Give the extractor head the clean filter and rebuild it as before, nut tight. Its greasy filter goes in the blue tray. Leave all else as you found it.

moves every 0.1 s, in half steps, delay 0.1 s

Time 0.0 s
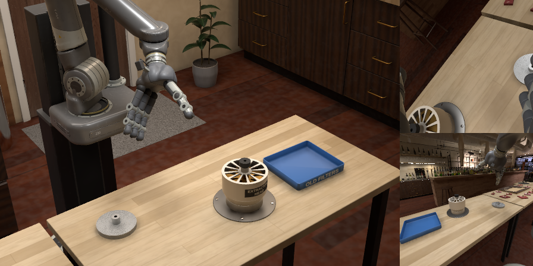C531 R467697601508559419413543523152t500408676i530590678m500590678r470590678e383608693

hold
Ri500503499r500503499
Ri500513494r500513494
Ri500520490r500520490
Ri500528483r500528483
Ri500521485r500521485
Ri500511491r500511491
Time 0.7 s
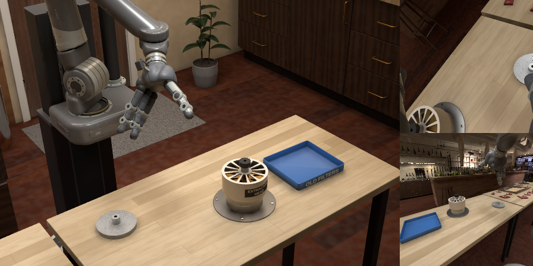C531 R467697601508559419413543523152t500407676i530619662m500590678r470619662e383608693

Ri500505496r500505496
hold
Rt500501500i500507494m500499500r500507494
R506500501502506492500t500509500m500491500
R515502502505514480500t500512500m500488500
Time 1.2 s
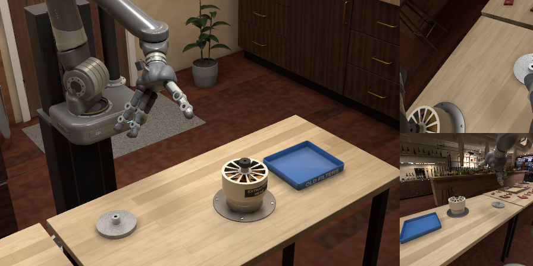C531 R468697601508559420414545525152t500410676i530623658m500587679r470623658e384608693

R527504502508524463500t500511499m500489499
R535504504511534449500t500509499m500490499
R536506505516544437500t500507500m500489500
R539506504518550429500t500507500m500488500
R539506504520554426500t500507500m500488500
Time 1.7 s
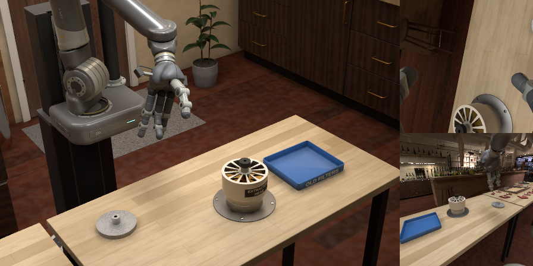C531 R477698602511563423461574555120t500425676i530625657m500568678r470625657e391607690

R537504503520554426500t500507500m500488500
R536504502520556426500t500508500m500488500
R535504504522556427500t500508499m500488500
R535506504522556430500t500509500m500489500
R532504505524558431500t500509500m500495500
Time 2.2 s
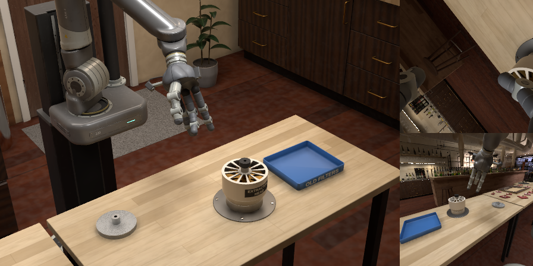C531 R487700603516567427548559565091t500436676i530625657m500550678r470625657e397606688

R530504504526558432500t500510500m500496500
R530504504526558432500t500510500
R531504502525560433500t500510500
R531504502526562434500t500503500
R529506503528562435500t500508499i500498501m500483497r500498501
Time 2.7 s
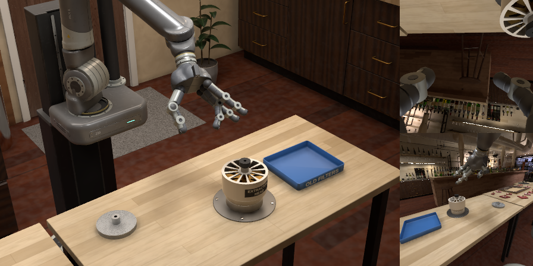C531 R496701604520571433596497526075t500448676i530625657m500546678r470625657e402606686

R529504503528562435500t500503500i500500499m500499500r500500499
R530504504530562436500t500510499i500499500m500489499r500499500
R532504505530562436500t500502500i500502499m500508501r500502499
R530504504531564439500
R530504504532564440500
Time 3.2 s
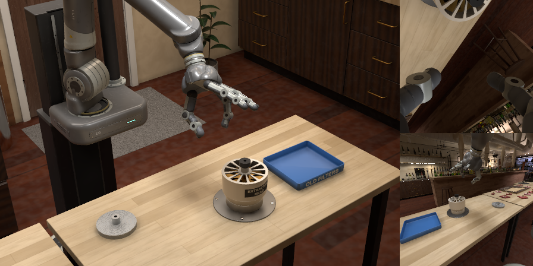C531 R505702605526574438573443461065t500454676i530625657m500542678r470625657e407606684

R533506503532564440500
R533506503534566441500t500499500
R533504503536566442500
R533504503535566444500
R535506504537566445500
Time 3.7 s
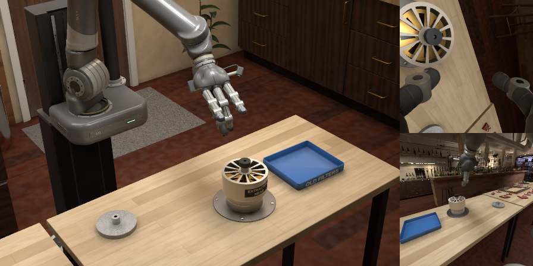C531 R515704606531577445488446417069t500453676i530625657m500545678r470625657e412607681

R539506504538566446500
R539506504535564451500
R536506505532558456500
R533504503528548463500
R527504502523538472500
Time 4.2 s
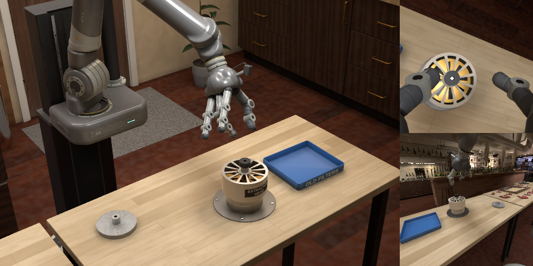C531 R525706607536579450432485428069t500453676i530625657m500545678r470625657e419608678

R520504502516526480500
R514502504510516487500
R508498502504508493500
hold
hold
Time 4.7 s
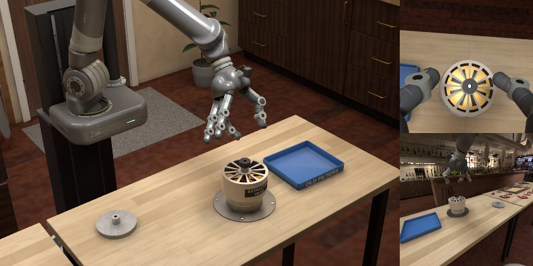C531 R528706607537579451421500439069t500453676i530625657m500545678r470625657e421609677

R498502499502500501500t500501500m500499500
R498508499507506500500t500509500m500491500
R498514496514514499500t500512500m500488500
R498518496519518499500t500512500m500488500
R498518496521520500500t500505499i500499501m500493499r500499501
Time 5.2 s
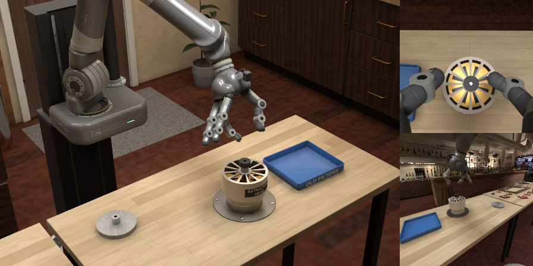C531 R528709607533583456416506446049t500462676i530625657m500535678r470625657e424609675

R498518496522522501500t500502500i500500499m500498500r500500499
R499516497522524501500t500505499i500499500m500493499r500499500
R500516496522524501500t500512498i500496504m500483496r500496503
R498514496522524501500t500502500i500501500m500497500r500503497
R498514496520524502500t500498501i500502499m500505502r500503497e527510490
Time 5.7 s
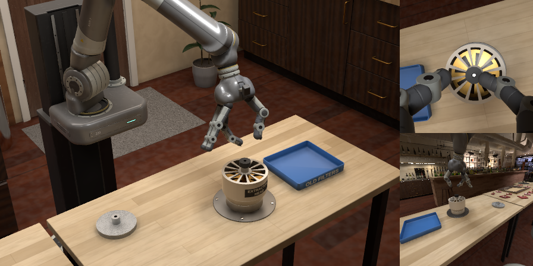C531 R527714606524592468406514469028t500471674i530623659m500522675r470617663e430612671

R498514496519524504500r500503497
R501514498519524504500r500503497
R499514495519524504500m500502500r500504497
R499514495519524507500
R498516496518526508500
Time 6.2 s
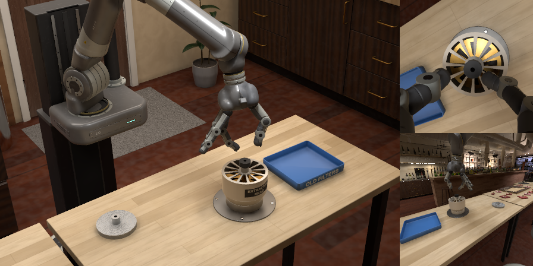C531 R526717605514597481401514495041t500467676i530624658m500531678r470618663e438615666

R499518497517526507500r500505496
R499516497517526507500r500505495
R499516497517526507500
R500520496514526508500
R500522496514524508500
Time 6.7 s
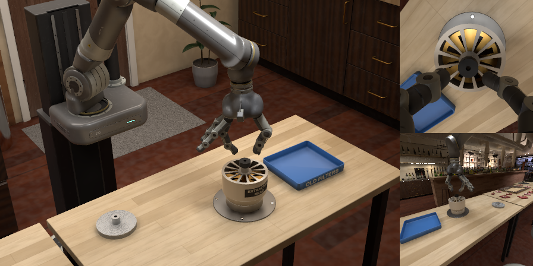C531 R526723605503600495403504525041t500467676i530624658m500531678r470624657e446621661

R499524497512522507500
R499538497506512506500
R498550499503504502500t500504500m500496500
R499536502t500505500m500495500
R498514499m500495500
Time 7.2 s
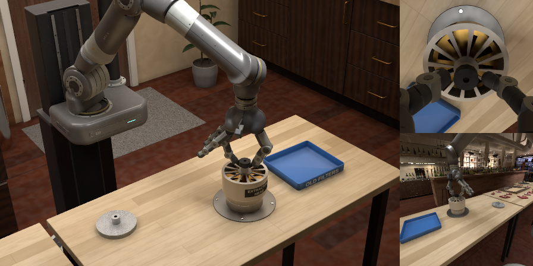C531 R526732605500600501405500533036t500469676i530624658m500528678r470625657e451625657

Rt500505500m500495500
R500502500t500500501m500495500
Rt500499500m500495500
Rt500507498i500499500m500490497r500498502
R500500500500498500500t500515495i500496504m500481492r500494505
R502500501500486500500t500521493i500493506m500473488r500493506
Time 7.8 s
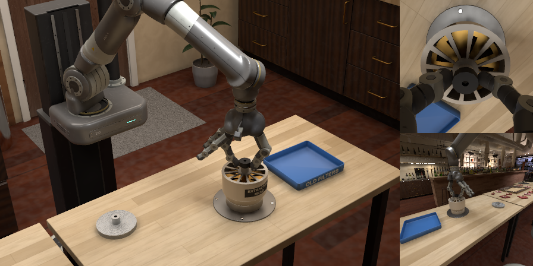C531 R526733605500600500405500532028t500472676i530621661m500523678r470623658e451625657

R502498501500472500500i500492506r500492506
R502498501500464500500t500520493i500491506m500472489r500492506
R502498501500454500500i500493505r500492506
R502498501500430500500i500492505m500472488r500492505
R500498500500410500500i500492505r500492505
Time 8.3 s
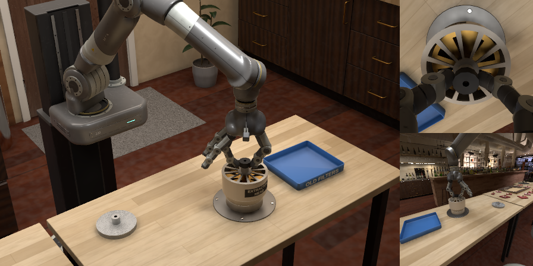C531 R526733605500600500400500498027t500473676i530611668m500523678r470612667e450626655

R499498502500400500500t500519493i500493504r500492505
R499498502501396498500i500494503r500492505
R497498501501398498500i500495503r500492504e482500476
R497498501500398500500i500495502r500492504
R497498501500398500500
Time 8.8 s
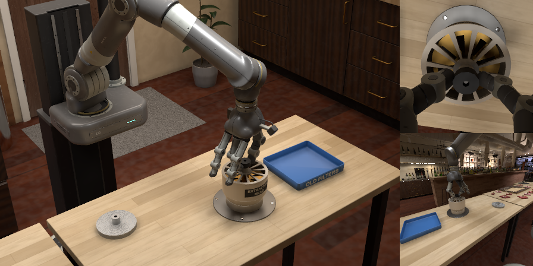C531 R526733605500600500445500416027t500473676i530600674m500523678r470600674e447626649

R497498501500398500500
R497498498502396501500i500497501r500498501
R497498498502396501500
R497498498500398500500
R497498498500398500500
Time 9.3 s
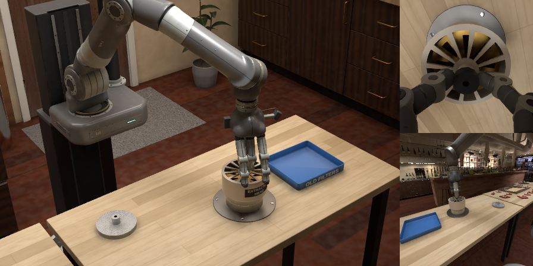C531 R527733605500600500541500409027t500473676i530596676m500523678r470595676e444627644

R497498498500398500500e486506473
R498498496502398501500
R498498496502398501500
R498498496500398500500
R498498496500398500500
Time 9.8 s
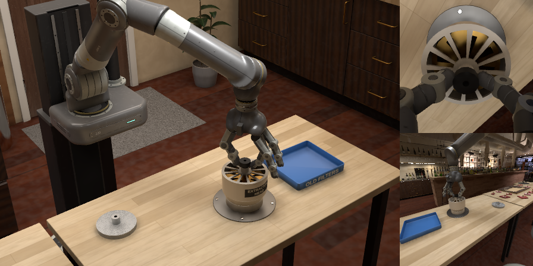C531 R526733605500600500599500484027t500473676i530595676m500523678r470595676e440628638

R499498495500398500500
R499498495500398500500
R500498496500398500500
R500498496500398500500
R500498496500398500500e489512475
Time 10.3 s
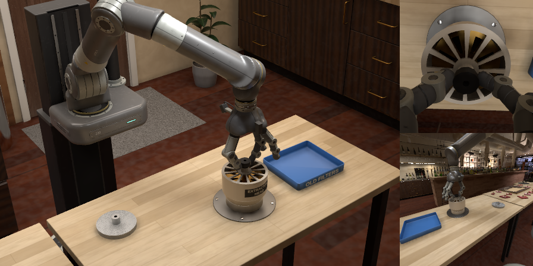C531 R526733605500600501568500574027t500473676i530595676m500523678r470595676e437631633

R500498496498398499500e487518467
R502498497498398499500
R502498497500402500500t500517494m500474490
R502498497499426502500t500508498m500488496
R501498498498456499500t500499500m500500501
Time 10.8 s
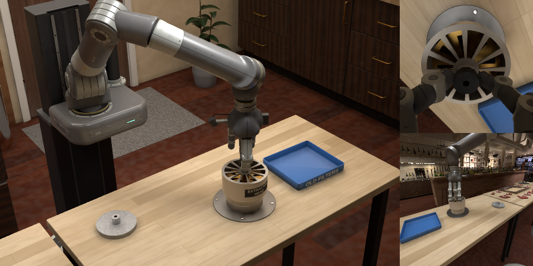C531 R526733605500600501480499598027t500473676i530595676m500524678r470595676e434634627

R501498498498480499500t500498500m500501500
Rt500497500m500502500
Rt500496500m500503499
Rt500495500i500511494m500505499r500511494
Ri500520489m500506499r500519489
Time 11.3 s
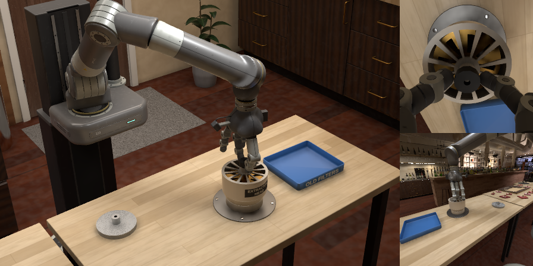C531 R526732605500600500466500594035t500470676i530595676m500528678r470595676e434634626

Rt500497500i500520488m500504500r500520488
Rt500501500i500520486m500499500r500520486
R500502500502530501500t500503499i500511491m500495499r500512491e510490519
R500502500500574500500t500501500i500507494m500500501r500508494e522476543
R502498501500596500500t500503499i500502498m500497499r500502498
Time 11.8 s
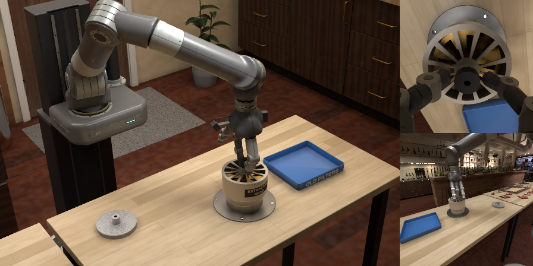C531 R526733604500600500484500599038t500468676i530622659m500530677r470623659e437632631

R501496503500602500500t500499500i500502498m500500501r500501499
R499500497500602500500i500501499r500501499
R500500500500602500500r500504496
R499500502500602500500r500504497
R500500500498600499500
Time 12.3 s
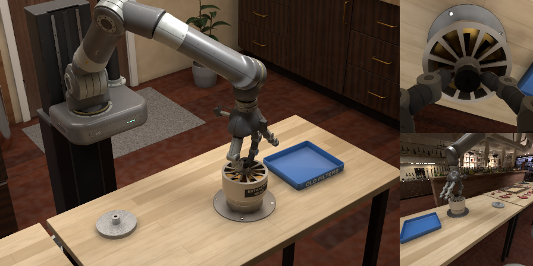C531 R526732605500600500573500568038t500468675i530624657m500530678r470623659e440629637

R500500500500600500500r500502498
R500498500500602500500
R498498499500602500500
R499500502500602500500
R500502500500602500500
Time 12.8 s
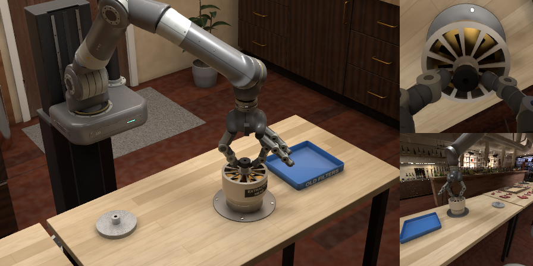C531 R526732605500600500597500476039t500468675i530624657m500530678r470625656e443627643

R500500500500600500500
R500498500500600500500
R500498500500602500500
R500500500500602500500
R499500502500602500500
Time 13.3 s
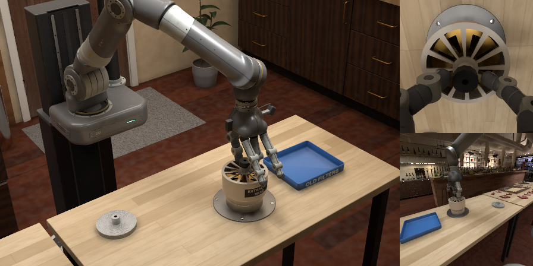C531 R526732605500600500534500406039t500468675i530624657m500530678r470625656e447626649

R499500502500602500500
R500500500499600502500
R500500500499600502500e508500514
R500500500498602499500
R498500499498602499500
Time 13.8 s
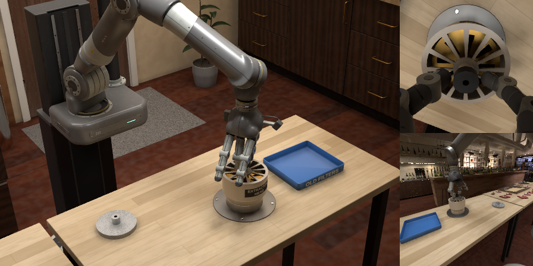C531 R526732605500600500441500420039t500468675i530624657m500530678r470625656e449625654

R500500500500600500500
R500500500500602500500
R500500500500602500500t500501500m500496499r500499501
R500500500500600500500t500505499i500496503m500490497r500495504
R501500498500582500500t500504501i500501500m500495500r500499500
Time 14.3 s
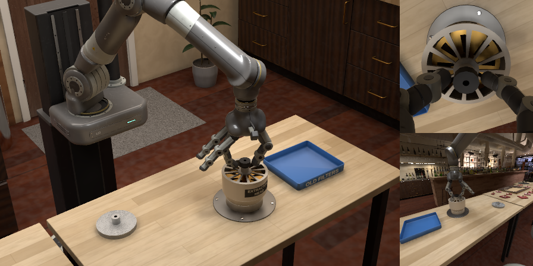C531 R526732605500600500400500505036t500468675i530624657m500528678r470625657e453626660

R500500500500540500500m500501501r500501499
Rt500503501
Rt500505500
R500500500499484502500t500503499i500499501m500495499
R500500500500454500500t500507498i500495504m500486496r500495505
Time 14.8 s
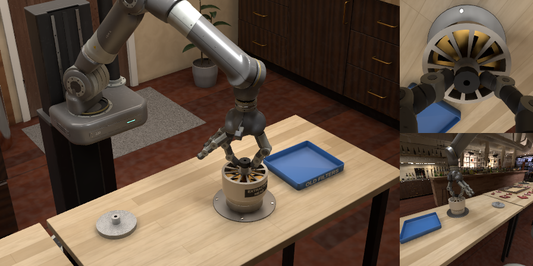C531 R526732605500600500405500531031t500473676i530625657m500527678r470625656e454626660

R500500500500428500500t500511496i500493506m500479493r500493506
R498500499500410500500t500512495i500493506m500478492r500493506
R500500500500400500500t500514495i500492506r500490508
R500498500500396500500i500492506r500493505
R498498499500396500500i500492506r500495503
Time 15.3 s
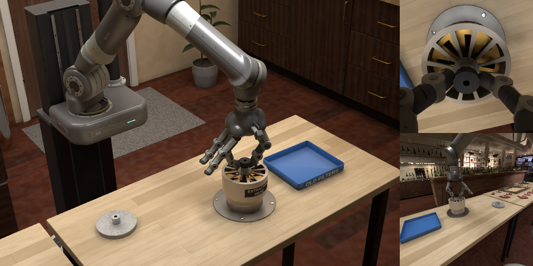C531 R526733605500600500411500454027t500474675i530615665m500524678r470613667e451626656

R498498499500398500500i500492505r500498502
R498498499500398500500i500492505
R499498497500398500500i500493504e484502472
R499498497502398501500i500492504r500499500
R499498497503398499500r500497502
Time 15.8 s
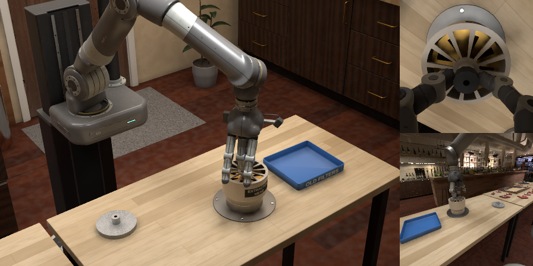C531 R526733605500600499490499401027t500474675i530604672m500524678r470608670e447626650

R499498497501398498500i500494503r500495503
R498498499500398500500i500494502r500495503
R499498497500398500500r500498501
R499498497500398500500r500498501
R499498497500396500500
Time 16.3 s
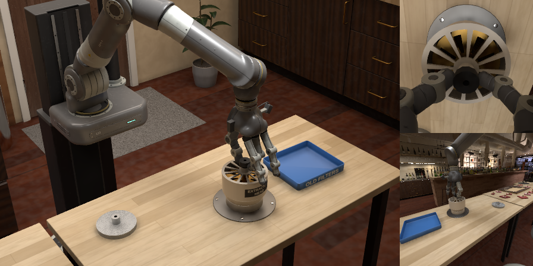C531 R526732605500600500577500437027t500473676i530594676m500524678r470603673e444627645

R499498497500396500500
R499498497500398500500
R499498497500398500500
R499498497500398500500r500498501
R499498497500398500500
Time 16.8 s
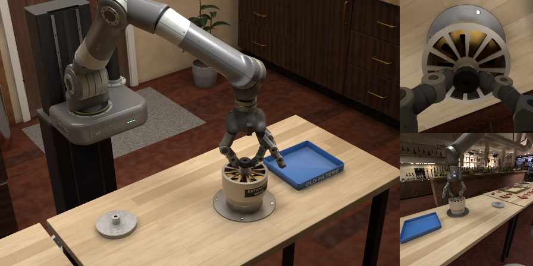C531 R526732605500600500595500531027t500474676i530594676m500524678r470602674e440628640

R501498498500398500500
R501498498499396502500
R501498498499396502500
R501498498500398500500e488512472
R501498498500398500500
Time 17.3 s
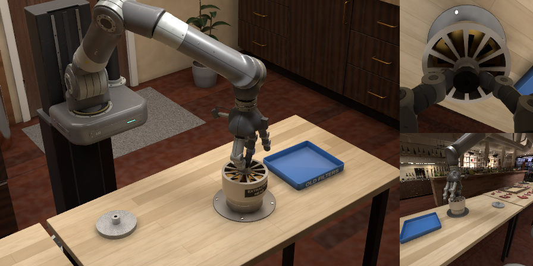C531 R526732605500600500526500597027t500474676i530594676m500524678r470600674e438630633

R501498498500408500500t500509498m500486496r500499500
R501498498500440500500t500502499m500496499r500499500
R501498498500470500500t500499500m500501500r500501500
R501500498500488500500t500497500m500502500
R500500500t500496500m500502500
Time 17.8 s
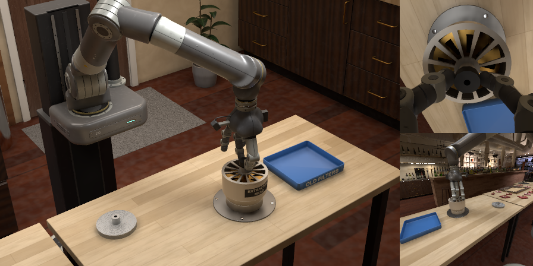C531 R526732605500600500467500594031t500473676i530594676m500527678r470601674e436632630

Rt500494500i500504498m500504499r500502498
Rt500495500i500514493m500505499r500510493
Rt500496500i500522488m500503500r500517489
Ri500518489r500516489
R500500500500512500500t500501500i500518487m500499500r500515489
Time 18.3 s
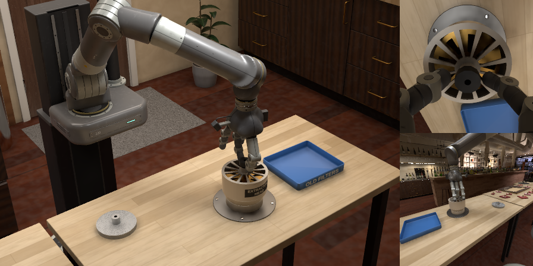C531 R526732605500600500467500594042t500466676i530613666m500532678r470617664e436632630

R500500500500552500500t500505499i500509493m500493498r500507494
R500500500500588500500t500501500i500507494m500498500r500507494
R499500502500600500500t500506499i500500501m500492498r500502498
R500498500500602500500t500499500i500502498m500502501r500502498
R500500500500602500500
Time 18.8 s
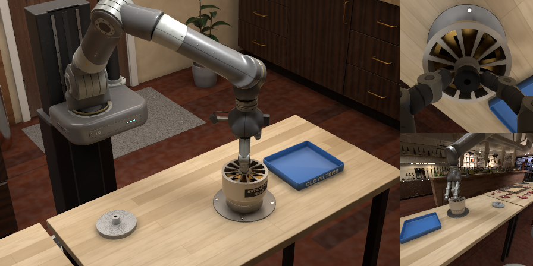C531 R526732605500600500541500591033t500470675i530623658m500527677r470623658e439630635

R500500500500602500500
R500500500500602500500
R500498500500602500500
R498500499500602500500
R498500499500600500500e505494515
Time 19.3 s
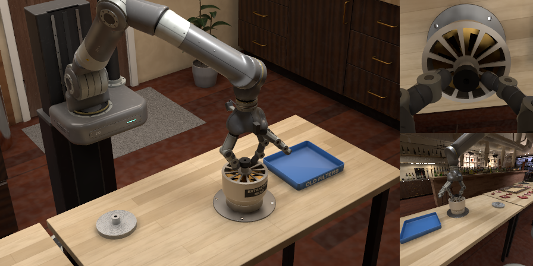C531 R526732605500600500599500516038t500468675i530624657m500530678r470625657e442628641

R499500502500600500500
R500500500500602500500
R500500500500602500500
R500498500500602500500
R500498500500600500500
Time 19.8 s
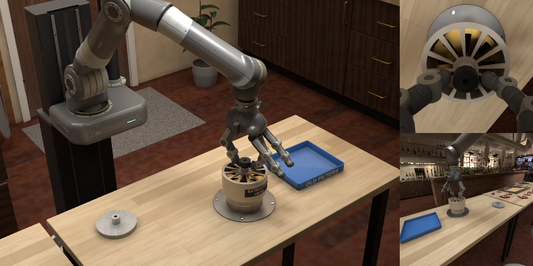C531 R526732605500600501575500433038t500468675i530624657m500530678r470625657e445626646

R499500502498600499500
R499500502499602502500
R500500500500602500500
R501500498500602500500
R500500500500602500500
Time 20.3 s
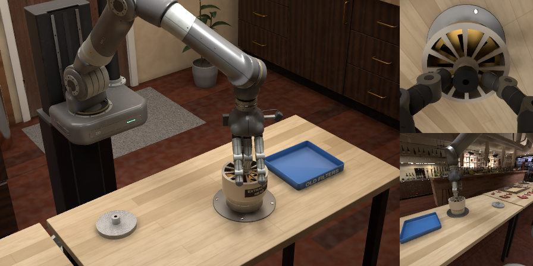C531 R526732605500600500486500401038t500468675i530624657m500530678r470625657e448626652

R500500500500602500500e508500514
R500500500500600500500
R500500500500600500500
R499500502499602502500
R499500502499602502500
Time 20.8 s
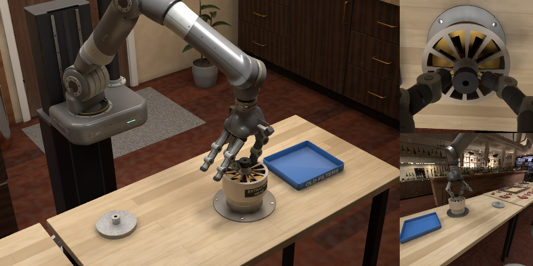C531 R526732605500600500410500457038t500468675i530624657m500530678r470625657e451626657

R500500500498602499500t500503500i500499502m500494499r500498501
R500500500500596500500t500502500i500501500m500497500r500500499
R500498500500560500500t500504500m500495500r500501499
R501500498500520500500t500504500m500496500
Rm500501500
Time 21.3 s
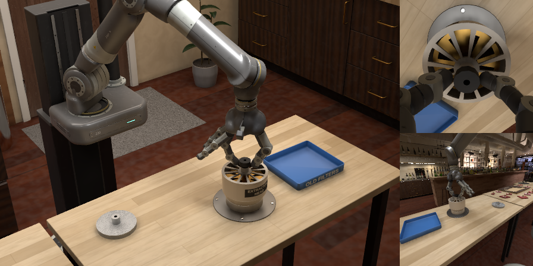C531 R526732605500600500405500532032t500471675i530625657m500527678r470625656e454626661

R500500500500494500500t500500501m500501500
R500500500499470502500t500503499i500499500m500491497r500497502
R498500499500440500500t500508498i500496504m500482495r500493506
R498500499500418500500t500513496i500492506m500478493r500493506
R500500500500404500500i500492506r500492506
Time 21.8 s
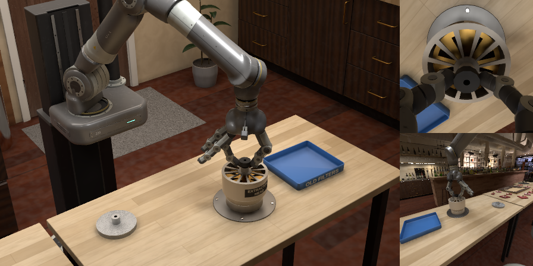C531 R526732605500600500400500501028t500473675i530620661m500524677r470621660e452626659

R501500498500398500500t500513495i500492506r500492506
R501498498500398500500i500492505r500492506
R500498500500398500500t500513496i500492505r500492505e483500474
R500500500501396498500i500492505m500480493r500492505
R500498500501398498500i500492505r500492505
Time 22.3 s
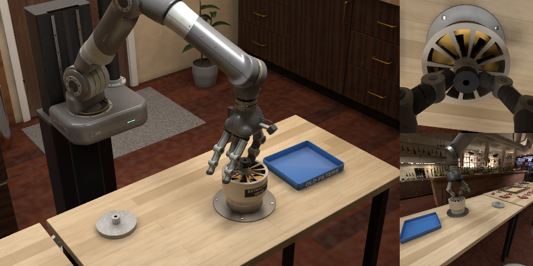C531 R526732605500600500452500412027t500473675i530606671m500524677r470608669e448625653

R500498500500398500500i500492504r500492505
R500500500500398500500i500495502r500492504
R500500500502398501500i500497501r500493504
R498500499502398501500i500496502r500494503
R498500499500398500500
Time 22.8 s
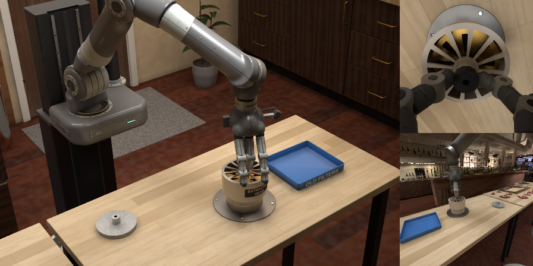C531 R526732605500600500538500407027t500473675i530598675m500523677r470598675e445626647

R498498499500396500500
R498498499500396500500
R501500498500398500500
R499500497500398500500
R499498497502398501500
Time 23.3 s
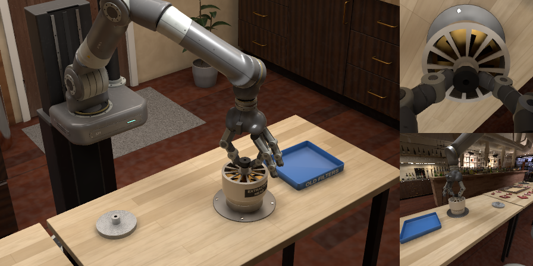C531 R526732605500600500600500491027t500473675i530595676m500524678r470595676e442627642

R499500497500398500500
R499500497500398500500
R499498497500398500500e490510473
R501500498500396500500
R501500498500396500500
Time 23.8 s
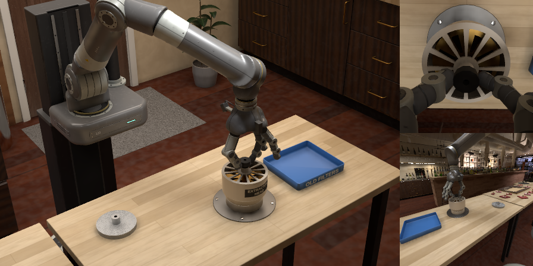C531 R526732605500600500569500572027t500473675i530595676m500524678r470595676e439629636

R501498498500398500500
R501500498500398500500
R501500498498398499500t500511496m500482494
R501500498498422499500t500505499m500492498
R501500498500456500500t500499500m500499500
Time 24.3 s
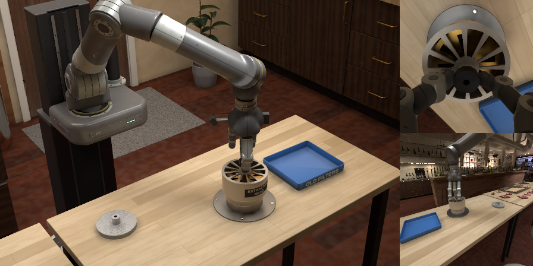C531 R526732605500600500475500597027t500474675i530595676m500524678r470595676e436631631

R501500498499482502500t500498500m500501500
R501500498499494502500t500497500m500502500
Rt500496500m500503500
Rt500495500i500511494m500505499r500511494
Rt500495500i500517491m500505499r500517491
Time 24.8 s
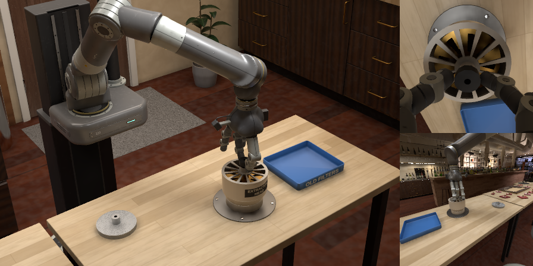C531 R526732605499600500466500594035t500470676i530595676m500529678r470595676e437632631

R499500502i500519489m500503500r500520488
Ri500516489r500516489
Ri500511491r500512490
R500500500500514500500t500501500i500510492m500499500r500510492
R500500500500552500500t500505499i500504496m500493498r500504497
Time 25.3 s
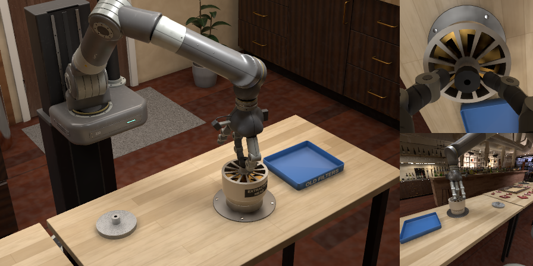C531 R526732605499600500468500595043t500466676i530619661m500532678r470620661e437632631

R500500500500586500500t500501500i500504497m500498500r500503498
R502498501500600500500t500506499i500499501m500492498r500498501e505492515
R500498500498602499500t500499501i500502498m500502501r500501499
R500500500498602499500i500501499m500502501r500502498
R500500500500602500500m500503501
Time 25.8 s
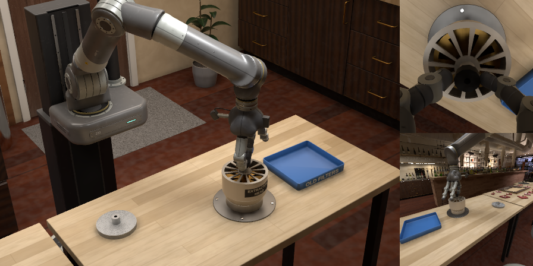C531 R526732605500600500550501587035t500469676i530623658m500528677r470621660e439629636

R500500500501602498500t500499500r500504496
R498500499500602500500
R497500501500602500500
R501498503500602500500r500504496
R500498500500602500500
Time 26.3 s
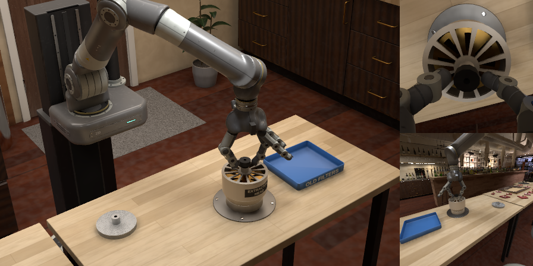C531 R526732605500600500600500506039t500468676i530625657m500530678r470622660e442627642

R500500500500602500500
R500502500500600500500
R500500500498600499500
R500498500498602499500
R499498502500602500500e506498513
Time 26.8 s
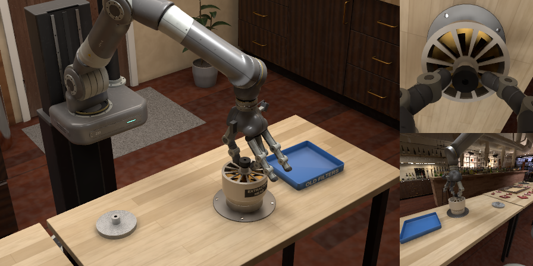C531 R526732605500600500552500414039t500468676i530625657m500530678r470622660e445626648

R500500500500602500500
R498502499500602500500
R500500500500600500500
R500500500500600500500
R500500500500602500500
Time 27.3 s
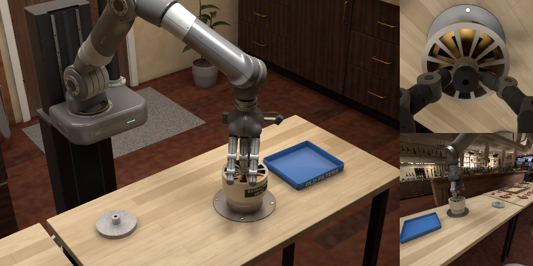C531 R526732605500600500467500406039t500468676i530625657m500530678r470622660e448626652

R499500502500602500500
R500500500498602499500
R500500500498600499500
R500498500500600500500t500501500m500499500r500503497
R500498500500602500500t500504499i500498502m500494499r500502498
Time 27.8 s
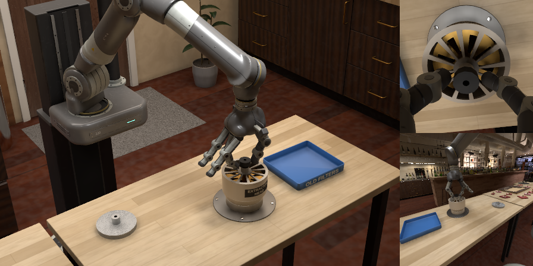C531 R526732605500600500403500476039t500468676i530625657m500530678r470622660e452625658

R500500500500596500500t500504500i500499500m500497500r500503497
R500500500499562502500t500505500m500495500
Rt500504500i500501499m500496500
Rt500505500m500501500
R500502500500494500500t500502500m500496499
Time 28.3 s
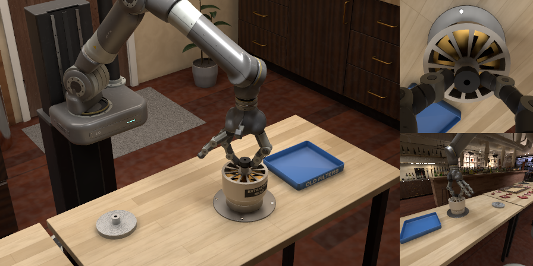C531 R526732605500600500405500533031t500472676i530625657m500526678r470620661e454626661

R500502500500470500500t500507498i500495504m500488496r500501499
R498500499500440500500t500511496i500493506m500480493r500497502
R498500499500416500500t500512495i500493506m500479492r500494505
R500500500500404500500t500513495i500492506m500479493r500494505e483498474
R500498500500398500500i500492506r500495503
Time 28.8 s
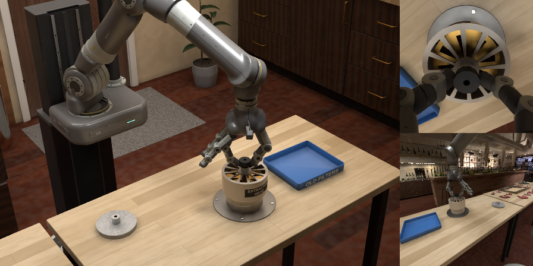C531 R526732605500600499404499473027t500474675i530617663m500524677r470613667e451625657

R498498499503398499500i500492505r500496503
R498498499502398501500t500513496i500492505r500496502
R499498497500398500500i500492505m500480493r500495503
R500498500501398498500i500492505r500497502
R500498500501396498500i500492505r500495503
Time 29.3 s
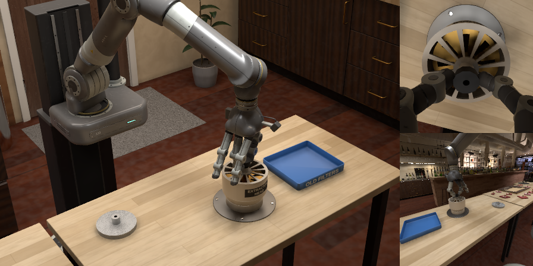C531 R526732605500600500470500405027t500473676i530605671m500524677r470606671e448625652

R500498500500396500500i500491504
R498498499500398500500i500493504r500498501
R499498497500398500500i500495502r500498501
R499498497500398500500
R499498497500398500500
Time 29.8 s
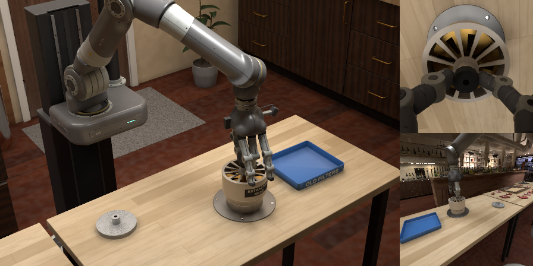C531 R526732605500600500556500417027t500473676i530595676m500524677r470602673e445626647

R499498497500398500500m500481494r500498501
R499498497500398500500
R499498497500398500500
R499498497500396500500
R499500497500398500500m500481493r500498501e488510472
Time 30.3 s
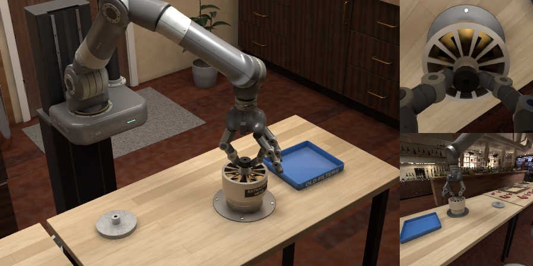C531 R526732605500600500600500501027t500473676i530595676m500524678r470601674e441627642

R499500497499398502500
R501498498499396502500
R501498498500396500500
R501500498500398500500
R501500498500398500500
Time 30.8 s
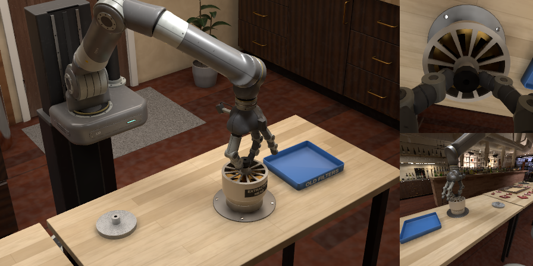C531 R526732605500600500554500584027t500474676i530595676m500524678r470599675e438629635

R501498498500398500500
R501498498500398500500t500512496m500482494r500499500
R501500498500422500500t500505499m500492498
R501500498500456500500t500499500m500499500r500501500
R501500498500480500500t500498500m500501500r500501500
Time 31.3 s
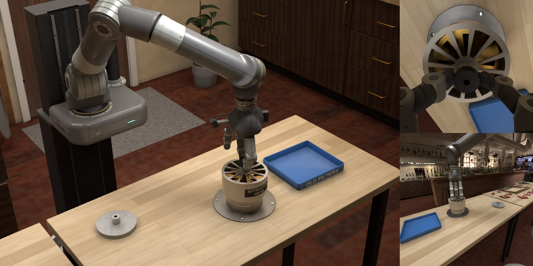C531 R526732605500600500469500595029t500473676i530595676m500526678r470599675e436632631

Rt500497500m500502500
R500500500t500496500m500503500
Rt500494500i500511494m500505499r500509494
Ri500520489m500505499r500517489
Ri500520488m500503500r500519487
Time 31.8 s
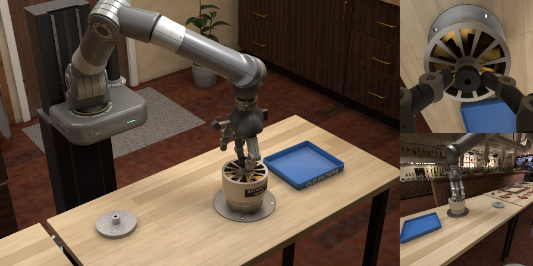C531 R526731605500600500467500594040t500467676i530604671m500531678r470607670e436632631

Rt500501500i500520486m500499500r500518487
R500500500500530500500t500504499i500512491m500496499r500510492
R500500500500574500500t500501500i500508494m500499500r500506495
R500498500499598502500t500503499i500502498m500495499r500501499e507490516
R499498502499602502500t500499501i500501499m500500501r500501499
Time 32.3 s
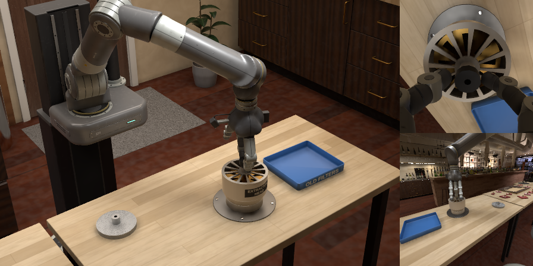C531 R526732605500600500503500600038t500469676i530624657m500530677r470624658e438630633

R498500499500602500500t500499500
R500500500498602499500
R500498500498602499500
R499498502500600500500
R498500499500602500500
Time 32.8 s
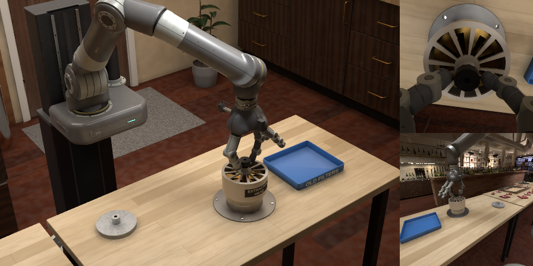C531 R526731605500600500585500553038t500468676i530624657m500530678r470624657e440628639

R500498500500602500500
R500498500500600500500
R500500500500602500500
R500500500500602500500
R500498500498602499500
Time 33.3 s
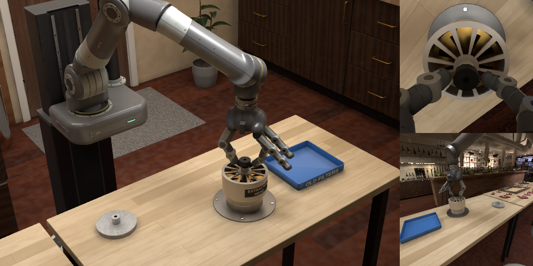C531 R526731605499600500591501458038t500468676i530624657m500530678r470624657e444626645

R500498500498602499500e505496515
R499498502500600500500
R498500499500600500500
R500500500500602500500
R502500501500602500500
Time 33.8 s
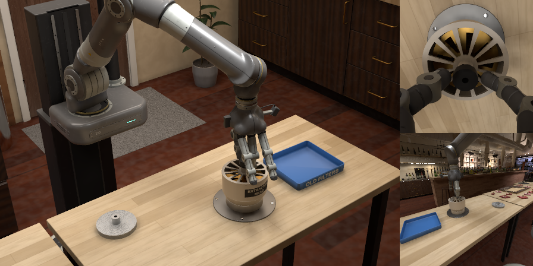C531 R526731605499600500515500401038t500468676i530624657m500530678r470624657e446625650

R500500500498602499500
R500498500498600499500
R499498502500600500500
R500498500500602500500
R500500500500602500500
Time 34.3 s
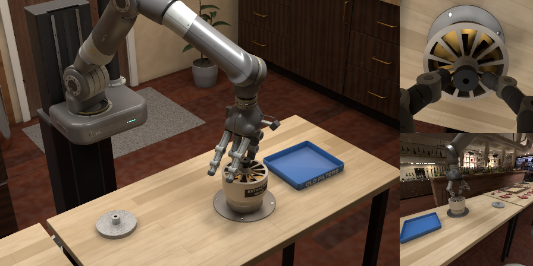C531 R526731605500600500426500433038t500468676i530624657m500530678r470624657e450625655

R500500500500602500500
R498500499500602500500t500501500m500497499
R500498500500602500500t500506499i500496503m500490497r500496503
R500498500499580502500t500504500i500501500m500495500r500501500
R500500500499538502500t500504500i500501499m500501501
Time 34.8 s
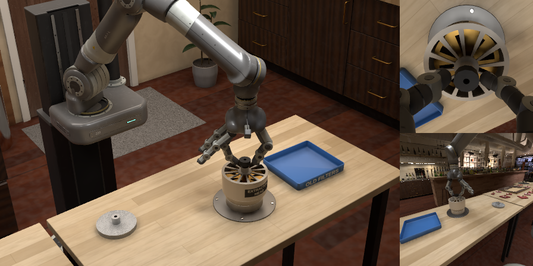C531 R526730605500600501403500523032t500470675i530622659m500526677r470622659e453625661

Rt500500501
Rt500503499i500499501m500493498r500499501
R500500500500478500500t500508497i500494505m500484495r500494505e492498491
R500500500500438500500t500512496i500493506m500479493r500493506
R501500498500408500500i500492506m500481493r500492506
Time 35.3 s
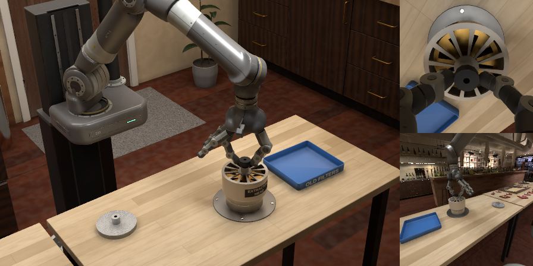C531 R526731605499600500402499520028t500473675i530621660m500525678r470621660e452625659

R501498498500398500500t500512496i500492506m500481493r500492506
R500498500501398498500i500492506r500492506
R500498500501398498500i500492505r500492505
R500498500500398500500i500492505r500492505
R500498500500398500500i500492505r500492505
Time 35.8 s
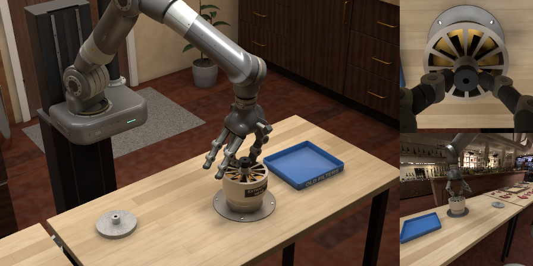C531 R526731605500600500429500430027t500473675i530609669m500524677r470609669e449625654

R500498500500398500500i500492505r500492505
R498498499500398500500i500492504r500492504
R498498499502400501500i500494503r500493503
R498498499502400501500i500495502r500495502
R498500499500398500500i500496502r500496502
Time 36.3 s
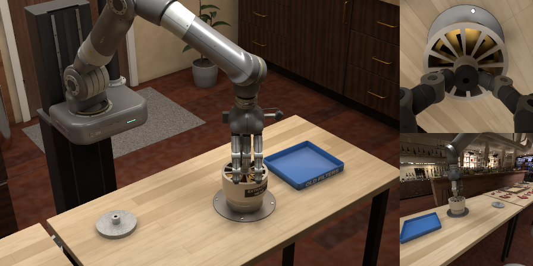C531 R526731605499600500519500402027t500473675i530598675m500524677r470597675e446625649

R498498499500398500500e485504475
R499498497502398501500
R499500497502398501500
R498498499500400500500
R498498499500398500500
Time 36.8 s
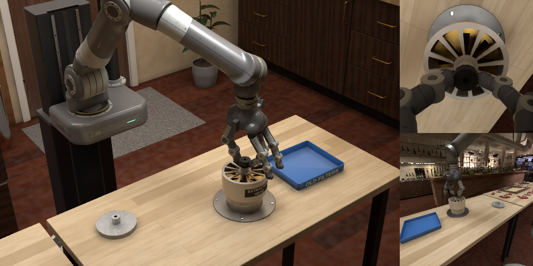C531 R526731605500600500592500461027t500473675i530595676m500524677r470594676e442626643

R499498497500398500500
R499498497500400500500
R499498497500398500500
R499498497500398500500
R499498497500398500500
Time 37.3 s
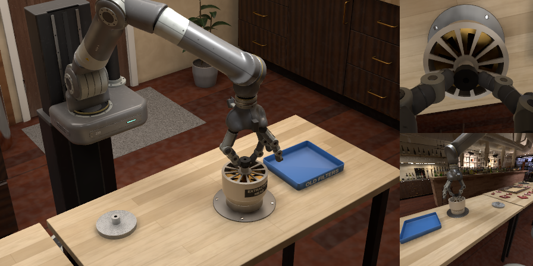C531 R526730605500600500583500556027t500473675i530595676m500524677r470594677e439628638

R499498497500398500500
R499500497500400500500
R501502498499400502500
R501500498499398502500e492514474
R501500498500408500500
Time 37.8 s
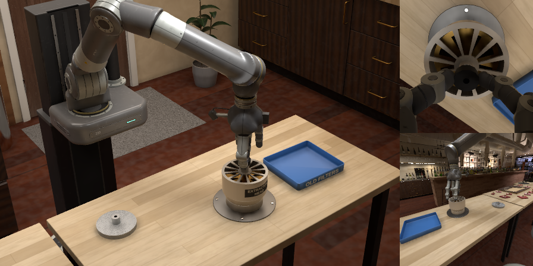C531 R526730605500600500490500600027t500473675i530595676m500524677r470594677e436630632

R499498497500446500500
hold
R501496498
hold
hold
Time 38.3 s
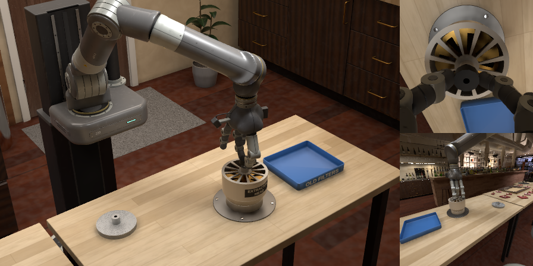C531 R526730605500600500466500594027t500474675i530595676m500524677r470594677e436631631

R500496500
R500480500
R498464503500504500500
R486460520500516500500
R472468537500528500500t500508498m500487496
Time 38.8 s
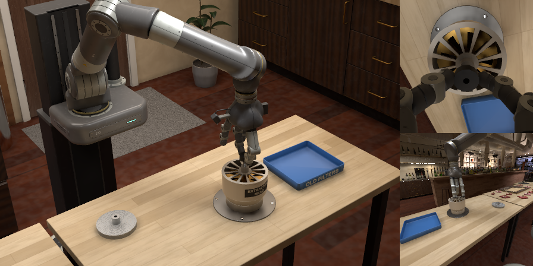C531 R525723606500600500471500596027t500473675i530595676m500524677r470594677e434628634

R463488548500536500500t500506499i500499500m500489497
R463510548502538501500t500508498m500486496
R467524545502538501500t500510497m500484495
R470528540500538500500t500511497i500501500m500483494
R472530537500538500500t500513496m500481493
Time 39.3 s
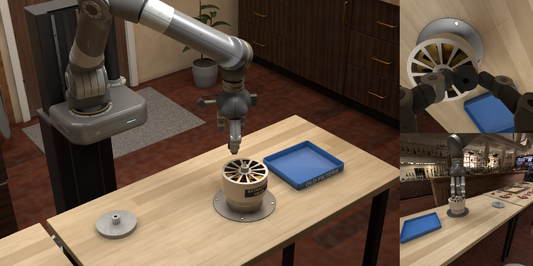C531 R517725618500600500503500600028t500473675i530593677m500524678r470594677e427620644

R474532533502538501500
R476536530502538501500
R478538529500538500500
R479540527500538500500
R481542524500536500500
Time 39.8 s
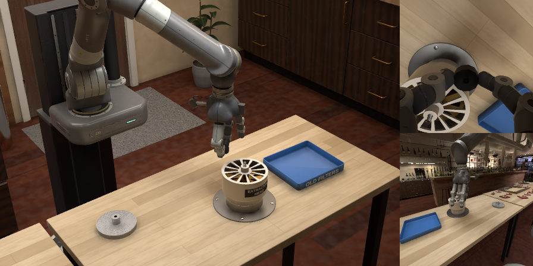C531 R510736628500600500543500590027t500473675i530595677m500524677r470594677e427617649

R484546520500536500500
R485550519500538500500
R487556518500538500500
R489560515500538500500
R491566511501536498500
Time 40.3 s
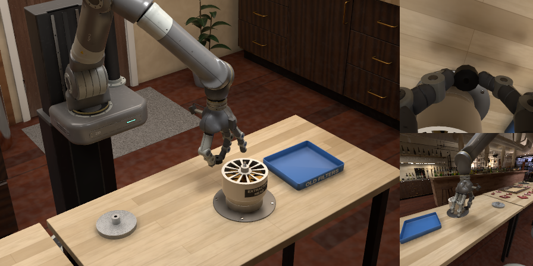C531 R506749632499600500570501571027t500473675i530595677m500524677r470594677e431619648

R493568508501532498500
R496556502500518500500
R500538500
R500520500
R498510499t500509497m500485495
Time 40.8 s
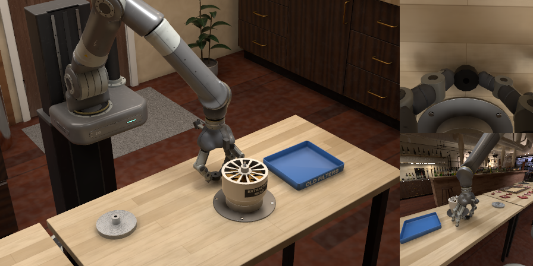C531 R505764634499600500582500557027t500473675i530595677m500524677r470594677e438624644

Rt500503499m500495499
Rt500499500m500501500
Rt500498500m500502500
Rt500497500m500503500
Rt500496500m500504500
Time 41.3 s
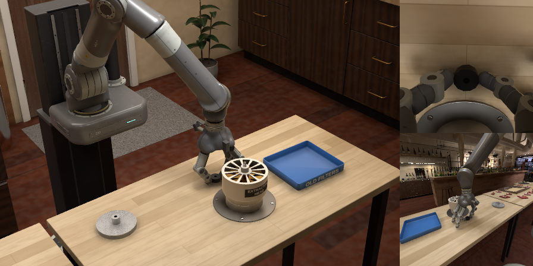C531 R505765634500600500582500557032t500471675i530595677m500527678r470594677e438624644

Rt500492500i500515492m500508500r500515492
Rt500494500i500522487r500517491
Ri500522486r500520488
R500498500t500502500i500518486m500497500r500519486
R500480500t500504500i500511491m500495500r500514489
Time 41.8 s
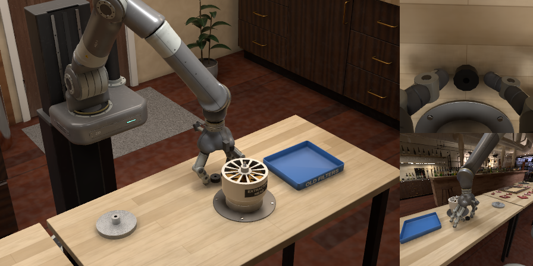C531 R505765634500600500582500557046t500464676i530619662m500534678r470616664e438624644

R500458500500502500500
R501436498500514500500t500504500m500495500
R504418498500528500500t500504500m500496500
R505418496500536500500t500501500m500499500
R504426493502538501500t500503500i500498501m500495499r500499501
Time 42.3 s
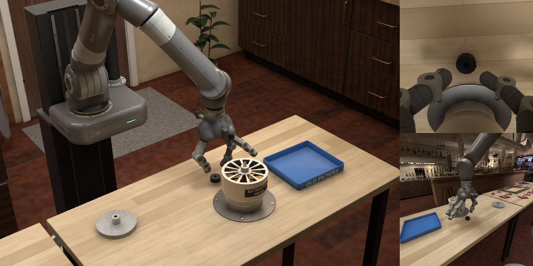C531 R506749633500600499589500545033t500470675i530625657m500527678r470624657e430617653

R507434488502538501500t500501500i500500501m500499500r500501500
R510438487500538500500t500503500m500495499r500500501
R513442485500536500500t500501501m500501501r500500499
R515446481502536501500t500503500i500499501m500495499r500499501
R517450475501538503500t500500501i500501500m500502500r500501499
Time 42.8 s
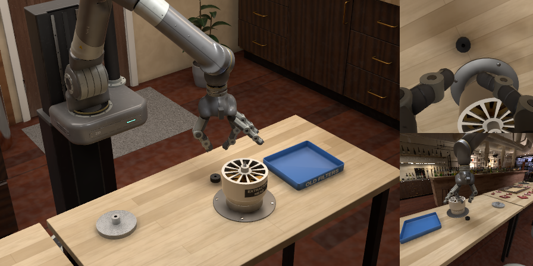C531 R508731630500600500599500510029t500472676i530624657m500524678r470623658e427614659

R521454473499538502500m500502500
R524458470500538500500t500499500m500503501
R528464463500536500500r500503497
R531474458500536500500
R536484454500538500500
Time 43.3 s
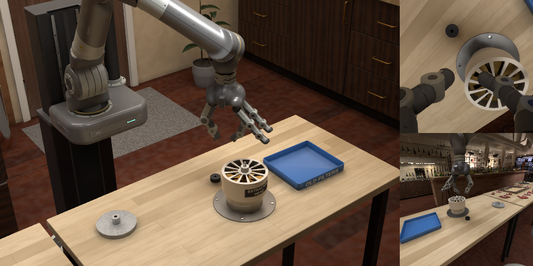C531 R515719621500600500597500474030t500472676i530624658m500526678r470621660e430616656

R539496449500538500500
R540512447500536500500
R536534449498536499500r500504496e537534459
R532554456498534499500
R521566473498522499500
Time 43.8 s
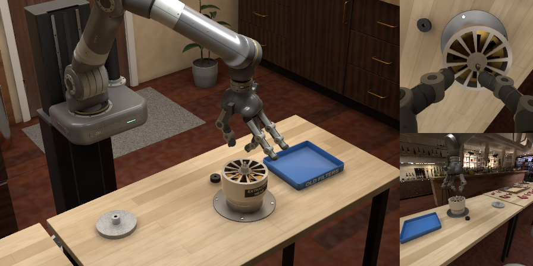C531 R525723607499600500581501441030t500472676i530624658m500526678r470622659e441625646

R508572491t500503500m500497500r500503497
R499550502t500505500m500495500
R499522502t500505500m500495500
R499506502t500505500m500495500r500503497
Rt500505500m500495500
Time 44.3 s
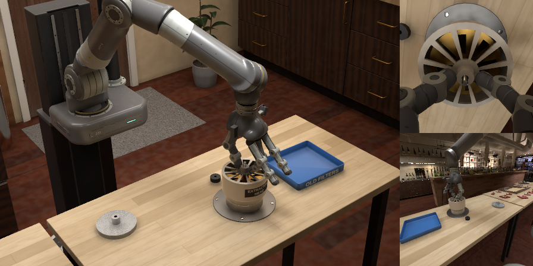C531 R526736605499600500577500436022t500476676i530624658m500521678r470621660e444628643

Rt500501500m500499500
Rt500504498i500500499m500492497r500503497
Rt500509496i500496503m500485494r500499501
R500494500t500513495i500493506m500479491r500495504
R500486500i500493506r500493505
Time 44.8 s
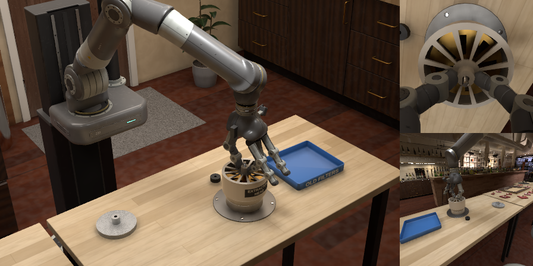C531 R526735605500600500577500436017t500478675i530615665m500518678r470617664e444628643

R500472500t500513495i500494504r500492506
R500462500i500495504r500492505
R500454500i500495503r500492505
R497452501i500494504r500493504
R477450500500504500500r500493504
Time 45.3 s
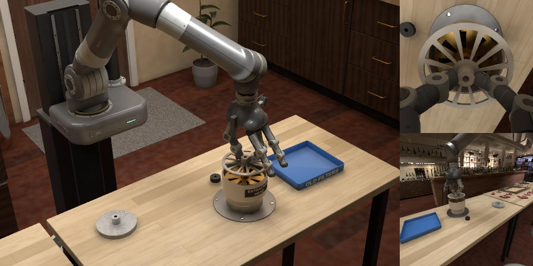C531 R526725605500600500577500436017t500478675i530608670m500518678r470606671e442625646

R450450499500506500500i500495503r500493504
R422464499500508500500
R405490500502510501500r500496502
R401514500502512501500
R403528499500514500500i500498501r500498501
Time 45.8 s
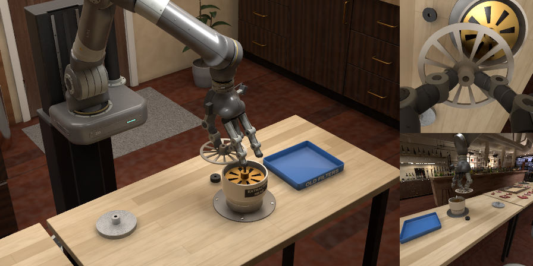C531 R505719605500600500572500430017t500478675i530603673m500518678r470599675e427615655

R409544501500514500500r500498501
R417556500502514501500
R427568499501514503500
R438578499501514503500
R452586500500512500500
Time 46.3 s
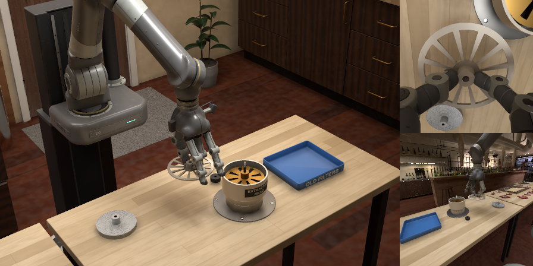C531 R483736605500600500561500421017t500478675i530601674m500518678r470597676e420612658

R463594500500510500500
R475592499500510500500
R486588501500508500500
R495568501
R499544502
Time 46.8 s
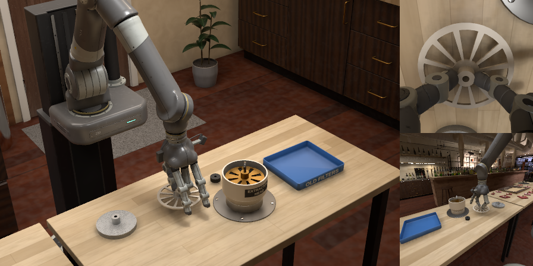C531 R477761606500600501555501416017t500478675i530601674m500518678r470597676e426618647

R500522500
R500510500t500511496i500499500m500483493r500499500
R500504500t500505499m500493498
Rt500499500i500501500m500501500r500501500
Rt500498500m500502500r500501500
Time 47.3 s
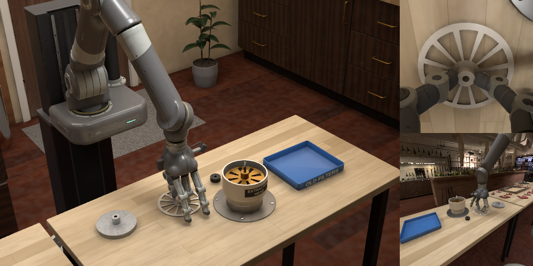C531 R477764606500600500555500417020t500477676i530602674m500520678r470597676e428619646

Rt500497500m500503500
Rt500496500i500499500m500503500
Rt500492500i500508494m500508500r500511494
Rt500494500i500511493r500519488
Ri500515490r500520487
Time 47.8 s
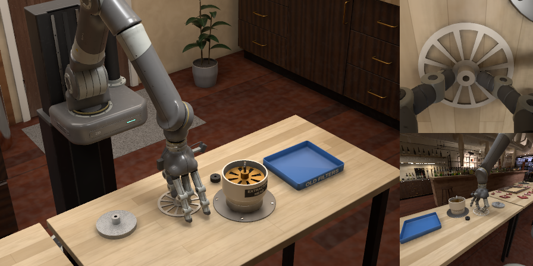C531 R477764606500600500555500417034t500470676i530610668m500528678r470610668e428619646

Rt500502500i500517487m500499500r500518486
R500484500t500503499i500512490m500495499r500511491
R500460500t500501500i500508493m500499500
R504432500500498500500t500503500i500502498m500495499
R513410501500494500500t500500501i500501499m500500501
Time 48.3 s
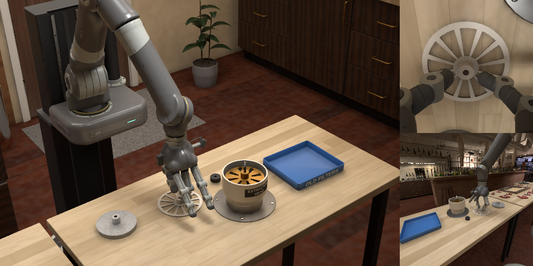C531 R478755606500600500556500417030t500471676i530624657m500525678r470624658e425616650

R530402501500490500500t500503500i500499500m500495499r500499500
R546404501501486503500t500500501i500501499m500502500r500501499
R563414499501486503500t500500499r500501499
R577426498500486500500t500499500m500503501
R588438500500484500500
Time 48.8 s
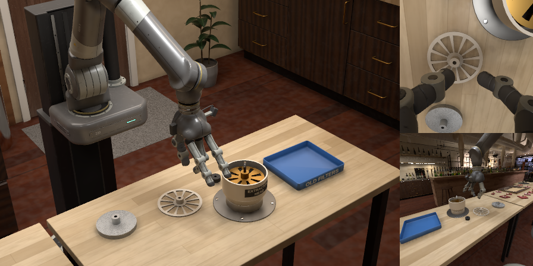C531 R492730605500600499565500424029t500472676i530625656m500525678r470625657e423613658

R595450500502484501500
R602466499502486501500e545530462
R607478499500486500500
R598504499500488500500
R587532502499490497500
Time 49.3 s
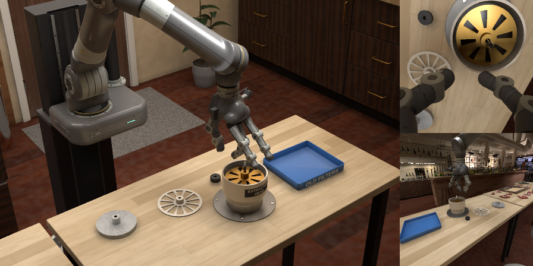C531 R519722605499600500575501434030t500472676i530625656m500526678r470625657e437622648

R556554500499492497500
R521566500
R501566498
R498560499t500502500m500498500
R497542501t500505500m500494500
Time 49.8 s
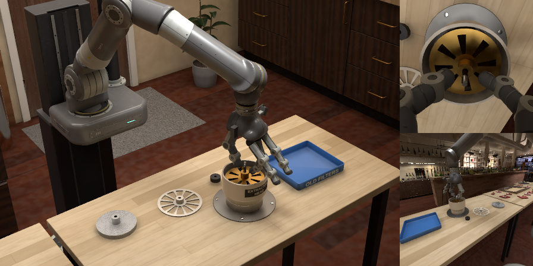C531 R526739604500600500577500436030t500472676i530625656m500526678r470625657e445629642

R499520502
Rt500505500m500494500
Rt500501500m500494500
R499500497t500499500m500498500
Rt500505498i500498502m500493497r500498502
Rt500512496i500494505m500485493r500495505
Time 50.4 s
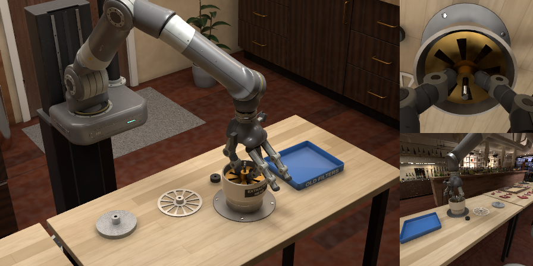C531 R526741605500600500577500436020t500475676i530625656m500519679r470625657e445629642

Rt500517494i500493506m500477490r500493506
R500498500i500492506r500492506
R500490500i500492506r500492506
R500476500i500492506r500492506
R500454500i500492505r500492505
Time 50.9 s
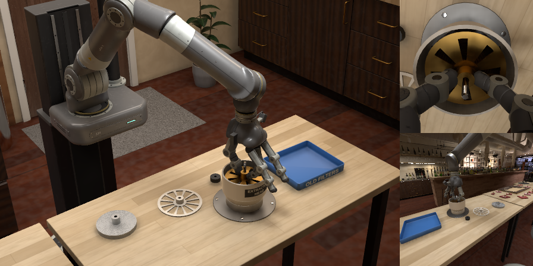C531 R526740605500600500577500436016t500478675i530614665m500518678r470615665e445629642

R500436500i500492505r500492505
R500428500i500492505r500492505
R493430492i500492505r500492505
R478444466i500492505r500492505
R459464439i500492504
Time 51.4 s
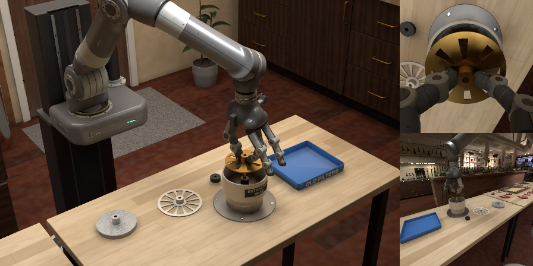C531 R524722602500600499577499436016t500478675i530601673m500518678r470601674e440624646

R447496421
R442522416
R444544417i500498501r500500499
R447554421
R452566428r500499500
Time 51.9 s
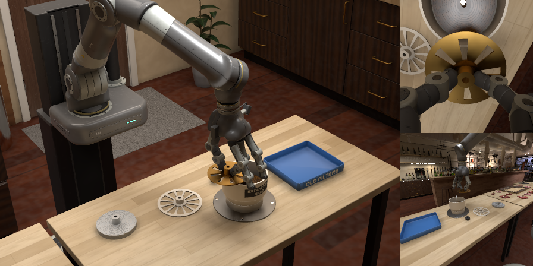C531 R510727582500600500577500436016t500478675i530595676m500518678r470598675e436627637

R458576436r500497501e493530452
R465588449e497534450
R472594461
R480596475
R489588487
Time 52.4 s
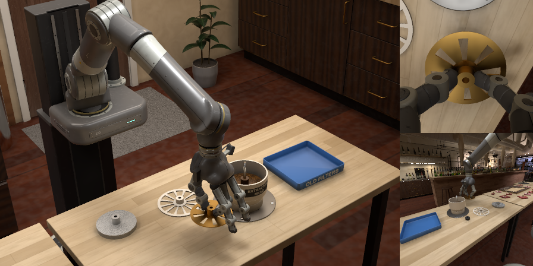C531 R500754566500600500577500436016t500478675i530595676m500518678r470595676e436637624

R496562495
R500534500
R501516503
R501508503t500510496m500485494
R500502500t500502499m500496499
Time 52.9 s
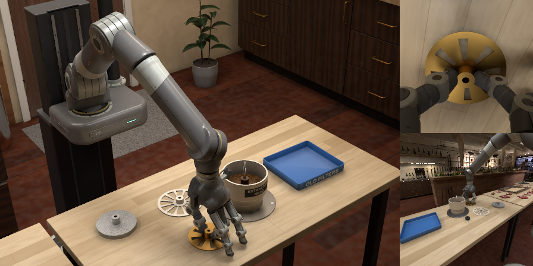C531 R499764566500600500577500436016t500478675i530595676m500518678r470595676e438641621

Rt500499500m500501500
Rt500498500m500502500
Rt500497500m500503500
Rt500495500i500504498m500506500r500504498
Rt500490500i500516491m500509500r500515492
Rt500492500i500522487r500520489
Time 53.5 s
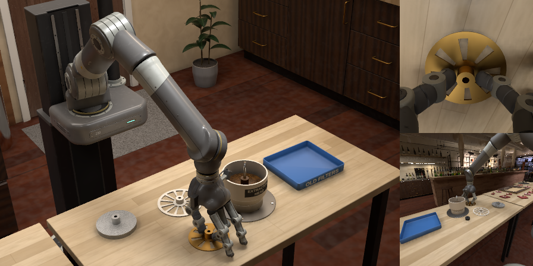C531 R499764566500600500577500436030t500472676i530600674m500525678r470600674e438641621

Rt500495500i500519488r500519488
R500496500t500503500i500516488m500498500r500517487
R500478500t500512497i500507495m500482495r500508494
R501454503t500523492i500497502m500465485r500498502
R510434515t500532487i500493506m500455476r500492506
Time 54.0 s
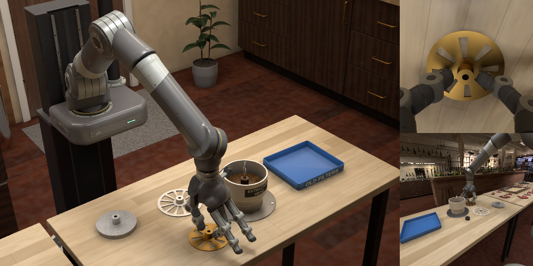C531 R499759566500600500577500436011t500478673i530621661m500512673r470621660e437639623

R521424531t500494503i500505496m500514505r500503497
R531426546t500488505i500507494
R536432553i500505496
R539438557i500505496
R542440564
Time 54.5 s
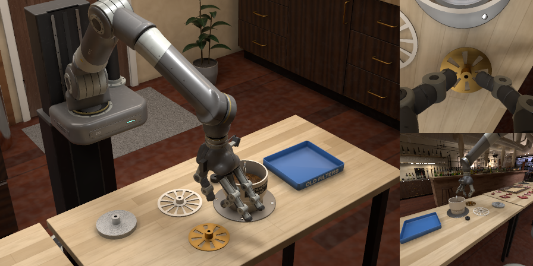C531 R508740578500600499577499436027t500474675i530621661m500525678r470624658e437630634

R543444566
R544448565i500503497
R547454567i500503497
R548462569i500503497
R544484567
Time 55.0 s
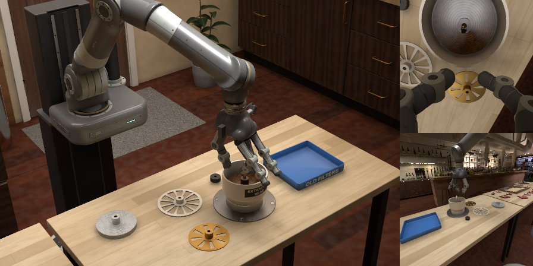C531 R521726597500600500577500436029t500473676i530622659m500525678r470624657e440625644

R539508557i500504496
R522536534
R507556511
R500566500e511520477
R499566497
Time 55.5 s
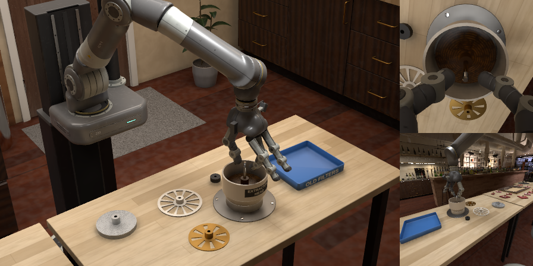C531 R526737605500600500577500436029t500473676i530622659m500525678r470624657e444628643

R498558499
R499548502t500504500i500503497m500496500
R500530500t500505500
R501512498m500495500
Rt500499500i500503497m500495500
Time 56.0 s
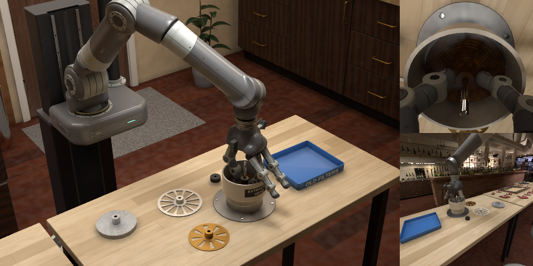C531 R526747605500600500577500436022t500476676i530621660m500522678r470624657e447631640

R500502500t500499500m500495500
Rm500495500
Rt500506498i500503497m500492497
Rt500519493i500501499m500475488r500495505
R497498501t500530486i500497502m500459476r500493506
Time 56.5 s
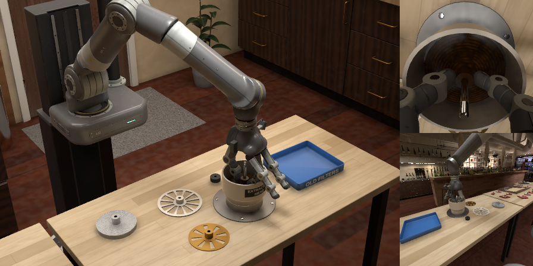C531 R527748605500600500577500436017t500477675i530620661m500517677r470624658e447631640

R498494499t500532484i500494505m500455472r500493506
R500488500t500532484i500493505m500454471r500490508
R500484500i500495503r500494504
R500478500i500496502r500495503
R500474500i500494504r500497502
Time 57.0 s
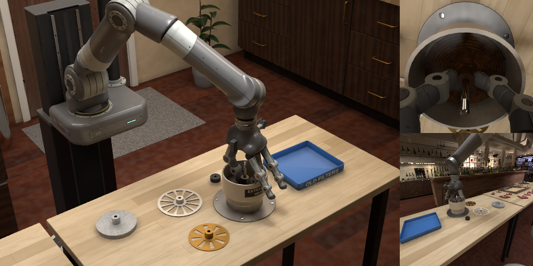C531 R526746605500600500577500436015t500479675i530609669m500517677r470610669e446631641

R500458500i500492505r500494504
R500436500
R500424500i500496502r500497502
R500422500
R500424500t500531485i500498501
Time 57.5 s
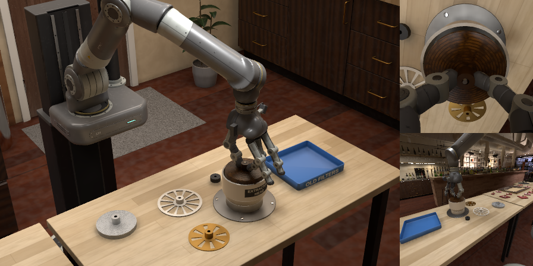C531 R526730605500600500577499436015t500479675i530601674m500517677r470605672e443626645

R504438505i500497501
R528454523502504501500
R554468543502508501500i500497501
R574494557499510502500i500496501
R581518563499512502500
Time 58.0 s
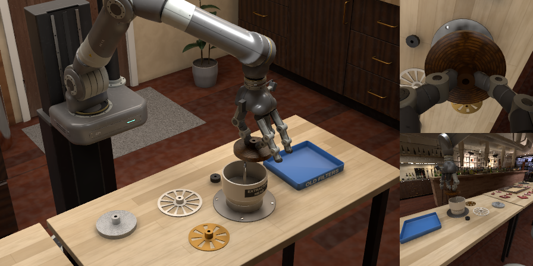C531 R539719614500600500573500432015t500479675i530596676m500517677r470605672e448627648

R584534563500514500500
R582540562501514498500
R579542562501514498500
R578546561498516499500
R577552559498514499500
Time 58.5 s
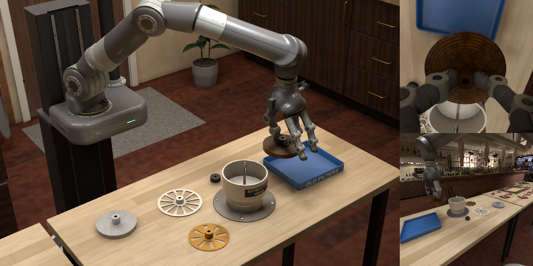C531 R560730629499600500563501423015t500479675i530595676m500517677r470605672e467640652

R575556558499514497500
R571562553501512498500
R564566549501512498500
R547564534499508497500
R527554521499506497500
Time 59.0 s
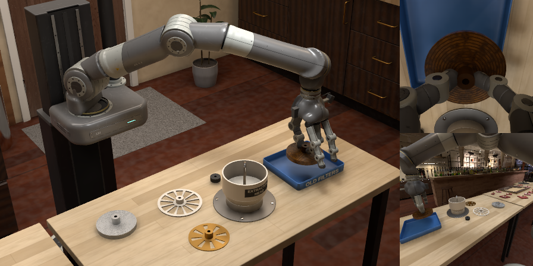C531 R578747643499600500554501416015t500479675i530595676m500517677r470605672e483659659

R512530507
hold
hold
hold
hold
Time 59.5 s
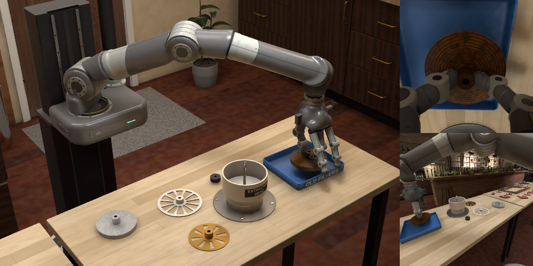C531 R580751644500600500553500415015t500479675i530595676m500517677r470605672e485662659

hold
R498504508500496500500t500526488i500500501m500460477
R496512514500494500500t500522490m500465481
R498536511t500520492m500468484e502510492
R498554503t500518493m500471486
R498542499t500517494m500473487
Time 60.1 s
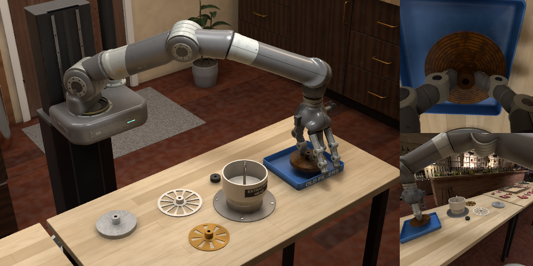C531 R580757646500600500555500417015t500478675i530595677m500517677r470605672e485664658

R500516500t500513495m500480491
Rt500505499m500493498
Rt500500499m500501500
Rt500498500m500502500
Rt500497500m500502500
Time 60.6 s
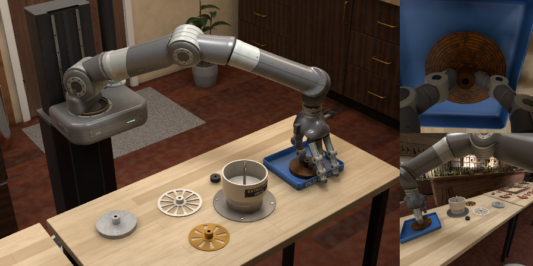C531 R580760646500600500555500417019t500477675i530595677m500519678r470605672e485665658

Rt500496500m500503500
Rt500490500i500515492m500511500r500509493
Rt500488500i500517491m500510500r500514490
Rt500488500i500517490r500515489
Rt500497500i500519486m500501500r500513490
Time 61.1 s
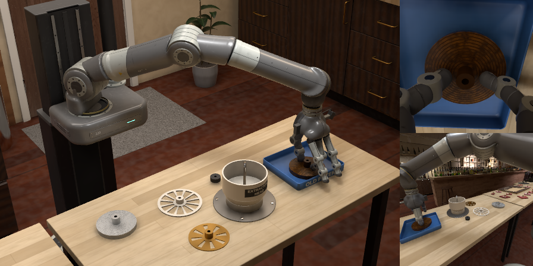C531 R580761646500600500555500417041t500465675i530611668m500529678r470618663e485665658

R500484500t500505500i500513490m500494499r500506494
R498460499t500513498i500504496m500485496r500499500
R487434495498500496500t500517496i500495504m500478493r500495504
R472418488495500493500t500499501i500497502m500504502r500498501
R472436488494500494500t500496502i500505495r500506495
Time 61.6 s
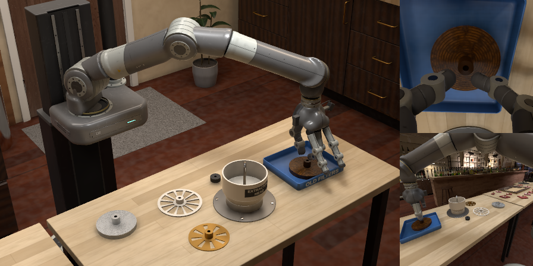C531 R577748645503600498555497417014t500476674i530618663m500514674r470614666e480654658

R485474494r500507494
hold
Rm500502500r500505495
Rr500504497
R500496500
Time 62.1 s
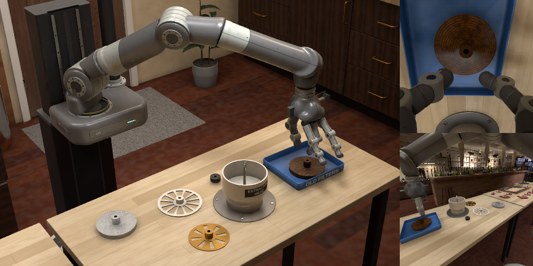C531 R575744644504600496555495417033t500471676i530624657m500527678r470617664e478651658

R500480500
R494456499r500505496
R470440487498500496500r500505496
R443436474493500492500r500504496
R427448467489500487500
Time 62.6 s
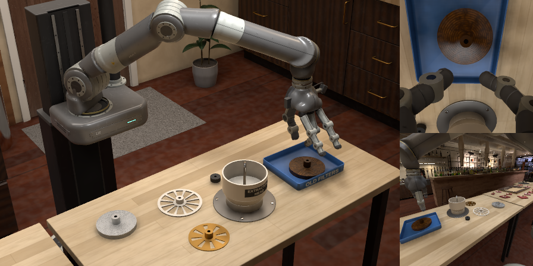C531 R569733641507600494555491417033t500471676i530624657m500527678r470622659e469640659

R419468465486500485500r500503497
R418484466481500485500r500503497
R414488464476500481500
R408492463474500480500
R403496460473502479500r500503497
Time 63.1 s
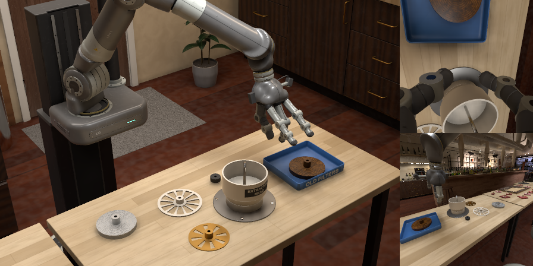C531 R543727630526592472550462422033t500471676i530624656m500528678r470620661e443618666

R400500458472502481500
R397502459470502487500r500503497
R397504459473502491500r500503497
R400508458479502497500r500503497
R399508455485504505500r500506494
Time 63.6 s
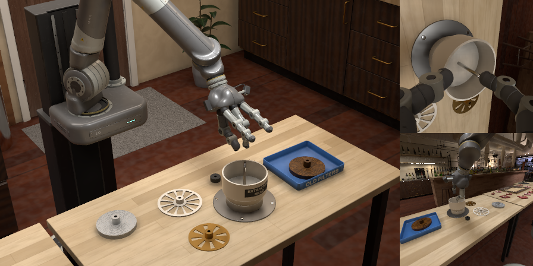C531 R518727619534581452545441433033t500471676i530624656m500528678r470618663e422609678

R401508452491506511500
R401510452495506513500
R401512452498506515500
R403512453500504516500
R404514454508504518500
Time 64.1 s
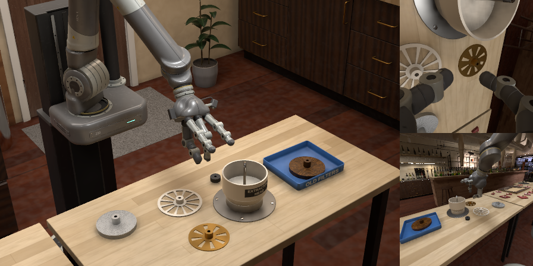C531 R489730606523582448549444433033t500471676i530624656m500528678r470619662e411607680

R409514454514504520500
R420514458518504520500
R429514463520502516500
R432514465521502515500
R429516463524502514500
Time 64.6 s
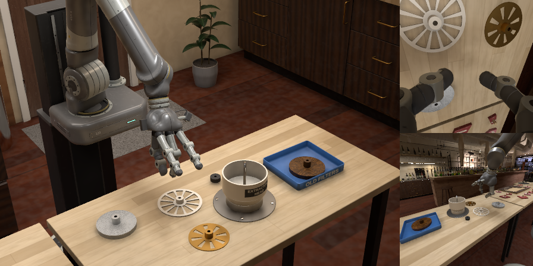C531 R467734596508592463554464424034t500471676i530624656m500528678r470619662e410607678

R428518461528500512500
R421524457531500511500
R411530453532500509500
R407538453531500506500
R409546454527500502500
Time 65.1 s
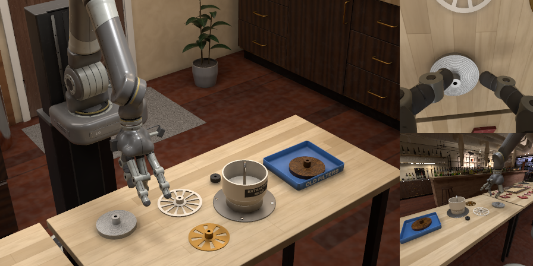C531 R443742585500600491555492417034t500471676i530624656m500528678r470619662e416610663

R427552462518498501500
R453554477509498501500
R477538491
R492516498
R498502499
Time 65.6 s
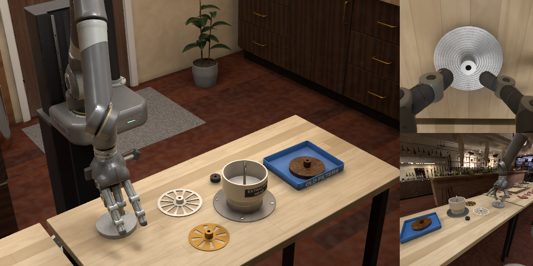C531 R431753580500600500556500417034t500471676i530624656m500528678r470619662e418615649

hold
Rt500501500m500499500
R503504499t500503499i500500501m500495499r500505495
R508510498t500509497i500498502m500487496r500503498
R510522499t500504499i500499502m500494498r500505495
R505538499t500499501i500500499m500502501r500506495
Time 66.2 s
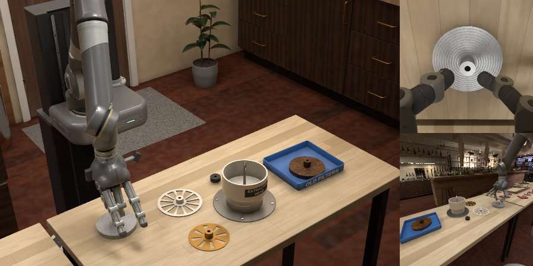C531 R433756579500600500556500417019t500476674i530623658m500519676r470621661e420616648

R500538500t500501502i500501499m500500503
R498520499t500502501i500501499m500499502
R499506502t500504500m500496500
Rt500501500m500498500
Rt500506498i500497503m500489496r500498502
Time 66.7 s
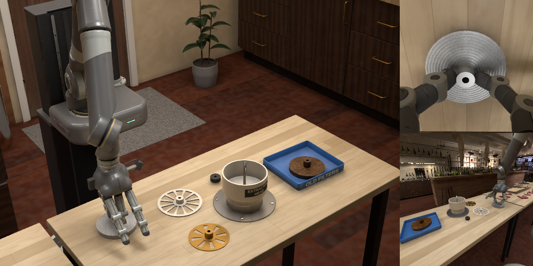C531 R433761580500600500556500417021t500476676i530625657m500521678r470625657e421618644

Rt500512496i500494505m500480492r500494505
R500500500t500517493i500493506m500474488r500492507
R509482501i500492506r500492506
R522456506500498500500t500517494i500492506m500475489r500492506
R543436513500496500500i500492506r500492506
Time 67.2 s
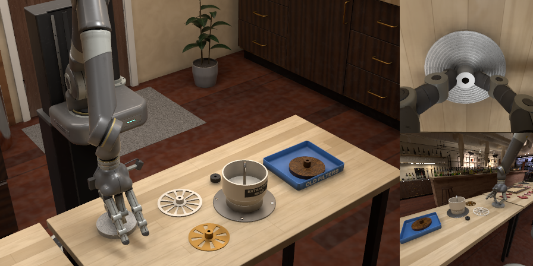C531 R434758580500600500556500417017t500478675i530616664m500518678r470616664e420616647

R567432520500494500500i500492505r500492505
R579434523502492501500t500516494i500492505r500492505
R585440524502492501500i500492505r500493504
R590444524500492500500i500492505r500492504
R592448525500492500500i500492504r500493504
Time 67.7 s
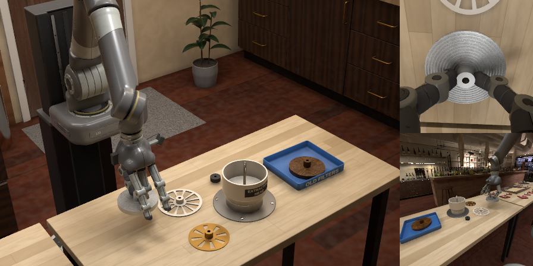C531 R454741585500600500562500421017t500478675i530604672m500518678r470605672e421612658

R591450527500492500500i500494503r500494503
R593454526501490498500i500495502r500495502
R593456526501490498500
R595458527502490501500i500497501r500497501
R595460527502490501500
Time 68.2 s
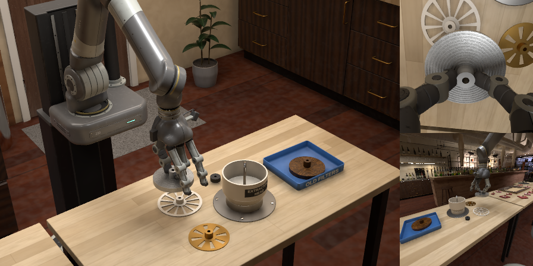C531 R480727592500600500568500427017t500478675i530596676m500518678r470596676e427613661

R597464528501492498500
R597466528501492498500
R599468529500492500500
R601476529500492500500
R601484529499492497500
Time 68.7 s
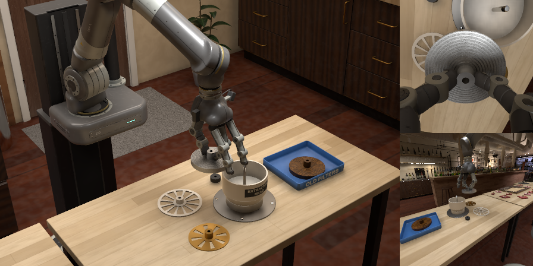C531 R508718600499600500574501433017t500478675i530595676m500518678r470595676e438618659

R587500525499494497500
R567520520500496500500
R541532512500496500500
R517530503
R500518500
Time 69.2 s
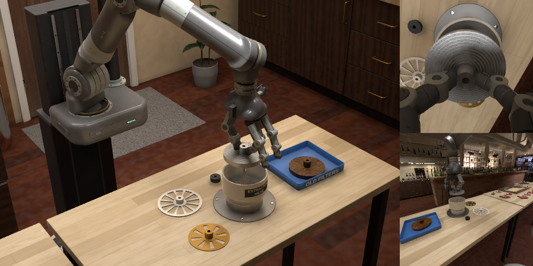C531 R526722605499600500577501436017t500478675i530595676m500518678r470595676e448624656

hold
R500500500
hold
hold
R498502499
R500504500
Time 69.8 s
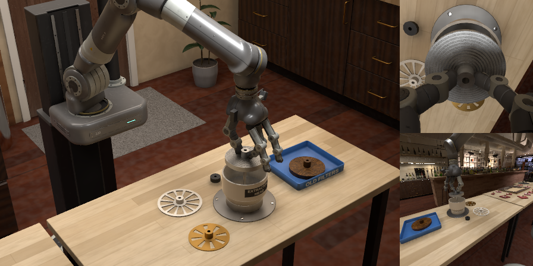C531 R526723605500600500577500436017t500478675i530595676m500518678r470595676e448624656

R501506498
R500510500
R500510500
R500510500
R500506500
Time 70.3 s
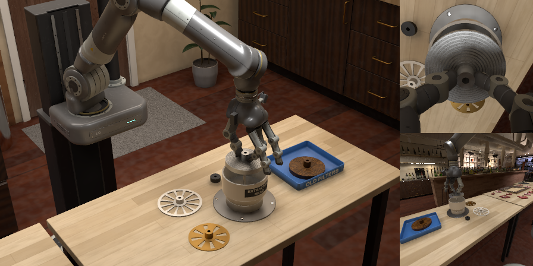C531 R526726604500600500577500436017t500478675i530595676m500518678r470595676e449624656

hold
hold
R500520500
R500540500
R500548500
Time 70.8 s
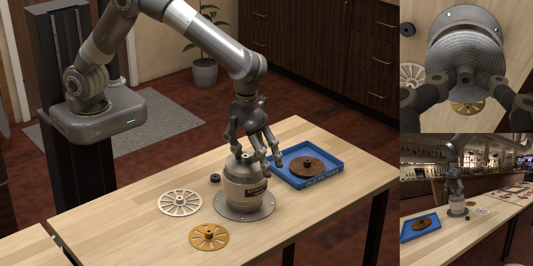C531 R526731605499600500577501436017t500478675i530595676m500518678r470595676e450625655

R498546499
R500548500
R500548500
R500544500
R500540500
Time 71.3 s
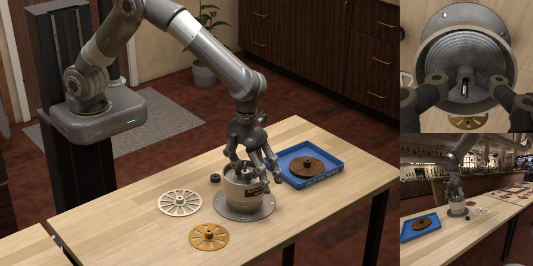C531 R526744605499600500577501436017t500478675i530595676m500518678r470595676e454629652

R500526500
R500510500t500512495m500481492
R498502499t500504499m500493498
Rt500499500m500501500
Rt500498500m500502500
R500502500t500497500m500503500
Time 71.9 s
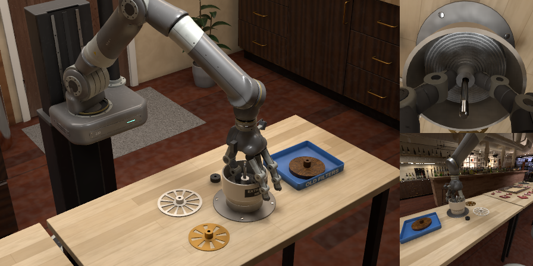C531 R526748604500600500577500436021t500476676i530595676m500520678r470595676e455630652

Rt500496500m500504500
Rt500495500i500514493m500506500r500514493
Rt500494500i500517491r500520489
R500494500t500495500i500517490m500503500r500520488
R500462500t500496500i500516489r500515489
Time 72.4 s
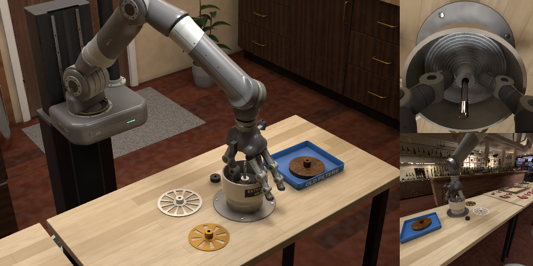C531 R526747604499600500577501436033t500469676i530612667m500526678r470615665e455630652

R500428500t500501500i500513490r500511491
R500404500i500510492
R496404495t500501500m500501500r500505496
R480434470
R461474443
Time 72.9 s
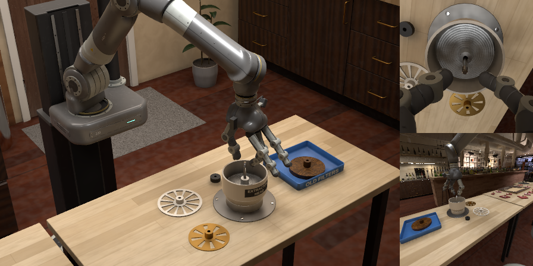C531 R525726602500600500577500436033t500470676i530624658m500527678r470625657e448624655

R452512428i500501499
R449536424
R450548427
R452552428
R452558431
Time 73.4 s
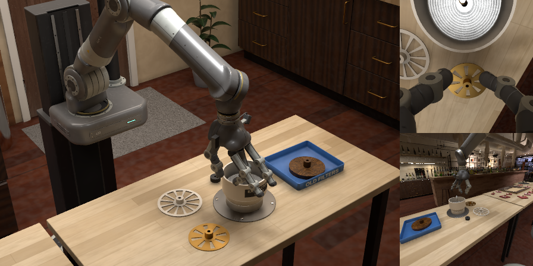C531 R511735582500600500577501436034t500470676i530625657m500527678r470625657e446627645

R455560434
R459566439
R462568446
R472562461
R485550478
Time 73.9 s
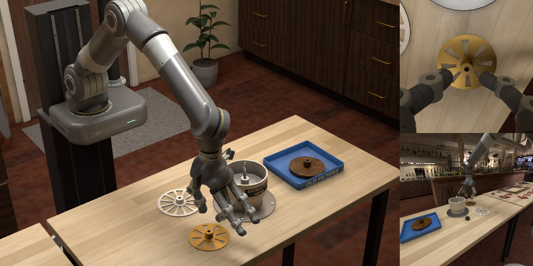C531 R500753567499600501577501436034t500470676i530625657m500527678r470625657e446635634

R495528493
hold
hold
R500498500
R500504500t500502500m500498500
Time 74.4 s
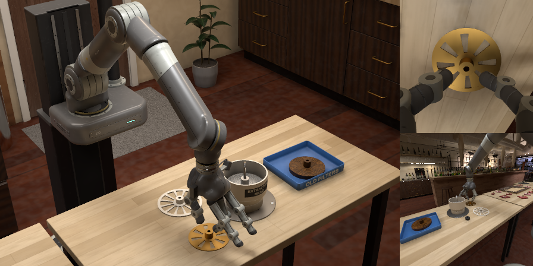C531 R499756566500600500577500436034t500470676i530625657m500527678r470625657e447637633

R500526500t500503499i500499501m500494498r500499501
R500546500t500502500i500500501m500497500r500499500
R501538498t500504500m500496500
R500518500
Rt500504501m500496501
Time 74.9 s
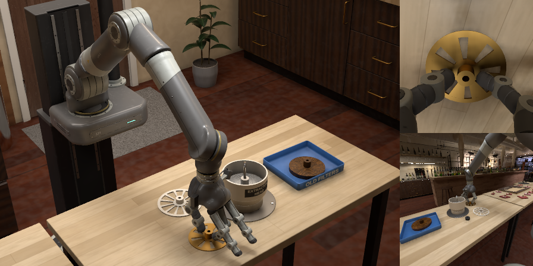C531 R499764566500600500577500436024t500474675i530624658m500522678r470619662e449640630

R500500500t500504501m500496501
Rt500504500i500501499m500496500
Rt500502500m500494500
Rt500504499m500494498
Rt500510496i500498502m500485494r500502498
R500496500t500515494i500494505m500478490r500498502
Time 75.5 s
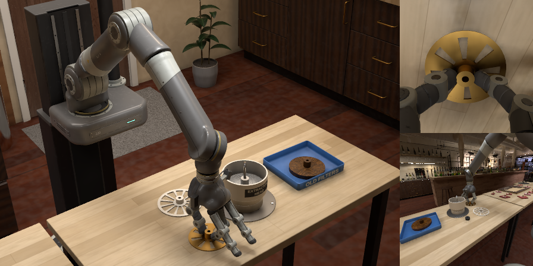C531 R499764566500600500577500436018t500477676i530622659m500518678r470619662e449640630

R501468503t500516494i500491507m500477490r500495504
R501434505t500516494i500491507m500477490r500494504
R506406513i500494504r500494504
R513396521i500497502r500494504
R523398532r500492505
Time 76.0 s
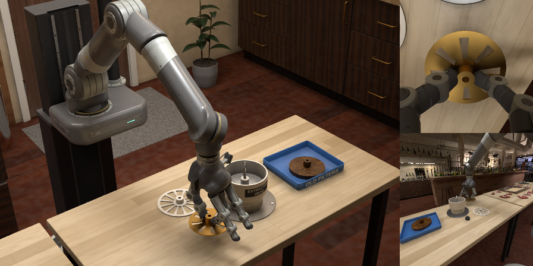C531 R501746568500600500577500436016t500478675i530607671m500518678r470610669e445632637

R530404543
R538414554
R544422565i500502498r500496502
R548434572
R552448578r500497502
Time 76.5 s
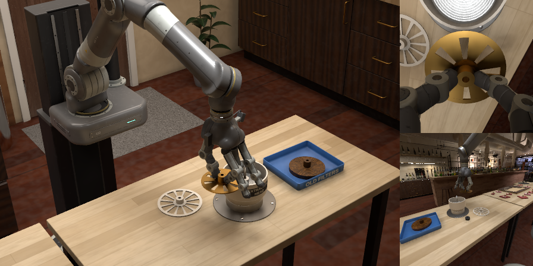C531 R512723584500600500577500436016t500478675i530603673m500518678r470602673e443624649

R558466584r500496502
R557484586
R547510571r500499500
R534532550r500499500
R518536524
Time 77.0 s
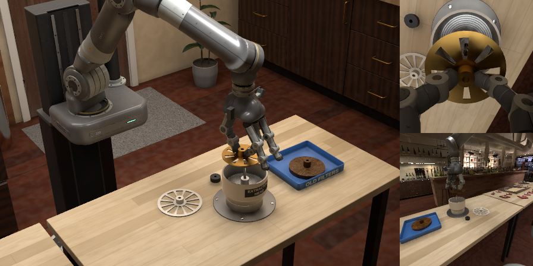C531 R526722604499600500577500436016t500478675i530602674m500518678r470598675e447623656

R505526507501500498500r500497501
R497512501
hold
R500500500
hold
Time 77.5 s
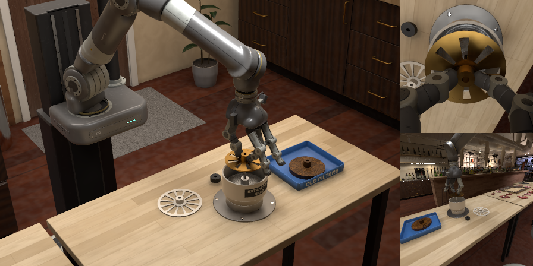C531 R526726605500600500577500436016t500478675i530602674m500518678r470595676e448624656

hold
R500500500
R501504498
R501508498
R500508500
R499508502
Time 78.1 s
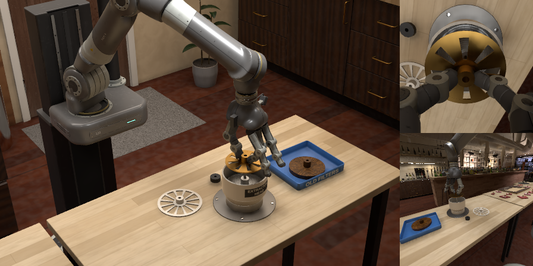C531 R526728604500600500577500436016t500478675i530602674m500518678r470595676e449625655

R499508502
hold
hold
hold
hold
R498522499
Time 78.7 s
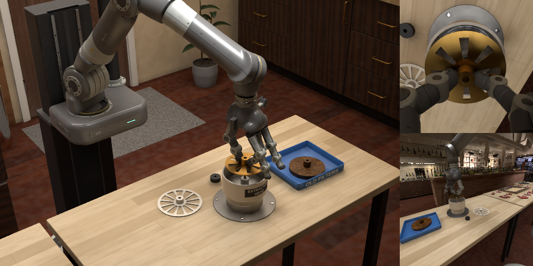C531 R526729605500600500577500436016t500478675i530602674m500518678r470595676e449625655

R498546499
R500554500
R502546501
R500528500
R500514500t500511496i500505497m500482492
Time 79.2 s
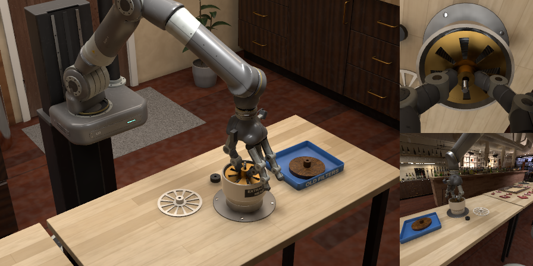C531 R526741605500600500577500436016t500478675i530602674m500518678r470595676e452628653

Rt500504499i500502499m500494498
Rt500499500i500501500m500501500
Rt500498500m500502500
Rt500497500m500503500
Rt500496500i500498501m500504500
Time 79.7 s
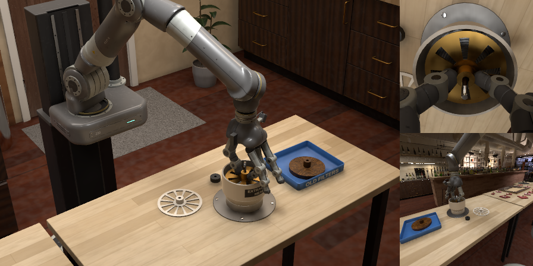C531 R526741605500600500577500436021t500476676i530602674m500520678r470595676e452628653

Rt500489500i500511493m500512500r500514492
Rt500487500i500514491m500513500r500520489
Rt500488500m500512500r500520488
Rt500491500i500507495m500508500r500516489
Ri500512490r500511491
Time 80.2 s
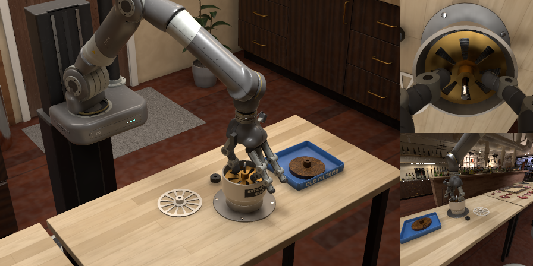C531 R526742605500600500577500436046t500464676i530614666m500533678r470615665e452628653

Rt500503499i500510491m500496499
R500482500t500511498i500503497m500484497r500499500
R498458499t500518496i500495504m500476493r500492506
R498436499t500516497i500492506m500479494
R500434500t500500502i500504497m500506503r500505496
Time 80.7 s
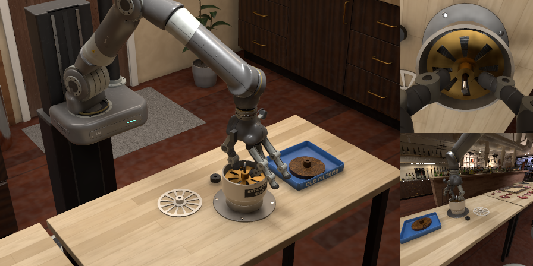C531 R526735604500600500577500436021t500473673i530619661m500517673r470618662e450626654

R502462501t500495503
R500490500
hold
R500498500
R500492500
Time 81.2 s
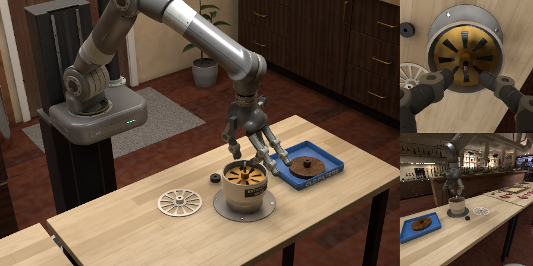C531 R526728604500600500577500436032t500471676i530624657m500527678r470624657e449625655

R497486501
R475472499500504500500
R449462500500506500500
R423472502500508500500
R408496500500512500500
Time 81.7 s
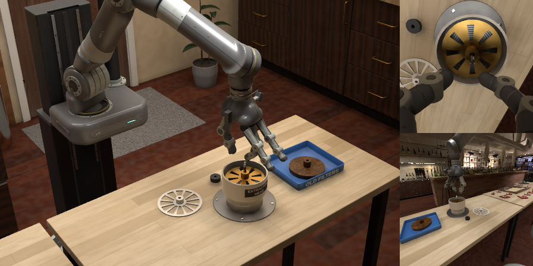C531 R519722605500600500575500434033t500471676i530624657m500527678r470624657e440619659

R403516497500514500500
R404528498502514501500
R409542501501514503500
R417554500501514503500
R424564500500514500500
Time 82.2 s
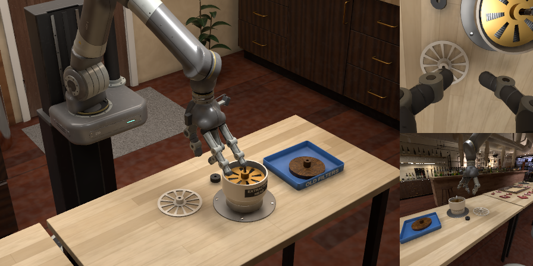C531 R493729605500600500566500425033t500471676i530624657m500527678r470624657e428613664

R436572500500514500500
R447582499499512502500
R463588500499510502500
R478576501500508500500
R488558500500506500500
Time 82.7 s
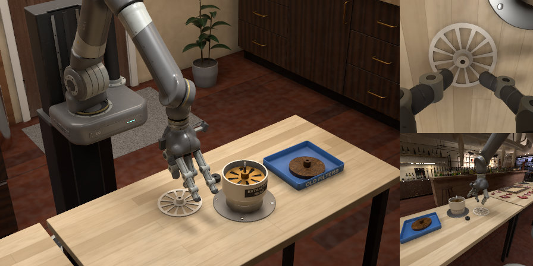C531 R478753605500600500556500417033t500470676i530624657m500527678r470624657e431615659

R496532500
R500510500
hold
hold
R502524501t500502500m500499500
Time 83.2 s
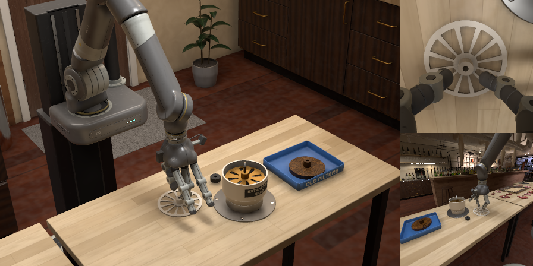C531 R477757605500600500555500416033t500470676i530624657m500527678r470624657e432616657

R502544501t500503499m500496499r500499501
R500536500t500503500m500497500r500501500
R500514500t500504500m500496500
R499502502t500504501m500497501
Rt500504500m500496500
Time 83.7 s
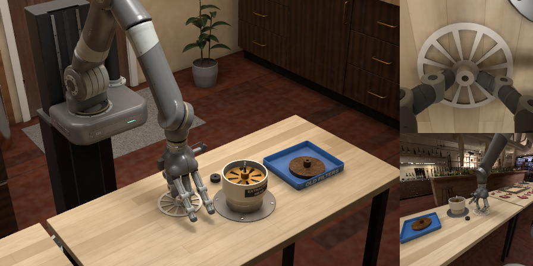C531 R477764606500600500555500417025t500475676i530624657m500523678r470625657e436619653

Rt500505500m500496500
Rt500505500m500495500
Rt500501500m500499500
Rt500505498i500499501m500491497r500499501
R500496500t500509496i500495505m500484493r500495504
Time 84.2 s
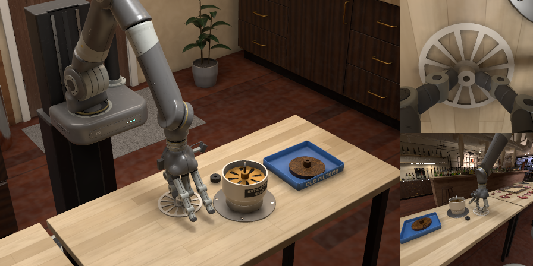C531 R478764606500600500555500417019t500478676i530624657m500520678r470624658e436619653

R500472500500498500500t500513495i500491508m500480492r500491507
R503442499500496500500t500512495i500492507r500492507
R510416499500494500500t500513495i500492506m500480492r500492506
R517404498500492500500i500492506r500492506
R526402499502490501500r500492505
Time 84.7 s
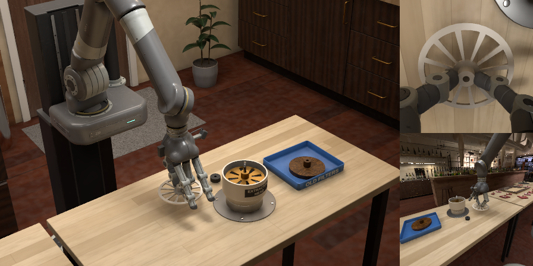C531 R480747605500600499559499419016t500479675i530610669m500519677r470612667e428613661

R535406499502488501500i500498501r500492505
R547412499500488500500
R558418499500488500500r500494503
R571428502502488501500i500497502
R581442500502488501500i500495503r500495502
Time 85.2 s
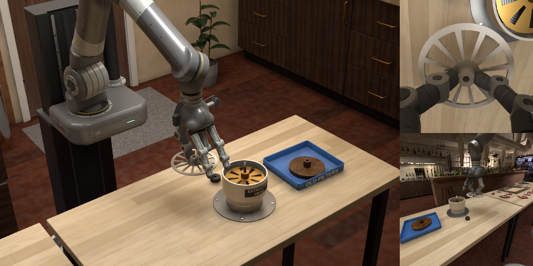C531 R494723605500600500568500426016t500479675i530608670m500519677r470601673e427612665

R589456498500488500500r500495502
R595470500500488500500i500498501r500495502
R598490499500488500500i500498501r500496502
R595510500500490500500
R573528501498492499500
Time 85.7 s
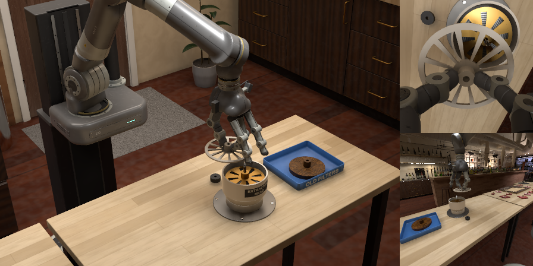C531 R522718605499600500576501435016t500479675i530602673m500519677r470595676e442620658

R550542501499494497500i500498501
R523538500
R505530499
R497514501i500498501
hold
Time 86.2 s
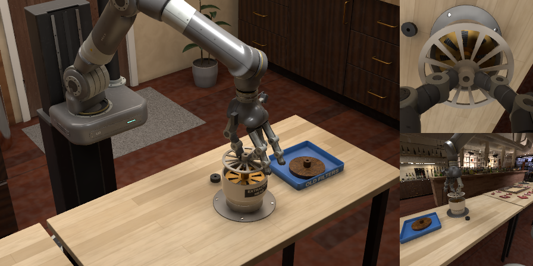C531 R526726605500600500577500436016t500479675i530601674m500519677r470595676e448624655

hold
R498500499
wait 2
R500500500
R500502500
R499506502
R499510502
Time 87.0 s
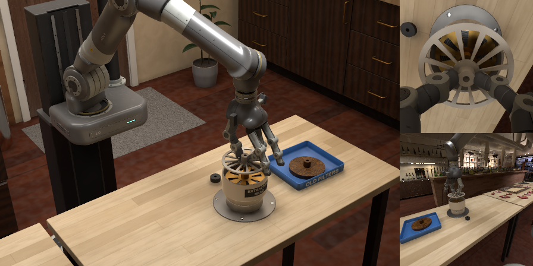C531 R526727605500600500577500436016t500479675i530600675m500519677r470595676e448624655

R500510500
R500510500
R500508500
hold
hold
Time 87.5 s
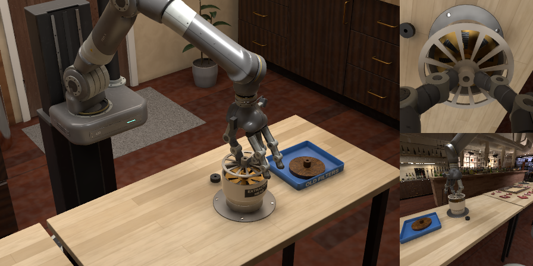C531 R526729605500600500577500436016t500479675i530600675m500519677r470595676e448625654

R498522499
R498542499
R500536500
R500514500t500509497i500499500m500485495
Rt500503499m500495498
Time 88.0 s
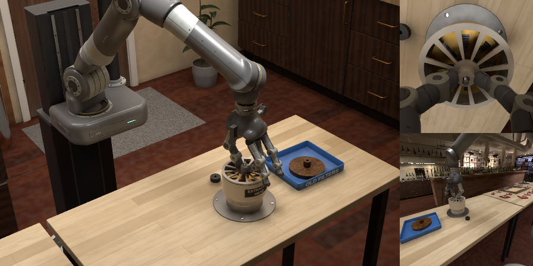C531 R526736605500600500577500436016t500479675i530599675m500519677r470595676e450626653

Rt500499500i500501500m500501500
R500502500t500498500i500501500m500502500
Rt500497500m500503500
Rt500496500m500504500
Rt500489500i500512493m500510500r500515492
Rt500488500i500514491m500511500r500519489
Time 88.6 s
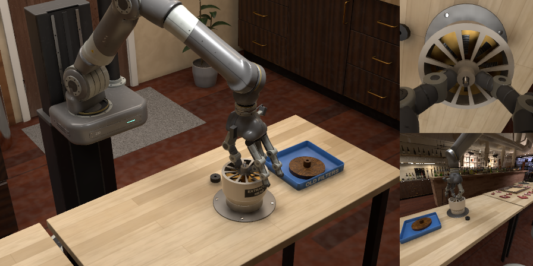C531 R526736605500600500577500436027t500474675i530602673m500524678r470598675e450626653

Rt500488500i500512492m500510500r500523485
Ri500513490m500507500r500516489
Rt500496501i500515488m500504501r500512490
R500498500t500504500i500512490m500494499r500504496
R500470500t500511498i500502498m500485497r500497502
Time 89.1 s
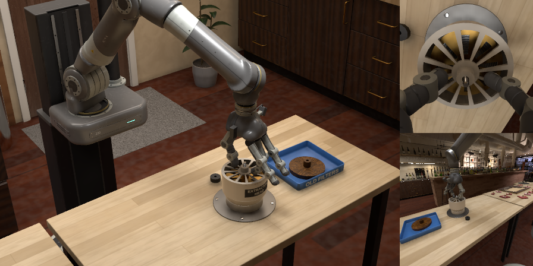C531 R526735605500600500577500436042t500465675i530622659m500531677r470619662e450626653

R500436500t500515497i500494505m500478494r500495504
R492420509500488500500t500498501i500503498m500505502r500507494
R482424522500474500500m500512503r500511490
R474446533500466500500r500510491
R465470544501464503500
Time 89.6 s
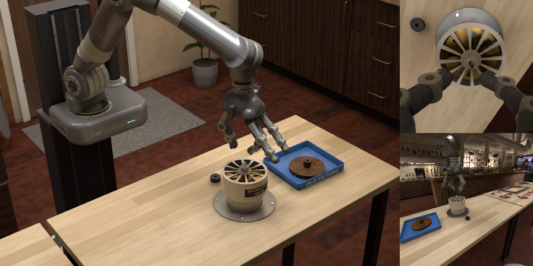C531 R523718609501600500587499450040t500467676i530624658m500531678r470621660e442619659

R463494548501466503500r500503497
R466510547500466500500t500499500
R467520541500464500500r500503497
R469526538502464501500
R474534533502466501500r500503497
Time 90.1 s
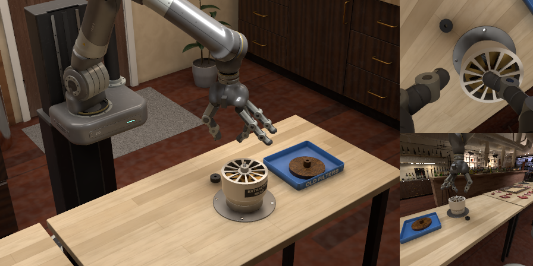C531 R514721622500600500598500482043t500465676i530625657m500532678r470620661e433614665

R476536530500466500500r500503497
R478540526500466500500r500503497
R481544524500466500500r500503497
R485548521500466500500r500506494
R485550519500466500500
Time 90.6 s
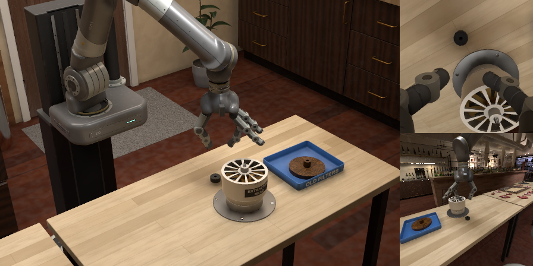C531 R508734630500600500598500519043t500465676i530625657m500532678r470618663e431613666

R487554515500466500500r500507494
R490558513500464500500
R491562511500464500500r500503497
R492566509500466500500r500503497
R494562506500472500500r500503497
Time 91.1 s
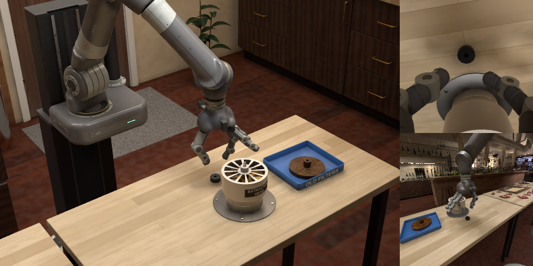C531 R505749633500600500588500548043t500465676i530625657m500532678r470621661e436616661

R496554502500478500500
R499532502500488500500
R500510500r500504496
R500500500r500504496
hold
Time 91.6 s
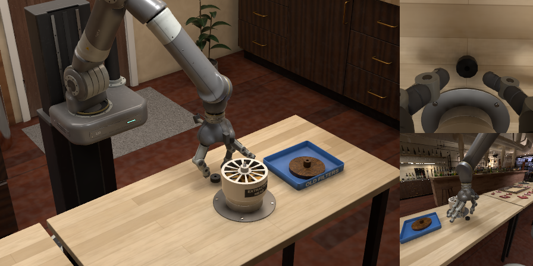C531 R505757633500600500582500557043t500465676i530625657m500532678r470622659e439619658

Rt500502500m500498500r500503497
R500520500t500504499i500499501m500496499r500502498
R500546500t500502500i500501500m500499501r500503497
R500542500t500505500m500496501
R500520500
Rt500505500m500495500
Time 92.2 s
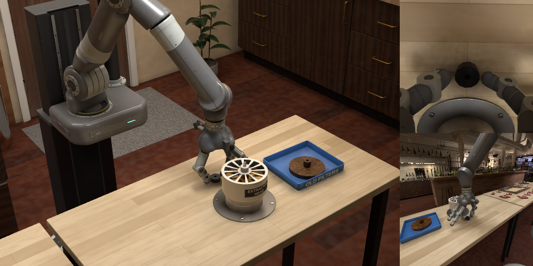C531 R505765633499600500582500557036t500469676i530625657m500529678r470621660e443622655

Rt500505500m500494500
Rt500505500m500494500
Rt500502499m500496498
R500498500500498500500t500507498i500498502m500488496r500501499
R501478498500492500500t500511496i500494505m500481493r500497502
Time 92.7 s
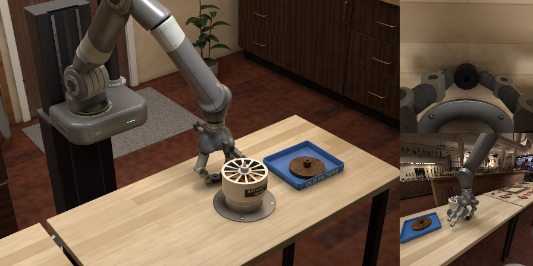C531 R505765633500600500582500557029t500473676i530624658m500525678r470621661e443622655

R501450498500482500500t500513495i500490508m500479492r500493505
R503432495500474500500t500514495m500479492r500493505
R505426491500468500500i500492506r500496503
R510430487500466500500i500492505r500499500
R511434485500466500500i500492505r500501499
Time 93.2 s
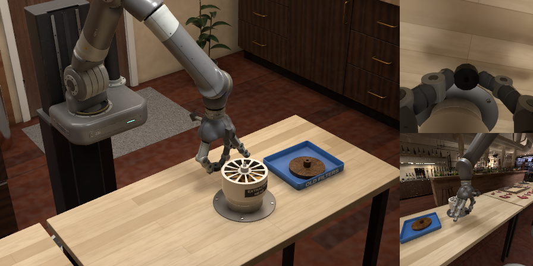C531 R506749632500600500567500574027t500474675i530613667m500524678r470607671e434616659

R513440482500466500500i500492505
R516442480500466500500i500492505r500503498
R519446476501466503500i500492504
R520450474501466503500
R524454470500466500500
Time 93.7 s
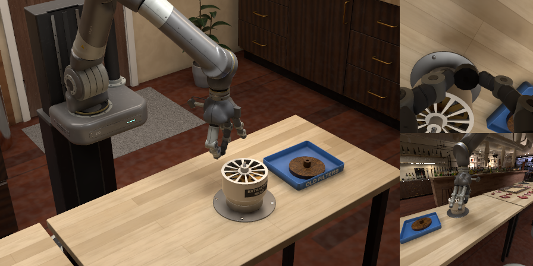C531 R510733626500600500539500592027t500474675i530600674m500524678r470604673e431615659

R526456467500466500500i500496502
R529460461500466500500
R534464457500466500500
R538470450500466500500e527520474
R541480445500466500500
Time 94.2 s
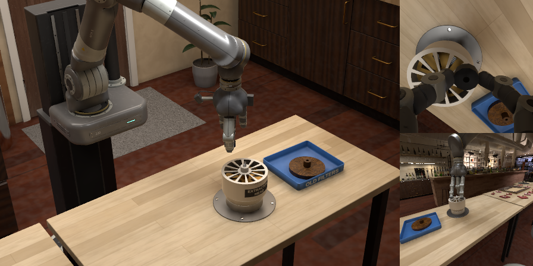C531 R519721614500600500504500600027t500474675i530595676m500524678r470604673e435619652

R538504450498468499500
R531526458498474499500
R519532476498486499500
R507530492
R501518503
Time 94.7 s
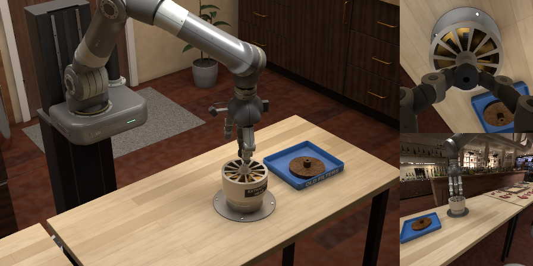C531 R526725604500600500484500599027t500474675i530595676m500524678r470604673e441625645

R499506502
hold
hold
hold
R502502501
R501504503
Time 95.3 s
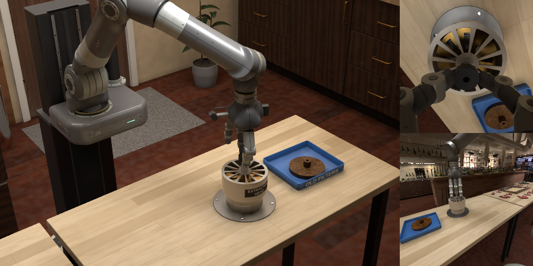C531 R526727605500600500485500599027t500474675i530595676m500524678r470604673e441625645

R501506503
R502508501
R500512500
R500512500
R500510500
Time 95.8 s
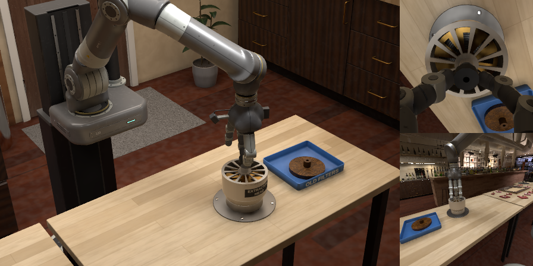C531 R526729605500600500485500599027t500474675i530595676m500524678r470604673e442626644

R500510500
hold
hold
R498502499500518500500
R498502499500538500500
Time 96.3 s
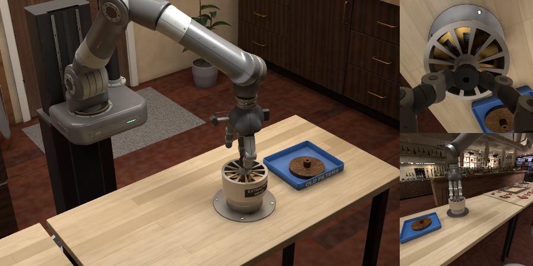C531 R527731605500600500490500600027t500474675i530595676m500524678r470605672e443626644

R498502499500552500500
R498502499500562500500
R498502499500580500500
R498502499500596500500
R498502499500604500500
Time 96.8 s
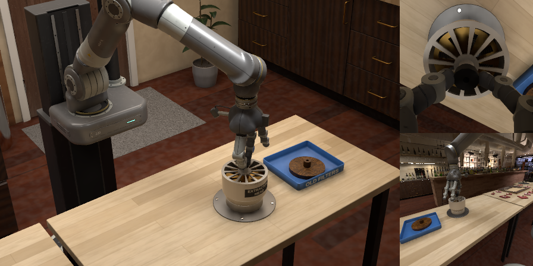C531 R526731605500600500563500578027t500474675i530595676m500524678r470605672e445626647

R498502499500604500500
R498502499500604500500
R498502499500604500500
R498502499500604500500
R498502499500604500500
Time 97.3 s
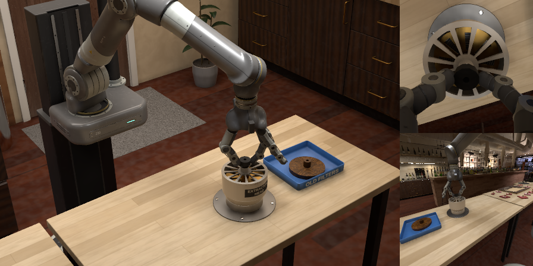C531 R526731605500600500600500500027t500474675i530595676m500524678r470605672e448625652

R498502499500604500500
R500502500500604500500
R500502500500604500500
R500502500500604500500
R500502500500604500500
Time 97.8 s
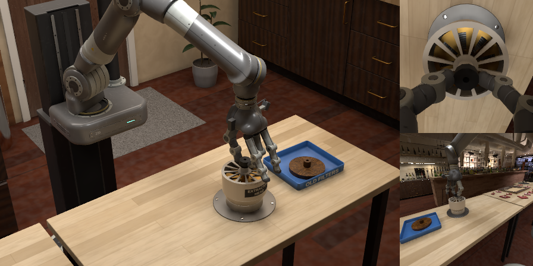C531 R526731605500600500545500411027t500473675i530595676m500524678r470605672e451625658

R501502498500602500500
R501502498500604500500
R501502498500604500500
R501502498498604499500
R501502498498606499500
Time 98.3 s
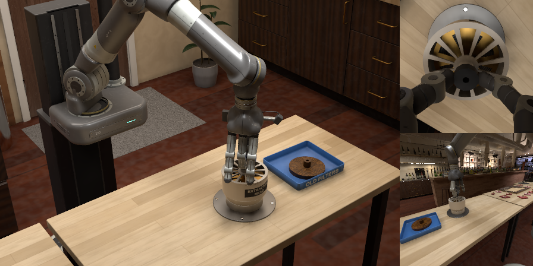C531 R526731605500600500459500409027t500473675i530595676m500524678r470605672e455626663

R501502498500608500500e521508528
R502502497500608500500
R502502497500608500500
R500502496500610500500
R500502496500610500500
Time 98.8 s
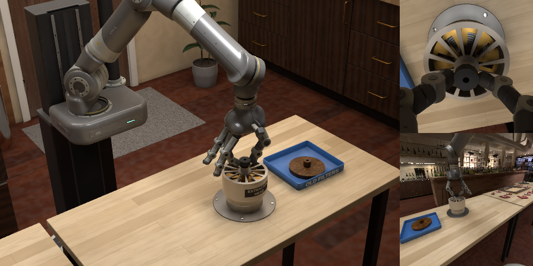C531 R526731605500600501401500489027t500473675i530595676m500524678r470605672e460628670

R500502496499608502500
R500502496499598502500t500509498m500486496r500502499
R500502496498566499500t500502499m500497499r500501500
R498502496498532499500t500499500m500501500
R498502496500512500500t500497500m500501500
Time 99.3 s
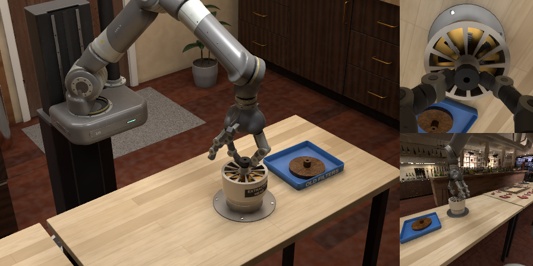C531 R526731605500600500419500559030t500472675i530595676m500526678r470605672e464630676

Rt500496500m500503500
Rt500494500i500504498m500505500r500503498
Ri500516491m500506500r500508494
Ri500522487m500504500r500514489
Ri500521486r500512491
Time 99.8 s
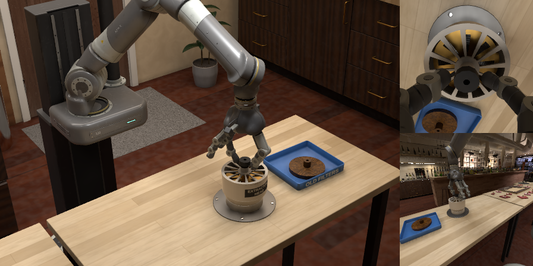C531 R526731605500600500419500559042t500466676i530613667m500532678r470609669e465631675

R500500500500486500500t500501500i500516488m500498499r500517486
R500500500500446500500t500505499i500507495m500491498r500512490
R501500498500408500500t500501500i500505496m500499500r500511490
R501500498500394500500t500505499i500499500m500492498r500506495
R500498500500394500500t500499501i500502498m500503501r500503497
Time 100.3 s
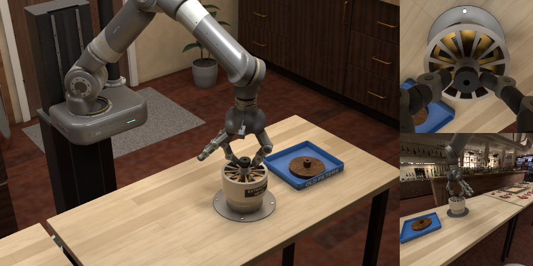C531 R526731604500600500400500493033t500469675i530622659m500526677r470619662e461629671

R499500502500394500500r500503497
R500500500500392500500r500505496
R500500500500392500500r500510492
R500500500501394498500r500509492
R499498502501394498500r500504496
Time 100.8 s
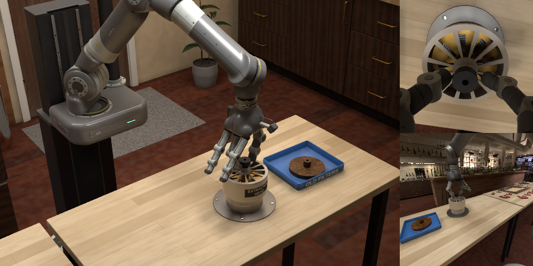C531 R526731605500600500446500416039t500468676i530624657m500530678r470624657e456626664

R500498500500394500500
R500500500500396500500
R500500500500398500500
R498500499500400500500
R500500500500400500500
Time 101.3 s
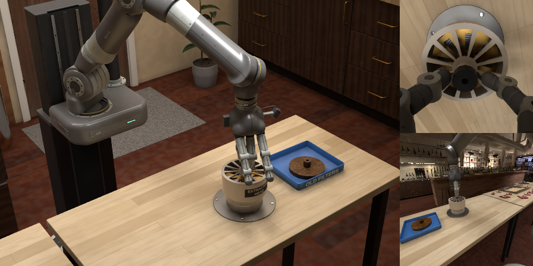C531 R526731605500600500542500409039t500468676i530624657m500530678r470625656e452625658

R500500500500398500500
R498500499500398500500
R498500499500398500500
R500498500500400500500
R500500500500400500500
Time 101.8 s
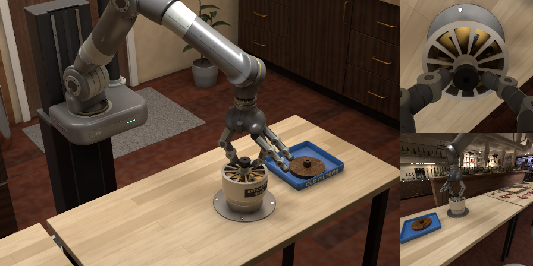C531 R526731605501600500600499495039t500468676i530624657m500530678r470625656e448625653

R500500500499398502500
R500500500499398502500
R500500500500400500500
R500500500500400500500
R500500500500398500500
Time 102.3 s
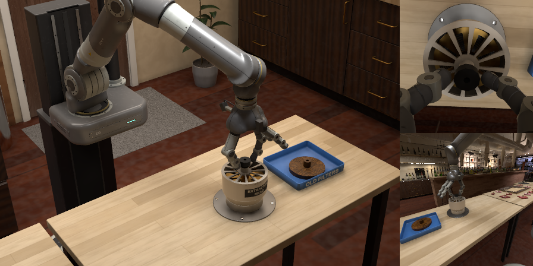C531 R526731605500600500567500574039t500468676i530624657m500530678r470625656e445626648

R500500500502398501500t500503499m500497499r500499501
R498500499502398501500t500507498i500496504m500490497r500495504
R500500500500420500500t500505500i500501500m500495500r500500501
R500500500498460499500t500504501m500502501
Rt500503501
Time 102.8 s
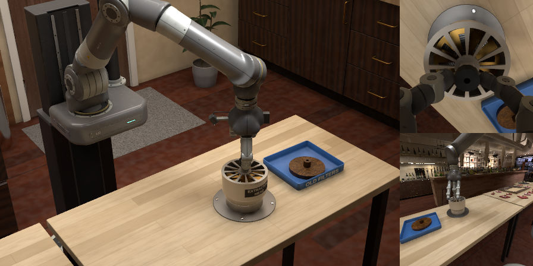C531 R526731605500600500496500600031t500472676i530624658m500527678r470624658e442627643

R498500499500502500500t500502499i500499500m500495498r500500501
R500500500500518500500t500507497i500496503m500485496r500494505
R500500500500546500500t500511495i500493506m500478493r500493506
R500498500500572500500t500511496i500493505m500481494r500490508
R501498498500590500500t500512496i500494504m500481494r500494505
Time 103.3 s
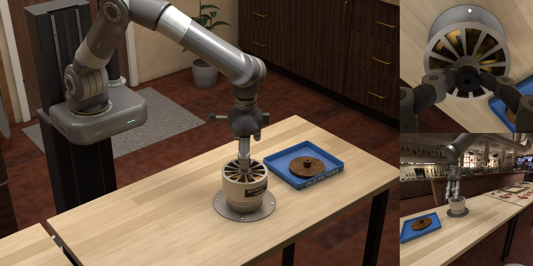C531 R526731605500600500528500596027t500475675i530614666m500525677r470614666e443626645

R501498498500600500500i500495503r500496503
R501498498500602500500i500499501r500498502
R501498498500602500500r500498501
R501498498500604500500e514496527
R501500498500604500500
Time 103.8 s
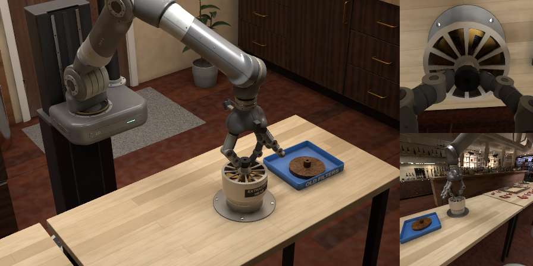C531 R526731605500600501595500530027t500475675i530608671m500525677r470606672e447625650

R501500498498602499500
R501498498500602500500
R501498498500604500500
R501500498500604500500
R499500497500602500500
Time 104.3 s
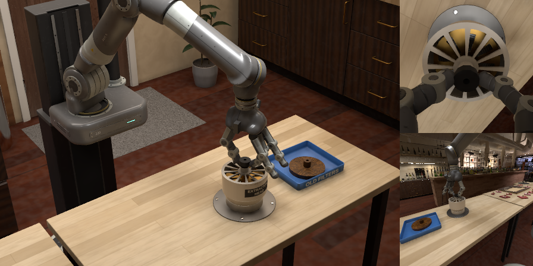C531 R526731605500600500577500437027t500474675i530608670m500524677r470604673e450625656

R499500497500602500500
R499500497500602500500
R499500497500602500500
R499500497500604500500
R499500497499604502500
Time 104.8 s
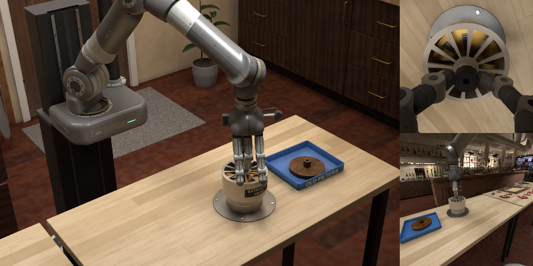C531 R526731605500600500490500401027t500474675i530608670m500524677r470604673e454626661

R499500497499604502500
R499500497500606500500
R499500497500608500500
R499500497500608500500
R499500497500608500500
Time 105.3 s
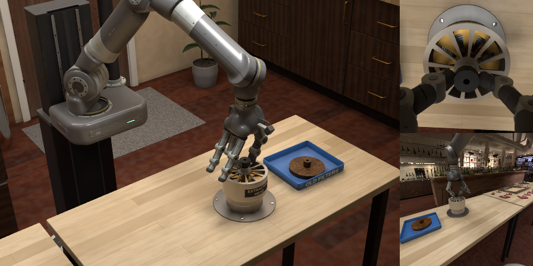C531 R526731605500600500410500457027t500474675i530608670m500524677r470604673e458627667

R499500497500608500500
R499500497499608502500
R499500497499608502500t500512496i500499500m500483494
R499500497500586500500t500506498m500492497r500502499
R499500497500550500500t500499500i500501500m500499500r500501500
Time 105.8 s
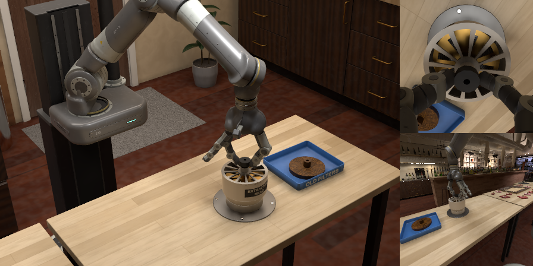C531 R526731605500600500416500554028t500474675i530603673m500526678r470604673e464630674

R498500499500522500500t500498500m500501500
Rt500497500m500502500
Rt500496500m500503500r500499501
Rt500494500i500507496m500505500r500507496
Ri500511492m500504500r500513491
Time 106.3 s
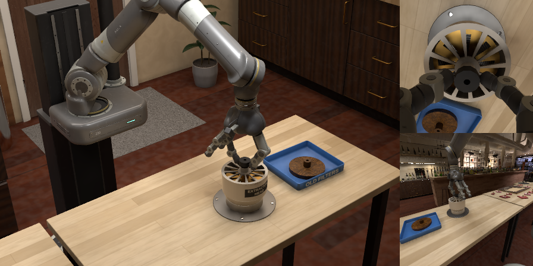C531 R526731605500600500419500559036t500470675i530609669m500529678r470605672e464630675

Ri500513490r500514489
Rt500500501i500512490m500499500r500512490
R500500500500472500500t500502500i500507494m500496499r500510492
R500500500500428500500t500507499i500499501m500490498r500502498
R500498500500400500500t500503499i500501499m500495499r500503497
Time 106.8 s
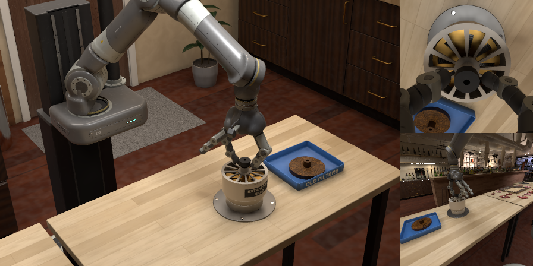C531 R526732605500600500407500536035t500469676i530623658m500528677r470622659e463630673

R498498499500394500500t500499500i500502498m500503501r500503498
R500500500500392500500
R500500500500392500500
R500498500501394498500
R500500500501394498500
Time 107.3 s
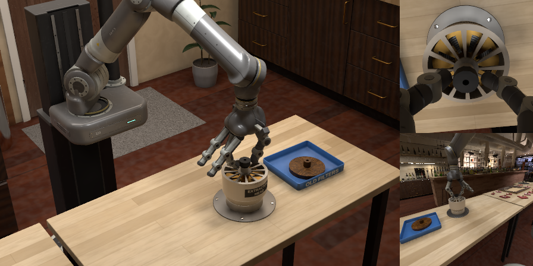C531 R526731605500600500422500438038t500468675i530625657m500530678r470625657e457627666

R500500500500394500500
R500500500500394500500
R500498500500394500500
R498500499500396500500
R500500500500400500500
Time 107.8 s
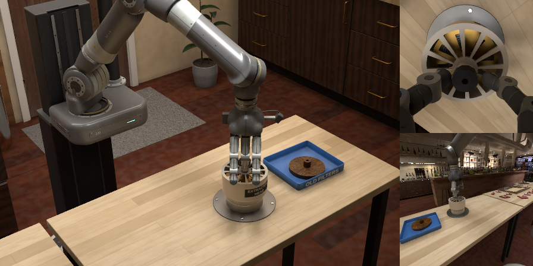C531 R526731604500600500513500401039t500468675i530625656m500530678r470625657e453625660

R500500500500400500500
R500500500500398500500
R498500499500398500500
R500500500500398500500
R500498500500398500500
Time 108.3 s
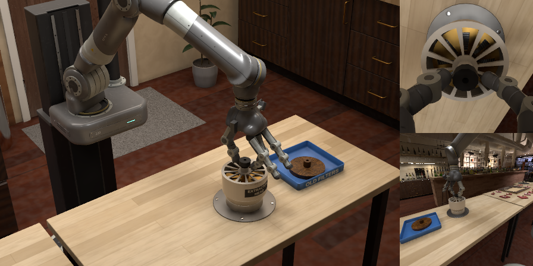C531 R526732605500600500590500456039t500468675i530625656m500530678r470625657e449625654

R500498500500400500500
R500500500500400500500
R500500500502398501500
R500500500500398500500
R498500499500400500500
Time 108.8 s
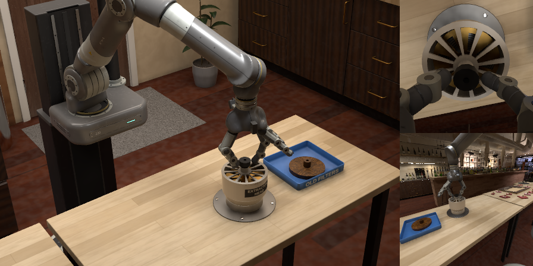C531 R527731605501600500586499550039t500468675i530625656m500530678r470625657e446626649

R498500499499400502500
R500500500500398500500t500501500m500498500e494504487
R500502500500398500500t500503500i500498502m500495499r500498501
R500500500500402500500t500502500i500500501m500498500r500499500
R500500500500434500500t500504500m500496500r500501500
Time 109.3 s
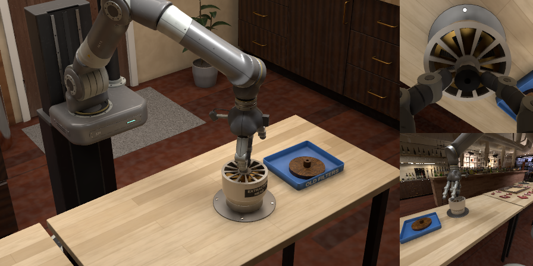C531 R526731605500600500501500600034t500470675i530625657m500528678r470623658e443627644

Rt500504500m500496500
Rm500501500
R498500499500504500500t500504501m500501500
R498500499500528500500t500502499m500494498r500499501
R500500500500558500500t500506498i500497502m500484496r500495505
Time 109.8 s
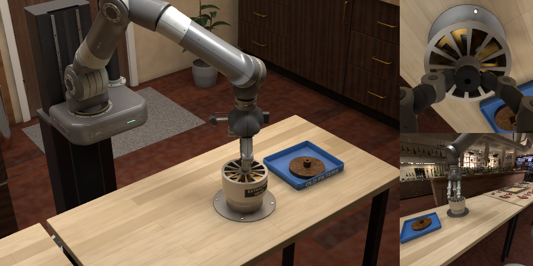C531 R526732605500600500511500599029t500474676i530624658m500527678r470624657e443627644

R502500501500580500500t500510496i500493506m500477493r500493506
R501498498500594500500t500511496i500491507r500493506
R499498497500602500500t500513496i500493506r500492506
R501498498500604500500i500494504r500492506
R501498498500604500500i500497502r500492506
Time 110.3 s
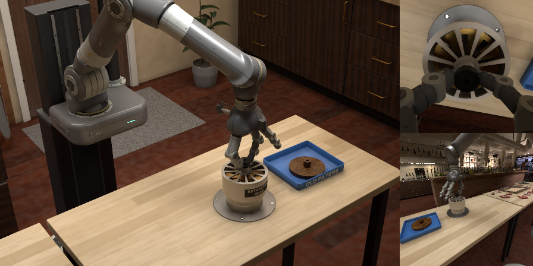C531 R526732605500600500581500559027t500474675i530610669m500525678r470614665e446626649

R501500498500602500500i500496502r500492505
R501500498500602500500i500495503r500492505
R499498497500602500500i500495503r500493504
R499498497500602500500i500494503r500493504
R499500497499602502500
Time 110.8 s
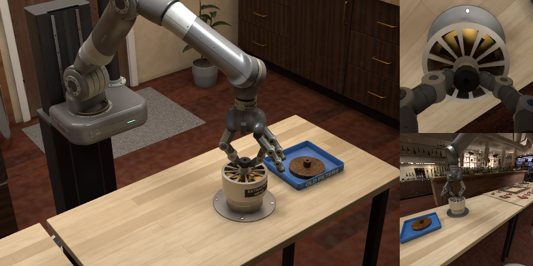C531 R526732605500600501590500456027t500474675i530602673m500524678r470602673e449625654

R499500497499604502500i500496502r500495502
R499500497498604499500i500496502
R499500497498602499500i500496502r500497501
R499498497500602500500r500496501
R499500497500604500500
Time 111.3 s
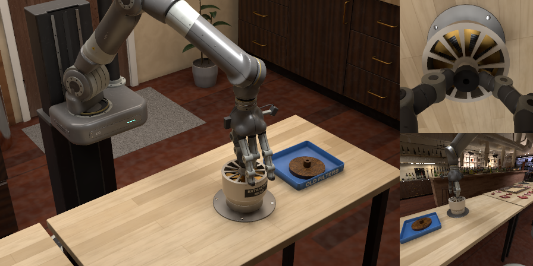C531 R526732605500600500511500401027t500473676i530597675m500524678r470595676e453626659

R499500497500604500500i500498501r500498501
R499500497500602500500
R499500497500604500500
R499500497500608500500
R499500497500608500500
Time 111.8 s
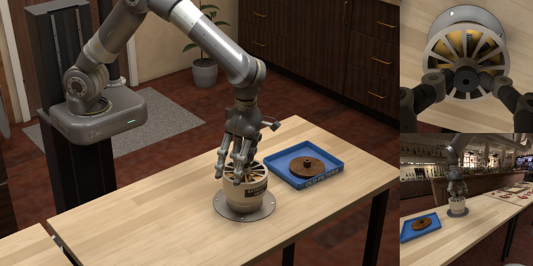C531 R526732605500600501428500430027t500473676i530596676m500524678r470595676e457627665

R499500497499608502500
R499500497499608502500e523510532
R499500497500608500500
R499500497500608500500
R499500497500602500500t500510496m500485495
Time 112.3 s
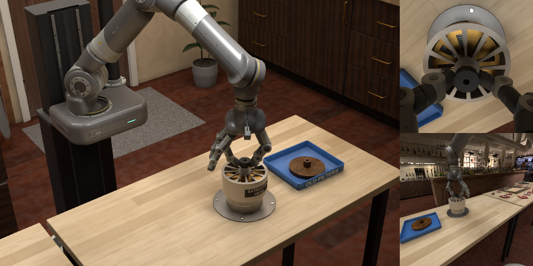C531 R526732605500600501404500527027t500474676i530596676m500524678r470594676e463629672

R501500498499570502500t500503499m500495499
R501500498499536502500t500499500m500501500
R499500497498514499500t500497500m500501500
R498500499498504499500t500496500m500502499
R500500500500500500500t500495500m500503499
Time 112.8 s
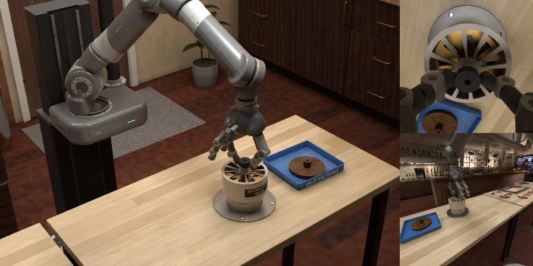C531 R526732605500600500420500559033t500471676i530596676m500528678r470594676e465631675

Rt500494500i500514492m500505499r500514492
Ri500520488m500504500r500520489
R497500501i500522486r500520488
R497500501500492500500t500500501i500518487r500519486
R500500500500454500500t500504499i500509493m500495499r500511492
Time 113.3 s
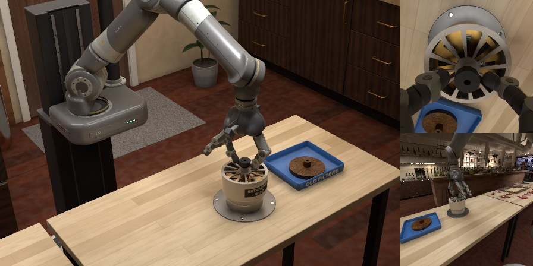C531 R526732605500600500418500557042t500466676i530620661m500532678r470617663e465631675

R500500500500414500500t500502500i500505495m500498500r500508494
R499500502500396500500t500505499i500501499m500493499r500501499
R499498502500394500500t500499500i500503497m500501501r500501499
R500498500500392500500t500499500i500505496
R500500500500392500500r500505496
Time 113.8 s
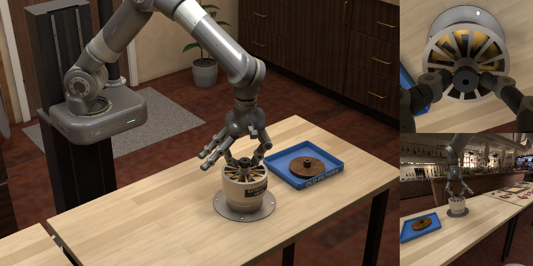C531 R526732605500600500406500467037t500469675i530623659m500529678r470622660e459627668

R500500500500394500500i500502498r500504497
R500500500502394501500r500501498
R500498500502394501500
R500500500501394498500r500501499
R500500500501396498500r500505496
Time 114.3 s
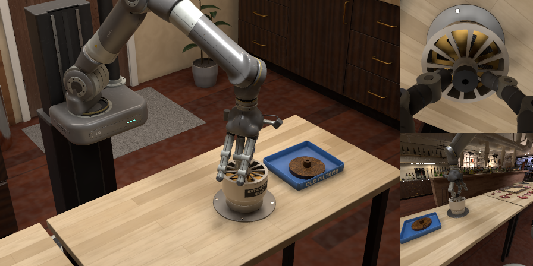C531 R526732605500600500481500402038t500468675i530625657m500530678r470621660e454626662

R498500499500398500500r500505496
R500500500500398500500r500502498
R499500502500398500500
R498498499500398500500
R498500499500400500500r500502498
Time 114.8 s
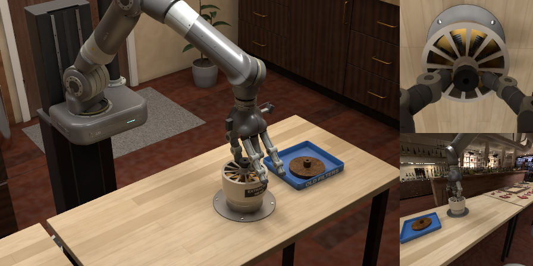C531 R526732605500600500578500437038t500468675i530625657m500530678r470623659e450625656

R500500500500400500500
R500500500500398500500
R500500500500398500500
R500500500500398500500
R500500500500398500500
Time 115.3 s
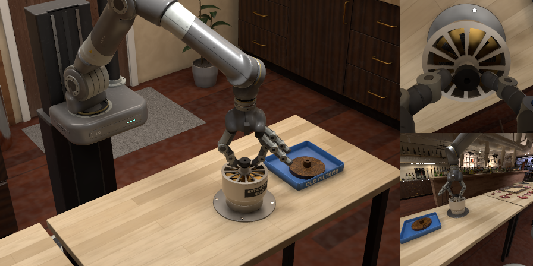C531 R526732605500600500598500521038t500468675i530625657m500530678r470623659e447625651

R500500500500400500500
R500500500500398500500
R500500500499398502500
R500500500499400502500m500498499r500502498
R500500500500400500500t500504499i500497502m500492498r500500499
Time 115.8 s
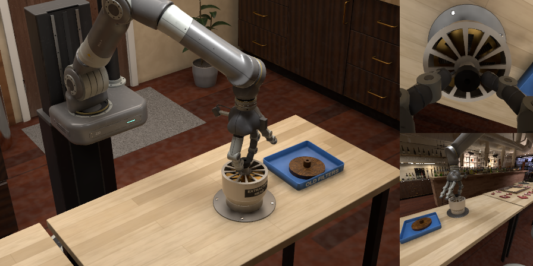C531 R526732605500600500537500593038t500468675i530625657m500530678r470622659e444626645

R498500499500412500500t500504500i500500499m500495500r500502498
R498500499500450500500i500501499
Rt500503501m500502501
Rt500503501
R501500498500514500500t500504500m500502500
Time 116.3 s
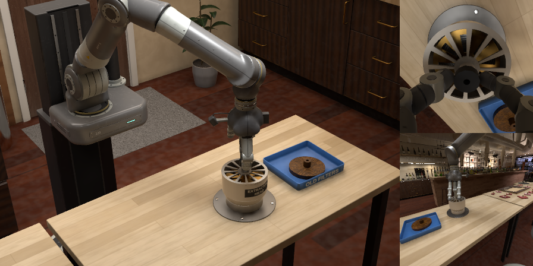C531 R526732605500600500496500600032t500472676i530625656m500528678r470621660e442627643

R500500500500540500500t500505500
R499500502500566500500t500501500m500499500
R499498502500586500500t500505498i500497503m500490497r500502498
R499498502500600500500t500510496i500493506m500482494r500498502
R502500501500604500500t500514495i500493506m500478493r500494505
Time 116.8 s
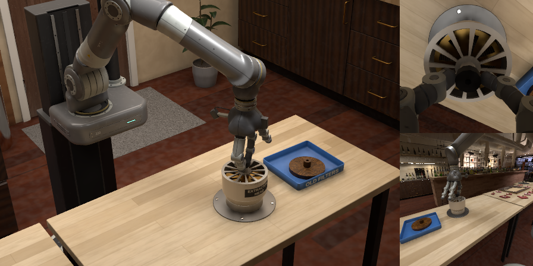C531 R526732605500600500559500581029t500475676i530622659m500527678r470620661e444626646

R500498500500602500500i500492506m500480493r500492506
R500498500500602500500i500492506r500492506
R500498500500602500500i500492506r500493505
R501498498500602500500i500492505r500493504e514498524
R501498498498604499500i500492505r500495503
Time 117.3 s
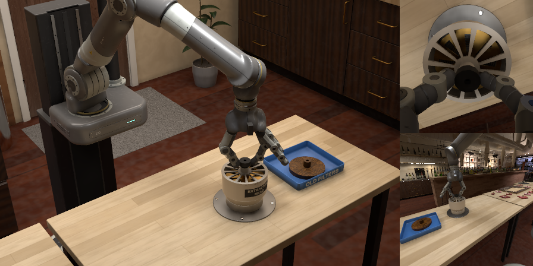C531 R526732605499600500600501495027t500475676i530610668m500526677r470609669e448625652

R501498498498602499500i500492505r500495503
R501498498500602500500i500492505r500494503
R501498498500602500500i500492504
R502498497498602499500m500481494r500495502
R500498496498602499500i500496502r500495502
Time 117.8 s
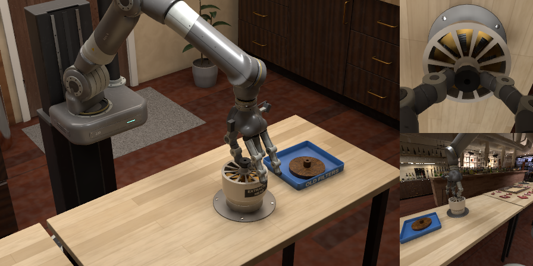C531 R526732605500600500542500409027t500474676i530598675m500525678r470600674e452625658

R500498496500602500500i500496501r500495502
R499500497500604500500
R499500497498604499500
R499498497498604499500
R498500496500606500500
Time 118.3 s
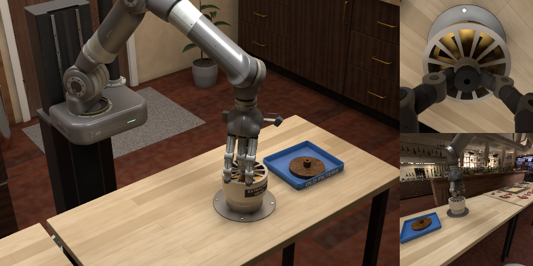C531 R526732605500600500455500411027t500474676i530594676m500525678r470596676e455626663

R498500496500606500500
R498498496500608500500
R498500496500608500500
R498500496499608502500
R497500498499608502500
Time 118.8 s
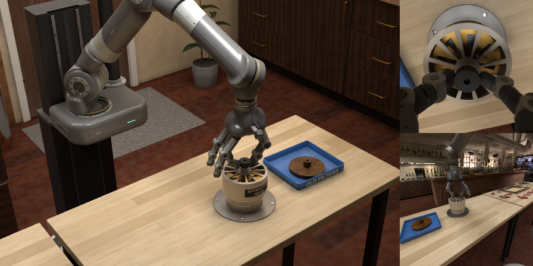C531 R526732605500600500400500504027t500474676i530594676m500525678r470596676e460628670

R497500498500608500500
R497500498500590500500t500508498m500490497
R497500498500556500500t500501500m500499500
R497500498500526500500t500499500m500501500
R498500499500510500500t500497500m500502500
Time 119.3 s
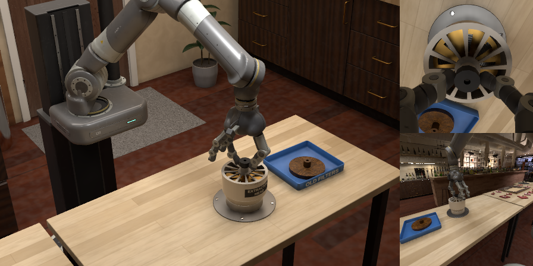C531 R526732605501600500419501558030t500473676i530594676m500527678r470596676e464630674

R498500499t500497500m500503500
Rt500493500i500507497m500505500r500507497
Ri500515492r500518490
Ri500522488m500502500r500520488
Ri500519488r500516489
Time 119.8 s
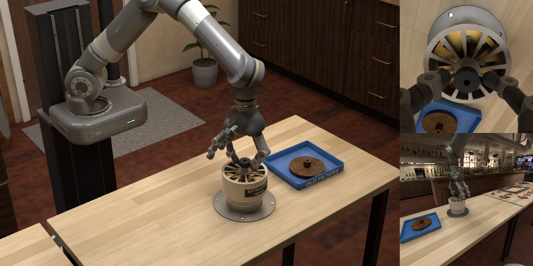C531 R526732605501600500419500559042t500466676i530608669m500532678r470611668e464630674

R500500500500480500500t500502500i500515489m500498500r500512491
R500500500500436500500r500509493
R500500500500404500500i500506495
R500498500500394500500
R500500500500392500500r500501499
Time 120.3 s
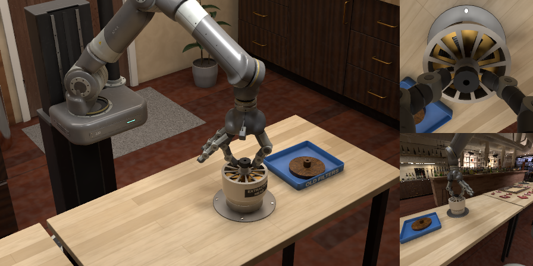C531 R526732605500600500400500500039t500468676i530624657m500530678r470624658e460628670

R500500500500392500500
R500498500500394500500
R500498500500394500500
R500500500500392500500
R498500499500392500500
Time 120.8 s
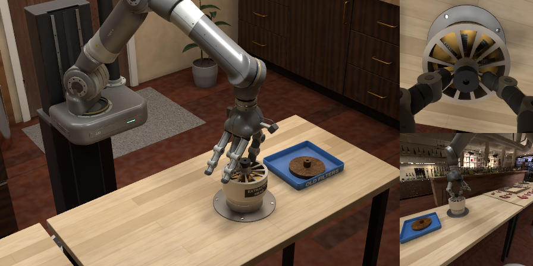C531 R526732605500600500459500409039t500468676i530625657m500530678r470625657e456626663

R498500499500394500500
R499500502500394500500
R499500502500396500500
R500500500500398500500
R501500498502398501500
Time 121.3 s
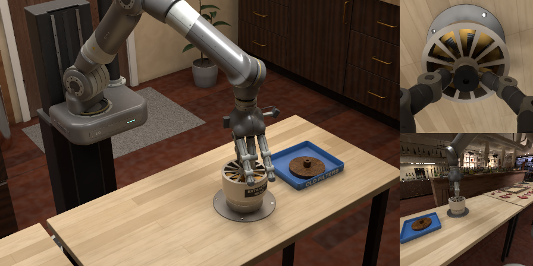C531 R526732605500600500556500417039t500468676i530625657m500530678r470625657e451625657

R501500498502398501500
R500500500500398500500
R497500501500398500500
R497498501500398500500
R500500500500400500500
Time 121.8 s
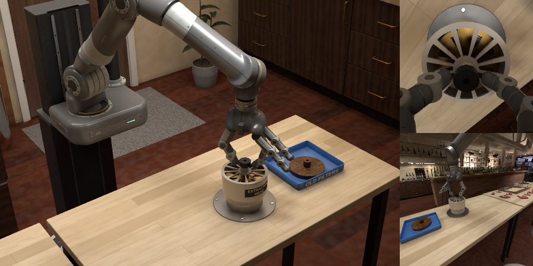C531 R526732605500600500600500492039t500468676i530625657m500530678r470625657e448625652

R500500500500400500500
R500500500500398500500
R501500498500398500500e494502487
R500500500500398500500
R500500500500398500500t500501500m500498500
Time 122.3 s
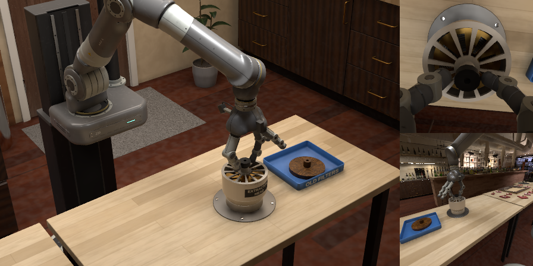C531 R526732605500600500562500578038t500468676i530625657m500530678r470625657e445626647

R498500499500398500500
R500500500500402500500t500503500m500498500
R500500500500432500500t500506500m500495500
R500500500500472500500m500495500
Rt500506500m500499500
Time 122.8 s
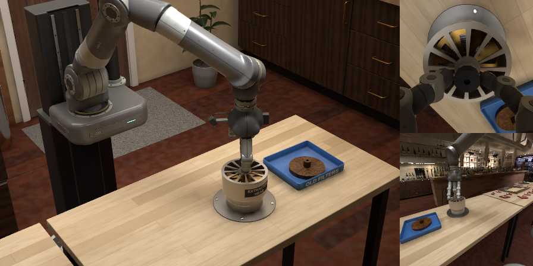C531 R526732605501600500496500600030t500473676i530625657m500526679r470625657e442627643

R500500500499504502500t500502499m500497499
R500500500500522500500t500513495i500496503m500480493r500496503
R500500500500548500500t500522491i500493506m500465485r500493506
R500498500500574500500t500528487i500493506m500457478r500493506
R500498500500592500500i500492506m500458479r500492506
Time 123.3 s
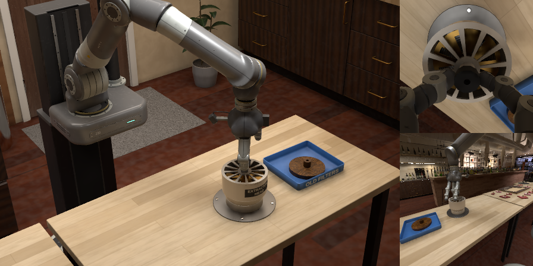C531 R526732605500600500530500595026t500475675i530619662m500524678r470619662e444626645

R500498500500600500500t500528488i500492506r500492506
R500498500500602500500i500492506r500492506
R500498500500602500500i500492505r500492505
R500498500500600500500i500492505r500492505
R501498498500602500500i500492505r500492505
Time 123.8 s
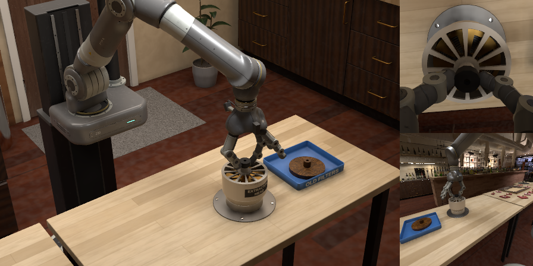C531 R526732605500600501596500529026t500475675i530607670m500524678r470607670e447626650

R501498498500602500500i500492504r500492504
R501498498499602502500
R501498498499602502500
R501498498498602499500i500495502r500495502
R501498498498602499500
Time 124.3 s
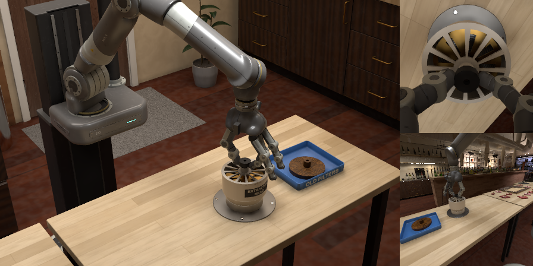C531 R526733605500600500577500436026t500475675i530598675m500524678r470598675e450625655

R501498498500602500500
R501498498500600500500
R499498497500600500500
R499498497500604500500
R499498497500608500500
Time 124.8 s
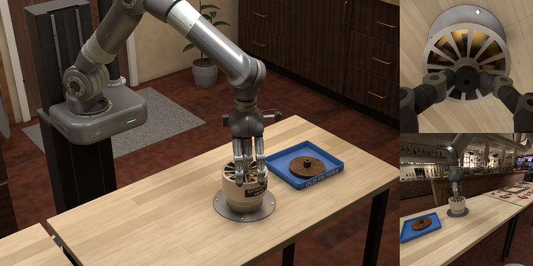C531 R526733605500600500489500401026t500475675i530595676m500524678r470595676e454626661

R499498497500608500500
R499498497500606500500
R499498497500606500500
R499498497500608500500
R499498497500608500500
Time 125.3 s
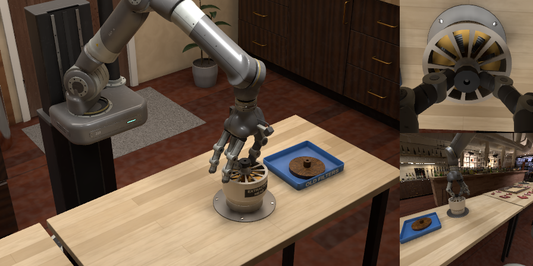C531 R526733605500600500409500459026t500475675i530595676m500524678r470595676e458627667

R499498497500606500500
R499498497500606500500e523514532
R498498499500606500500
R498498499500600500500
R498498499500592500500
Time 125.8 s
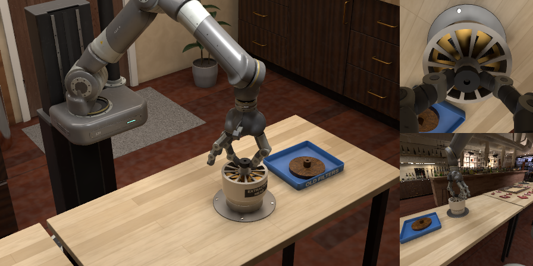C531 R526733605500600500416500555026t500475675i530595676m500524678r470595676e464631675

R498498499500578500500
R498498499500562500500
R498498499500536500500
hold
R498498499500504500500
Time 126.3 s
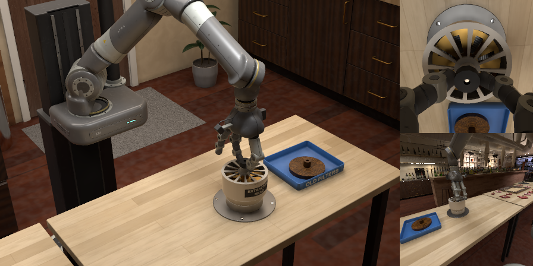C531 R526733605500600500449500586026t500475675i530595676m500524678r470595676e468633678

hold
Rt500521492m500468486
Rt500507498m500488497
Rt500499500m500501500
Rt500498500m500502500
R500494500t500497500m500502500
R500476500t500496500m500503500
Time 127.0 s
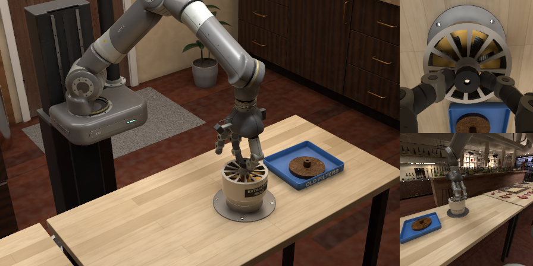C531 R526732605500600500450500587032t500472676i530595676m500528678r470595676e467633678

R497454501498500499500t500487500i500514493m500511500r500514493
R489438496497496489500t500481500i500520489m500520499r500520489
R480434491496490479500t500475500i500522486m500525500r500522486
R473438487493486473500t500473500i500515489m500526500r500516489
R471444486491486472500t500471500i500511492m500526500r500511491
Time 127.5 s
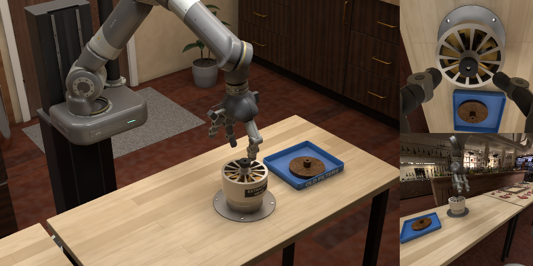C531 R523716603514599496445511583083t500447676i530617663m500554679r470618663e454622680

R470450485491486472500t500472499i500507495m500526499
R466454483491486472500t500471499m500527499r500503497
R466454483489488471500t500479500i500501499m500520499r500502498
R466454483489488471500t500487500i500501499
R464454482489488471500
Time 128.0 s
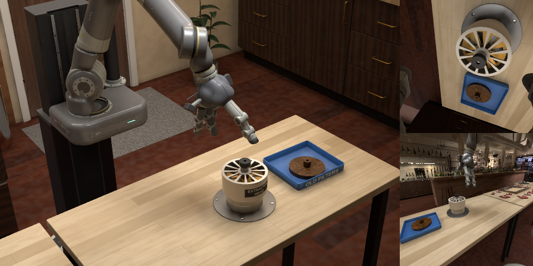C531 R514703598542590490441535573152t500411677i530622659m500590678r470624657e428610679

R461454480488488472500t500496499i500503497
R463454481488490477500
R469460482489492482500
R481478489494496490500
hold
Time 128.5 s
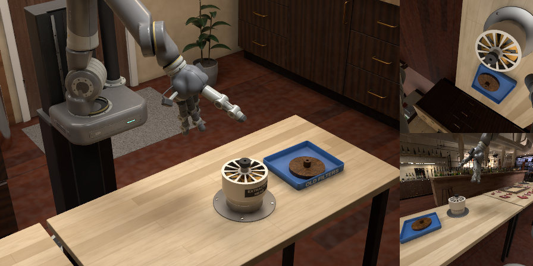C531 R506692594559579486444553563152t500407675i530622659m500590678r470624657e409607679

hold
hold
hold
hold
hold
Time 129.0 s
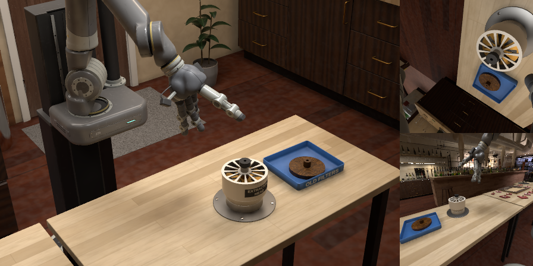C531 R506692594559579486444553564152t500407675i530622659m500590678r470624657e409607679

hold
hold
hold
hold
hold
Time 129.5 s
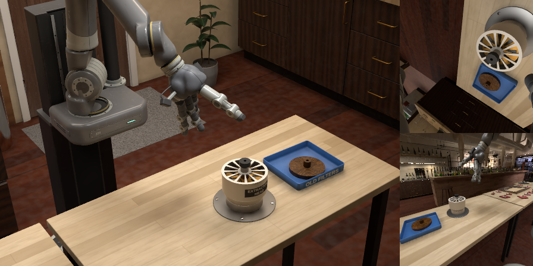C531 R506692594559579486444553564152t500407675i530622659m500590678r470624657e409607679

done
